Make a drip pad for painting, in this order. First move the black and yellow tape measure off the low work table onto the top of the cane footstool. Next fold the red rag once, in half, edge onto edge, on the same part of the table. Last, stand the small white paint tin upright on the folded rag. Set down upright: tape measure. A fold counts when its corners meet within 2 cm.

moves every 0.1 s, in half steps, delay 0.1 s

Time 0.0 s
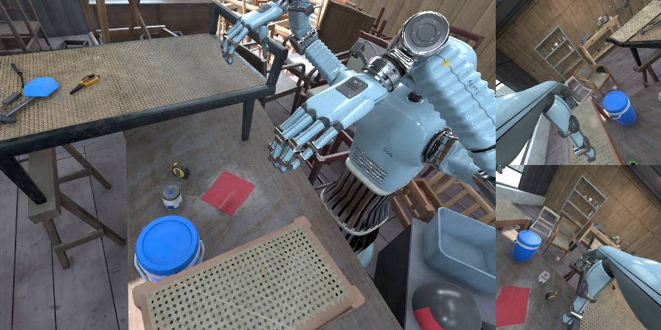C546 R511582450500600500413500451108t516523626i525655627m507655627r489656622l472656603e569588516 L537576339500600500587500549108t516477626i525345627m506345627r489344622l472344603e621567315

hold
R502492500 L502492500e492504501
R504476502e504480502 L504476502e484504502
R506460503500500502500e508462503 L506458503500500502500e479496508
R504450500e514448503 L506450503e479490512
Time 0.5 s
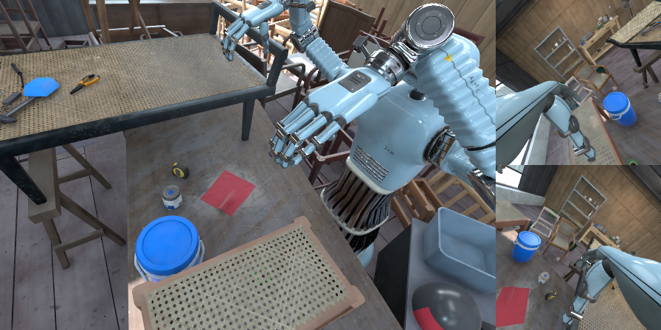C546 R512575451500600500413500451108t516523626i525655627m507655627r489656622l472656603e570583516 L538569340499600500587501549108t516477626i525345627m506345627r489344622l472344603e619566316

R502452500e516442504 L502454500e478488516
R498456500e517442506 L496458498e480486516
R498468498e516450506 L496468498e483488512
R498484498e506470505 L498486498e483500508
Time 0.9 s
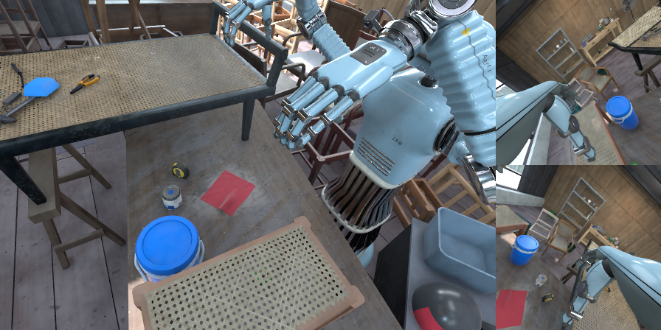C546 R511567450500600500413500451108t516523626i525655627m507655627r489656622l472656603e574570517 L537561340499600500587501549108t516477626i525345627m506345627r489344622l472344603e614563319

R496498498500500498500e498492502 L496500498500500498500e485512507
Re498500500
L500502500
hold
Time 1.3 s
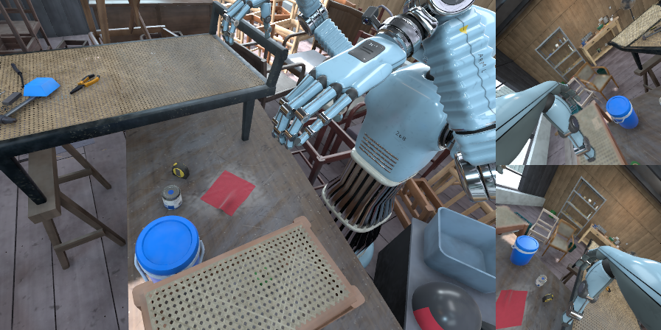C546 R510567450501600500413501451108t516523626i525655627m507655627r489656622l472656603e574569517 L536562339500600500587499549108t516477626i525345627m506345627r489344622l472344603e612565319

R504496500
L500498500
hold
Re488514497
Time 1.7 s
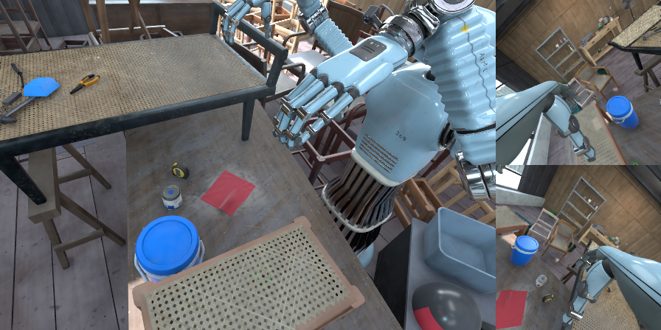C546 R511567450501600500413501451108t516523626i525655627m507655627r489656622l472656603e574569517 L537561339500600500587500549108t516477626i525345627m506345627r489344622l472344603e612565319

R500502500t500505500i500495500m500495500r500495500l500497502
R493518491500504504500
R484538484501508506500t500505500i500495500m500495500r500495500l500497502
R472560477503512508500t500504501i500497501
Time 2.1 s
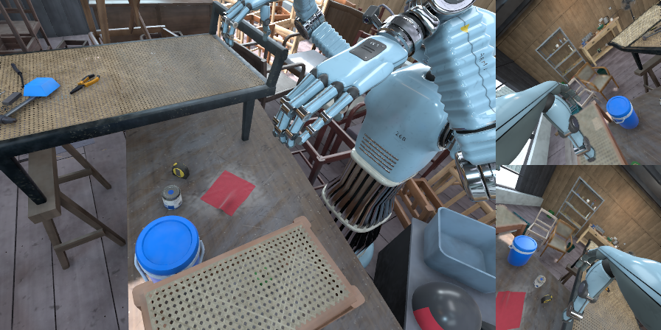C546 R509571448498600500411498454106t516528626i525650627m506650627r489651622l472653605e570574517 L537561339500600500587500549108t516477626i525345627m506345627r489344622l472344603e612565319

R465578470505516511500t500501500i500499500
R463584466505518511500l501498502
R463586466503518512500e489510493
R463586468503518512500e471530485
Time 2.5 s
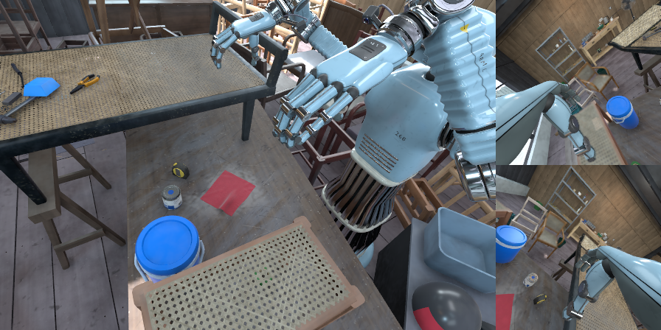C546 R500589442490599505406492466104t516529627i525649628m506650627r489650622l473651607e568577516 L537561339500600500587500549108t516477626i525345627m506345627r489344622l472344603e612565320

R461590468503518510500l500501499
R461590470505520511500
R463590470505520511500
R463590472503520510500
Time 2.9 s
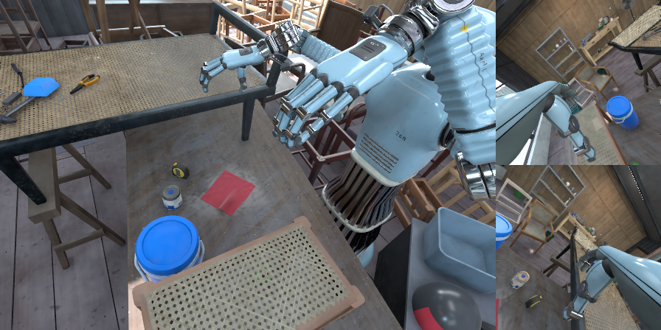C546 R492608435484598510403486479104t516529626i525649627m507649627r489650622l473652606e558590509 L537561338500600500587500549108t516477626i525345627m506345627r489344622l472344603e612565320

R495500506500500500500l500500501 L495500506
hold
R500502500l500500501 L502500500
R500500502 L502498502
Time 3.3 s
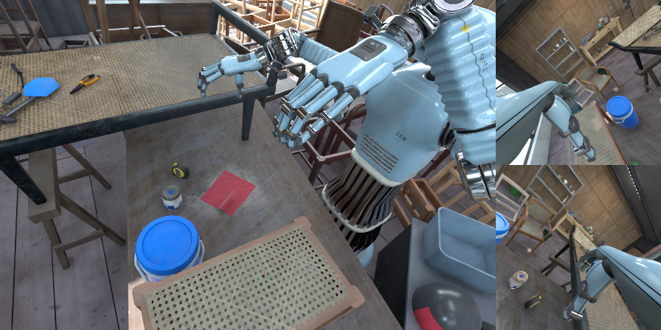C546 R491608436484598510403486479104t516529626i525649627m507649627r489650622l473651607e558590509 L537561339500600500587500549108t516477626i525345627m506345627r489344622l472344603e612565319

Rl500501499 L500498500
hold
L502500500
R499498488502502500500
R495494467504506496500
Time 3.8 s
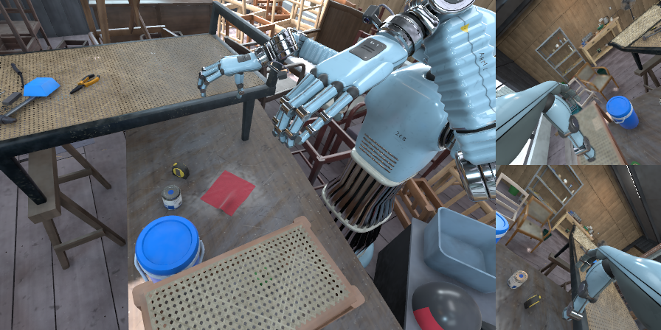C546 R491608435484598511403486480104t516529626i525649627m507649627r489650622l472652606e557590508 L537561340500600500587500549108t516477626i525345627m506345627r489344622l472344603e612565319

R488496442509514495500
R482508418512520497500 L500500498
R474534419514524501500 L500500498
R467564444511526507500
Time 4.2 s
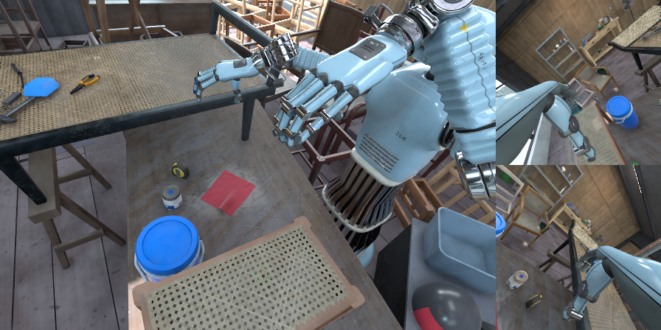C546 R488609422488598519401490491104t516529626i525649627m507649627r489650622l473652606e543597484 L537561340500600500587500549108t516477626i525345627m506345627r489344622l472344603e612565320

R462586476505524511500
R462596498499520510500 L502498504
R465600510495516508500e506548497
R468602517491516507500e511546507
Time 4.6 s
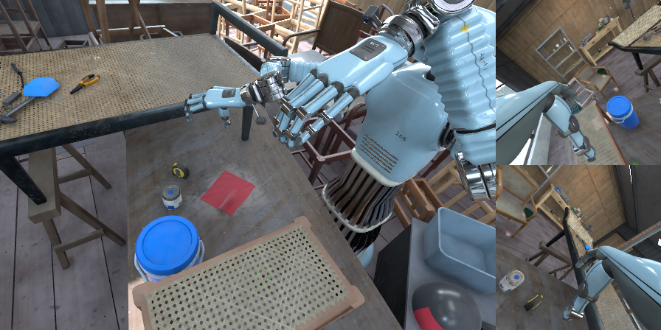C546 R480628417487596524402484508104t516529626i525649627m507649627r489650622l473652606e541607476 L537561340500600500587500549108t516477626i525345627m506345627r489344622l472344603e612565319

R468600521489516507500
R468600523487514507500
R469600525487512507500 L500500500
R471600527487512507500
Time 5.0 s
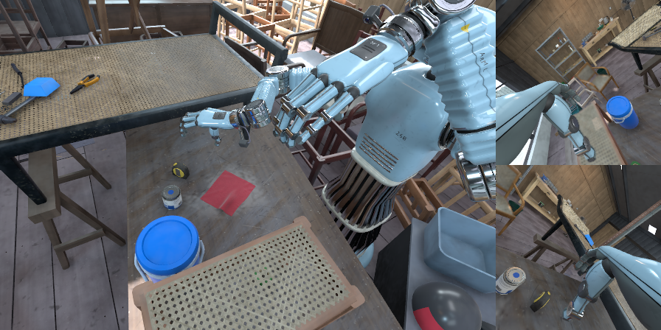C546 R473650421485597518404481520104t516529626i525649627m507649627r489650622l473652606e545618476 L537561339500600500587500549108t516477626i525345627m506345627r489344622l472344603e612565319

R471600529485512507500e516544504
R469600529485512507500e516540500
R461594532487510505500
R452586535491508505500
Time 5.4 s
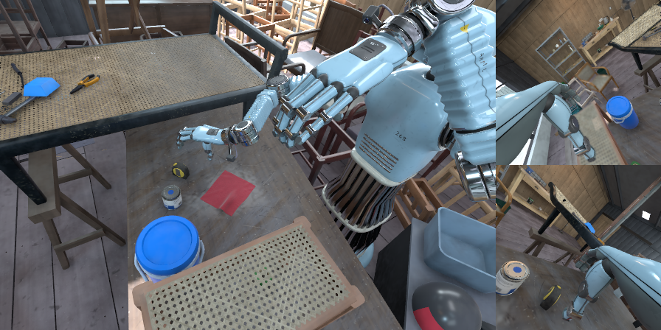C546 R464674427482598510407480532104t516529626i525649627m507649627r489650622l473652606e548627475 L537561340500600500587500549108t516477626i525345627m506345627r489344622l472344603e612565319

R444574536494506503500
R436560538
R442544532
R461530524
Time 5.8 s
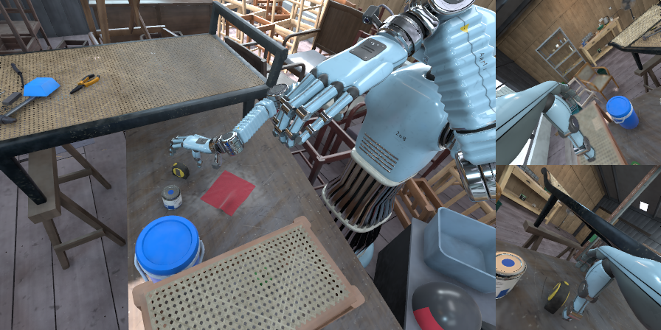C546 R453687433482598508408480535104t516529626i525649627m507649627r489650622l473652606e548631468 L537561339500600500587500549108t516477626i525345627m506345627r489344622l472344603e612565319

R478516516
hold
R500500504500500502500
hold
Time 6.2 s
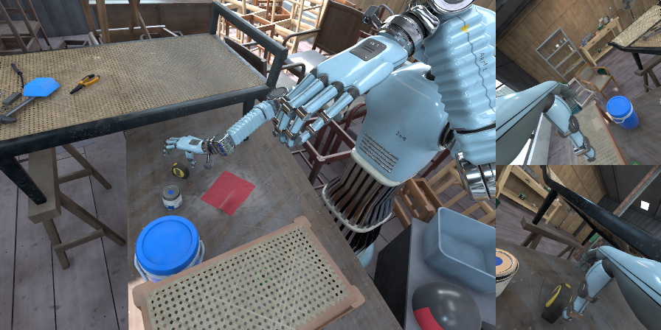C546 R448690435481598507408480535104t516529626i525649627m507649627r489650622l473652606e548632466 L537561339500600500587500549108t516477626i525345627m506345627r489344622l472344603e612565319

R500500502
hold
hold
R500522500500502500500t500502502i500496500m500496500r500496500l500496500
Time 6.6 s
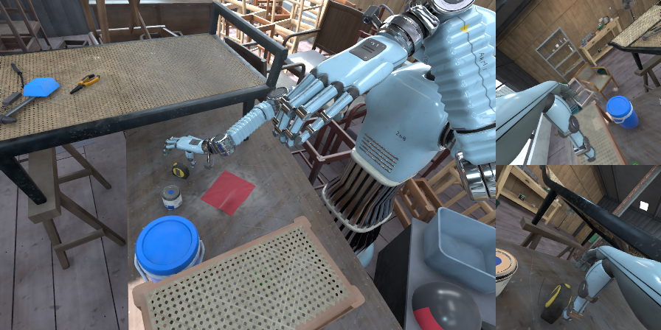C546 R448691436480598508409479535104t516529626i525649627m507649627r489650622l473652606e548632466 L537561340500600500587500549108t516477626i525345627m506345627r489344622l472344603e612565319

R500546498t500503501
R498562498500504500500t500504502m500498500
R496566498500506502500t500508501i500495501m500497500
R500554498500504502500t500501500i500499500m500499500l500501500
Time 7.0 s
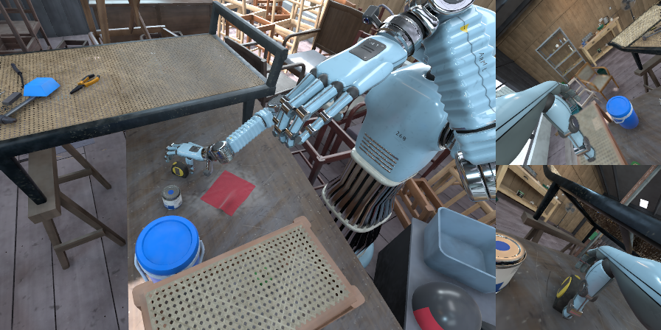C546 R448703436481598508410479538096t516533628i525645628m506647627r489646622l473648606e550636455 L537561340500600500587500549108t516477626i525345627m506345627r489344622l472344603e612565319

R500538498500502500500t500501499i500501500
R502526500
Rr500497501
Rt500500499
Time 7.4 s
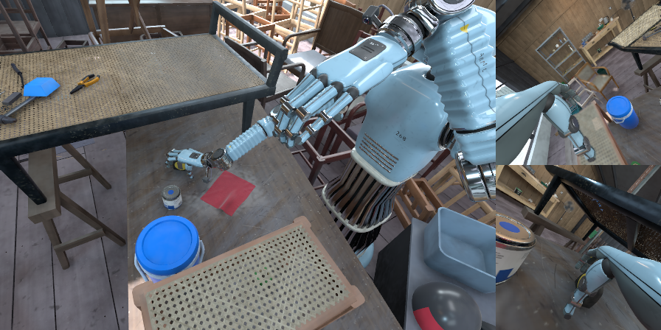C546 R448708435481598508410479538095t516534627i525645628m506645627r489646622l473649606e552637447 L537561339500600500587500549108t516477626i525345627m506345627r489344622l472344603e612565319

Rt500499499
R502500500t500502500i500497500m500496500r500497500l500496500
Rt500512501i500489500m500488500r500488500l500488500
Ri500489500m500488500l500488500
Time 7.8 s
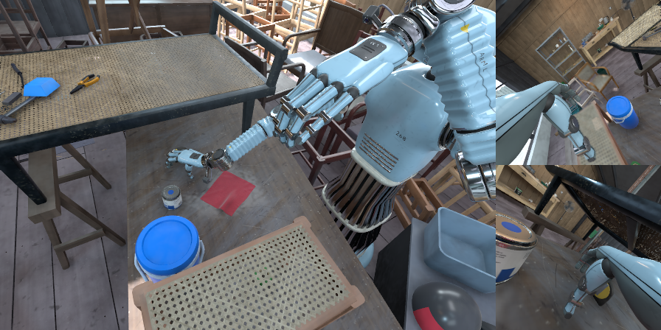C546 R448708435481598508410479538089t516536627i525642628m506641627r489642623l473644607e552637447 L537561339500600500587500549108t516477626i525345627m506345627r489344622l472344603e612565319

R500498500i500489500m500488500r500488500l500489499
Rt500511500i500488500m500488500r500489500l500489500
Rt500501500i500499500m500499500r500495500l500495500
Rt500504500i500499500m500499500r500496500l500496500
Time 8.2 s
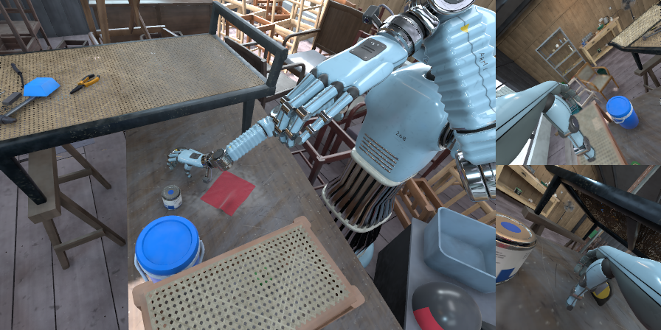C546 R448708435481598508410479538062t516549628i525628628m506627627r489627622l473629606e552637447 L537561339500600500587500549108t516477626i525345627m506345627r489344622l472344603e612565319

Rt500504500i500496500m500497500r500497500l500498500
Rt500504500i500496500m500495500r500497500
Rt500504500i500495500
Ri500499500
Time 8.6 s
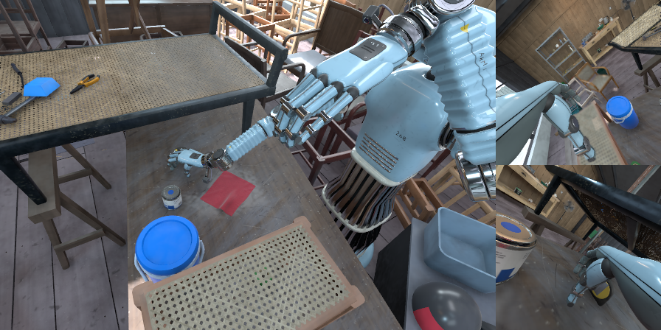C546 R448708435481598508410479538054t516553628i525624628m506624627r489625623l473628606e552637447 L537561340500600500587500549108t516477626i525345627m506345627r489344622l472344603e612565319

Rt500505500i500496500m500498500
Rt500501500i500499500m500499500
Rt500503500i500497500m500498500
Rt500499500i500501500m500501500
hold
Rt500499500m500501500
Rt500496500i500504500m500504500r500504500l500503500
R500496500504496498500t500484499i500516500m500516500r500515500l500515500
R500490498509492495500t500478500i500524500m500525500r500520499l500524500
R502484498515486491500t500480500i500521500l499521498
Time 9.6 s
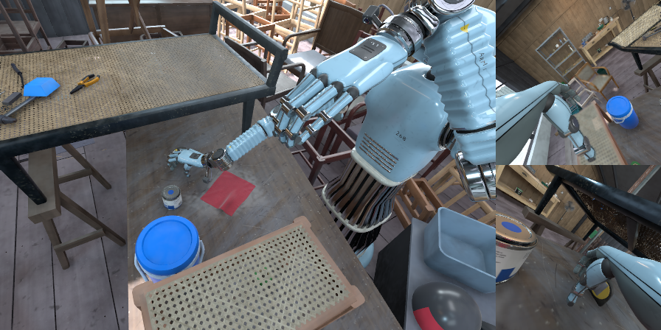C546 R448707435482598511409480535080t516542628i525638628m506638628r489638623l473644607e551636449 L537561339500600500587500549108t516477626i525345627m506345627r489344622l472344603e612565319

R502478496521480490500t501493500i500511499r500511499
R502478496523478488500t500493498r500507500l501500500
R502480498525476489500l500501500e488484535
R504482502525476491500e488482535
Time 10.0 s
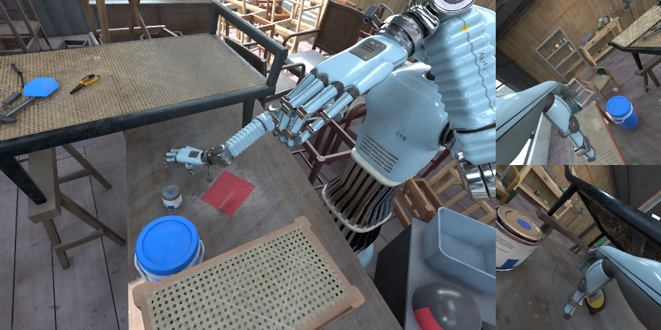C546 R448703435487596524403482519102t517531627i525649627m506649627r489649622l473651607e549634457 L537561339500600500587500549108t516477626i525345627m506345627r489344622l472344603e612565319

R504482504525478492500
R503484510525478494500
R504488517524476496500l500500501
R504492521526476497500
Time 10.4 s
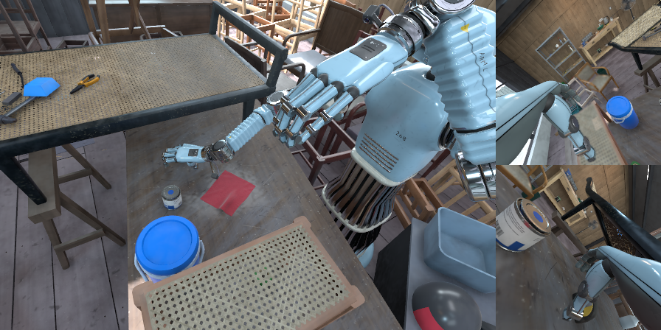C546 R449699437486591540401486498104t516528626i525649627m506649627r489650622l472653605e548631464 L537561339500600500587500549108t516477626i525345627m506345627r489344622l472344603e612565319

R504496524526476499500
R506496525526476499500
R505496527526476501500l500501499
R505496527522478502500
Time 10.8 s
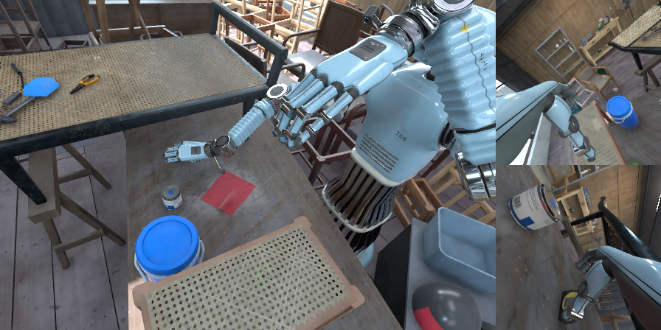C546 R450698443478581555403490476105t516528626i525649627m506649627r489650622l473651607e548629472 L537561340500600500587500549108t516477626i525345627m506345627r489344622l472344603e612565319

R504496522520480502500
R502498516516486502500
R503498510508492503500l499503498
R502498504504496502500
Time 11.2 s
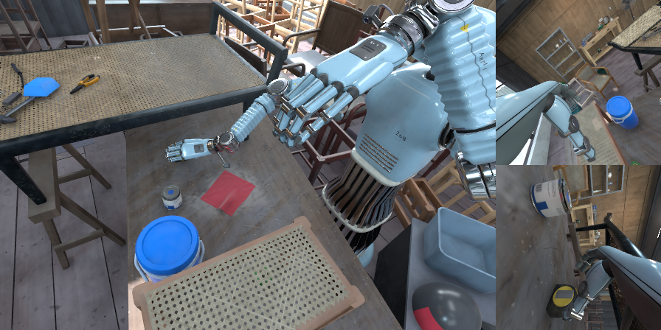C546 R450697448468572562408492462105t516528626i525649627m506649627r489650622l473650608e549628478 L537561339500600500587500549108t516477626i525345627m506345627r489344622l472344603e612565320

hold
hold
hold
R494512516500502500500t500502502i500496500m500496500r500496500l500496500
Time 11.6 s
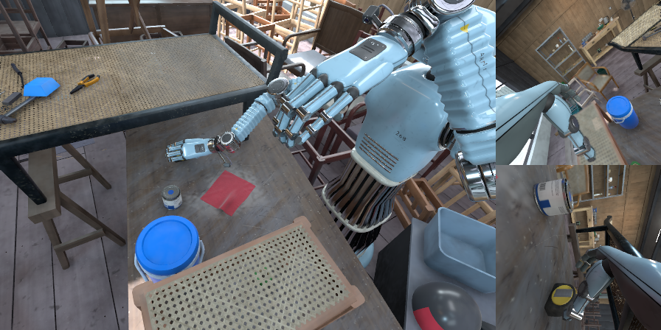C546 R450697449468571562408492461104t516528626i525649627m506649627r489650622l472652606e549628478 L537561339500600500587500549108t516477626i525345627m506345627r489344622l472344603e612565319

R487526533t500504501
R482536542500504500500t500504502i500499500m500500501
R479538544t500506502i500497501m500498501
R484532537500502500500t500501500i500499500m500499500
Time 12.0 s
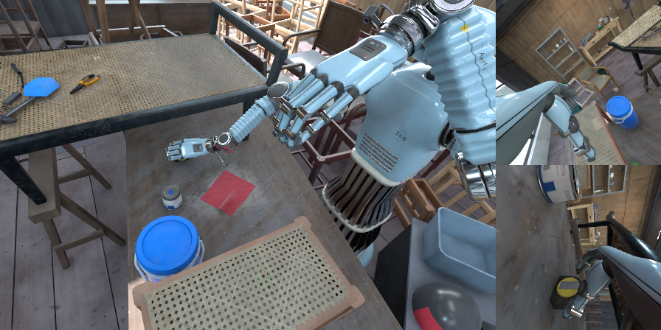C546 R446704457469571563407492464098t516532628i525646627m506647628r489646622l472648606e550632474 L537561340500600500587500549108t516477626i525345627m506345627r489344622l472344603e612565319

R489522525500502500500t500501500m500500499
R495510514t500503500i500497500m500499499
R500502504t500501499i500501500m500500499
Rt500501499i500501500m500499500
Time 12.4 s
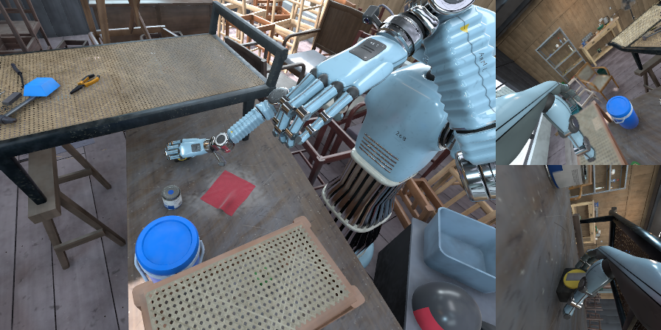C546 R444707461470571563407492465094t516534629i525643628m506645627r489646622l472648606e551634471 L537561340500600500587500549108t516477626i525345627m506345627r489344622l472344603e612565320

hold
Rt500505499i500494499m500493500r500493500l500494500
Rt500511500i500488500m500488500r500487500l500488500
Ri500488500m500488500r500487500l500488500
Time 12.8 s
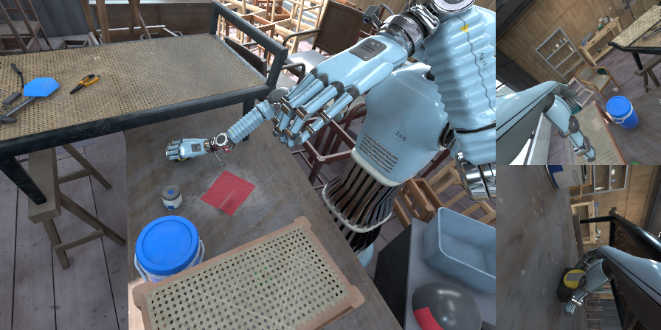C546 R445708460470571563407492464080t516540627i525636627m506637627r489637622l473639607e551634471 L537561340500600500587500549108t516477626i525345627m506345627r489344622l472344603e612565319

Rt500502500i500487500m500488500r500487500l500489500
Rt499500500i500499500m500500501r500495500l500496500
Rt500503501i500498501
Rt500509501i500497501m500501500
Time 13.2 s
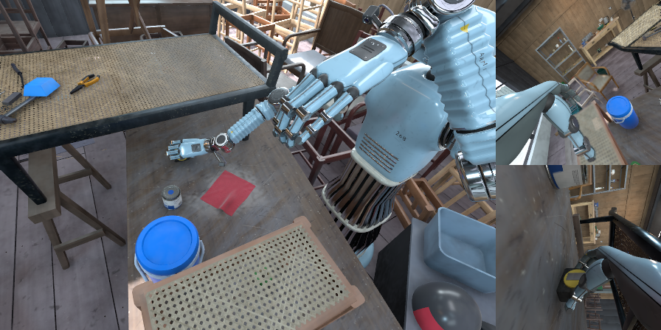C546 R445708460470571563407492464077t516540627i525634627m506634628r489629622l473633607e551635471 L537561339500600500587500549108t516477626i525345627m506345627r489344622l472344603e612565319

Rt500511501i499494501m500497500
hold
Ri499492501m500496500r500499500l500499500
hold
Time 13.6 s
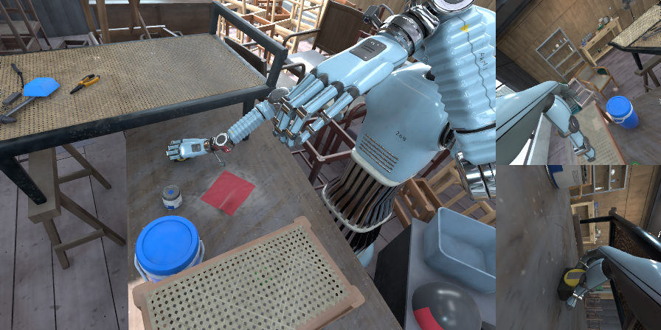C546 R445707460470571563407492464073t516545628i524635627m506634628r489629622l473632607e551635471 L537561340500600500587500549108t516477626i525345627m506345627r489344622l472344603e612565319

Ri500491500
Rr500498501
R500496498
R505476492
R510454481e490466539
R522436462500498500500t500507501i499491501m500496500l500499500e489456545
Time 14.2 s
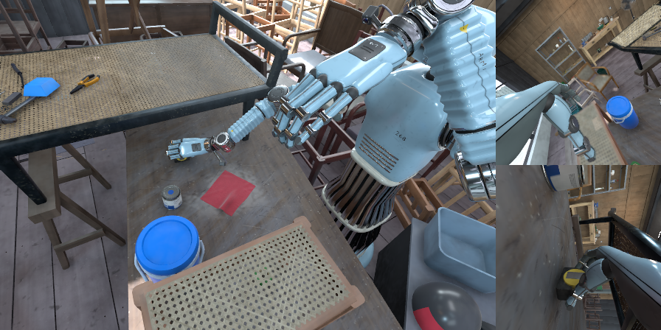C546 R446701457470571563407492464067t516548628i525631627m506631628r489628623l473632607e550631475 L537561340500600500587500549108t516477626i525345627m506345627r489344622l472344603e612565320

R534428439500494500500t500507500i499491500m500497499r500499499l500497500e492456543
R542430428500492500500t500507500i500494500m500496500l500496500e493462531
R544438422500492498500t500506500i500496500m500496500r500499500e492468517
R537452435500492498500t500497499i501500500m500499500r500498500e493476507
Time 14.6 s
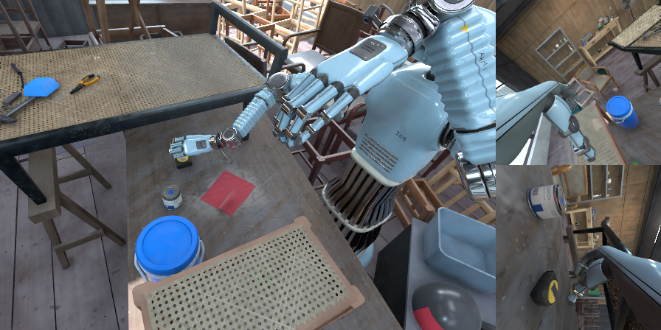C546 R455687441466571561409492458052t516556629i524623628m506626627r489627622l473628606e548623482 L537561340500600500587500549108t516477626i525345627m506345627r489344622l472344603e612565320

R519476468t500500499i500498500m500498500l500499500
Rt500496499i500501500m500499500r500498500
Rt500503500i500498500m500498500
R500500502t500491500i500511500m500508500r500509500l500506500
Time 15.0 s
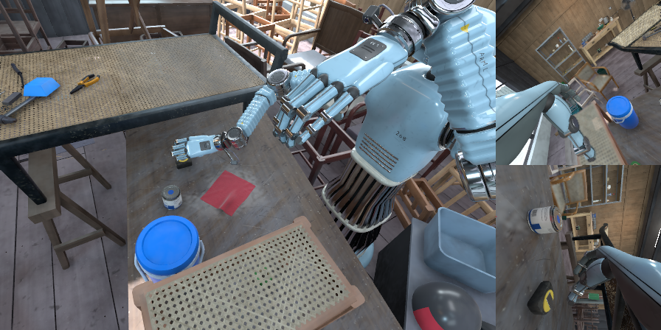C546 R456685439465571561410493457054t516554628i524623628m506625627r489625622l473627606e548621482 L537561340500600500587500549108t516477626i525345627m506345627r489344622l472344603e612565319

R498504504498500500500t500479499i500521500m500520500r500517499l500521500
R495510508496500498500t500478501i500521500m500521500r500522500l499523498
R493514509494498495500t500485499i500515499l500515498
R493518513492498495500t500493498l500503500
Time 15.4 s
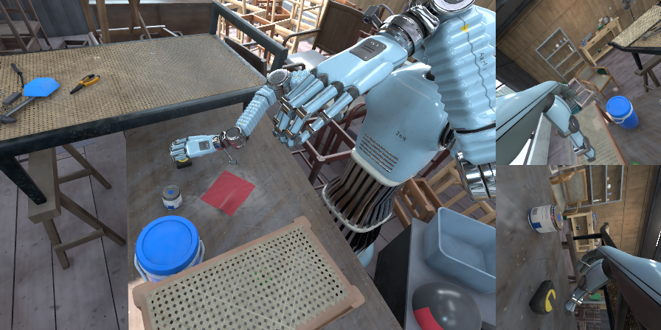C546 R455688441466574559410493457095t516534629i525644628m506646628r489646623l472651605e548622483 L537561340500600500587500549108t516477626i525345627m506345627r489344622l472344603e612565320

R490522517490498495500t500496498l501500501
R488526517488498495500
R486526517488498495500
R488524517491498493500
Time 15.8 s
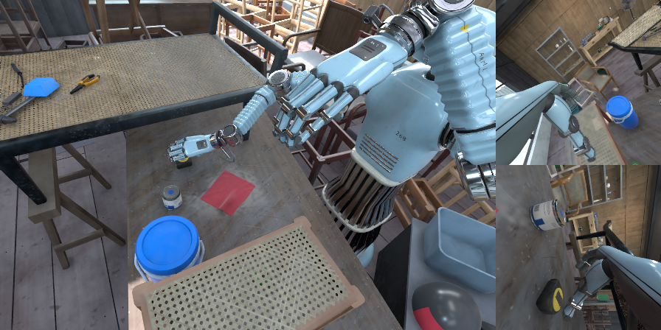C546 R452694445469580552410494456100t516531628i525647627m506647627r489648623l473651606e549623484 L537561340500600500587500549108t516477626i525345627m506345627r489344622l472344603e612565320

R490522515491498493500
R491520513492500495500t500500499
R493516511494500497500
R495510510494500497500
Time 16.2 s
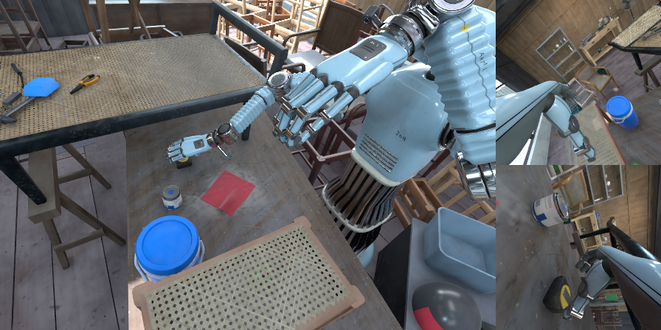C546 R450699447472584547410495456100t516530626i525647627m506647627r489648623l473651606e549625483 L537561339500600500587500549108t516477626i525345627m506345627r489344622l472344603e612565319

R495506508
R498504504498500500500
hold
hold
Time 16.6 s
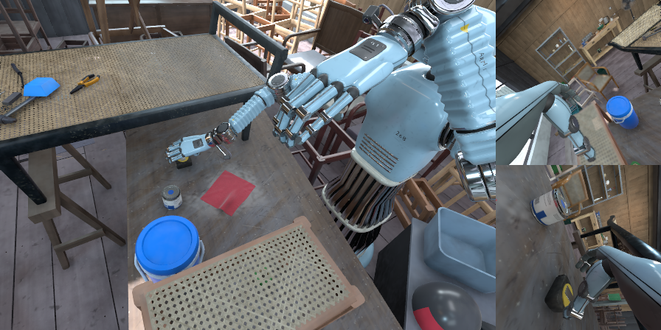C546 R450700448473585546410495456100t516530626i525647627m506647627r489648623l473651606e549625483 L537561340500600500587500549108t516477626i525345627m506345627r489344622l472344603e612565319

R500500500
hold
R500504502t500501502i500498500m500498500r500498500l500498500
R497516508
R495530514t500503502i500499500m500499500
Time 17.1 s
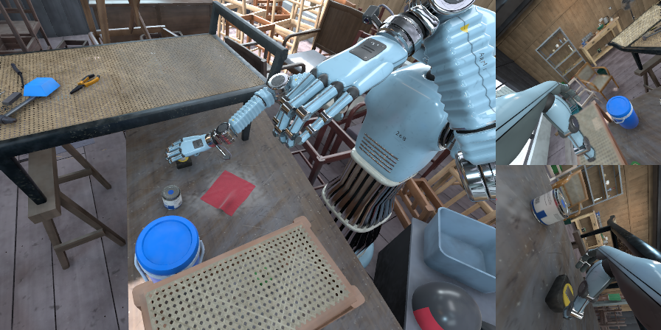C546 R449701448473585546410495456099t516530627i525646627m506646627r489647623l473649606e550627482 L537561340500600500587500549108t516477626i525345627m506345627r489344622l472344603e612565319

R492538517t500501501i500499500
R492538519t500500499
R492530515t500502499
R497520510
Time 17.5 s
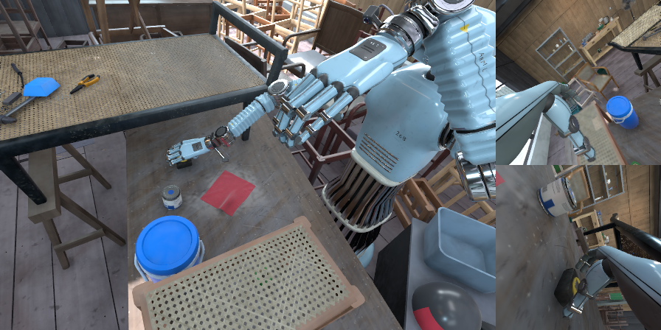C546 R448709452473585546410495456099t516530628i525645627m506646627r489646623l473649606e551632476 L537561340500600500587500549108t516477626i525345627m506345627r489344622l472344603e612565320

hold
Rt500500499
hold
R500500500
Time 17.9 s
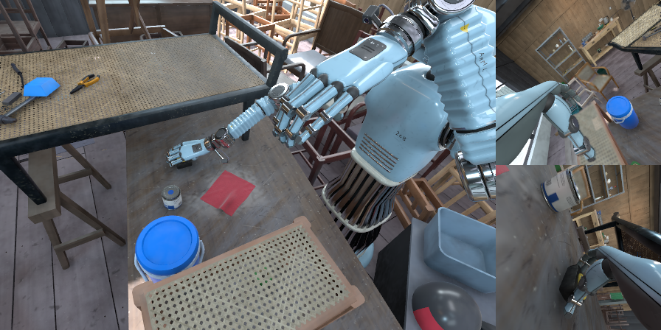C546 R447711453473585546410495456096t516533626i525645627m506646627r489646623l473649606e551633476 L537561340500600500587500549108t516477626i525345627m506345627r489344622l472344603e612565320

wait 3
Rt500502500i500497500m500498500r500498500l500497500
Rt500512501i500488500m500488500r500488500l500488500
Rt500508501i500488500l500488500
Rt500498500i500488500m500488500r500488500l499489500
Rt500497500i500499501m501500500l499493500
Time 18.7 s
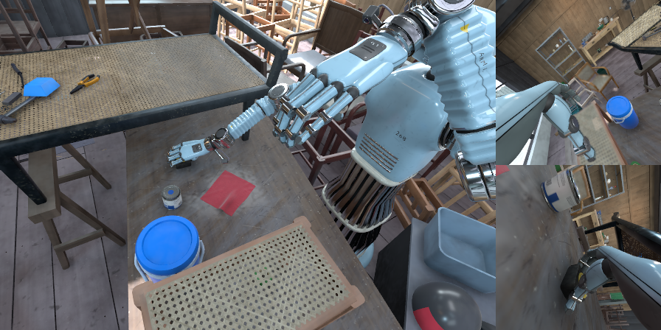C546 R447711453473585546410495456080t516539627i525635627m506635627r489634622l473635606e551633476 L537561340500600500587500549108t516477626i525345627m506345627r489344622l472344603e612565320

Rt500507501i500497501m500501500l500498500
Rt500516502i500497501m500501500
Rt500517502i500492501m500496500
hold
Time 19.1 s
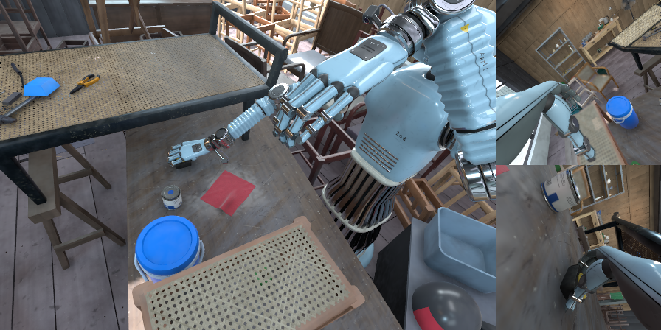C546 R447711453473585546410495456077t516543628i525636628m507636627r489631623l473633606e551633476 L537561340500600500587500549108t516477626i525345627m506345627r489344622l472344603e612565320

Rt500509500i499489501m500494500
hold
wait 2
R505494494500506500500
R509490489500514500500
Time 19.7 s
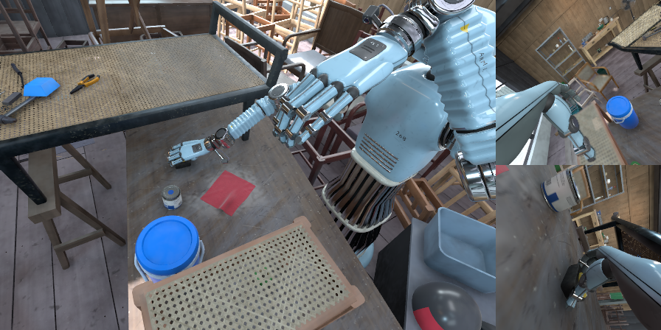C546 R448711452473585546409495458076t516544628i525636628m507636627r489631623l473633606e551633476 L537561340500600500587500549108t516477626i525345627m506345627r489344622l472344603e612565319

R516486486500524500500
R520486482500530500500e494496483
R522490480500532500500
R520494478500534500500
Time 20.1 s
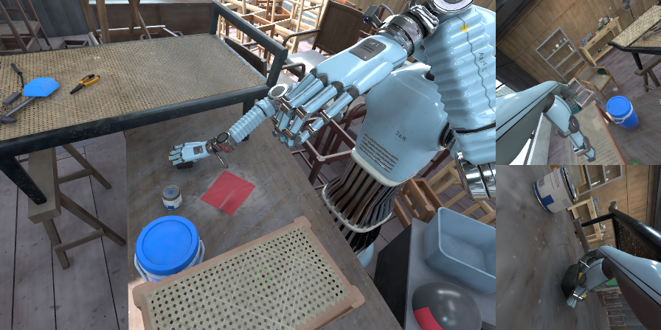C546 R452709449484585550403494478076t516544628i525636628m507636627r489631623l473633606e550633472 L537561340500600500587500549108t516477626i525345627m506345627r489344622l472344603e612565320

R522496478500534500500
R522496480502534500500
R522496480502536500500
R522500478500534500500
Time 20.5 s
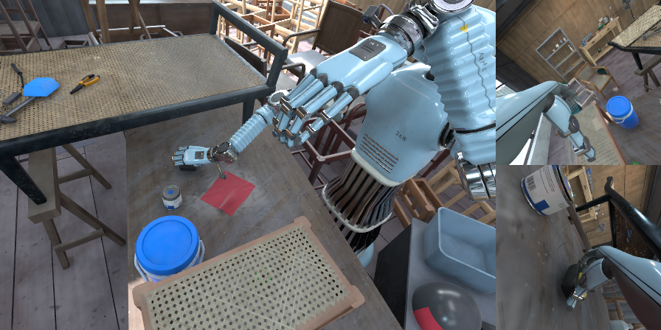C546 R458709445498585553400495505076t516544628i525636628m507636627r489631623l473633606e550636460 L537561340500600500587500549108t516477626i525345627m506345627r489344622l472344603e612565320

R520502480500530500500
R518506486502526500500
R513508489502520500500
R509504493500512500500
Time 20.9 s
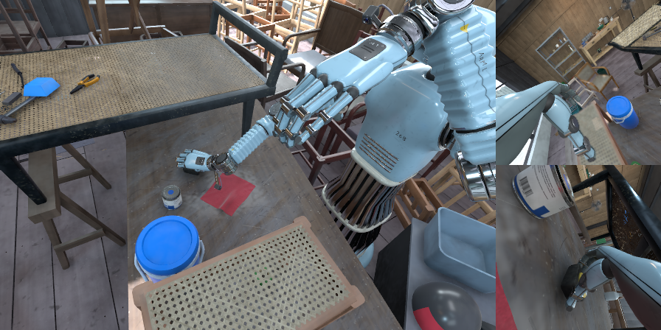C546 R462710441508585552403495524076t516544628i525636628m507636627r489631623l473633606e552636443 L537561340500600500587500549108t516477626i525345627m506345627r489344622l472344603e612565320

R504500496500504500500
hold
hold
hold
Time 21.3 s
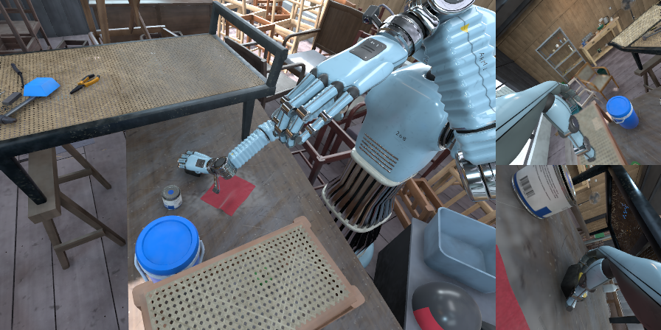C546 R463711441510585552404495527076t516544628i525636628m507636627r489631623l473633606e552636441 L537561340500600500587500549108t516477626i525345627m506345627r489344622l472344603e612565320

R500500500t500507500i500491500m500495500
Rt500502500i500497500m500498500
Rt500499500i500501500m500501500r500501500l500501500
Rt500497500i500503500m500503500r500504500l500504500
Rt500495500i500505500m500505500r500506500l500506500
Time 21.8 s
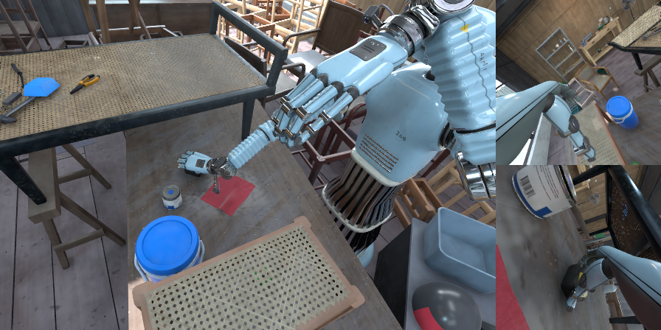C546 R463711441510585552404495527079t516542628i525638627m507638627r489631623l473634606e552636440 L537561339500600500587500549108t516477626i525345627m506345627r489344622l472344603e612565320

Rt500493499i500506500m500506500r500511500l500510500
Rt500494499i500503500m500504500r500509500
Rm500501500
R500500500498500500500t500499500l500502500
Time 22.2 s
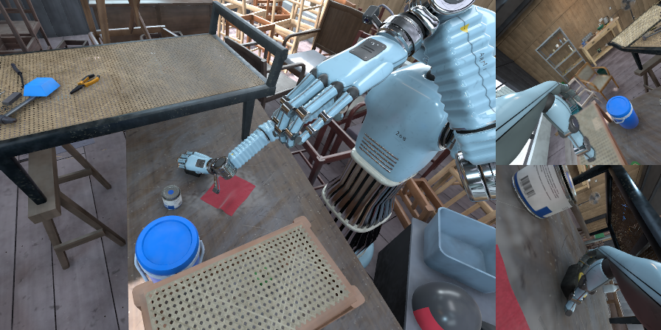C546 R463711441510585552404495527091t516535627i525643627m507643627r489642623l473645606e552636440 L537561340500600500587500549108t516477626i525345627m506345627r489344622l472344603e612565320

R502500502490500503500
R502498504481500506500
R501496508473498507500
R503496508469498507500
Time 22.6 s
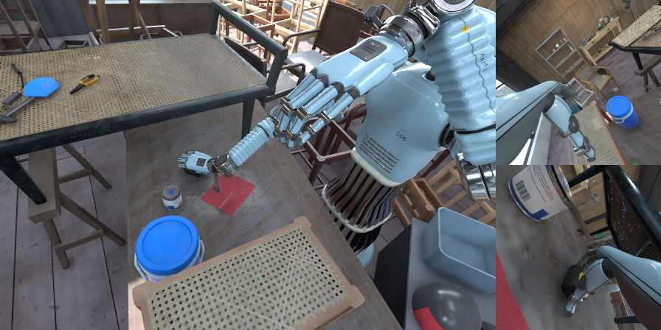C546 R462711441507590544404494527091t516535627i525643627m507643627r489643623l473646606e551637454 L537561339500600500587500549108t516477626i525345627m506345627r489344622l472344603e612565319

R503496508467498509500
R501498508467498509500e505498573
R503498508467498509500e507496565
R503498508467498509500e512500560
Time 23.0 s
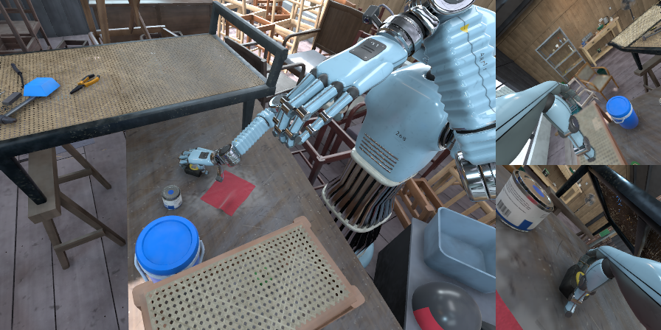C546 R463711441499599517404495527091t516535627i525643627m507643627r489643623l473646606e552637470 L537561340500600500587500549108t516477626i525345627m506345627r489344622l472344603e612565319

R503498508467500509500e514502556
R503500508467498509500
R501500506467498509500
R501498508467498509500
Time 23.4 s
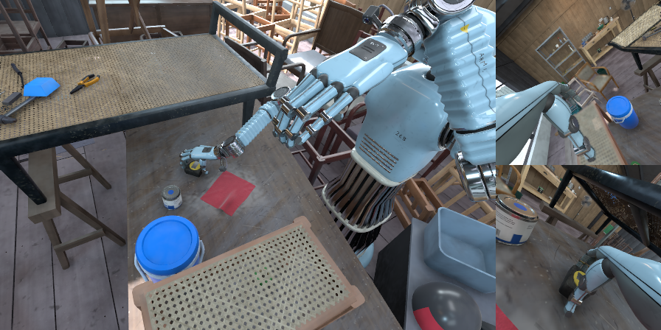C546 R463711442492599492404495527091t516535627i525643627m507643627r489643623l473646606e556638482 L537561340500600500587500549108t516477626i525345627m506345627r489344622l472344603e612565319

R503500508467498509500
R503500508469498509500
R503500506469500509500
R501502506471500509500
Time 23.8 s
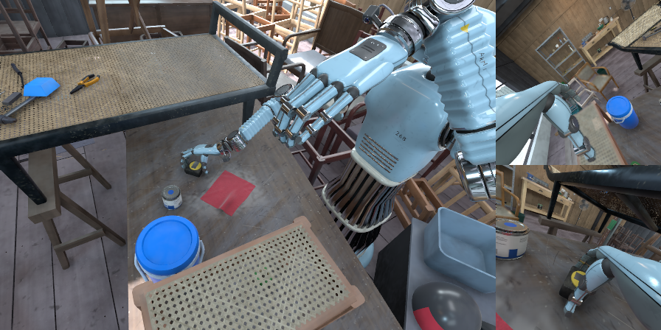C546 R463710442487595471404495527091t516535627i525643627m507643627r489643623l473646606e561640489 L537561340500600500587500549108t516477626i525345627m506345627r489344622l472344603e612565320

R502502504477498508500
R502502504485500505500
R502500502494500501500
hold
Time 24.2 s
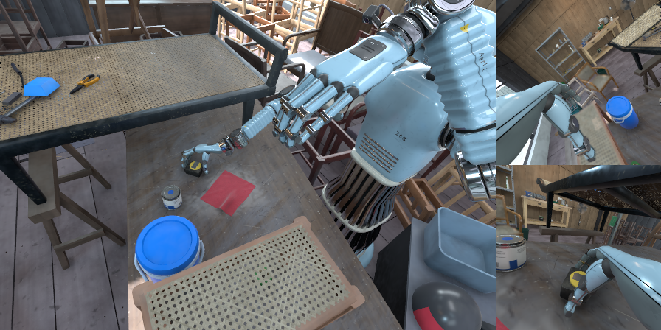C546 R463711443483588457404495527091t516535627i525643627m507643627r489643623l473646606e565643491 L537561340500600500587500549108t516477626i525345627m506345627r489344622l472344603e612565320

hold
hold
R500500504500504502500t500509501i500488500m500488500r500489500l500488500
R499500508500508502500
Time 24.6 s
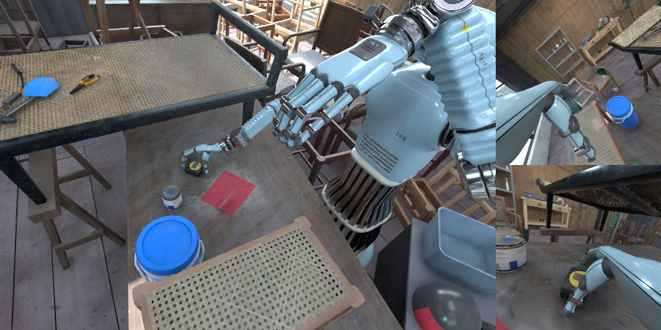C546 R463710443482588456404495528088t516536627i525641627m507640627r489641623l473643607e565643491 L537561340500600500587500549108t516477626i525345627m506345627r489344622l472344603e612565320

R499500506500506500500t500511501i500488500m500488500r500489500l500489499
Rt500499500i500499500m500501500r500495500
Rt500503501i500496501m500499500
Rt500509501i499492501m500498500
Rt500514501i499489501m500495500
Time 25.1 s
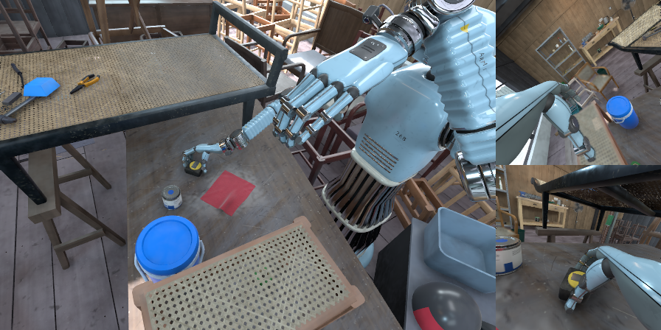C546 R463710444481588457405495531075t516543628i525634627m507633627r489630623l473632606e565643491 L537561340500600500587500549108t516477626i525345627m506345627r489344622l472344603e612565320

hold
Ri499488501m500494500r500498500l500499500
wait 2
R501480488502500498500t501511500
R505458470508500497500r500498500
R511438451515494495500t501511500i499488500m500493499r500498500l500498500e473462505
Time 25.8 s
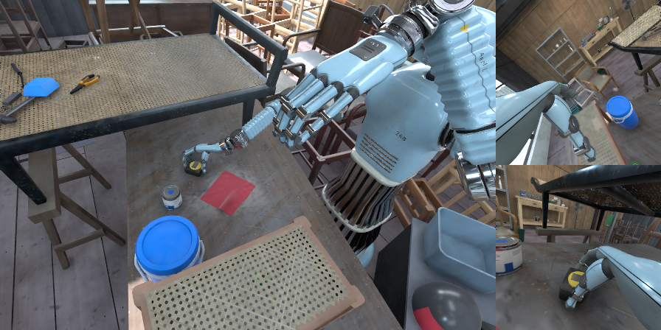C546 R463708442482589458405495531071t515546628i525633628m507632628r489629623l473631606e564642492 L537561340500600500587500549108t516477626i525345627m506345627r489344622l472344603e612565320

R520426438521486494500e467452505
R527426432525480494500e468452501
R531434431525476494500e469456493
R531436429525474494500
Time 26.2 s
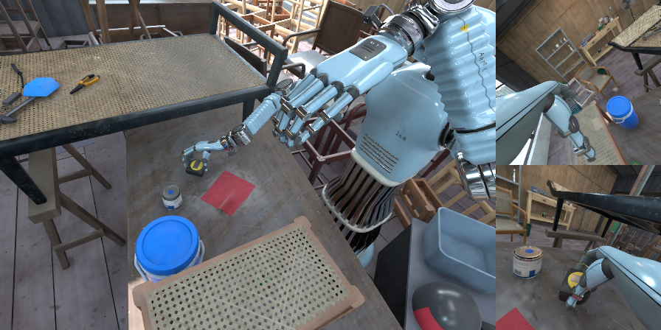C546 R468694429489595472402495519071t516545628i525633628m506632627r489628623l473630606e557632491 L537561340500600500587500549108t516477626i525345627m506345627r489344622l472344603e612565319

R531436429526472497500
R531436429526474497500
R531436429526474499500
R534436427526474501500
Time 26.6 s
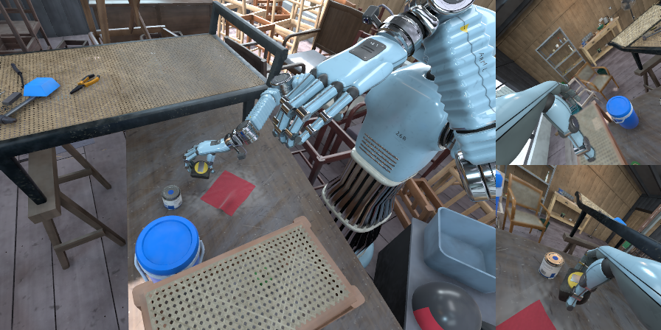C546 R476679412496600492400496496071t516545628i525633628m506632627r489628623l473630606e551625485 L537561340500600500587500549108t516477626i525345627m506345627r489344622l472344603e612565319

R533436429526474501500e470466459
R533438429526474503500e470464455
R535440429526474505500e475470451
R537440429524476504500e477472447
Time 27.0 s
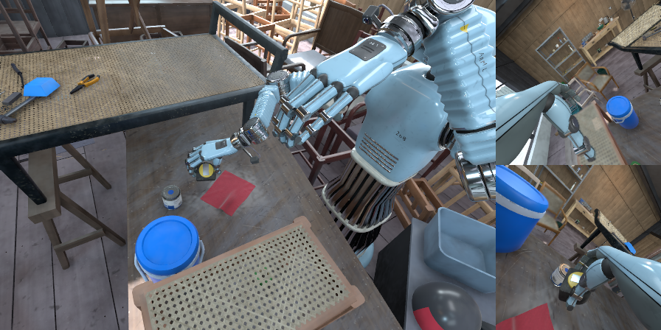C546 R484666397493599512403496476071t516545628i525633628m506632627r489628623l473630606e544619475 L537561340500600500587500549108t516477626i525345627m506345627r489344622l472344603e612565320

R535440431523476506500e479470446
R535440429523474506500
R537442429523474508500
R537444429523476510500
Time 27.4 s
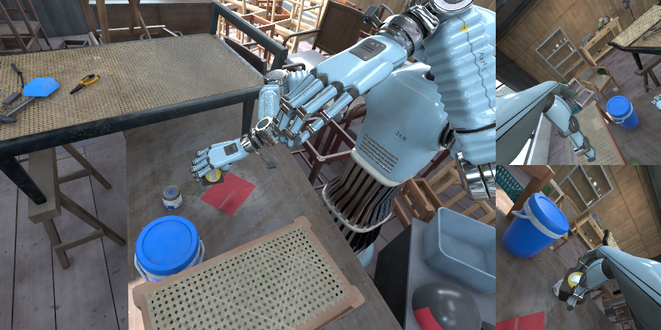C546 R490655384486596526409497460071t516545628i525633628m506632627r489628623l473630606e540612463 L537561339500600500587500549108t516477626i525345627m506345627r489344622l472344603e612565320

R539446430523476510500
R542448428523474512500
R542450424521474514500e499466434
R544452422521476514500e503464430
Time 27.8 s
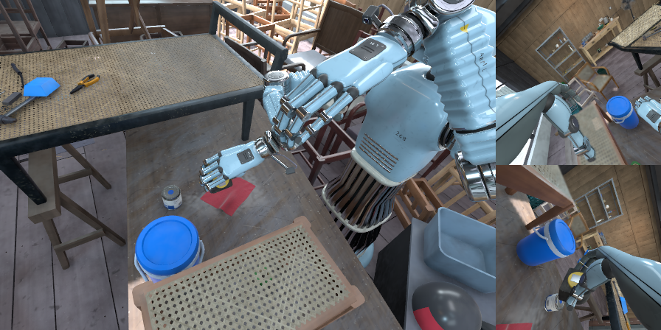C546 R498643369471588538418498442071t516545628i525633628m506632627r489628623l473630606e539606448 L537561339500600500587500549108t516477626i525345627m506345627r489344622l472344603e612565320

R546456420520476516500e508468426
R549460417518474518500e511470429
R549462415516474518500
R549466413516476518500
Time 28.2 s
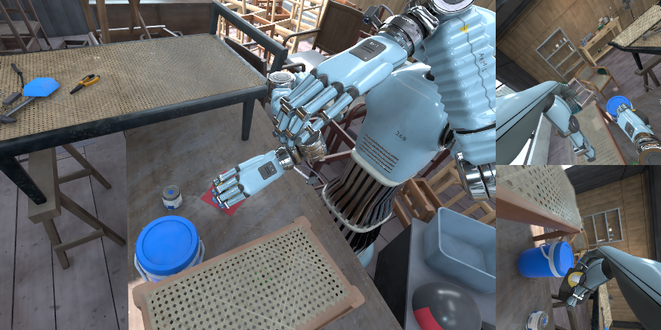C546 R508632348450575544433499426071t516545628i525633628m506632627r489627623l473630606e542599431 L537561339500600500587500549108t516477626i525345627m506345627r489344622l472344603e612565320

R551470411514476518500
R551474411514476520500
R551478411512476519500e537480429
R551484411510476519500e541482434
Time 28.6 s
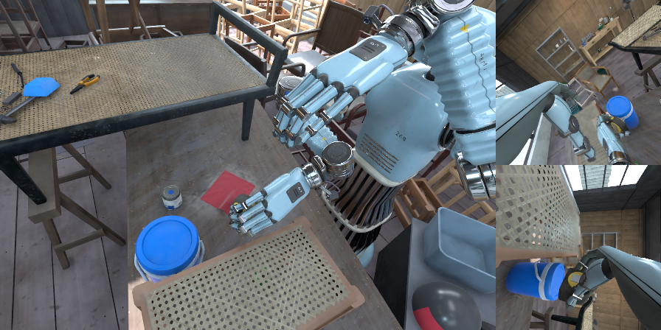C546 R517627331435563542446500416071t516545628i525633628m506632627r489627623l473630606e550595414 L537561339500600500587500549108t516477626i525345627m506345627r489344622l472344603e612565320

R551488411510478519500e547488434
R549500417508480517500e549498439
R544512426507482515500
R527526454503488510500
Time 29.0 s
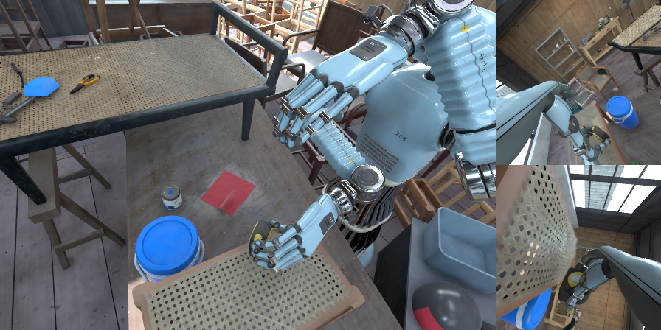C546 R529626309420549535460501408071t516545628i525633628m506632627r489627623l473630606e561594400 L537561339500600500587500549108t516477626i525345627m506345627r489344622l472344603e612565320

R510532483500494504500
R500524498
R500506502498498500500
hold
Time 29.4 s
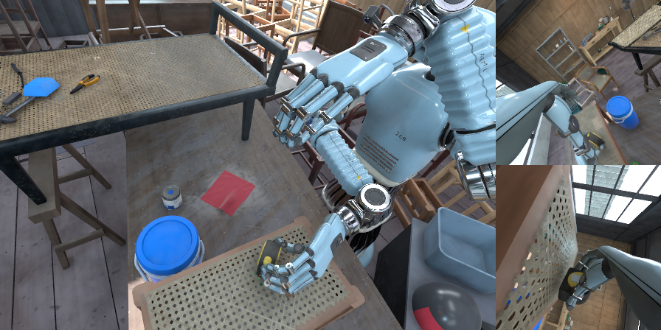C546 R530631306418547533463500407071t516545628i525633628m507632627r489627623l473630606e562597399 L537561339500600500587500549108t516477626i525345627m506345627r489344622l472344603e612565320

hold
R500506502
R500512500
R500514500
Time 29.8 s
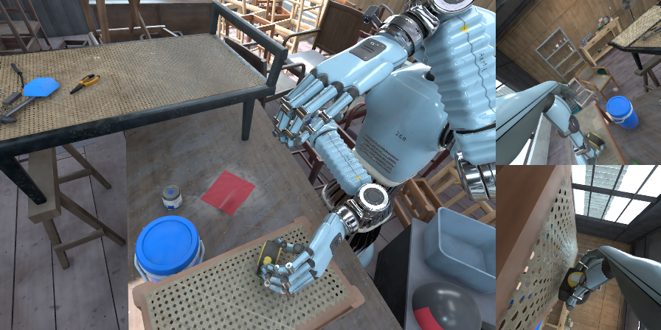C546 R530632306418547532463500407071t516545628i525633628m507632627r489627623l473630606e562598399 L537561339500600500587500549108t516477626i525345627m506345627r489344622l472344603e612565320

R500510502
R502504502
R502500500
R502500500t501512501m500494500r500498500
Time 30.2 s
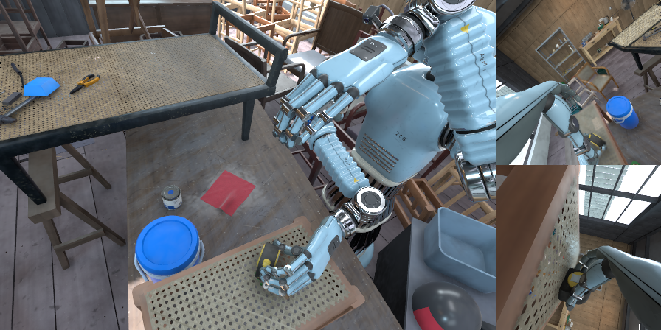C546 R530634306418547532463500407071t516545628i525633628m506632627r489627623l473630606e562599399 L537561339500600500587500549108t516477626i525345627m506345627r489344622l472344603e612565320

hold
hold
hold
R500502502
R500504502
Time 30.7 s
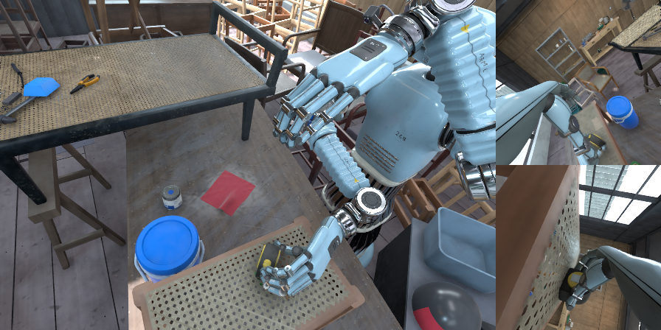C546 R530634306418547532463500407070t516546628i525633628m506632627r489627623l473630606e562599399 L537561339500600500587500549108t516477626i525345627m506345627r489344622l472344603e612565320

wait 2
R502502500
hold
R502504500t501508501i500491500m500495500
Rt500503500i500497500m500498500r500499500
Rt500499500i500501500m500501500r500501500l500501500
Rt500497500i500503500m500503500r500504500l500504500
Rt500495500i500505500m500505500r500506500l500506500
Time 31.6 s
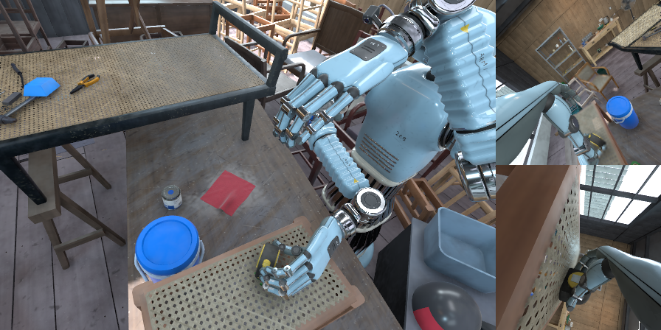C546 R530634306418547532463500407073t515544628i525635628m506633627r489628622l473630606e562599399 L537561339500600500587500549108t516477626i525345627m506345627r489344622l472344603e612565320

Rt501489499i500511500m500513500r500518500l500514501
Ri500509500m500511500r500514500
Rt501494499i500505500m500506500
R502494500l500503500
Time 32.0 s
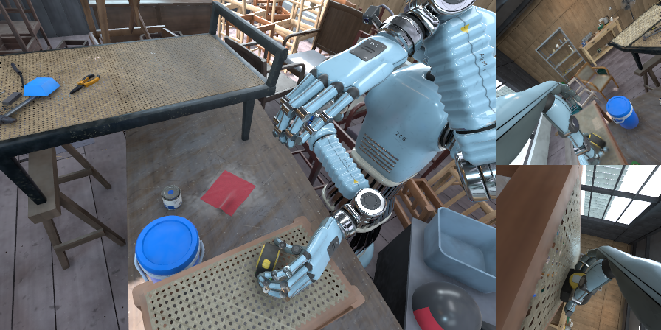C546 R530635306418547532463500407095t516534627i525645628m506645628r489644623l473645607e562599399 L537561339500600500587500549108t516477626i525345627m506345627r489344622l472344603e612565320

R500476500l500503499
R500452502
R500432502e496458500
R500424500
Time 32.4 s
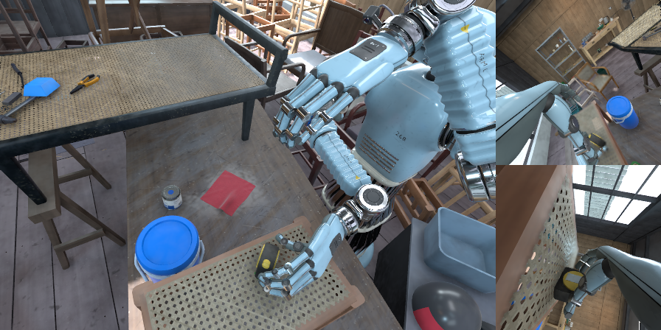C546 R530628307418547532463500407095t516533627i525645628m506645628r489645623l473647606e562594399 L537561339500600500587500549108t516477626i525345627m506345627r489344622l472344603e612565320

R502438500
R502458500
R500480502
R500492502
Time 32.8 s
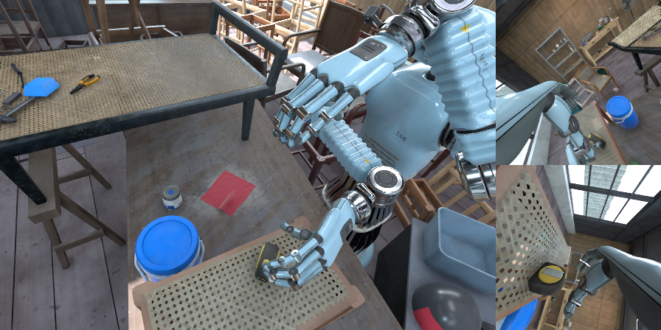C546 R530616307418547532463500407095t516533627i525645628m506645628r489645623l473648606e561589400 L537561339500600500587500549108t516477626i525345627m506345627r489344622l472344603e612565319

R500498500
hold
R500500504t500505500i500495499m500495499r500495500l500494500
R492498519498502496500t500511501i500489500m500489500r500488500l500488500
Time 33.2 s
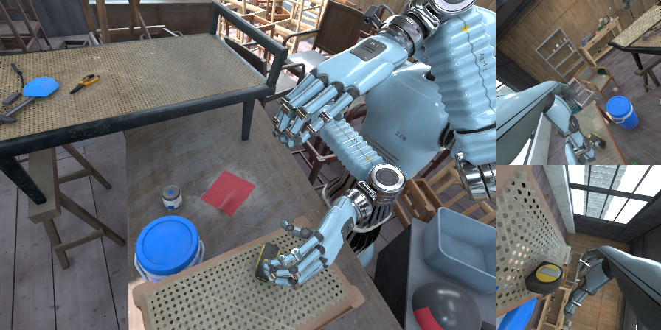C546 R530616307418547532463500407093t516534627i525644628m506644627r489644623l473646606e561589400 L537561339500600500587500549108t516477626i525345627m506345627r489344622l472344603e612565319

R480496536497502492500i500489500m500488500l500488500
R468496555495502487500t500512500i500488500m500488500r500488500l500489500
R461496570494502483500t500512500i500488500m500488500r500488500l500488500e447496567
R458496578492502481500t500512500i500488500m500488500r500488500l500488500e446496579
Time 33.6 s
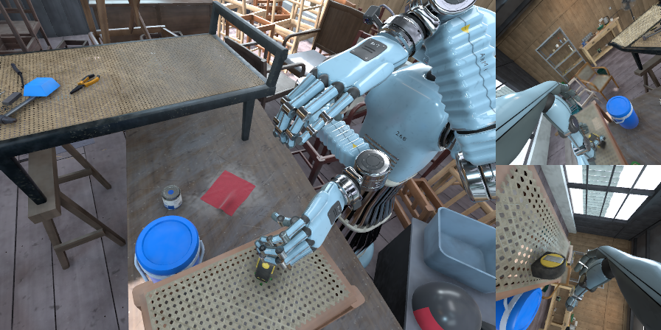C546 R524615318423555531462500407063t516549628i525628627m506628627r489628623l473630606e552589411 L537561339500600500587500549108t516477626i525345627m506345627r489344622l472344603e612565319

R455496582492504479500t500512499i500488500m500488500r500488500l500488500e451500583
R453496584492504479500t500512499i500488500m500488500r500488500l500488500
R453494584492504479500t500512499i500488500m500488500r500489500l500495500
R455496584492504479500t500506500i500495500m500495500r500495500l500495500
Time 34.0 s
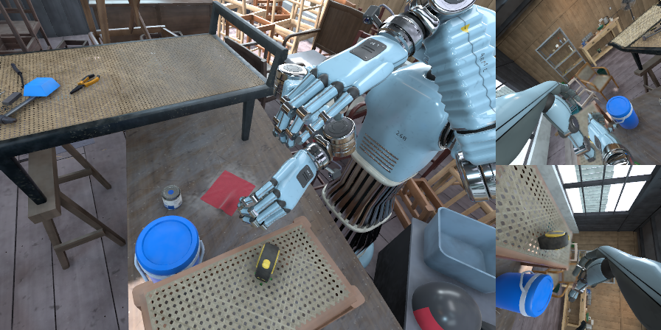C546 R514615336433569528460499408033t516564627i525613627m506613627r489613623l473615606e542589431 L537561339500600500587500549108t516477626i525345627m506345627r489344622l472344603e612565319

R456496580494504481500t500504499i500496500m500496500r500497500l500497500
R460496572494504483500t500502500i500498500m500498500
R468496559493502485500t500503499i500496499m500497499e489496565
R481496532497502492500t500502501i500499500m500499500
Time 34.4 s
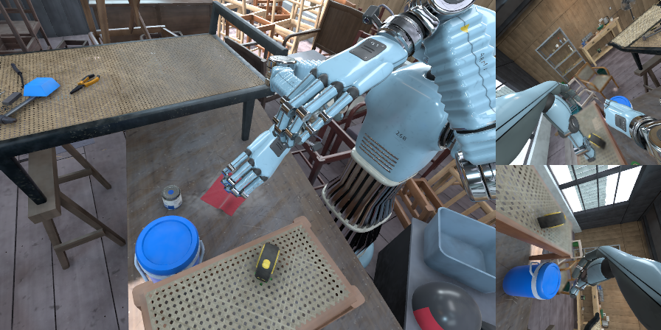C546 R506615352443578525459500409024t516568627i525609627m506609627r489610623l473613606e538590449 L537561340500600500587500549108t516477626i525345627m506345627r489344622l472344603e612565319

R495498510
hold
hold
hold
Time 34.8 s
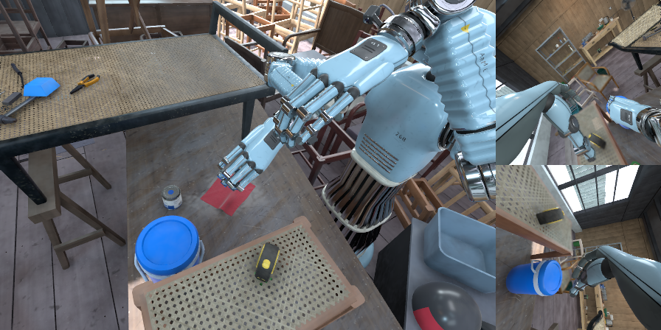C546 R505614353444579526458500409023t516569627i525609627m506609627r489610623l473613606e538590450 L537561339500600500587500549108t516477626i525345627m506345627r489344622l472344603e612565320

R500504500
R504510500500498496500
R508522501501494492500e500526504
R510534501501492490500e502546504
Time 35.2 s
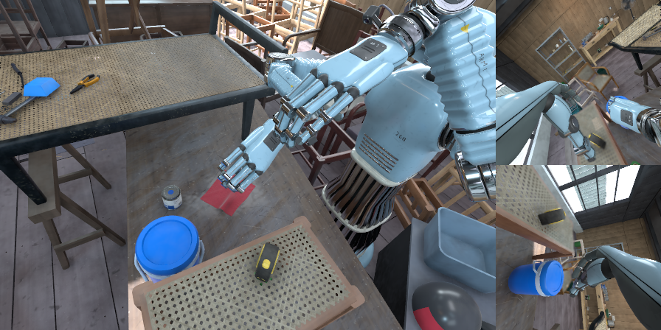C546 R506617353446580525460502408023t516569627i525609627m506609627r489610623l473613606e538592450 L537561339500600500587500549108t516477626i525345627m506345627r489344622l472344603e612565320

R512546501499492486500e503556506
R512552505498490482500e505566511
R513562511498488478500e509578515
R510568517496490478500e516586520
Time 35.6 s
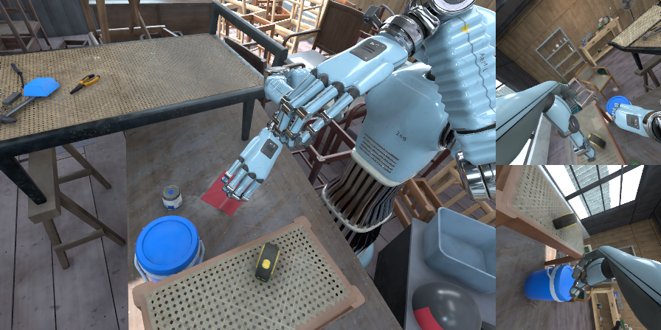C546 R509629354456587520468506405023t516569627i525609627m506609627r489610623l473613606e539607452 L537561339500600500587500549108t516477626i525345627m506345627r489344622l472344603e612565319

R508570525494492475500e524592525
R504574535492492475500e533598532
R499582546491494475500e542602539
R492584559488498477500e552600544
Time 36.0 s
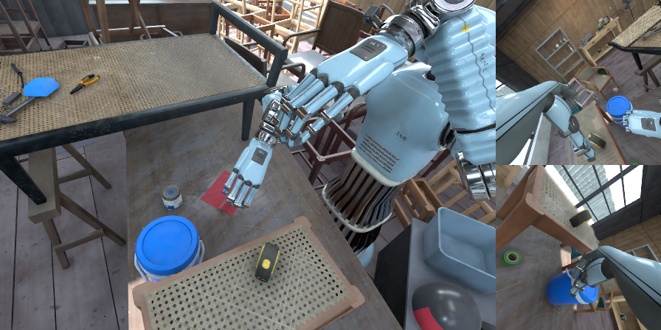C546 R511647361473595512475505403023t516569627i525609627m506609627r489610623l473613606e546628459 L537561339500600500587500549108t516477626i525345627m506345627r489344622l472344603e612565319

R489586571488502479500e561598549
R487588585488506479500e569590551
R486592599488510481500e577582554
R487592609489514485500e583572555
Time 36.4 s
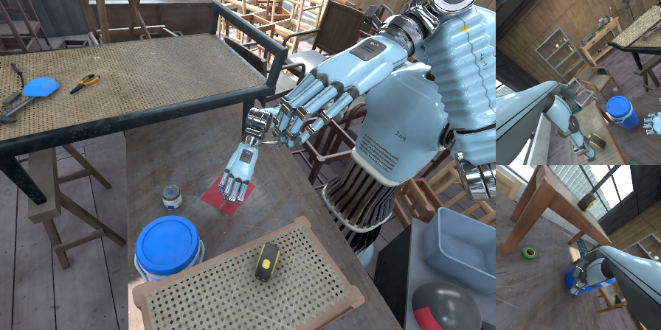C546 R508669382490600502471499404023t516569627i525609627m506609627r489610623l473613606e562649471 L537561339500600500587500549108t516477626i525345627m506345627r489344622l472344603e612565319

R490590618493516487500e585562551
R496586622495516489500e583550549
R502582623499518492500e582540547
R506572617501518494500e576530540
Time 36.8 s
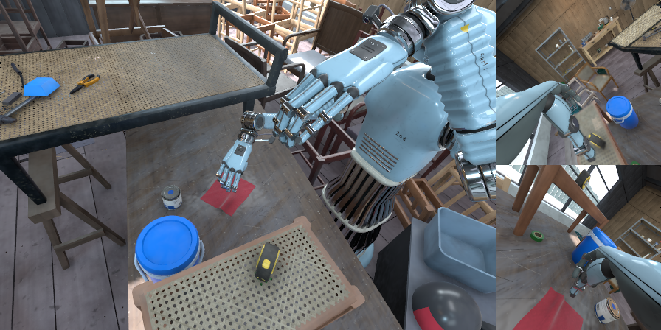C546 R508686406497600498460497408023t516569627i525609627m506609627r489610623l473613606e581661482 L537561340500600500587500549108t516477626i525345627m506345627r489344622l472344603e612565319

R509560607500516496500e567520535
R511550594502514496500e555514530
R511538573504510496500e542508522
R511526551504506498500e529504513
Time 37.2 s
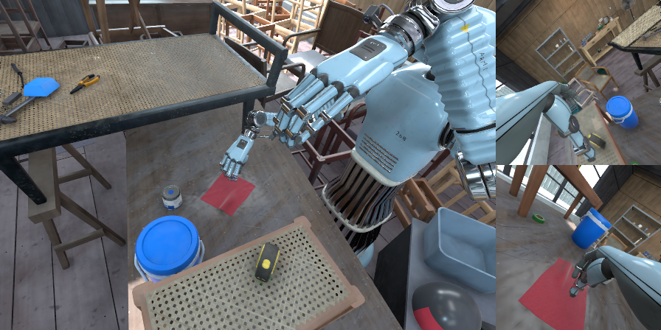C546 R511698429500600499450499414023t516569627i525609627m506609627r489610623l473613606e594664489 L537561340500600500587500549108t516477626i525345627m506345627r489344622l472344603e612565319

R507512529502504500500
R503504510
hold
hold
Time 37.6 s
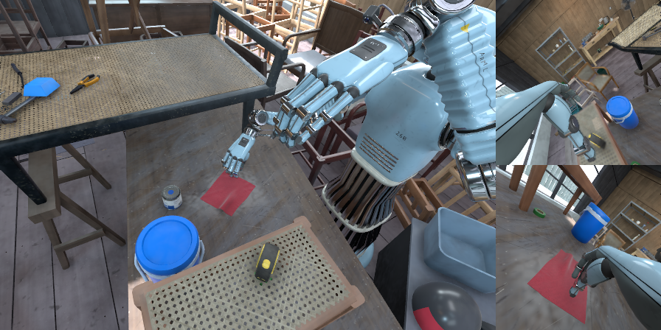C546 R511699431500600500449499414023t516569627i525609627m506609627r489610623l473613606e597664490 L537561339500600500587500549108t516477626i525345627m506345627r489344622l472344603e612565319

hold
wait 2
R500520500
R502540500
R502548502
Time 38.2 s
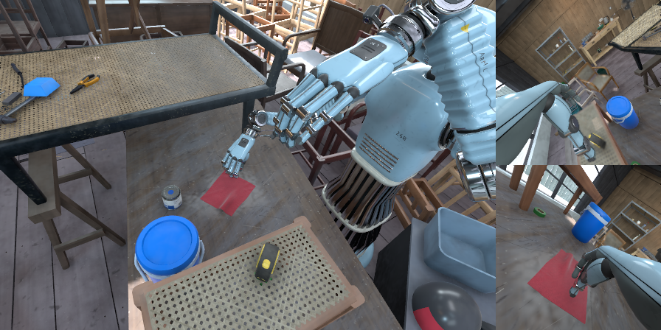C546 R511704431500600500449500414023t516569627i525609627m506609627r489610623l473613606e597665489 L537561339500600500587500549108t516477626i525345627m506345627r489344622l472344603e612565319

R502548502502498500500
R502544500
R502534500500500500500
R502518500
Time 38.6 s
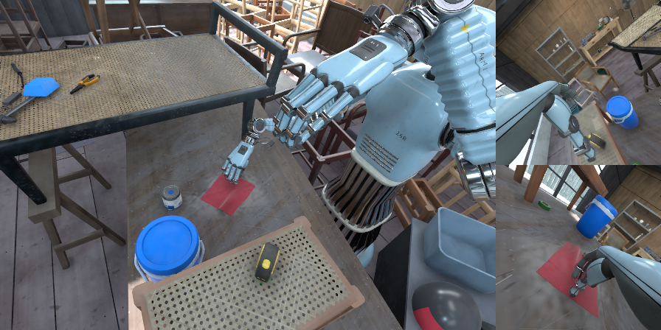C546 R511713431500600500450500414023t516569627i525609627m506609627r489610623l473613606e598666487 L537561340500600500587500549108t516477626i525345627m506345627r489344622l472344603e612565319

hold
hold
Rt500503500i500495500m500495500r500495500l500495500
Rt500505499
R500506502i500495500m500495500r500495500l500495500
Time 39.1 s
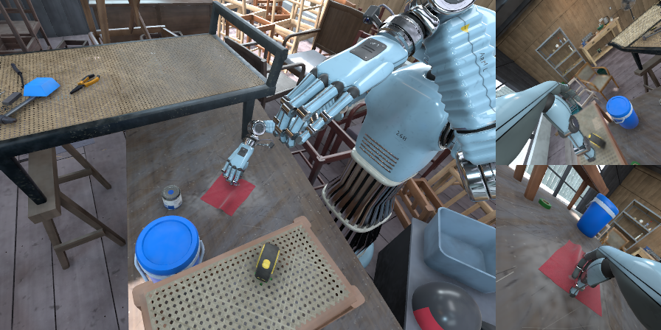C546 R511713431500600500449500414020t516570628i525606627m506606627r489608623l473610606e598666487 L537561340500600500587500549108t516477626i525345627m506345627r489344622l472344603e612565319

Ri500495500m500495500r500495500l500495500
Ri500495500m500495500r500495500l500495500
Rt500501500i500495501m500495500r500495500l500495500
Rt500506499i500495500m500495500r500495500l500495500
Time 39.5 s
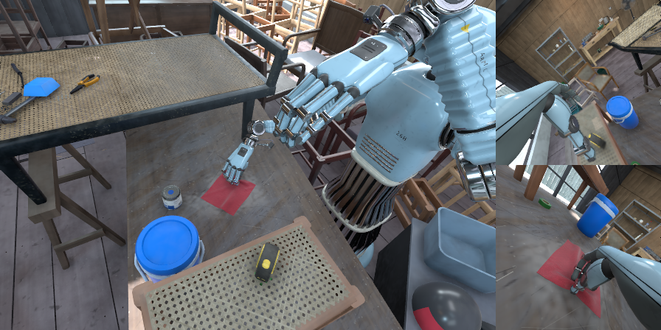C546 R511713431500600500449500414009t516574627i525600627m506600627r489601623l473604606e598666487 L537561340500600500587500549108t516477626i525345627m506345627r489344622l472344603e612565319

R502506500i500495500m500495500r500495500l500495500
Rt500501499i500495500m500495500r500495500l500495500
Rt500501499i500495500m500495500r500495500l500495500
Rt500502499i500495500m500495499r500495500l500495500
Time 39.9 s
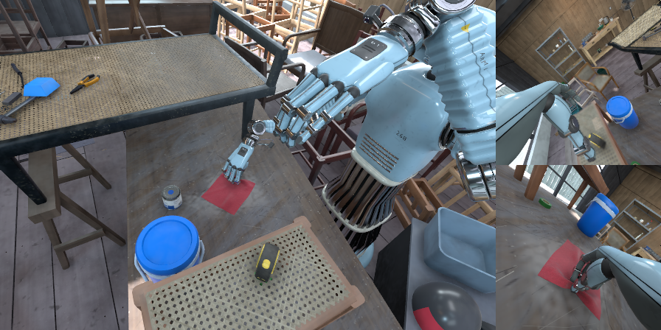C546 R511713431500600500449500414002t516577627i525594627m506596628r489595623l473598606e598666487 L537561340500600500587500549108t516477626i525345627m506345627r489344622l472344603e612565319

Rt500501500m500495500r500495500l500496500
Rt500506498i499498499m500498499
Rt501514495i498493498m500496498
Rt502522491i497489496m499494497
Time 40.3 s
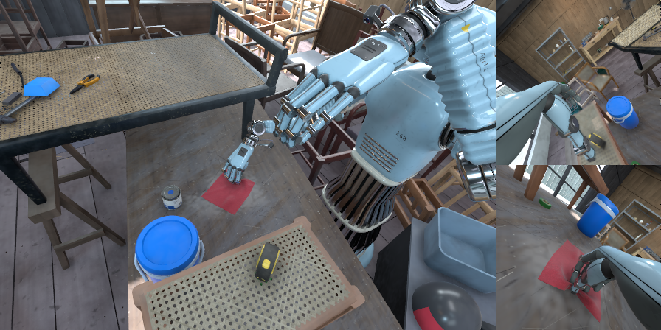C546 R511713431500600500450500414000t516578626i525591627m507592627r489590623l473593606e598666487 L537561339500600500587500549108t516477626i525345627m506345627r489344622l472344603e612565319

Rt503523491i497488496m499494498
hold
Rt502520492
hold
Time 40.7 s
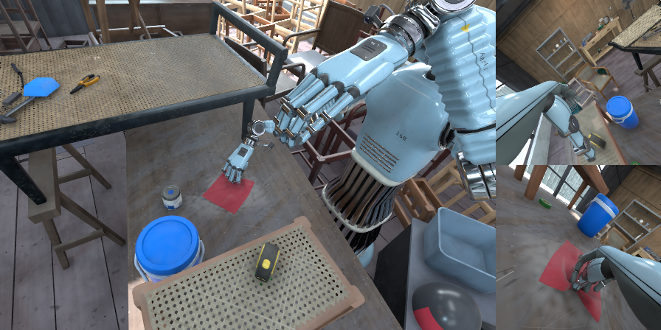C546 R511713431500600500450500414000t516581624i526590627m506592626r489590623l473593606e598666487 L537561339500600500587500549108t516477626i525345627m506345627r489344622l472344603e612565319

hold
R497486494502500498500
R492470483507500495500
R481466468511500493500
R474474455513500493500
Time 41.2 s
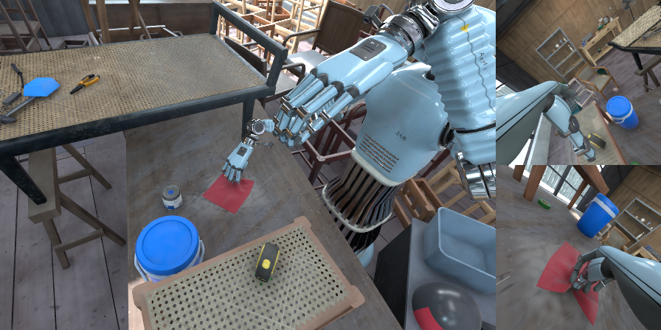C546 R509709428503600505450506414000t516582624i526590627m506592626r489590623l473593606e593665486 L537561340500600500587500549108t516477626i525345627m506345627r489344622l472344603e612565320

R469484447515500491500
R469494445517500490500e437488445
R469500447517500492500
R473506451513498493500
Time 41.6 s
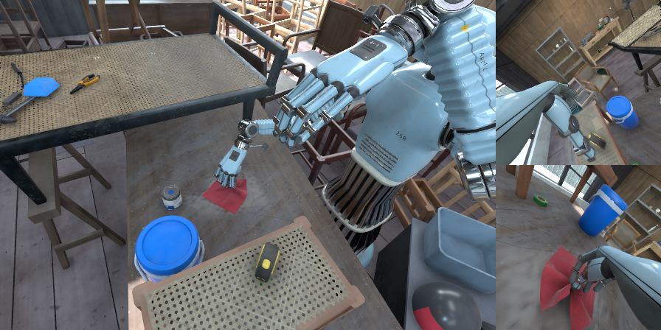C546 R504707418510598516451519415000t516582624i526590627m506592626r489590623l473593606e579662475 L537561339500600500587500549108t516477626i525345627m506345627r489344622l472344603e612565319

R478510460508498497500
R483512468
R487514474t502511496
R490512479
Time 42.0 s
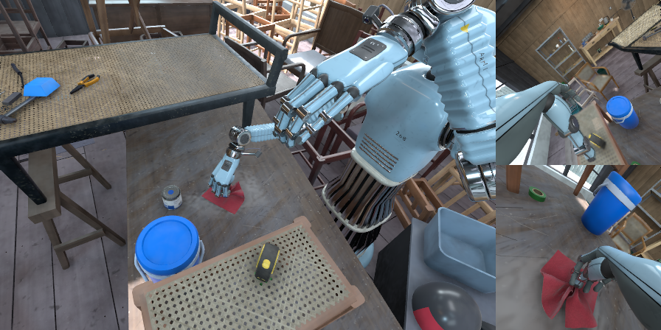C546 R498710409512597521452525416000t515591620i525587626m506592628r489590623l473593606e573659468 L537561339500600500587500549108t516477626i525345627m506345627r489344622l472344603e612565320

R495508487500500500500
hold
hold
Rt500482506i500502501m501498500
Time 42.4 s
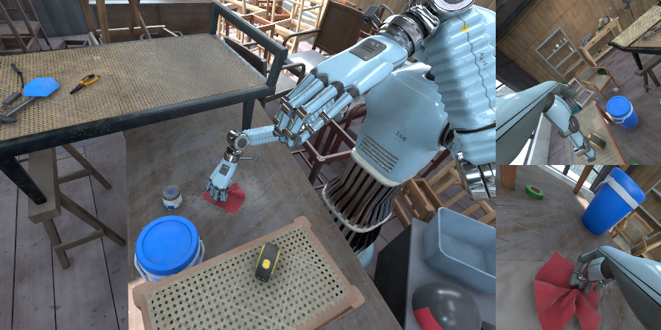C546 R498711407512597522452525416000t516592621i525587626m506591627r489590623l473593606e572659466 L537561340500600500587500549108t516477626i525345627m506345627r489344622l472344603e612565320

Rm501498501
R502500498t500483505i500506501m501502500r500504500l500504500
R505500494
R505498492l500503500
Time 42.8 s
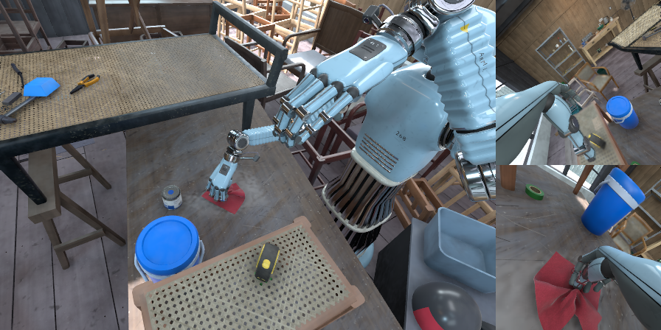C546 R498711407512597521452525416000t516586623i525591628m506590628r489592623l473596606e573659466 L537561340500600500587500549108t516477626i525345627m506345627r489344622l472344603e612565320

Ri500503500m500504500
Rt500495502i500498500m499500501r500497500l500496500
Rt501504499i499493498m500496499
Rt501513496i497489495m500493497
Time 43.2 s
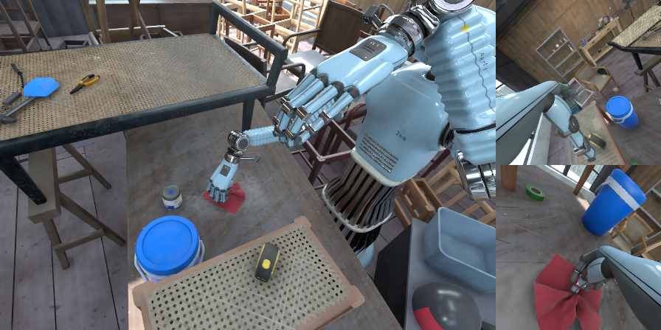C546 R498711406512597521452525416003t516574627i525592628m506593628r489592623l473595606e573659466 L537561340500600500587500549108t516477626i525345627m506345627r489344622l472344603e612565320

Rt502519494i497488494m500492496
Ri497490496m499494498
Rt500495502i501509502m501512502r500510500l499507500
R500490500491500505500t500488504i502525502m501525502r500526500l499524500
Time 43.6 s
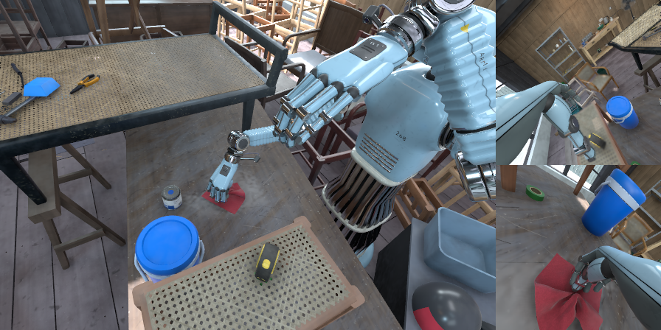C546 R498711406512597521452525416000t515580625i523589626m506590626r489592623l472594606e573659466 L537561339500600500587500549108t516477626i525345627m506345627r489344622l472344603e612565319

R500476498483500510500t501482502i502526501m501523501l500522501
R500470504474500513500t500484501i501521500m499516500l500516500
R498474516470500517500m499508499r500507499l501509499
R499484526468500517500
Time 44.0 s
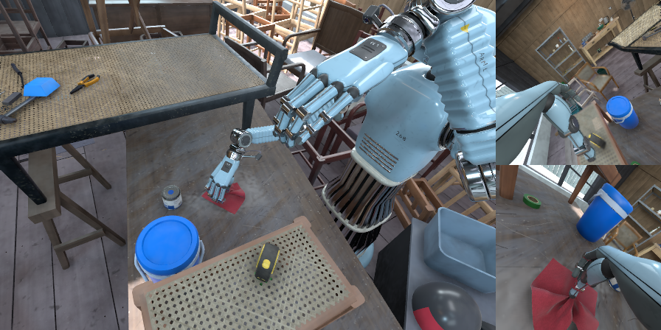C546 R498706406504600507450508413035t516563627i525615628m507613627r489616623l472616607e579662471 L537561339500600500587500549108t516477626i525345627m506345627r489344622l472344603e612565319

R499492532468500517500m500503500
R498494536468500517500
R498496538468500517500
R499496534472500515500
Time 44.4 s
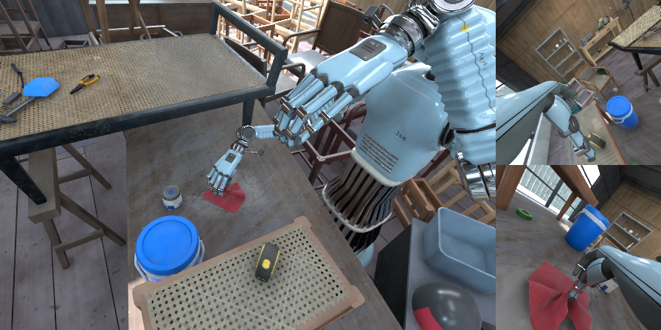C546 R497704412490598483451480415040t516561627i525617627m507617627r489618622l473621606e588666477 L537561340500600500587500549108t516477626i525345627m506345627r489344622l472344603e612565320

R499498526478502514500
R498498516487502509500
hold
hold
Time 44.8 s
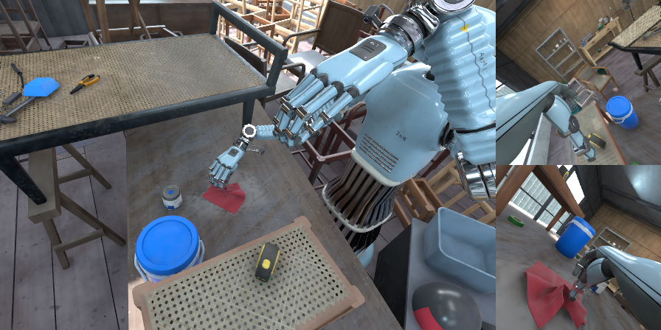C546 R496703417482593469453464419040t516561627i525617627m507617627r489618622l473621606e591667477 L537561340500600500587500549108t516477626i525345627m506345627r489344622l472344603e612565319

hold
hold
R501516494
R501530486
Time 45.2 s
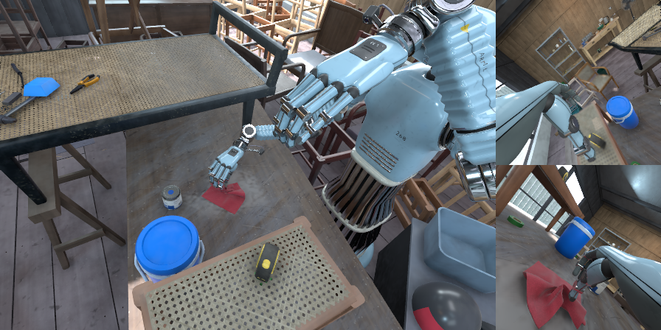C546 R496704416482594470453465419040t516561627i525617627m507617627r489618622l473621606e590667476 L537561340500600500587500549108t516477626i525345627m506345627r489344622l472344603e612565319

R502528478
R501520472
R497512466
R494504461
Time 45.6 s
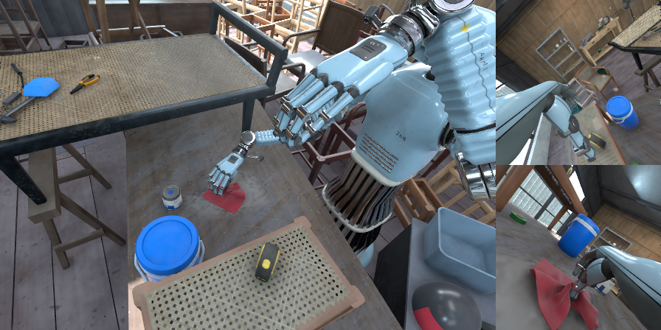C546 R496709409482594469453465419040t516561627i525617627m507617627r489618622l473621606e589667471 L537561340500600500587500549108t516477626i525345627m506345627r489344622l472344603e612565319

R490500459
R488498459
R486498458
R484498458
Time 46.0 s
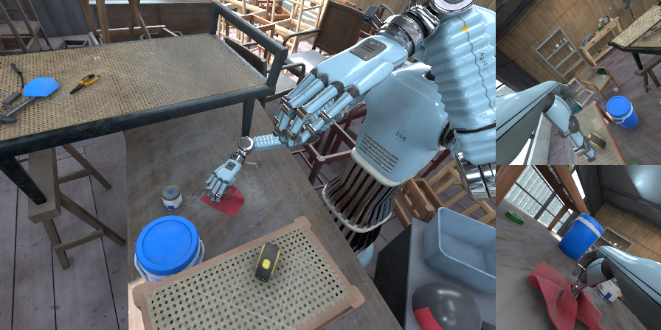C546 R493709399482594469453465419040t516561627i525617627m507617627r489618622l473621606e585666466 L537561340500600500587500549108t516477626i525345627m506345627r489344622l472344603e612565320

R484500458
R486500458
R486498458
R486494460
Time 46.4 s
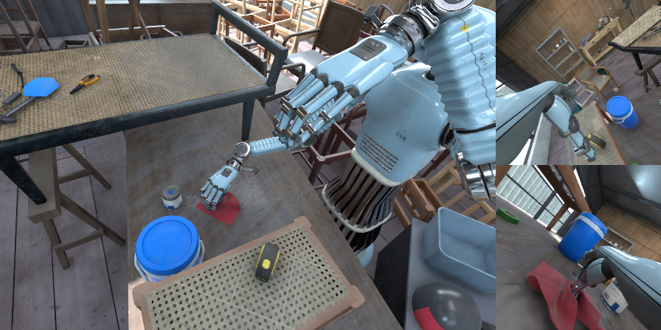C546 R490710391482594469453465419040t516561627i525617627m507617627r489618622l473621606e581664459 L537561340500600500587500549108t516477626i525345627m506345627r489344622l472344603e612565320

R484476464
R485460468
R490458477
R495468487
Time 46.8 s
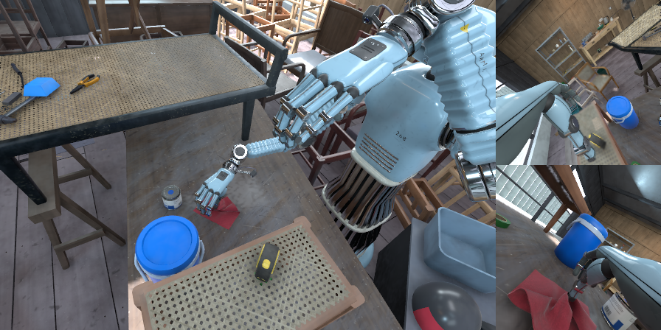C546 R486702384482594470453465419040t516561627i525617627m507617627r489618622l473621606e577663456 L537561339500600500587500549108t516477626i525345627m506345627r489344622l472344603e612565320

R499480494
hold
hold
hold
R503502510502498498500t500504499i500495500m500495500r500495500l500495500
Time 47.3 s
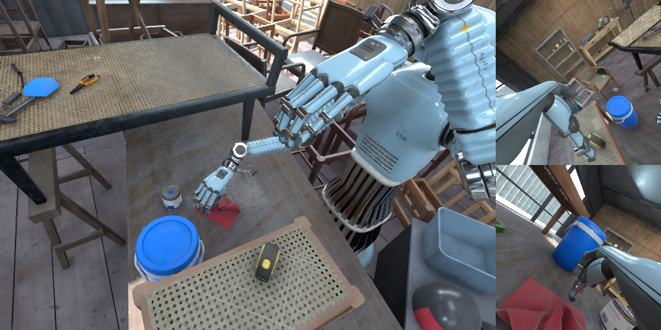C546 R486700383482594470453465419040t516561627i525617627m507617627r489618622l473621606e577662456 L537561340500600500587500549108t516477626i525345627m506345627r489344622l472344603e612565319

R504502521504498496500
R505502531504498496500t500505499i500495500m500495500r500495500l500495500
R506504539506498497500t500505500i500495500m500495500r500495500l500495500
R505506547511496495500t500505501i500495500m500495500r500495500l500495500
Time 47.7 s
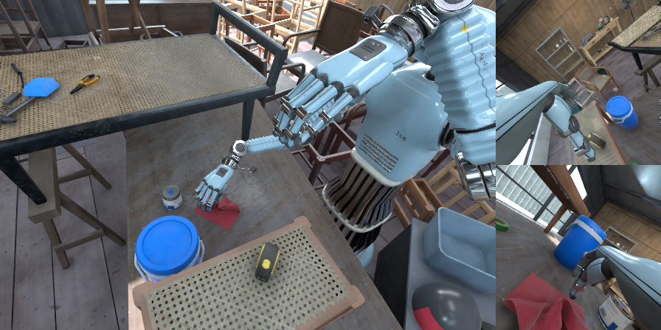C546 R487701389485595472454468417030t516566626i525612628m506612627r489613622l473616606e578663461 L537561339500600500587500549108t516477626i525345627m506345627r489344622l472344603e612565320

R507508549511496493500t500505500i500495500m500495500r500495500l500495500
R507510549511496493500t500505500i500495500m500495500r500495500l500495500
R507514545511496495500t500504499i500495500m500495500r500495500l500495500
R503520526506498497500i500495500m500495500r500495500l500495500
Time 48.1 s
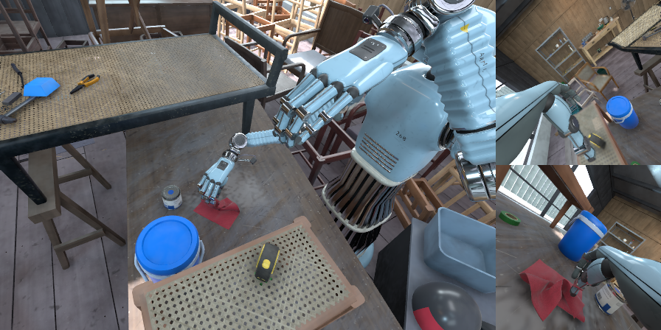C546 R489703400490597480455478414017t516572627i525606628m506606627r489607622l473609606e577662468 L537561340500600500587500549108t516477626i525345627m506345627r489344622l472344603e612565319

R501528510504498498500i500494500m500495500r500495500l500495500
R498528500m500496500r500495500l500496500
R498524496t500503500i500499500m500500499
R499518494t500504499i499499499m500500499
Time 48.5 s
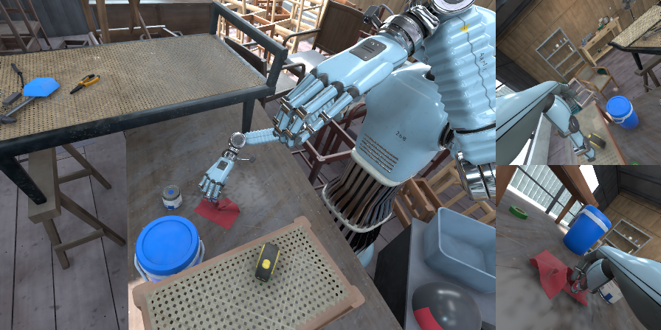C546 R489710402491598483456480412009t516575627i525599628m506600627r489600622l472603606e576661466 L537561339500600500587500549108t516477626i525345627m506345627r489344622l472344603e612565319

R497514492t500502500i499500500m500499500
R497510492t500498500i500499500
R499508494t500498501
R498504496t500503499i500499500r500495500l500495500
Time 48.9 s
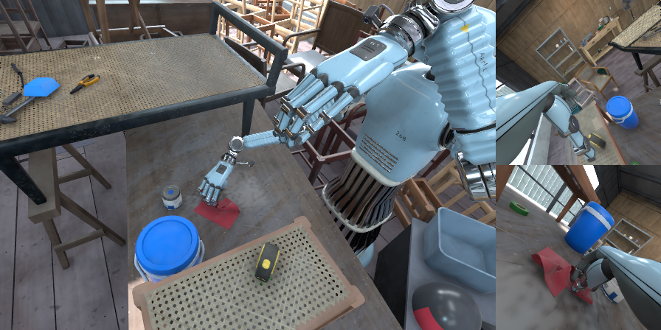C546 R488712400491598482456480413007t516576627i525599627m506599627r489600622l472603606e575661464 L537561339500600500587500549108t516477626i525345627m506345627r489344622l472344603e612565319

Rt501511496i499494498m500497499l500494500
Rt501515494i499491497m500495498r500495500l500494500
R502502500t501508497i499494498m500496499
Rt500502500i500498500m500499500
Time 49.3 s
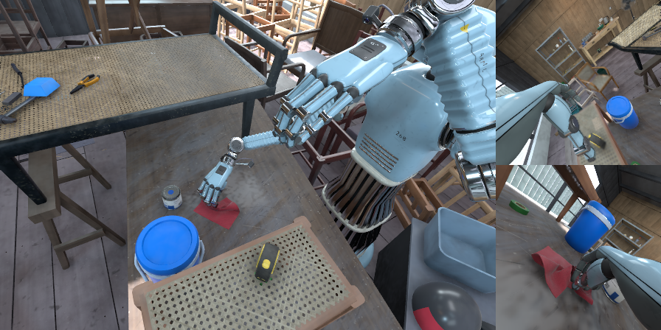C546 R488713400491598483456480412000t517586623i524594626m507597626r489595622l472597606e575661464 L537561339500600500587500549108t516477626i525345627m506345627r489344622l472344603e612565319

hold
hold
R499500494504500496500t501503499i499497499m500498500r500498500l500499500
R495498489511500495500t500496502i500504501m500504501r500505501l499505501
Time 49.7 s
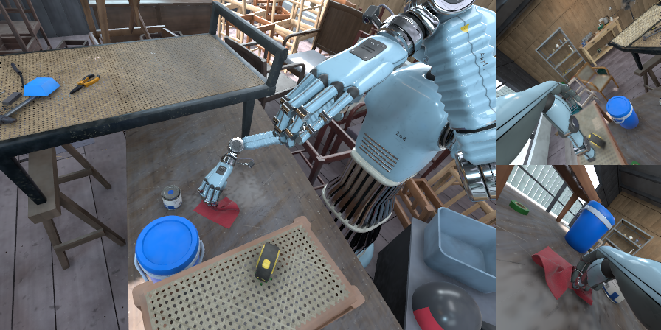C546 R488713400491598483456481412000t516585624i525595626m507597626r489594622l472596606e574660464 L537561340500600500587500549108t516477626i525345627m506345627r489344622l472344603e612565320

R493498489511500495500t500485504i501517502m500516502r500517502l499515503
R493498489508500497500t500476504i501526501m500524501r500524501l500520501
R495500489506500497500t500475503i500523500m500520500l501522499
R497504492506500497500t500478499m500512499r500513499l501516497
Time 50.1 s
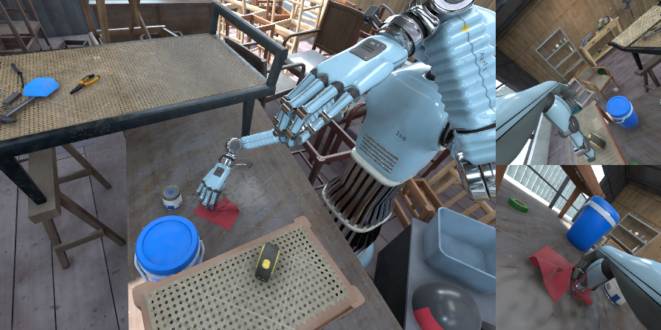C546 R487712397495599490455489411027t516571628i525614628m507615628r489612624l472613609e571658462 L537561339500600500587500549108t516477626i525345627m506345627r489344622l472344603e612565319

R497506494t501486498r500508499
R499506494502500498500t501493498i500501500l500504499
R499504492502500498500t501485500
R497504490t500487502
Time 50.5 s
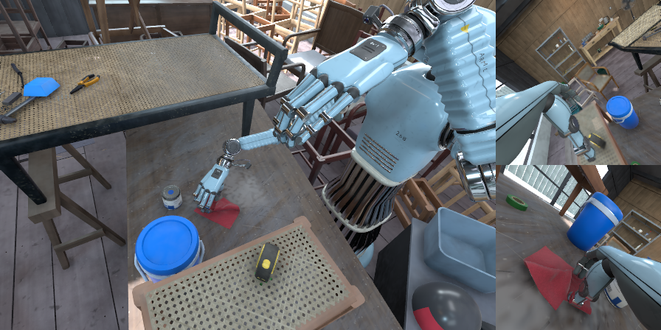C546 R486712396496600493455492411051t517555626i525622628m507622627r489622623l472625606e569657460 L537561340500600500587500549108t516477626i525345627m506345627r489344622l472344603e612565320

Rt499489502
hold
R504508504500500500500t500501498
Rt500504499
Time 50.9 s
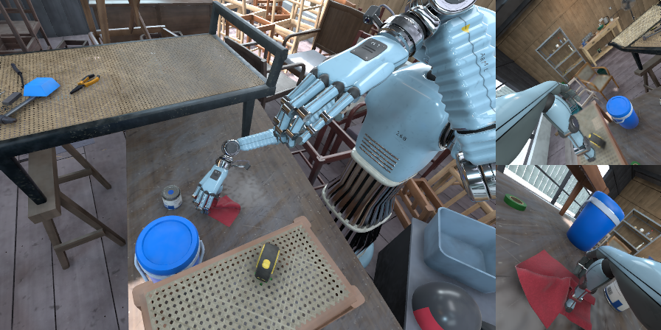C546 R485712394497600494455493411063t516543628i525622628m507622627r489623623l472626606e568656459 L537561339500600500587500549108t516477626i525345627m506345627r489344622l472344603e612565319

Rt500511500
Rt500511500
Rt500507501i500493500m500495500r500493500l500493500
R502504500t501514500i499485498m500490499r500491500l500491500
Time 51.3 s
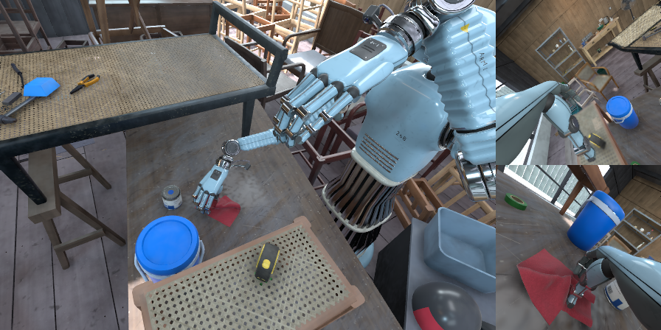C546 R485712395497600494455493411053t516552628i525622628m507622627r489623623l472625606e568656459 L537561340500600500587500549108t516477626i525345627m506345627r489344622l472344603e612565320

R504504502t501518499i499482497m500488498r500491500l500491500
R513504515t500501499i500506500m500504500r500506500l500506500 L500500500
R519502528
R525502535t499488499
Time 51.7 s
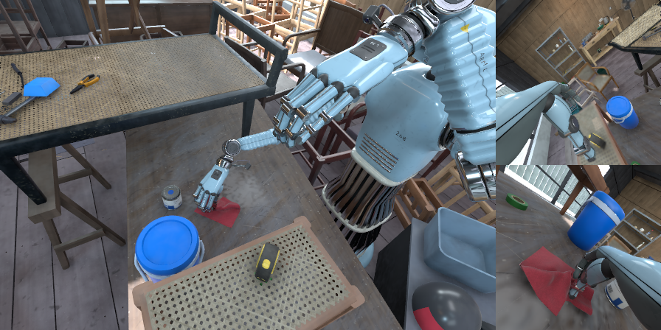C546 R487713397497600494455493411035t516563628i524613627m507616627r489618623l472621607e571658462 L537561339500600500587500549108t516477626i525345627m506345627r489344622l472344603e612565320

R526502537t500492499
R526502537t500494500m500501500
R523494534t500493500i500501500e528514525
R514472522
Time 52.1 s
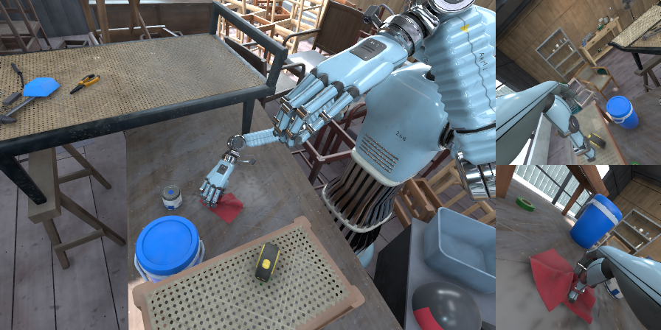C546 R492712404496600494455493411049t516556628i525622627m507622627r489623623l472626606e577661469 L537561340500600500587500549108t516477626i525345627m506345627r489344622l472344603e612565320

R507452507t500498500
R502452502t500502500
R500468502t500503500
R500484500
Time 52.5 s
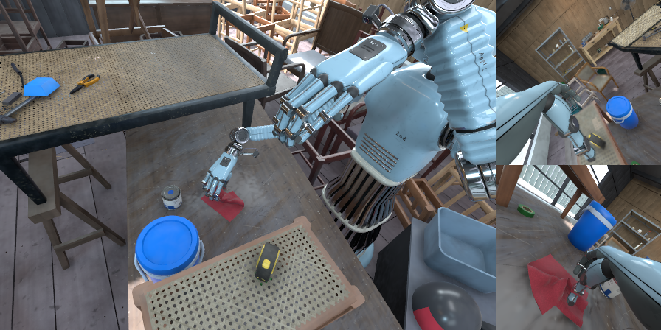C546 R493703406497600494455493411051t516554628i525622627m507622627r489623623l472626606e577661472 L537561340500600500587500549108t516477626i525345627m506345627r489344622l472344603e612565320

hold
hold
R502500500t500501500i500499500m500499500r500499500l500499500
R508500503500494500500t500512499i500488500m500488500r500488500l500488500
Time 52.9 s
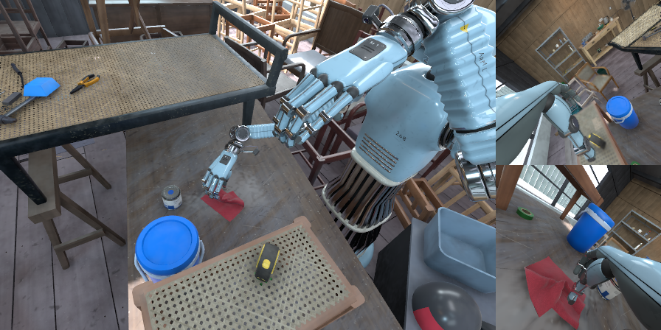C546 R493702406497600494455493411050t516555628i525622627m507622627r489623623l472626606e577661472 L537561340500600500587500549108t516477626i525345627m506345627r489344622l472344603e612565320

R516502506500488500500
R523504510500482500500t500511499i500488500m500488500r500488500l500488500
R529506513500476500500t500504500i500495500m500495500r500495500l500495500
R533506513500470500500t500504501i500497500r500497500
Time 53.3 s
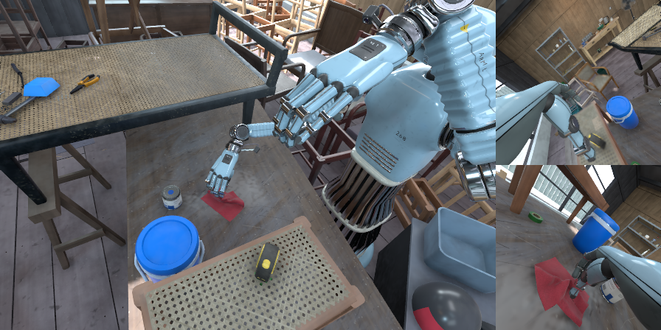C546 R498703408497600493467493406025t516568627i525609627m507609627r489610623l472612606e577660475 L537561340500600500587500549108t516477626i525345627m506345627r489344622l472344603e612565320

R535506516500470498500t500503501i501500500
R531506513500474498500t500502501i500499500
R525504509502480500500t500499501
R515502508502486500500t500499500
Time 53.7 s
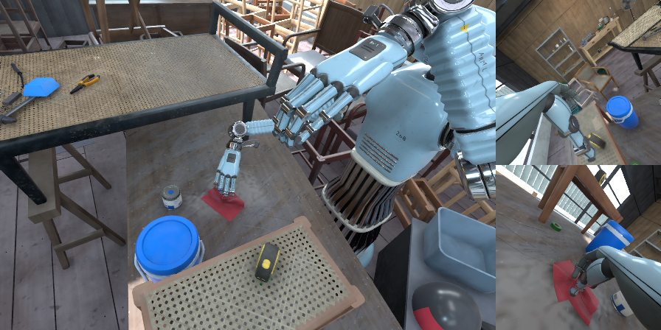C546 R505705411498600494488494401021t516570628i525608627m507608627r489609623l472611606e576659477 L537561340500600500587500549108t516477626i525345627m506345627r489344622l472344603e612565320

R510502505500492498500t500500499
R504500500500496498500t500501500
hold
R500498500500500500500
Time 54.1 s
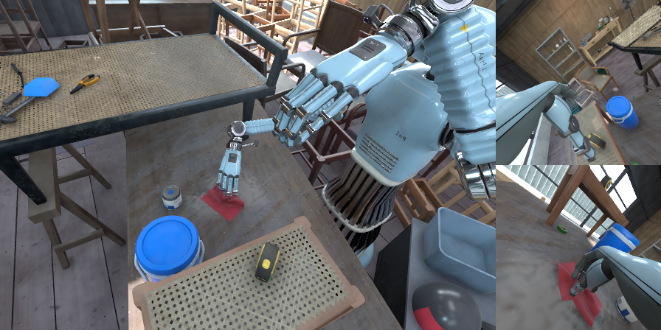C546 R506705412500600494491494401021t516571628i525607627m507608627r489609623l472611606e575658477 L537561340500600500587500549108t516477626i525345627m506345627r489344622l472344603e612565320

hold
R502504502
R502520500
R500534500
R500536500
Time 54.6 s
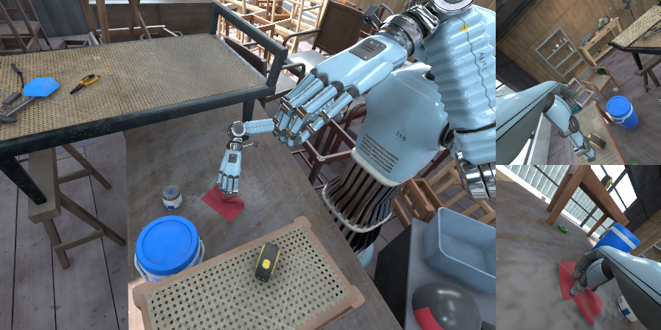C546 R506708412500600494491494401021t516571628i525607627m507608627r489609623l472611606e575659476 L537561340500600500587500549108t516477626i525345627m506345627r489344622l472344603e612565320

R500532500
R500518500
hold
R502506500t500499499
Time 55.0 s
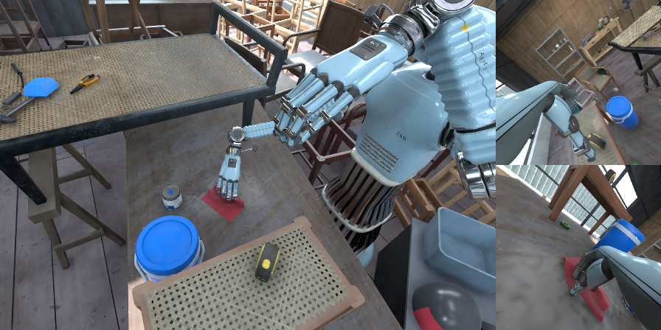C546 R506712412500600493490493401020t516571628i525607627m507608627r489609623l472611606e575659475 L537561340500600500587500549108t516477626i525345627m506345627r489344622l472344603e612565320

hold
Rt500502497i500497500m500496500r500496500l500496500
Rt500509499i500495500m500495500r500495500l500495500
Rt500509499m500495500r500495500l500495500
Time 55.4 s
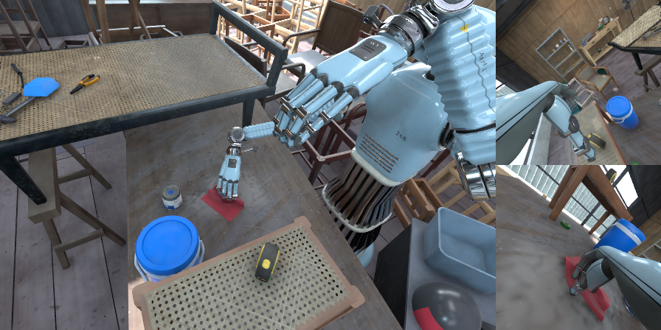C546 R506713412499600494490494401018t516572626i525606627m507606627r489607623l472609606e575659475 L537561340500600500587500549108t516477626i525345627m506345627r489344622l472344603e612565320

Ri500495500m500495500r500495500l500495500
Rt500500499i500495500m500495500r500495500l500495500
Rt500505498i500495500m500495500r500495500l500495500
Ri500495500m500495500r500495500l500495500
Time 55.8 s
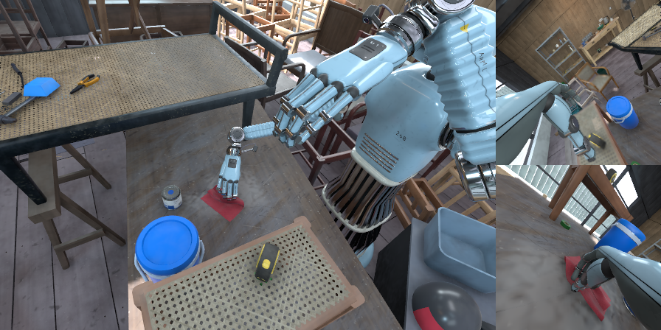C546 R506713412499600494490494401004t516579626i525600627m507600627r489600623l472603606e575659475 L537561340500600500587500549108t516477626i525345627m506345627r489344622l472344603e612565320

Rt500496501i500495500m500495500r500495500l500495500
Rt500493501i500495500m500495500r500495500l500495500
Rt500501500i500495500m500495500r500495500l500495500
Rt500503500i500495500m500495500r500495500l500495500
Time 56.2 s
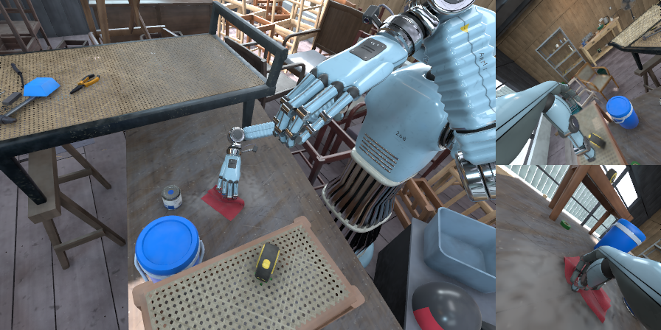C546 R506713412499600494491494401000t516578626i525593627m507593627r489594623l472596606e575659475 L537561340500600500587500549108t516477626i525345627m506345627r489344622l472344603e612565320

Rt500503500
Rt500503499
Rt500504499
hold
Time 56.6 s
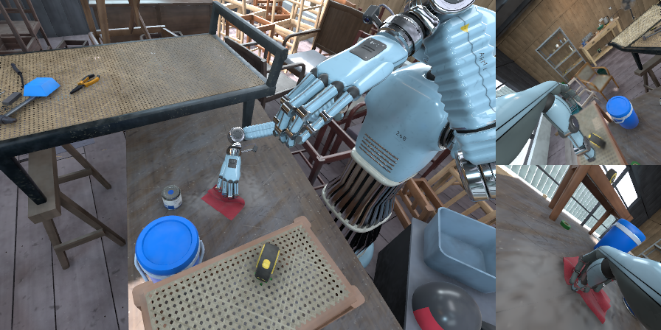C546 R506713412499600494490494401000t516581626i525590628m507591627r489590623l472593606e575659475 L537561340500600500587500549108t516477626i525345627m506345627r489344622l472344603e612565320

Rt500504499
hold
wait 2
Rt501508497i499495498m499496499
Rt502516493i497490496m499494498
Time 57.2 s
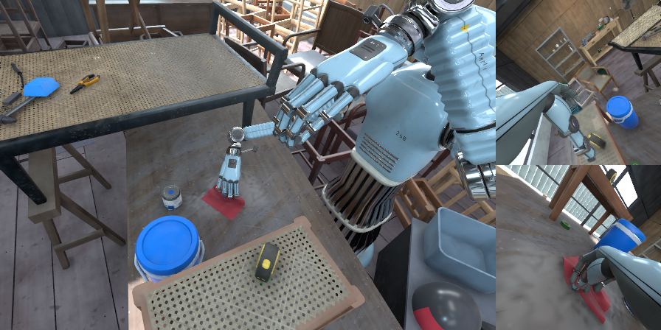C546 R506713412499600494490494401000t516582625i525590628m507591627r489590623l472593606e575659475 L537561340500600500587500549108t516477626i525345627m506345627r489344622l472344603e612565320

Rt503523488i496486494m499491496
Rm499491497
hold
Rt504519490
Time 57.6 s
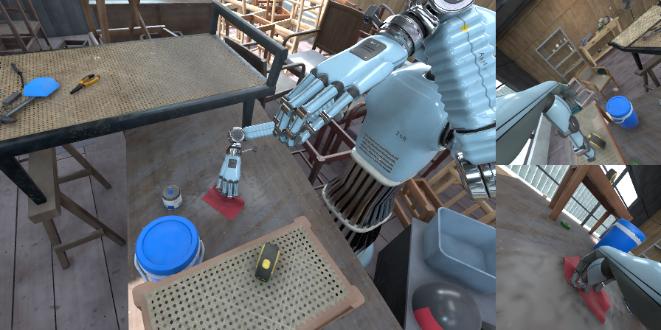C546 R506713412499600494490494401000t515587623i523591628m506591627r489590623l472593606e575659475 L537561340500600500587500549108t516477626i525345627m506345627r489344622l472344603e612565320

hold
hold
R498488496504500500500
R499476492510500499500
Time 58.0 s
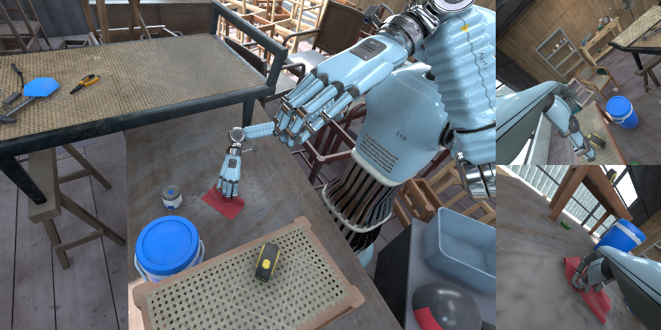C546 R506712411499600495490495401000t514588623i522591628m505591628r489590623l472593606e575659475 L537561340500600500587500549108t516477626i525345627m506345627r489344622l472344603e612565320

R499474492510500499500
R501478494506500501500
hold
R500496500
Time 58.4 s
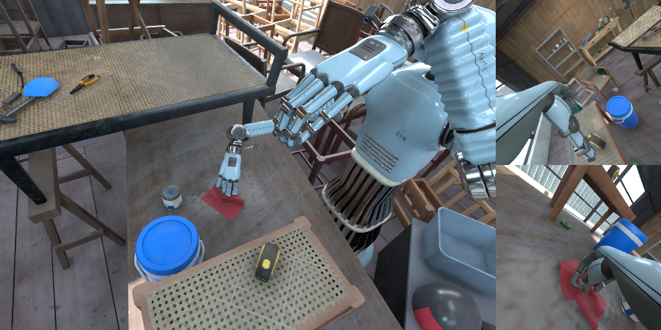C546 R506708410499600500490500400000t514588623i522591628m504591628r489590623l472593606e574658476 L537561340500600500587500549108t516477626i525345627m506345627r489344622l472344603e612565320

Rt503508496i501495497m502498498r500504500l500504500
hold
Rt503506497i501496498m501499499
Rt502511494i499492497m499496498
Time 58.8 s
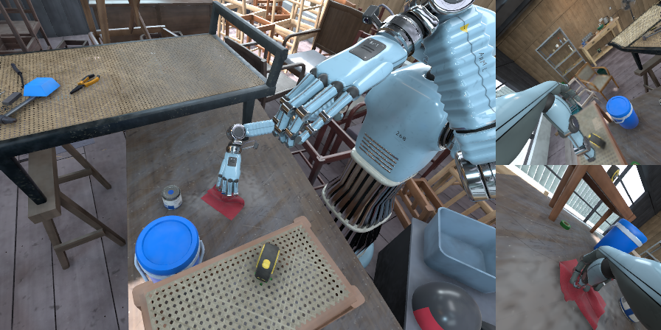C546 R506708410500600500490500400000t516587623i525592627m506594627r489594623l472597606e574658476 L537561340500600500587500549108t516477626i525345627m506345627r489344622l472344603e612565320

R500498500496502500500t501504497i499498498m499500499r500504500l500504500
R500498502490504501500t500491502i501508501m500509501r500510500l500510500
R499500506482506502500t500483504i501516501m500514501r500511500l500512500
R497500510478508502500t500482504i502516501m500514501r500511500l500511500
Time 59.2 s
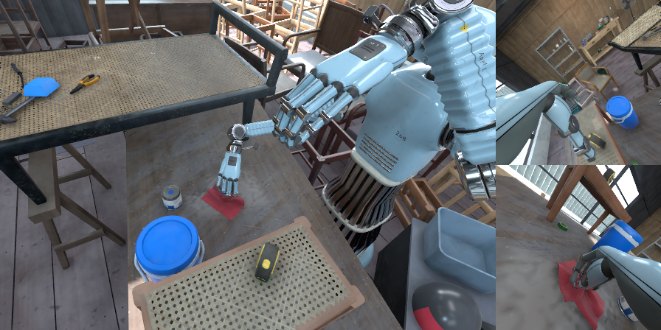C546 R506708411499600492488492401003t516581624i526599628m506601628r489602623l472605606e576659476 L537561340500600500587500549108t516477626i525345627m506345627r489344622l472344603e612565320

R497500510476510504500i500510500m500508500
R497502510476510504500t500495501
R499510508479508504500t500499501i499500500
R501518506485504505500
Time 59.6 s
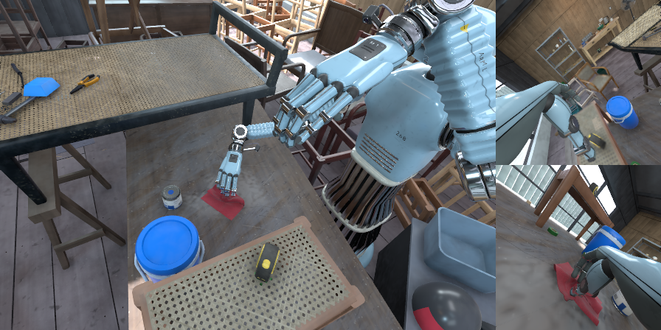C546 R505708412495597475481474405023t515569627i526609628m506609628r489609623l472611606e581662476 L537561340500600500587500549108t516477626i525345627m506345627r489344622l472344603e612565320

R502522504492502503500i499499500m501499500
R502518502494500501500
R502510502496500500500t501501500m501499499
R506508505
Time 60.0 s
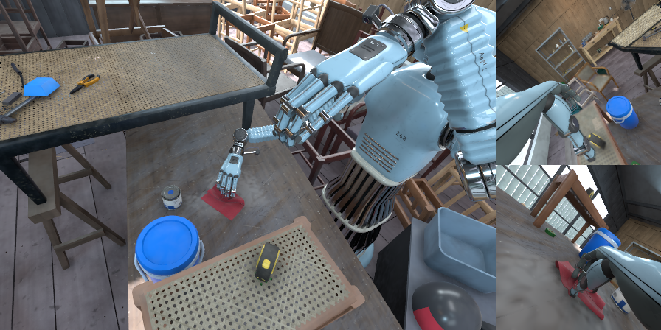C546 R505711412493595469481468407021t515571627i525608628m507608628r489609623l472611606e581663474 L537561340500600500587500549108t516477626i525345627m506345627r489344622l472344603e612565320

R511508507504500498500
R519506512508500499500t501498500
R525506515508500497500t501496500
R527504513510500497500t501493501
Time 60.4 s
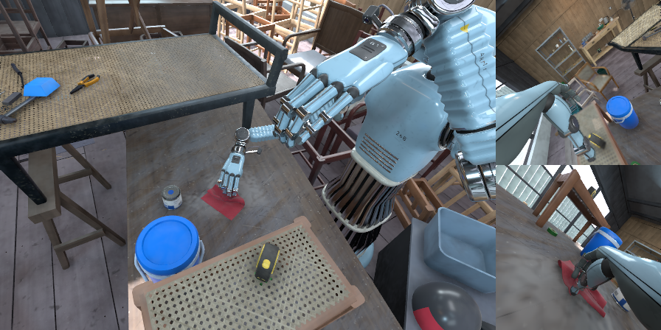C546 R509712415494596474480473406020t516572627i525608628m507608627r489609623l472611606e584664477 L537561340500600500587500549108t516477626i525345627m506345627r489344622l472344603e612565320

R525504509510500497500t500492501
R521506506510500497500t500492501
R514506503t500493501
R508506503
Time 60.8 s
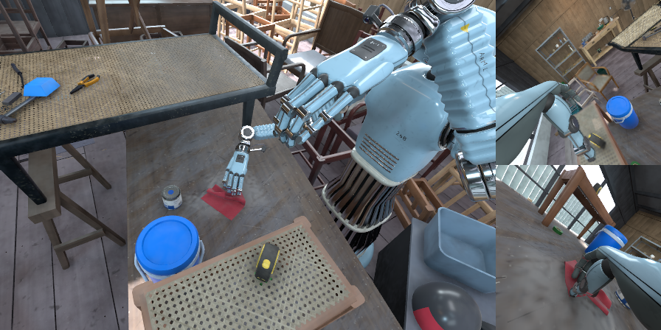C546 R512712416495598480480479404024t516567627i525608628m507608627r489609623l472611606e588665480 L537561340500600500587500549108t516477626i525345627m506345627r489344622l472344603e612565320

Rt500497501
Rt500498501
Rt500498502
R502508500510500497500t500496502
R504510496523498494500
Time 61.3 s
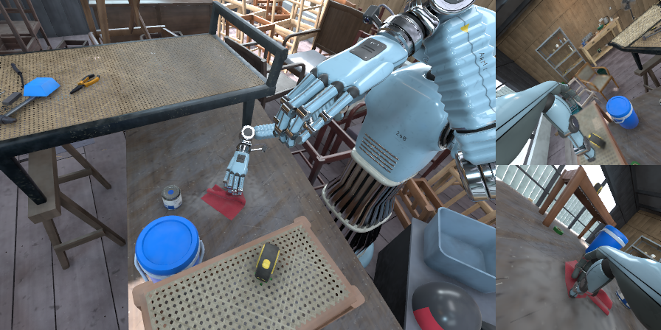C546 R512712416496598481480480404024t516567628i525608628m507608627r489609623l472611606e588664481 L537561340500600500587500549108t516477626i525345627m506345627r489344622l472344603e612565320

R504512496527500495500t500497501
R504512498527500495500
R504510500519500496500
Rt501498499
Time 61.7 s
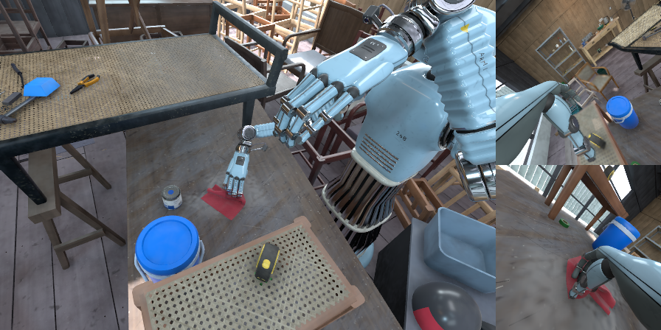C546 R513713416500600500480500402025t515567629i525608628m507608627r489609623l472611606e584662482 L537561340500600500587500549108t516477626i525345627m506345627r489344622l472344603e612565320

R504508502502500498500t501499499
hold
Rt501499499
R504504502500500500500t501506498i500494499m500495500r500495500l500495500
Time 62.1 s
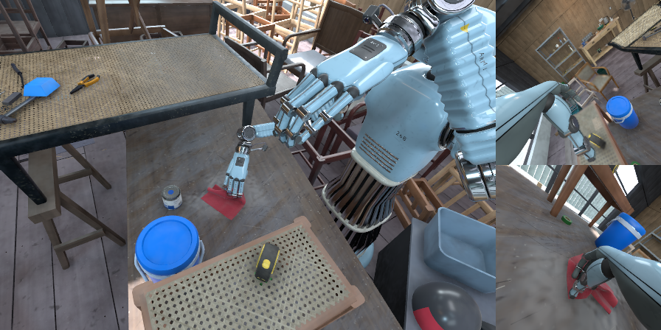C546 R513713416500600501480501402025t516567628i525608628m507608627r489609623l472611606e584662482 L537561340500600500587500549108t516477626i525345627m506345627r489344622l472344603e612565320

Rt500507498
R502504500i500495500m500495500r500495500l500495500
Ri500495500m500495500r500495500l500495500
Ri500495500m500495500r500495500l500495500
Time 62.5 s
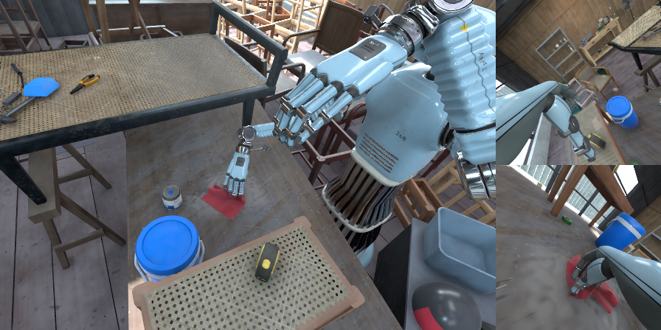C546 R513713416500600501480501402013t516573626i525603627m507603627r489604623l472606606e585663482 L537561340500600500587500549108t516477626i525345627m506345627r489344622l472344603e612565320

Ri500495500m500495500r500495500l500495500
Rt500495501i500495500m500495500r500494499l500494500
Rt500495502i500495500m500495500r500494500l500494500
Ri500495500m500495500r500495500l501494500
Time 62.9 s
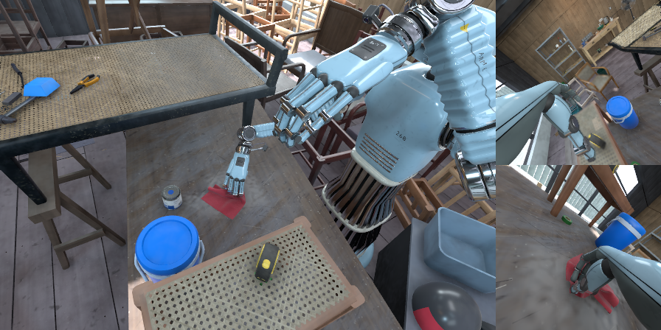C546 R513713416500600501480501402007t516572627i525595627m507595627r489596622l472598606e585663482 L537561340500600500587500549108t516477626i525345627m506345627r489344622l472344603e612565320

Ri500495500m500495500r500495500l501495500
Rt501507498i499499500m500499500r500496500
Rt501517495i498494498m499497499
Rt502524491i497491496m499495498
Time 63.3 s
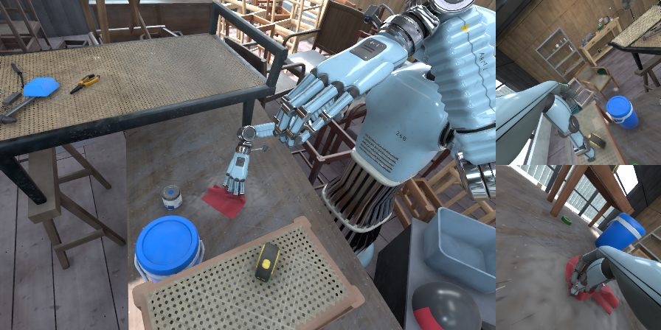C546 R513713416500600501480501402002t516573627i525592627m507592627r489591623l473594607e585663482 L537561340500600500587500549108t516477626i525345627m506345627r489344622l472344603e612565320

Rt502524490i497488495m499493497
hold
hold
Rt503518493
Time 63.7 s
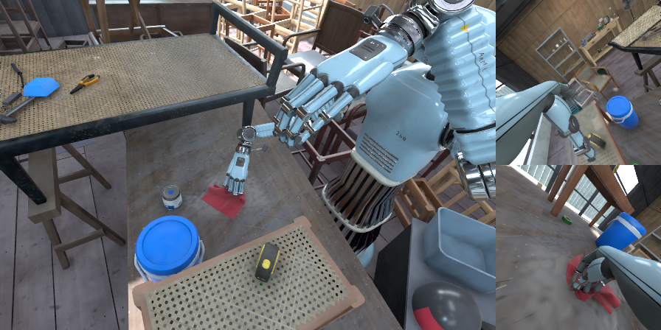C546 R513713416500600501480501402000t515582623i522591626m506592626r489590623l473593607e585663482 L537561340500600500587500549108t516477626i525345627m506345627r489344622l472344603e612565320

hold
hold
R500492500
R500482498
R499478492502500500500
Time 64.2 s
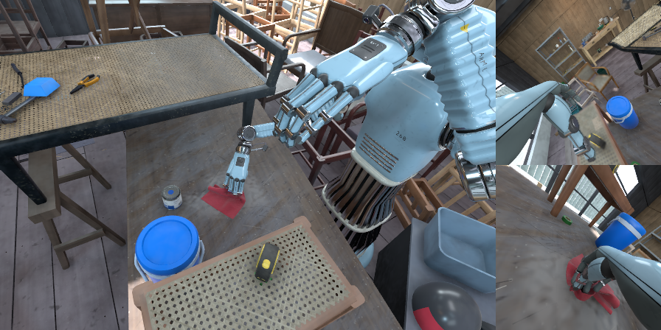C546 R513712416500600501480501402000t516583623i522592627m506592627r489590623l473593607e585662482 L537561340500600500587500549108t516477626i525345627m506345627r489344622l472344603e612565320

R497478486504500498500
R498482484506500499500
R497484486506500501500
hold
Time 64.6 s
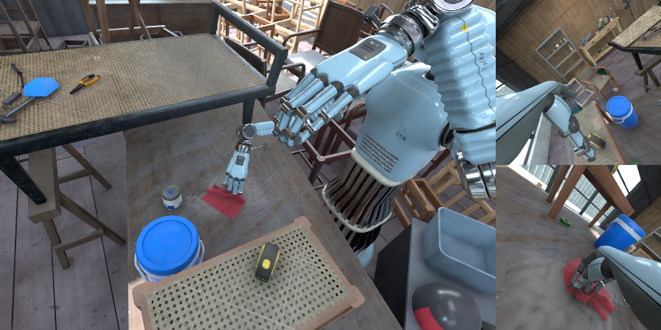C546 R513708413501600505480505402000t516583623i522592627m506592627r489590623l473593607e582661481 L537561340500600500587500549108t516477626i525345627m506345627r489344622l472344603e612565320

hold
R500500500
hold
hold
R498498484504506498500
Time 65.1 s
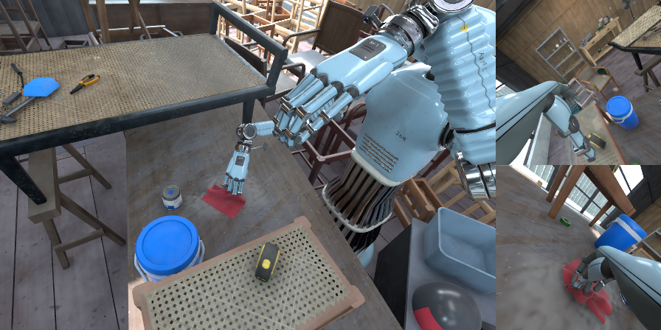C546 R513707413501600505480506402000t516583623i522592627m506592627r489590623l473593607e582661481 L537561340500600500587500549108t516477626i525345627m506345627r489344622l472344603e612565320

R495498467510510497500
R494498457515514495500
R495500455515516495500
R492502459512516497500
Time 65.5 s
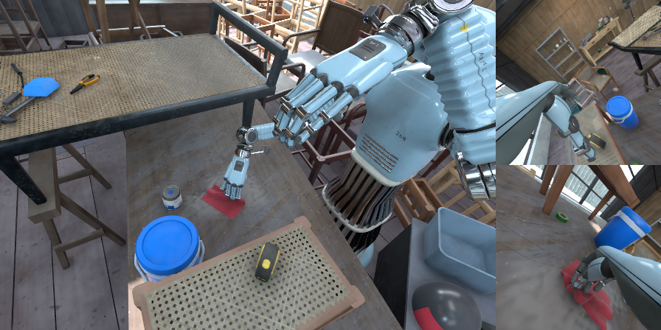C546 R512707405505599515470516406000t516583623i522592627m506591627r489590623l473593607e579661475 L537561340500600500587500549108t516477626i525345627m506345627r489344622l472344603e612565320

R492506463510514499500
R495510467506512499500
R495510471506510497500
R495510473506508499500
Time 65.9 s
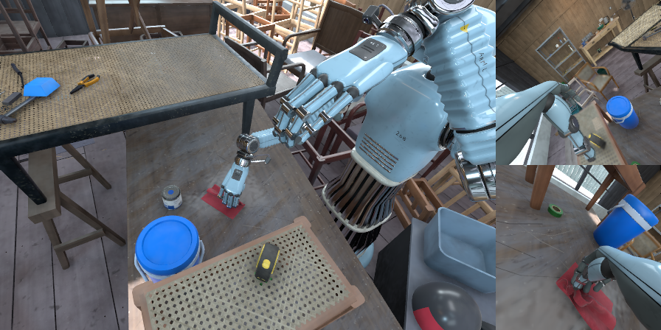C546 R510709397509597521461523411000t516584623i522592627m506591627r489590623l473593607e576661467 L537561340500600500587500549108t516477626i525345627m506345627r489344622l472344603e612565320

R496508479504508498500
R499504488
hold
hold
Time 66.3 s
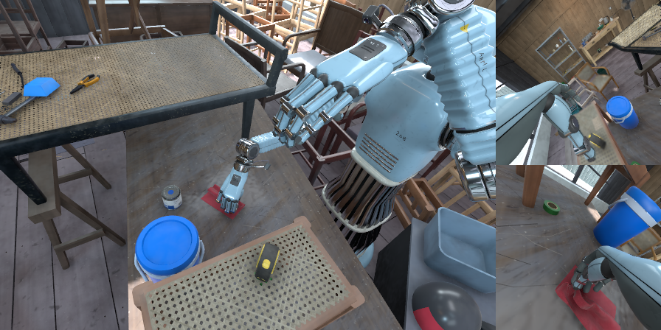C546 R510711395511597522459525412000t516584623i522592627m506591627r489590623l473593607e575661464 L537561340500600500587500549108t516477626i525345627m506345627r489344622l472344603e612565320

hold
R505500507
R509500513
R511502513
R509500511
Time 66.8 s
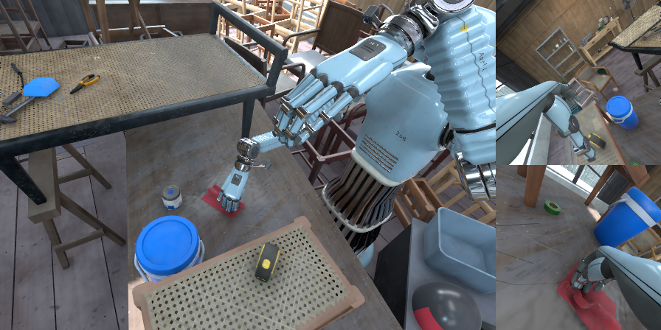C546 R511711396510597522459524412000t516584623i522592627m506591627r489590623l473593607e577662466 L537561340500600500587500549108t516477626i525345627m506345627r489344622l472344603e612565320

R505500507
hold
hold
hold
R506500505
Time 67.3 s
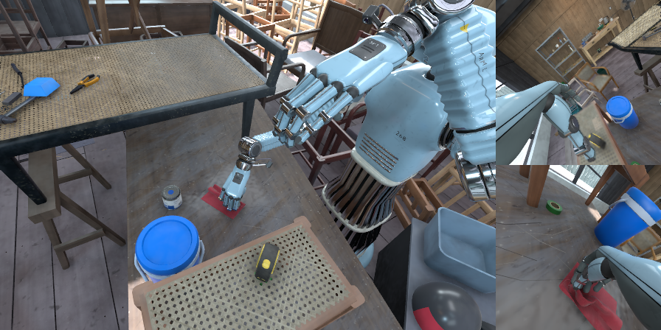C546 R512711397510597522459524412000t516584623i522592627m506591627r489590623l473593607e578662467 L537561340500600500587500549108t516477626i525345627m506345627r489344622l472344603e612565320

R509502509
R507500509
hold
hold
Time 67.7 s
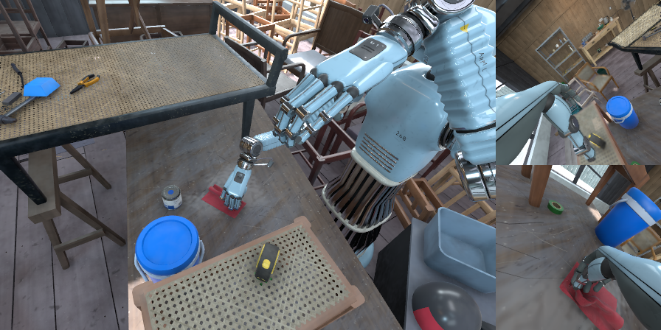C546 R513711399510597522459524412000t516584623i522592627m506591627r489590623l473593607e579663469 L537561340500600500587500549108t516477626i525345627m506345627r489344622l472344603e612565320

hold
R500496500489500507500t501510497i500489496m500497498r500502500l499502500e520512504
R500492500477502512500t501498502i501503499m501508500r500512501l499511501
R500492502471502513500t500483504i502515501m500519501r500522501l498519501
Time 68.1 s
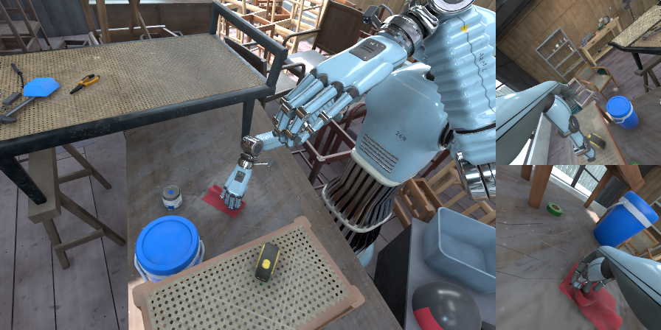C546 R513710398505599511457512410000t516583624i523592626m507595627r489597623l472600607e583665470 L537561340500600500587500549108t516477626i525345627m506345627r489344622l472344603e612565320

R500492502471502513500t500477504i502523501m500518501l500522500 L502498500
R500492502471502513500i501522501m500517500r500512500l500516499
R500492502473502513500m500510500r500509499l501510498
R502492502473502513500
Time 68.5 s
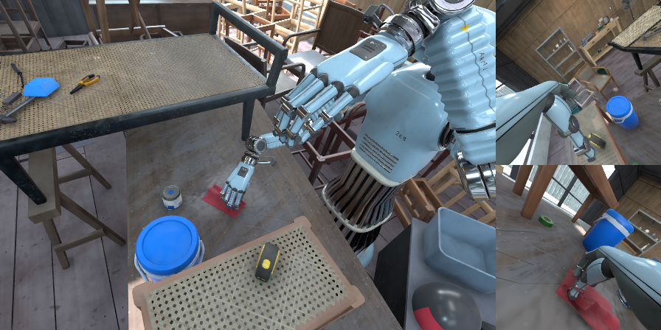C546 R512708398496600491456490411036t516562629i525616627m507615627r489613623l472619607e591668474 L537561340500600500587500549108t516477626i525345627m506345627r489344622l472344603e612565320

R502494500472502515500
R500494500472502515500t501502498
R500494502473502513500t501501498
R500498502483502506500
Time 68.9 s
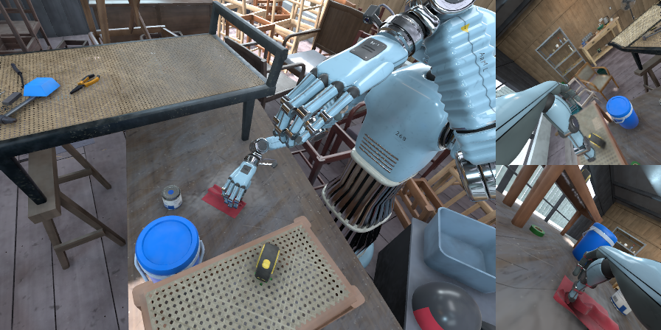C546 R512707397484594469457465417039t516562627i525617627m506617628r489618623l472621606e598670475 L537561339500600500587500549108t516477626i525345627m506345627r489344622l472344603e612565320

hold
hold
hold
R495504487
R489508475
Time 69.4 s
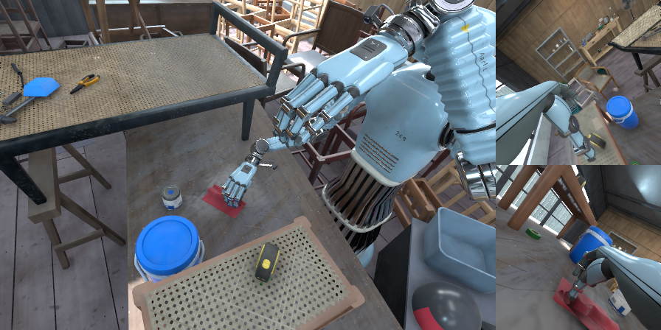C546 R511707397484594469457465417039t517562627i525617627m506617628r489618623l472621606e598670474 L537561340500600500587500549108t516477626i525345627m506345627r489344622l472344603e612565320

R485508470
R483508472
R485506472
R489504475
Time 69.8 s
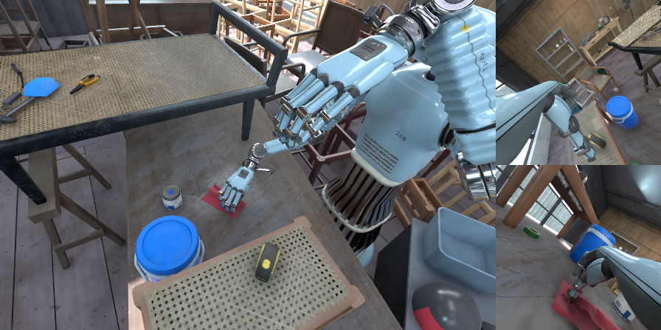C546 R508709390484594468457465417039t517562627i525617627m506617628r489618623l472621606e593669469 L537561339500600500587500549108t516477626i525345627m506345627r489344622l472344603e612565320

R493502485
hold
hold
hold
hold
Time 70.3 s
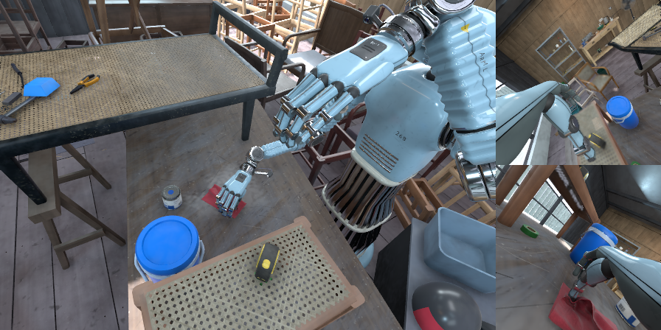C546 R506709387484594469457465417039t517562627i525617627m506617628r489618623l472621606e592669467 L537561339500600500587500549108t516477626i525345627m506345627r489344622l472344603e612565320

R495500489
R490502479
R487502473
R487500473
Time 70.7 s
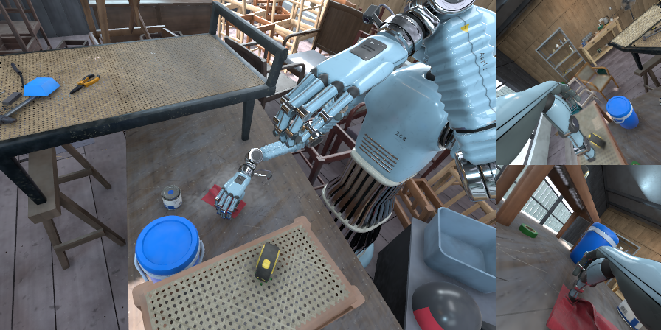C546 R504710383484594468457465417039t517562627i525617627m506617628r489618623l472621606e589668464 L537561339500600500587500549108t516477626i525345627m506345627r489344622l472344603e612565320

R487498473
R485496472
R485488472
R486478476
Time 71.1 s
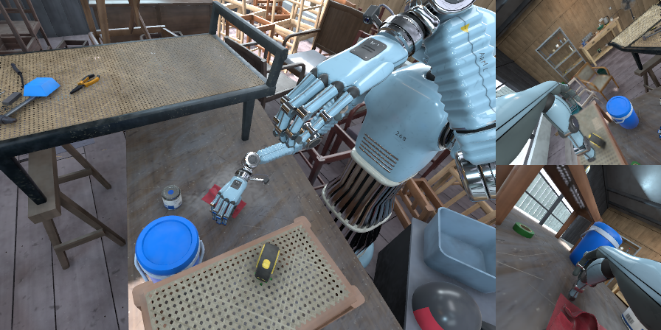C546 R501709377484594469457465417039t517562627i525617627m506617628r489618623l472621606e585667459 L537561339500600500587500549108t516477626i525345627m506345627r489344622l472344603e612565320

R489474485
R493476491
R496484496
hold
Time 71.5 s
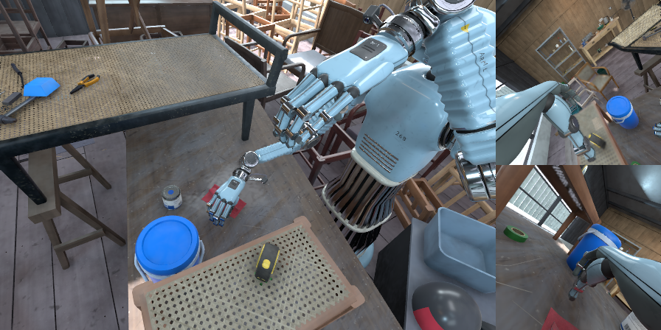C546 R499704375484594469457465417039t517562627i525617627m506617628r489618623l472621606e583666458 L537561339500600500587500549108t516477626i525345627m506345627r489344622l472344603e612565320

hold
hold
R512498523500504502500
R523498547500508500500
R531500570500510500500
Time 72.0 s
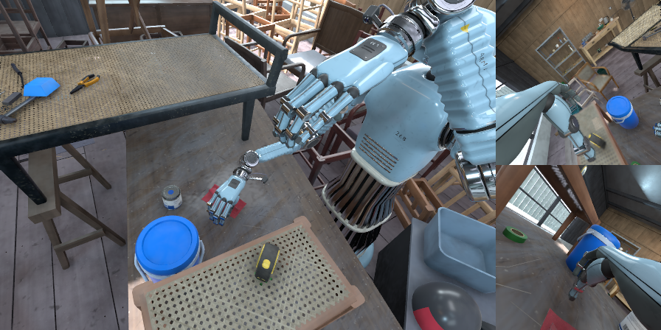C546 R501704378483594469456465418039t517562627i525617627m506617628r489618623l472621606e588668462 L537561339500600500587500549108t516477626i525345627m506345627r489344622l472344603e612565320

R530504579500510500500
R511518566500508500500
R488528541e503498508
R475524508
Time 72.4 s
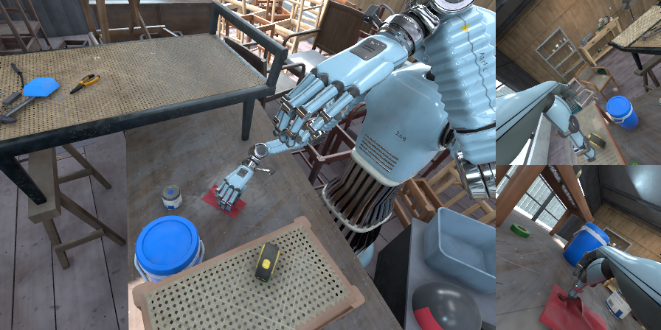C546 R505706393481594470450465421039t517562627i525617627m506617628r489618623l472621606e595670470 L537561340500600500587500549108t516477626i525345627m506345627r489344622l472344603e612565320

R470510481
R471504469500500500500
R473502469
R477502473
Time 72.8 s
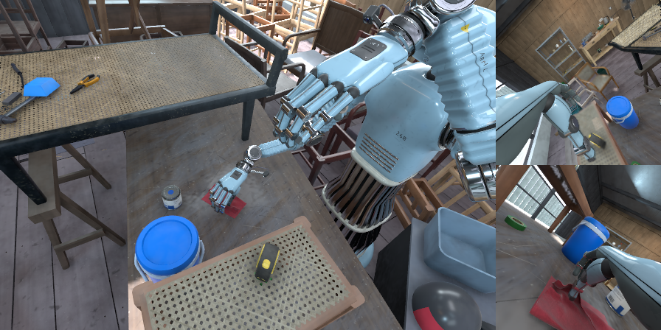C546 R497709388481594470451465421039t517562627i525617627m506617628r489618623l472621606e588668464 L537561339500600500587500549108t516477626i525345627m506345627r489344622l472344603e612565319

R480500480
R489500489
hold
hold
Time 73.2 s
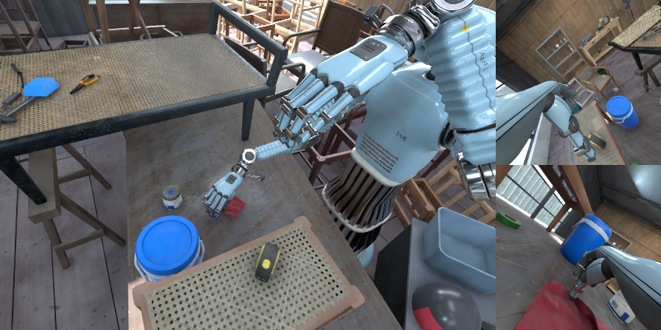C546 R495710385481594470450465421039t517562627i525617627m506617628r489618623l472621606e585666461 L537561339500600500587500549108t516477626i525345627m506345627r489344622l472344603e612565319

hold
hold
hold
hold
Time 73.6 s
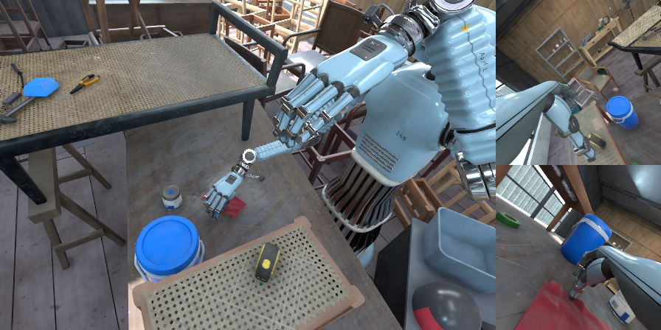C546 R495709385481594470450465421039t517562627i525617627m506617628r489618623l472621606e585666461 L537561339500600500587500549108t516477626i525345627m506345627r489344622l472344603e612565320

hold
hold
R481488494504498496500t500496500i500503500m500503499r500503500l500503500
R457474488509498493500t500484501i500515500m500515500r500515500l501512500
R433460483513498491500t500475500i500524500m500523501r500523500l500526500 L500500500
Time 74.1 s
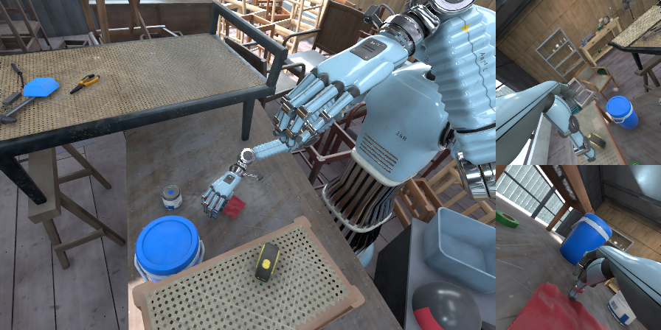C546 R488706384485595474450470419056t517554628i525626628m507625628r489626623l473629606e579663460 L537561340500600500587500549108t516477626i525345627m506345627r489344622l472344603e612565320

R417452481515498487500t499473501i500527500m500526501r500526500l500528499
R409446481517500488500t500480499m500519499r500518499l499521496
R409446483517504488500t500492499i500509499r500510499l499509497
R417450489515510489500t500493498l501499501
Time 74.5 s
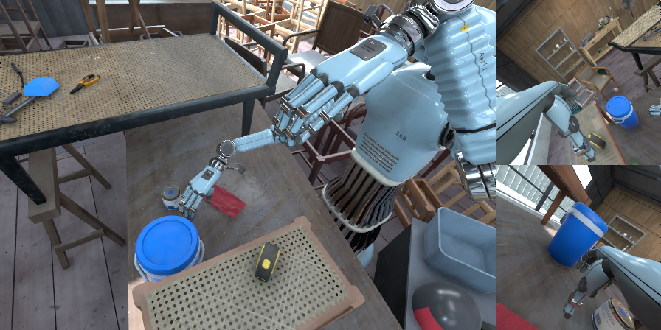C546 R471696381494599485448484416101t516531628i525648628m507648628r489648623l471655603e558645450 L537561340500600500587500549108t516477626i525345627m506345627r489344622l472344603e612565319

R424454496513516493500i500501500l501498502
R433460503508522497500l501497502
R444468512504528500500l500499501
R455480524502534502500t500499499
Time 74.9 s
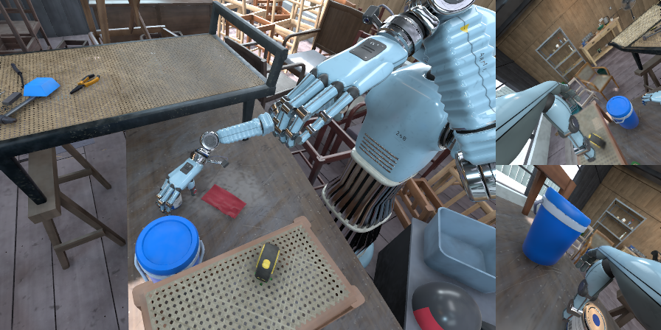C546 R455687382496600492432492427105t516528627i525649627m507649627r489650622l472652606e548629441 L537561339500600500587500549108t516477626i525345627m506345627r489344622l472344603e612565320

R467486529500536504500t500501499l500499501
R477492532497536506500l500500501
R481494530497536508500t500501500
R485496531497536508500
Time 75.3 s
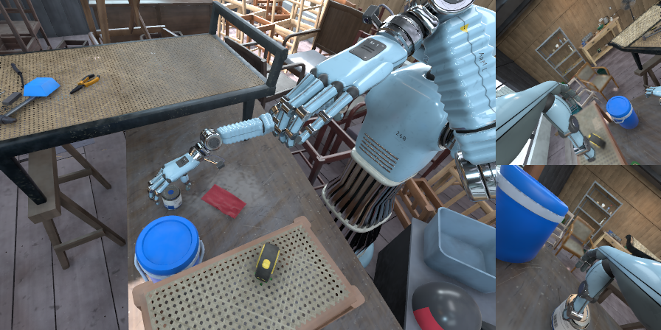C546 R450685390490599493415488449104t516529626i525649627m507649627r489650622l472652607e551636446 L537561340500600500587500549108t516477626i525345627m506345627r489344622l472344603e612565320

R489498531497536510500
R489500531497534510500l500501499
R491502531497532508500
R493508525499528508500
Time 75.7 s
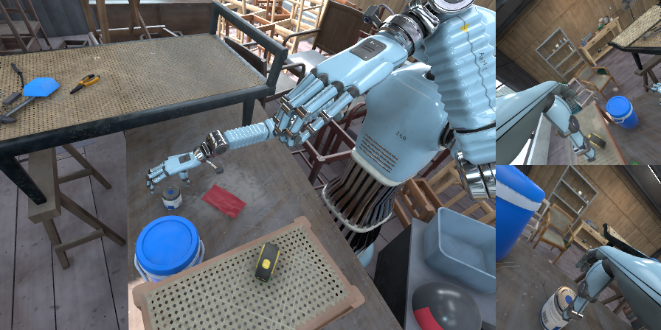C546 R446685397482598494406481472104t516529627i525649627m507649627r489650622l473650608e556642446 L537561340500600500587500549108t516477626i525345627m506345627r489344622l472344603e612565320

R498522516499518506500
R501524506500508502500
R502514502
hold
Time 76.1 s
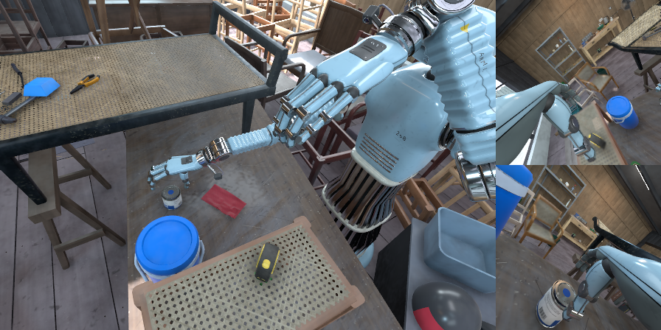C546 R446689398480598495405480478104t516529627i525649628m507649627r489650622l473650608e558644444 L537561340500600500587500549108t516477626i525345627m506345627r489344622l472344603e612565320

hold
R502520500t500502501i500497500m500497500r500497500l499501498
R502542498t500503502l499499498
R502554498i500499500m500499500
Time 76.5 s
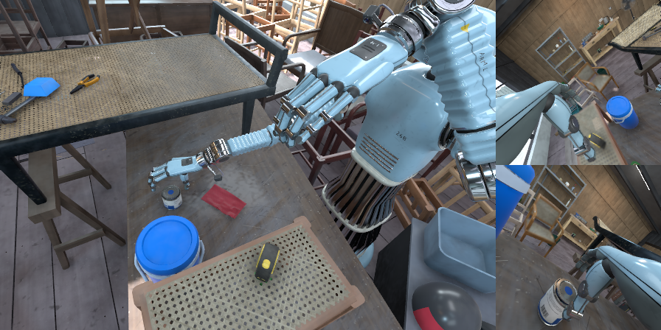C546 R446693398480598495405480478101t516530627i525647627m507647627r489648622l473649608e558643442 L537561340500600500587500549108t516477626i525345627m506345627r489344622l472344603e612565320

R502556500t500508500i500494502m500496501
R502548500t500501500i500499500m500499500
R502532498t500501500
R502514498
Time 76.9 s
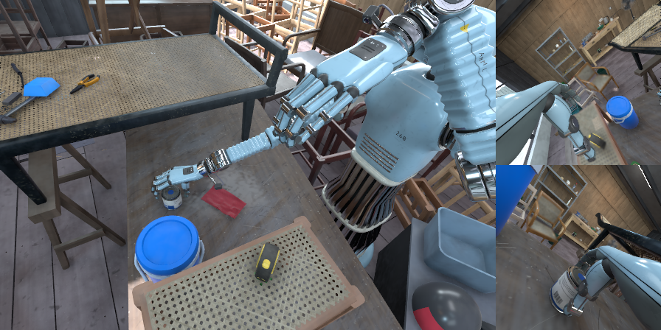C546 R447704398480598495405480478096t516533629i525645628m506645627r489647622l472649606e555638437 L537561340500600500587500549108t516477626i525345627m506345627r489344622l472344603e612565320

R502504500
Rt500500499
hold
Rt500504499i500494500m500494500r500494500l500494500
Rt500512500i500488500m500488500r500488500l500488500
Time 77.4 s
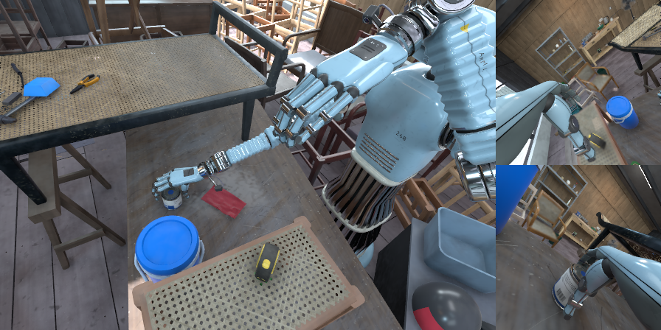C546 R447704398480598495405480478092t516534627i525642627m506642627r489644622l472645606e555638437 L537561340500600500587500549108t516477626i525345627m506345627r489344622l472344603e612565320

Ri500488500m500488500r500488500l500488500
Ri500488500m500488500r500488500l500489500
Rt500499500i500501500m500499500r500494500l500495500
Rt500502500i500499500l500498500
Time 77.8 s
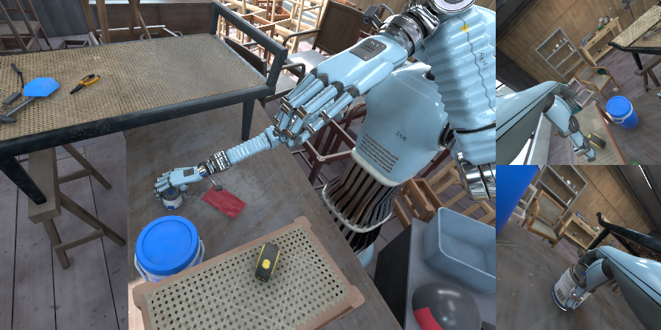C546 R447704398480598495405480478077t516540628i525634627m506634627r489631622l472632606e555638437 L537561340500600500587500549108t516477626i525345627m506345627r489344622l472344603e612565320

Rt500508501i500497501m500499500
Rt500511501i500493501m500497500
Rm500496500
Rt500509500i499492500m500494500r500498500l500499500
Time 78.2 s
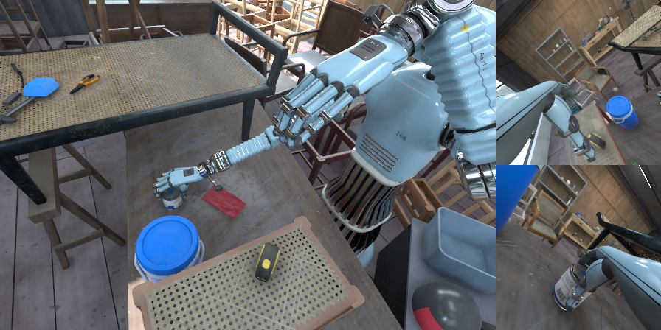C546 R447704398480598495405480478073t516545628i525634628m506635627r489631622l472633606e555638437 L537561340500600500587500549108t516477626i525345627m506345627r489344622l472344603e612565320

hold
Ri499491500
Rr500498500l500499500
R500494500
R500474500
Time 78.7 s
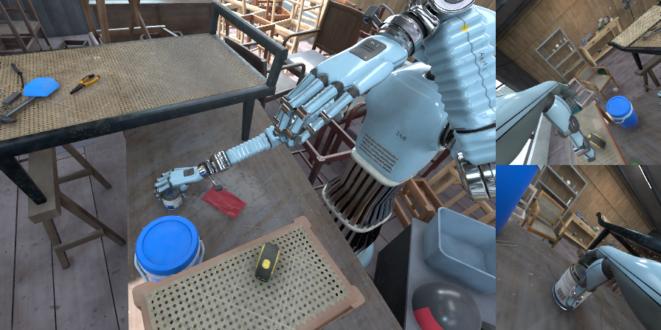C546 R447704398480598495405480478073t516545628i525634628m506635627r489629622l473631606e555638437 L537561339500600500587500549108t516477626i525345627m506345627r489344622l472344603e612565320

R506452501500502500500
R530446501500504500500
R554450504500506500500
R574460506500508502500
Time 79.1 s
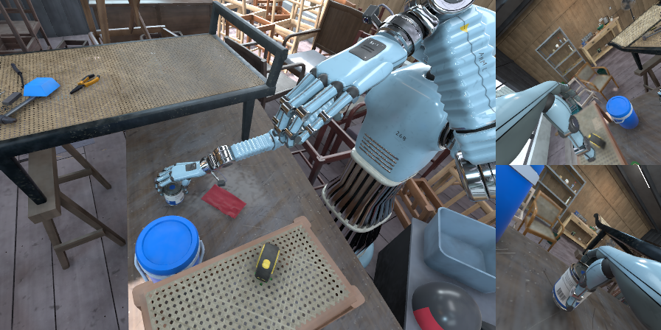C546 R455693398480598496404480482073t516545628i525634628m506635627r489629622l473631606e564651444 L537561340500600500587500549108t516477626i525345627m506345627r489344622l472344603e612565320

R590470507500512502500
R601482510500514500500e576558526
R603486513500516500500e562544545
R605494511500516500500e551534549
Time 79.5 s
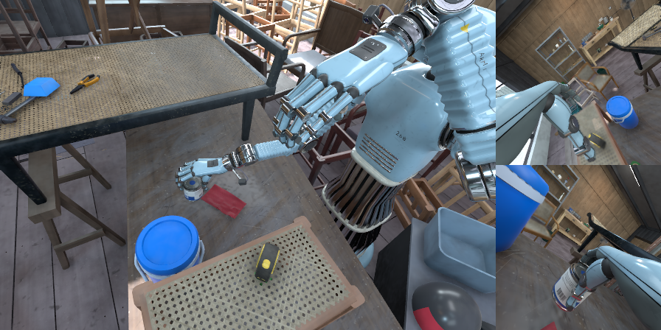C546 R477689401479598498402479493073t516545628i525634628m506635627r489629622l473631606e580664451 L537561340500600500587500549108t516477626i525345627m506345627r489344622l472344603e612565320

R604502509500514500500e550528543
R596516508500514498500e549524529
R582532506500514498500e542518524
R556542504e524508523
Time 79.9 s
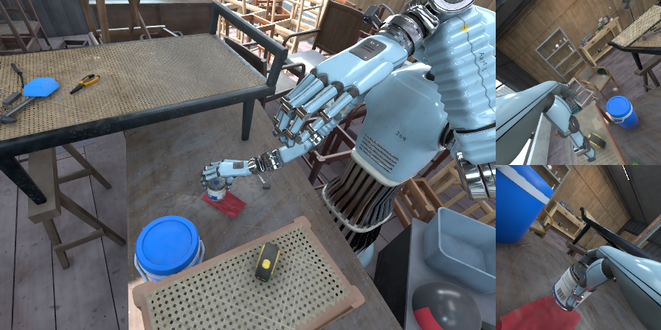C546 R497695402479598500402479503073t516545628i525634628m506635627r489629622l473631606e592669459 L537561340500600500587500549108t516477626i525345627m506345627r489344622l472344603e612565320

R524540502502504500500e511502513
R504528500
R500512500500500498500
hold
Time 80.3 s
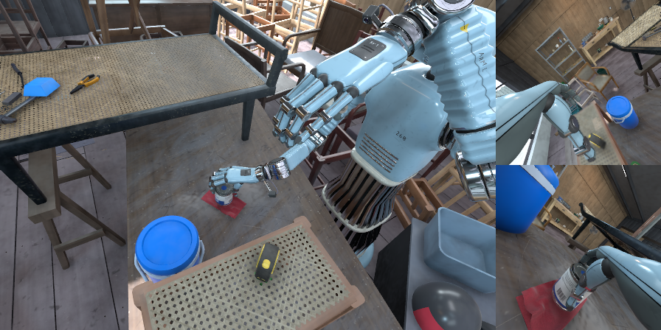C546 R499700402480598501402480504073t516545628i525634628m506635627r489629622l473631606e593670460 L537561339500600500587500549108t516477626i525345627m506345627r489344622l472344603e612565320

hold
hold
hold
R500506500
R502514500
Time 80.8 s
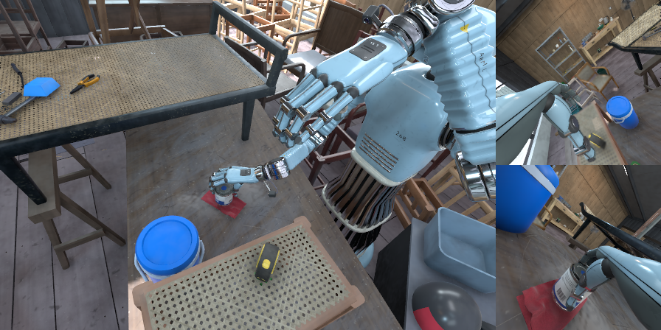C546 R498701403480598501402480503073t516545628i525634628m506635627r489629622l473631606e593670460 L537561340500600500587500549108t516477626i525345627m506345627r489344622l472344603e612565320

R502516500
R500512500
R500506500
hold
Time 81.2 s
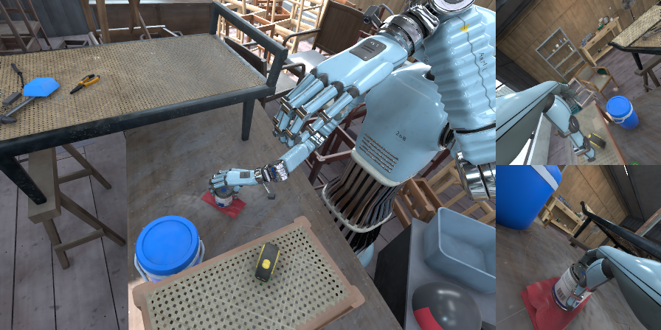C546 R498704403480598501402480504073t516545628i525634628m506635627r489629622l473631606e594670460 L537561340500600500587500549108t516477626i525345627m506345627r489344622l472344603e612565320

hold
R502500500t501507501i499493500
Rt500503500i500497500m500498500r500499500
Rt500499500i500501500m500501500r500501500l500501500
Rt500497499i500503500m500503500r500503500l500503500
R500500500t500495499i500504500m500505500r500505500l500505500
Rt500488500i500512500m500512500r500518500l500518499
Rt500489501m500510500r500516500
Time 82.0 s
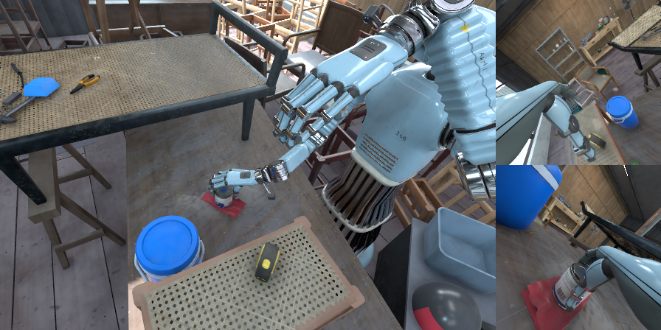C546 R499704402480598501402480503085t516539627i525640628m506641627r489636623l472639607e594670460 L537561340500600500587500549108t516477626i525345627m506345627r489344622l472344603e612565320

Rt500488501i500507500m500505500r500511500l500510500
Rt500496501i500501500
R502482500t500499500l500500501
R502458500
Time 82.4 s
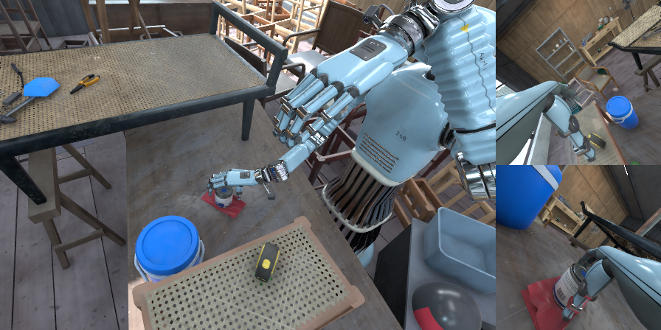C546 R499701402480598501402480504100t516530629i525647628m506647627r488647623l472650606e594670460 L537561340500600500587500549108t516477626i525345627m506345627r489344622l472344603e612565320

R502432502
R504412502
R521410508e489498507
R542416518
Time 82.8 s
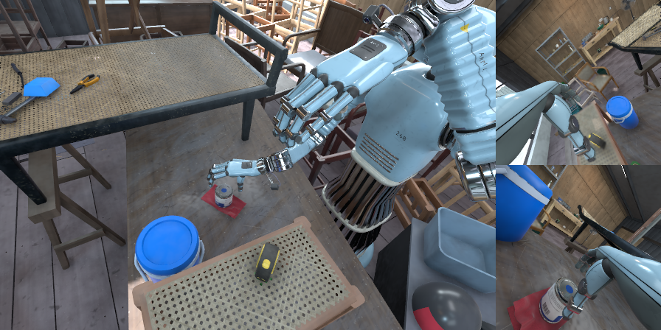C546 R501685403480598501402480504099t516531629i525647628m506647627r488647623l472650606e592669461 L537561339500600500587500549108t516477626i525345627m506345627r489344622l472344603e612565320

R556428526
R559442528
R548460521
R533474513
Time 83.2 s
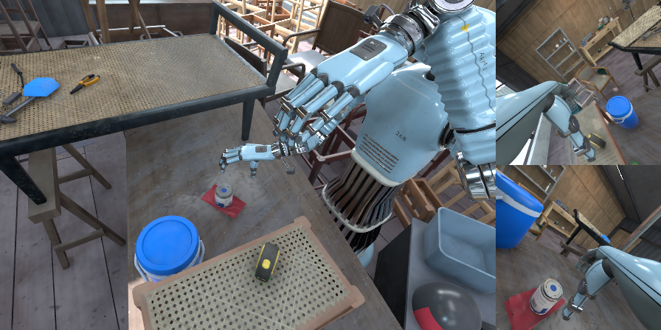C546 R513671409480598500402480504099t516531629i525647628m506647627r488647623l472650606e596671464 L537561340500600500587500549108t516477626i525345627m506345627r489344622l472344603e612565320

R517486508
hold
hold
hold
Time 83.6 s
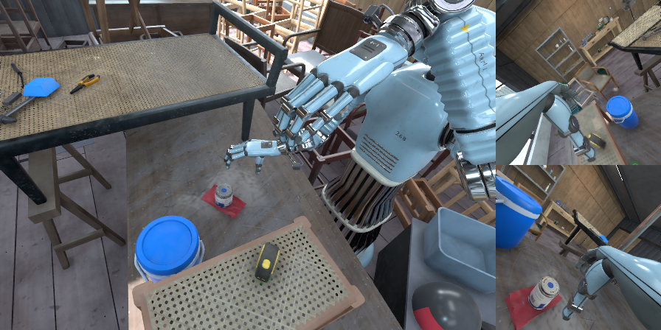C546 R515670410480598501402480504099t516531629i525647628m506647627r488647623l472650606e597671464 L537561340500600500587500549108t516477626i525345627m506345627r489344622l472344603e612565320

hold
hold
hold
hold
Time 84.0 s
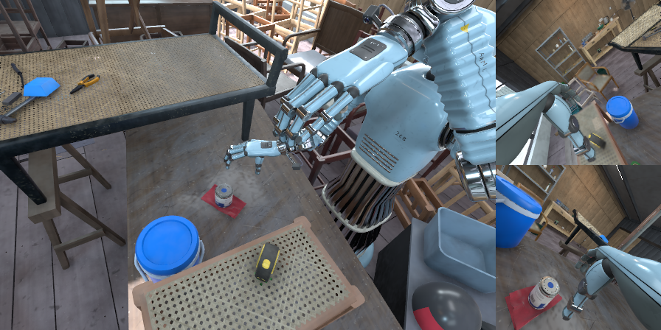C546 R515670410480598501402480504099t516531629i525647628m506647627r488647623l472650606e597671464 L537561340500600500587500549108t516477626i525345627m506345627r489344622l472344603e612565320

hold
hold
hold
hold
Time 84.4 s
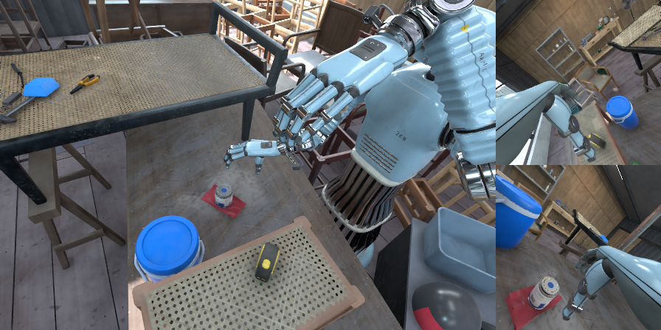C546 R515670410480598501402480504099t516531629i525647628m506647627r488647623l472650606e597671464 L537561340500600500587500549108t516477626i525345627m506345627r489344622l472344603e612565320

done
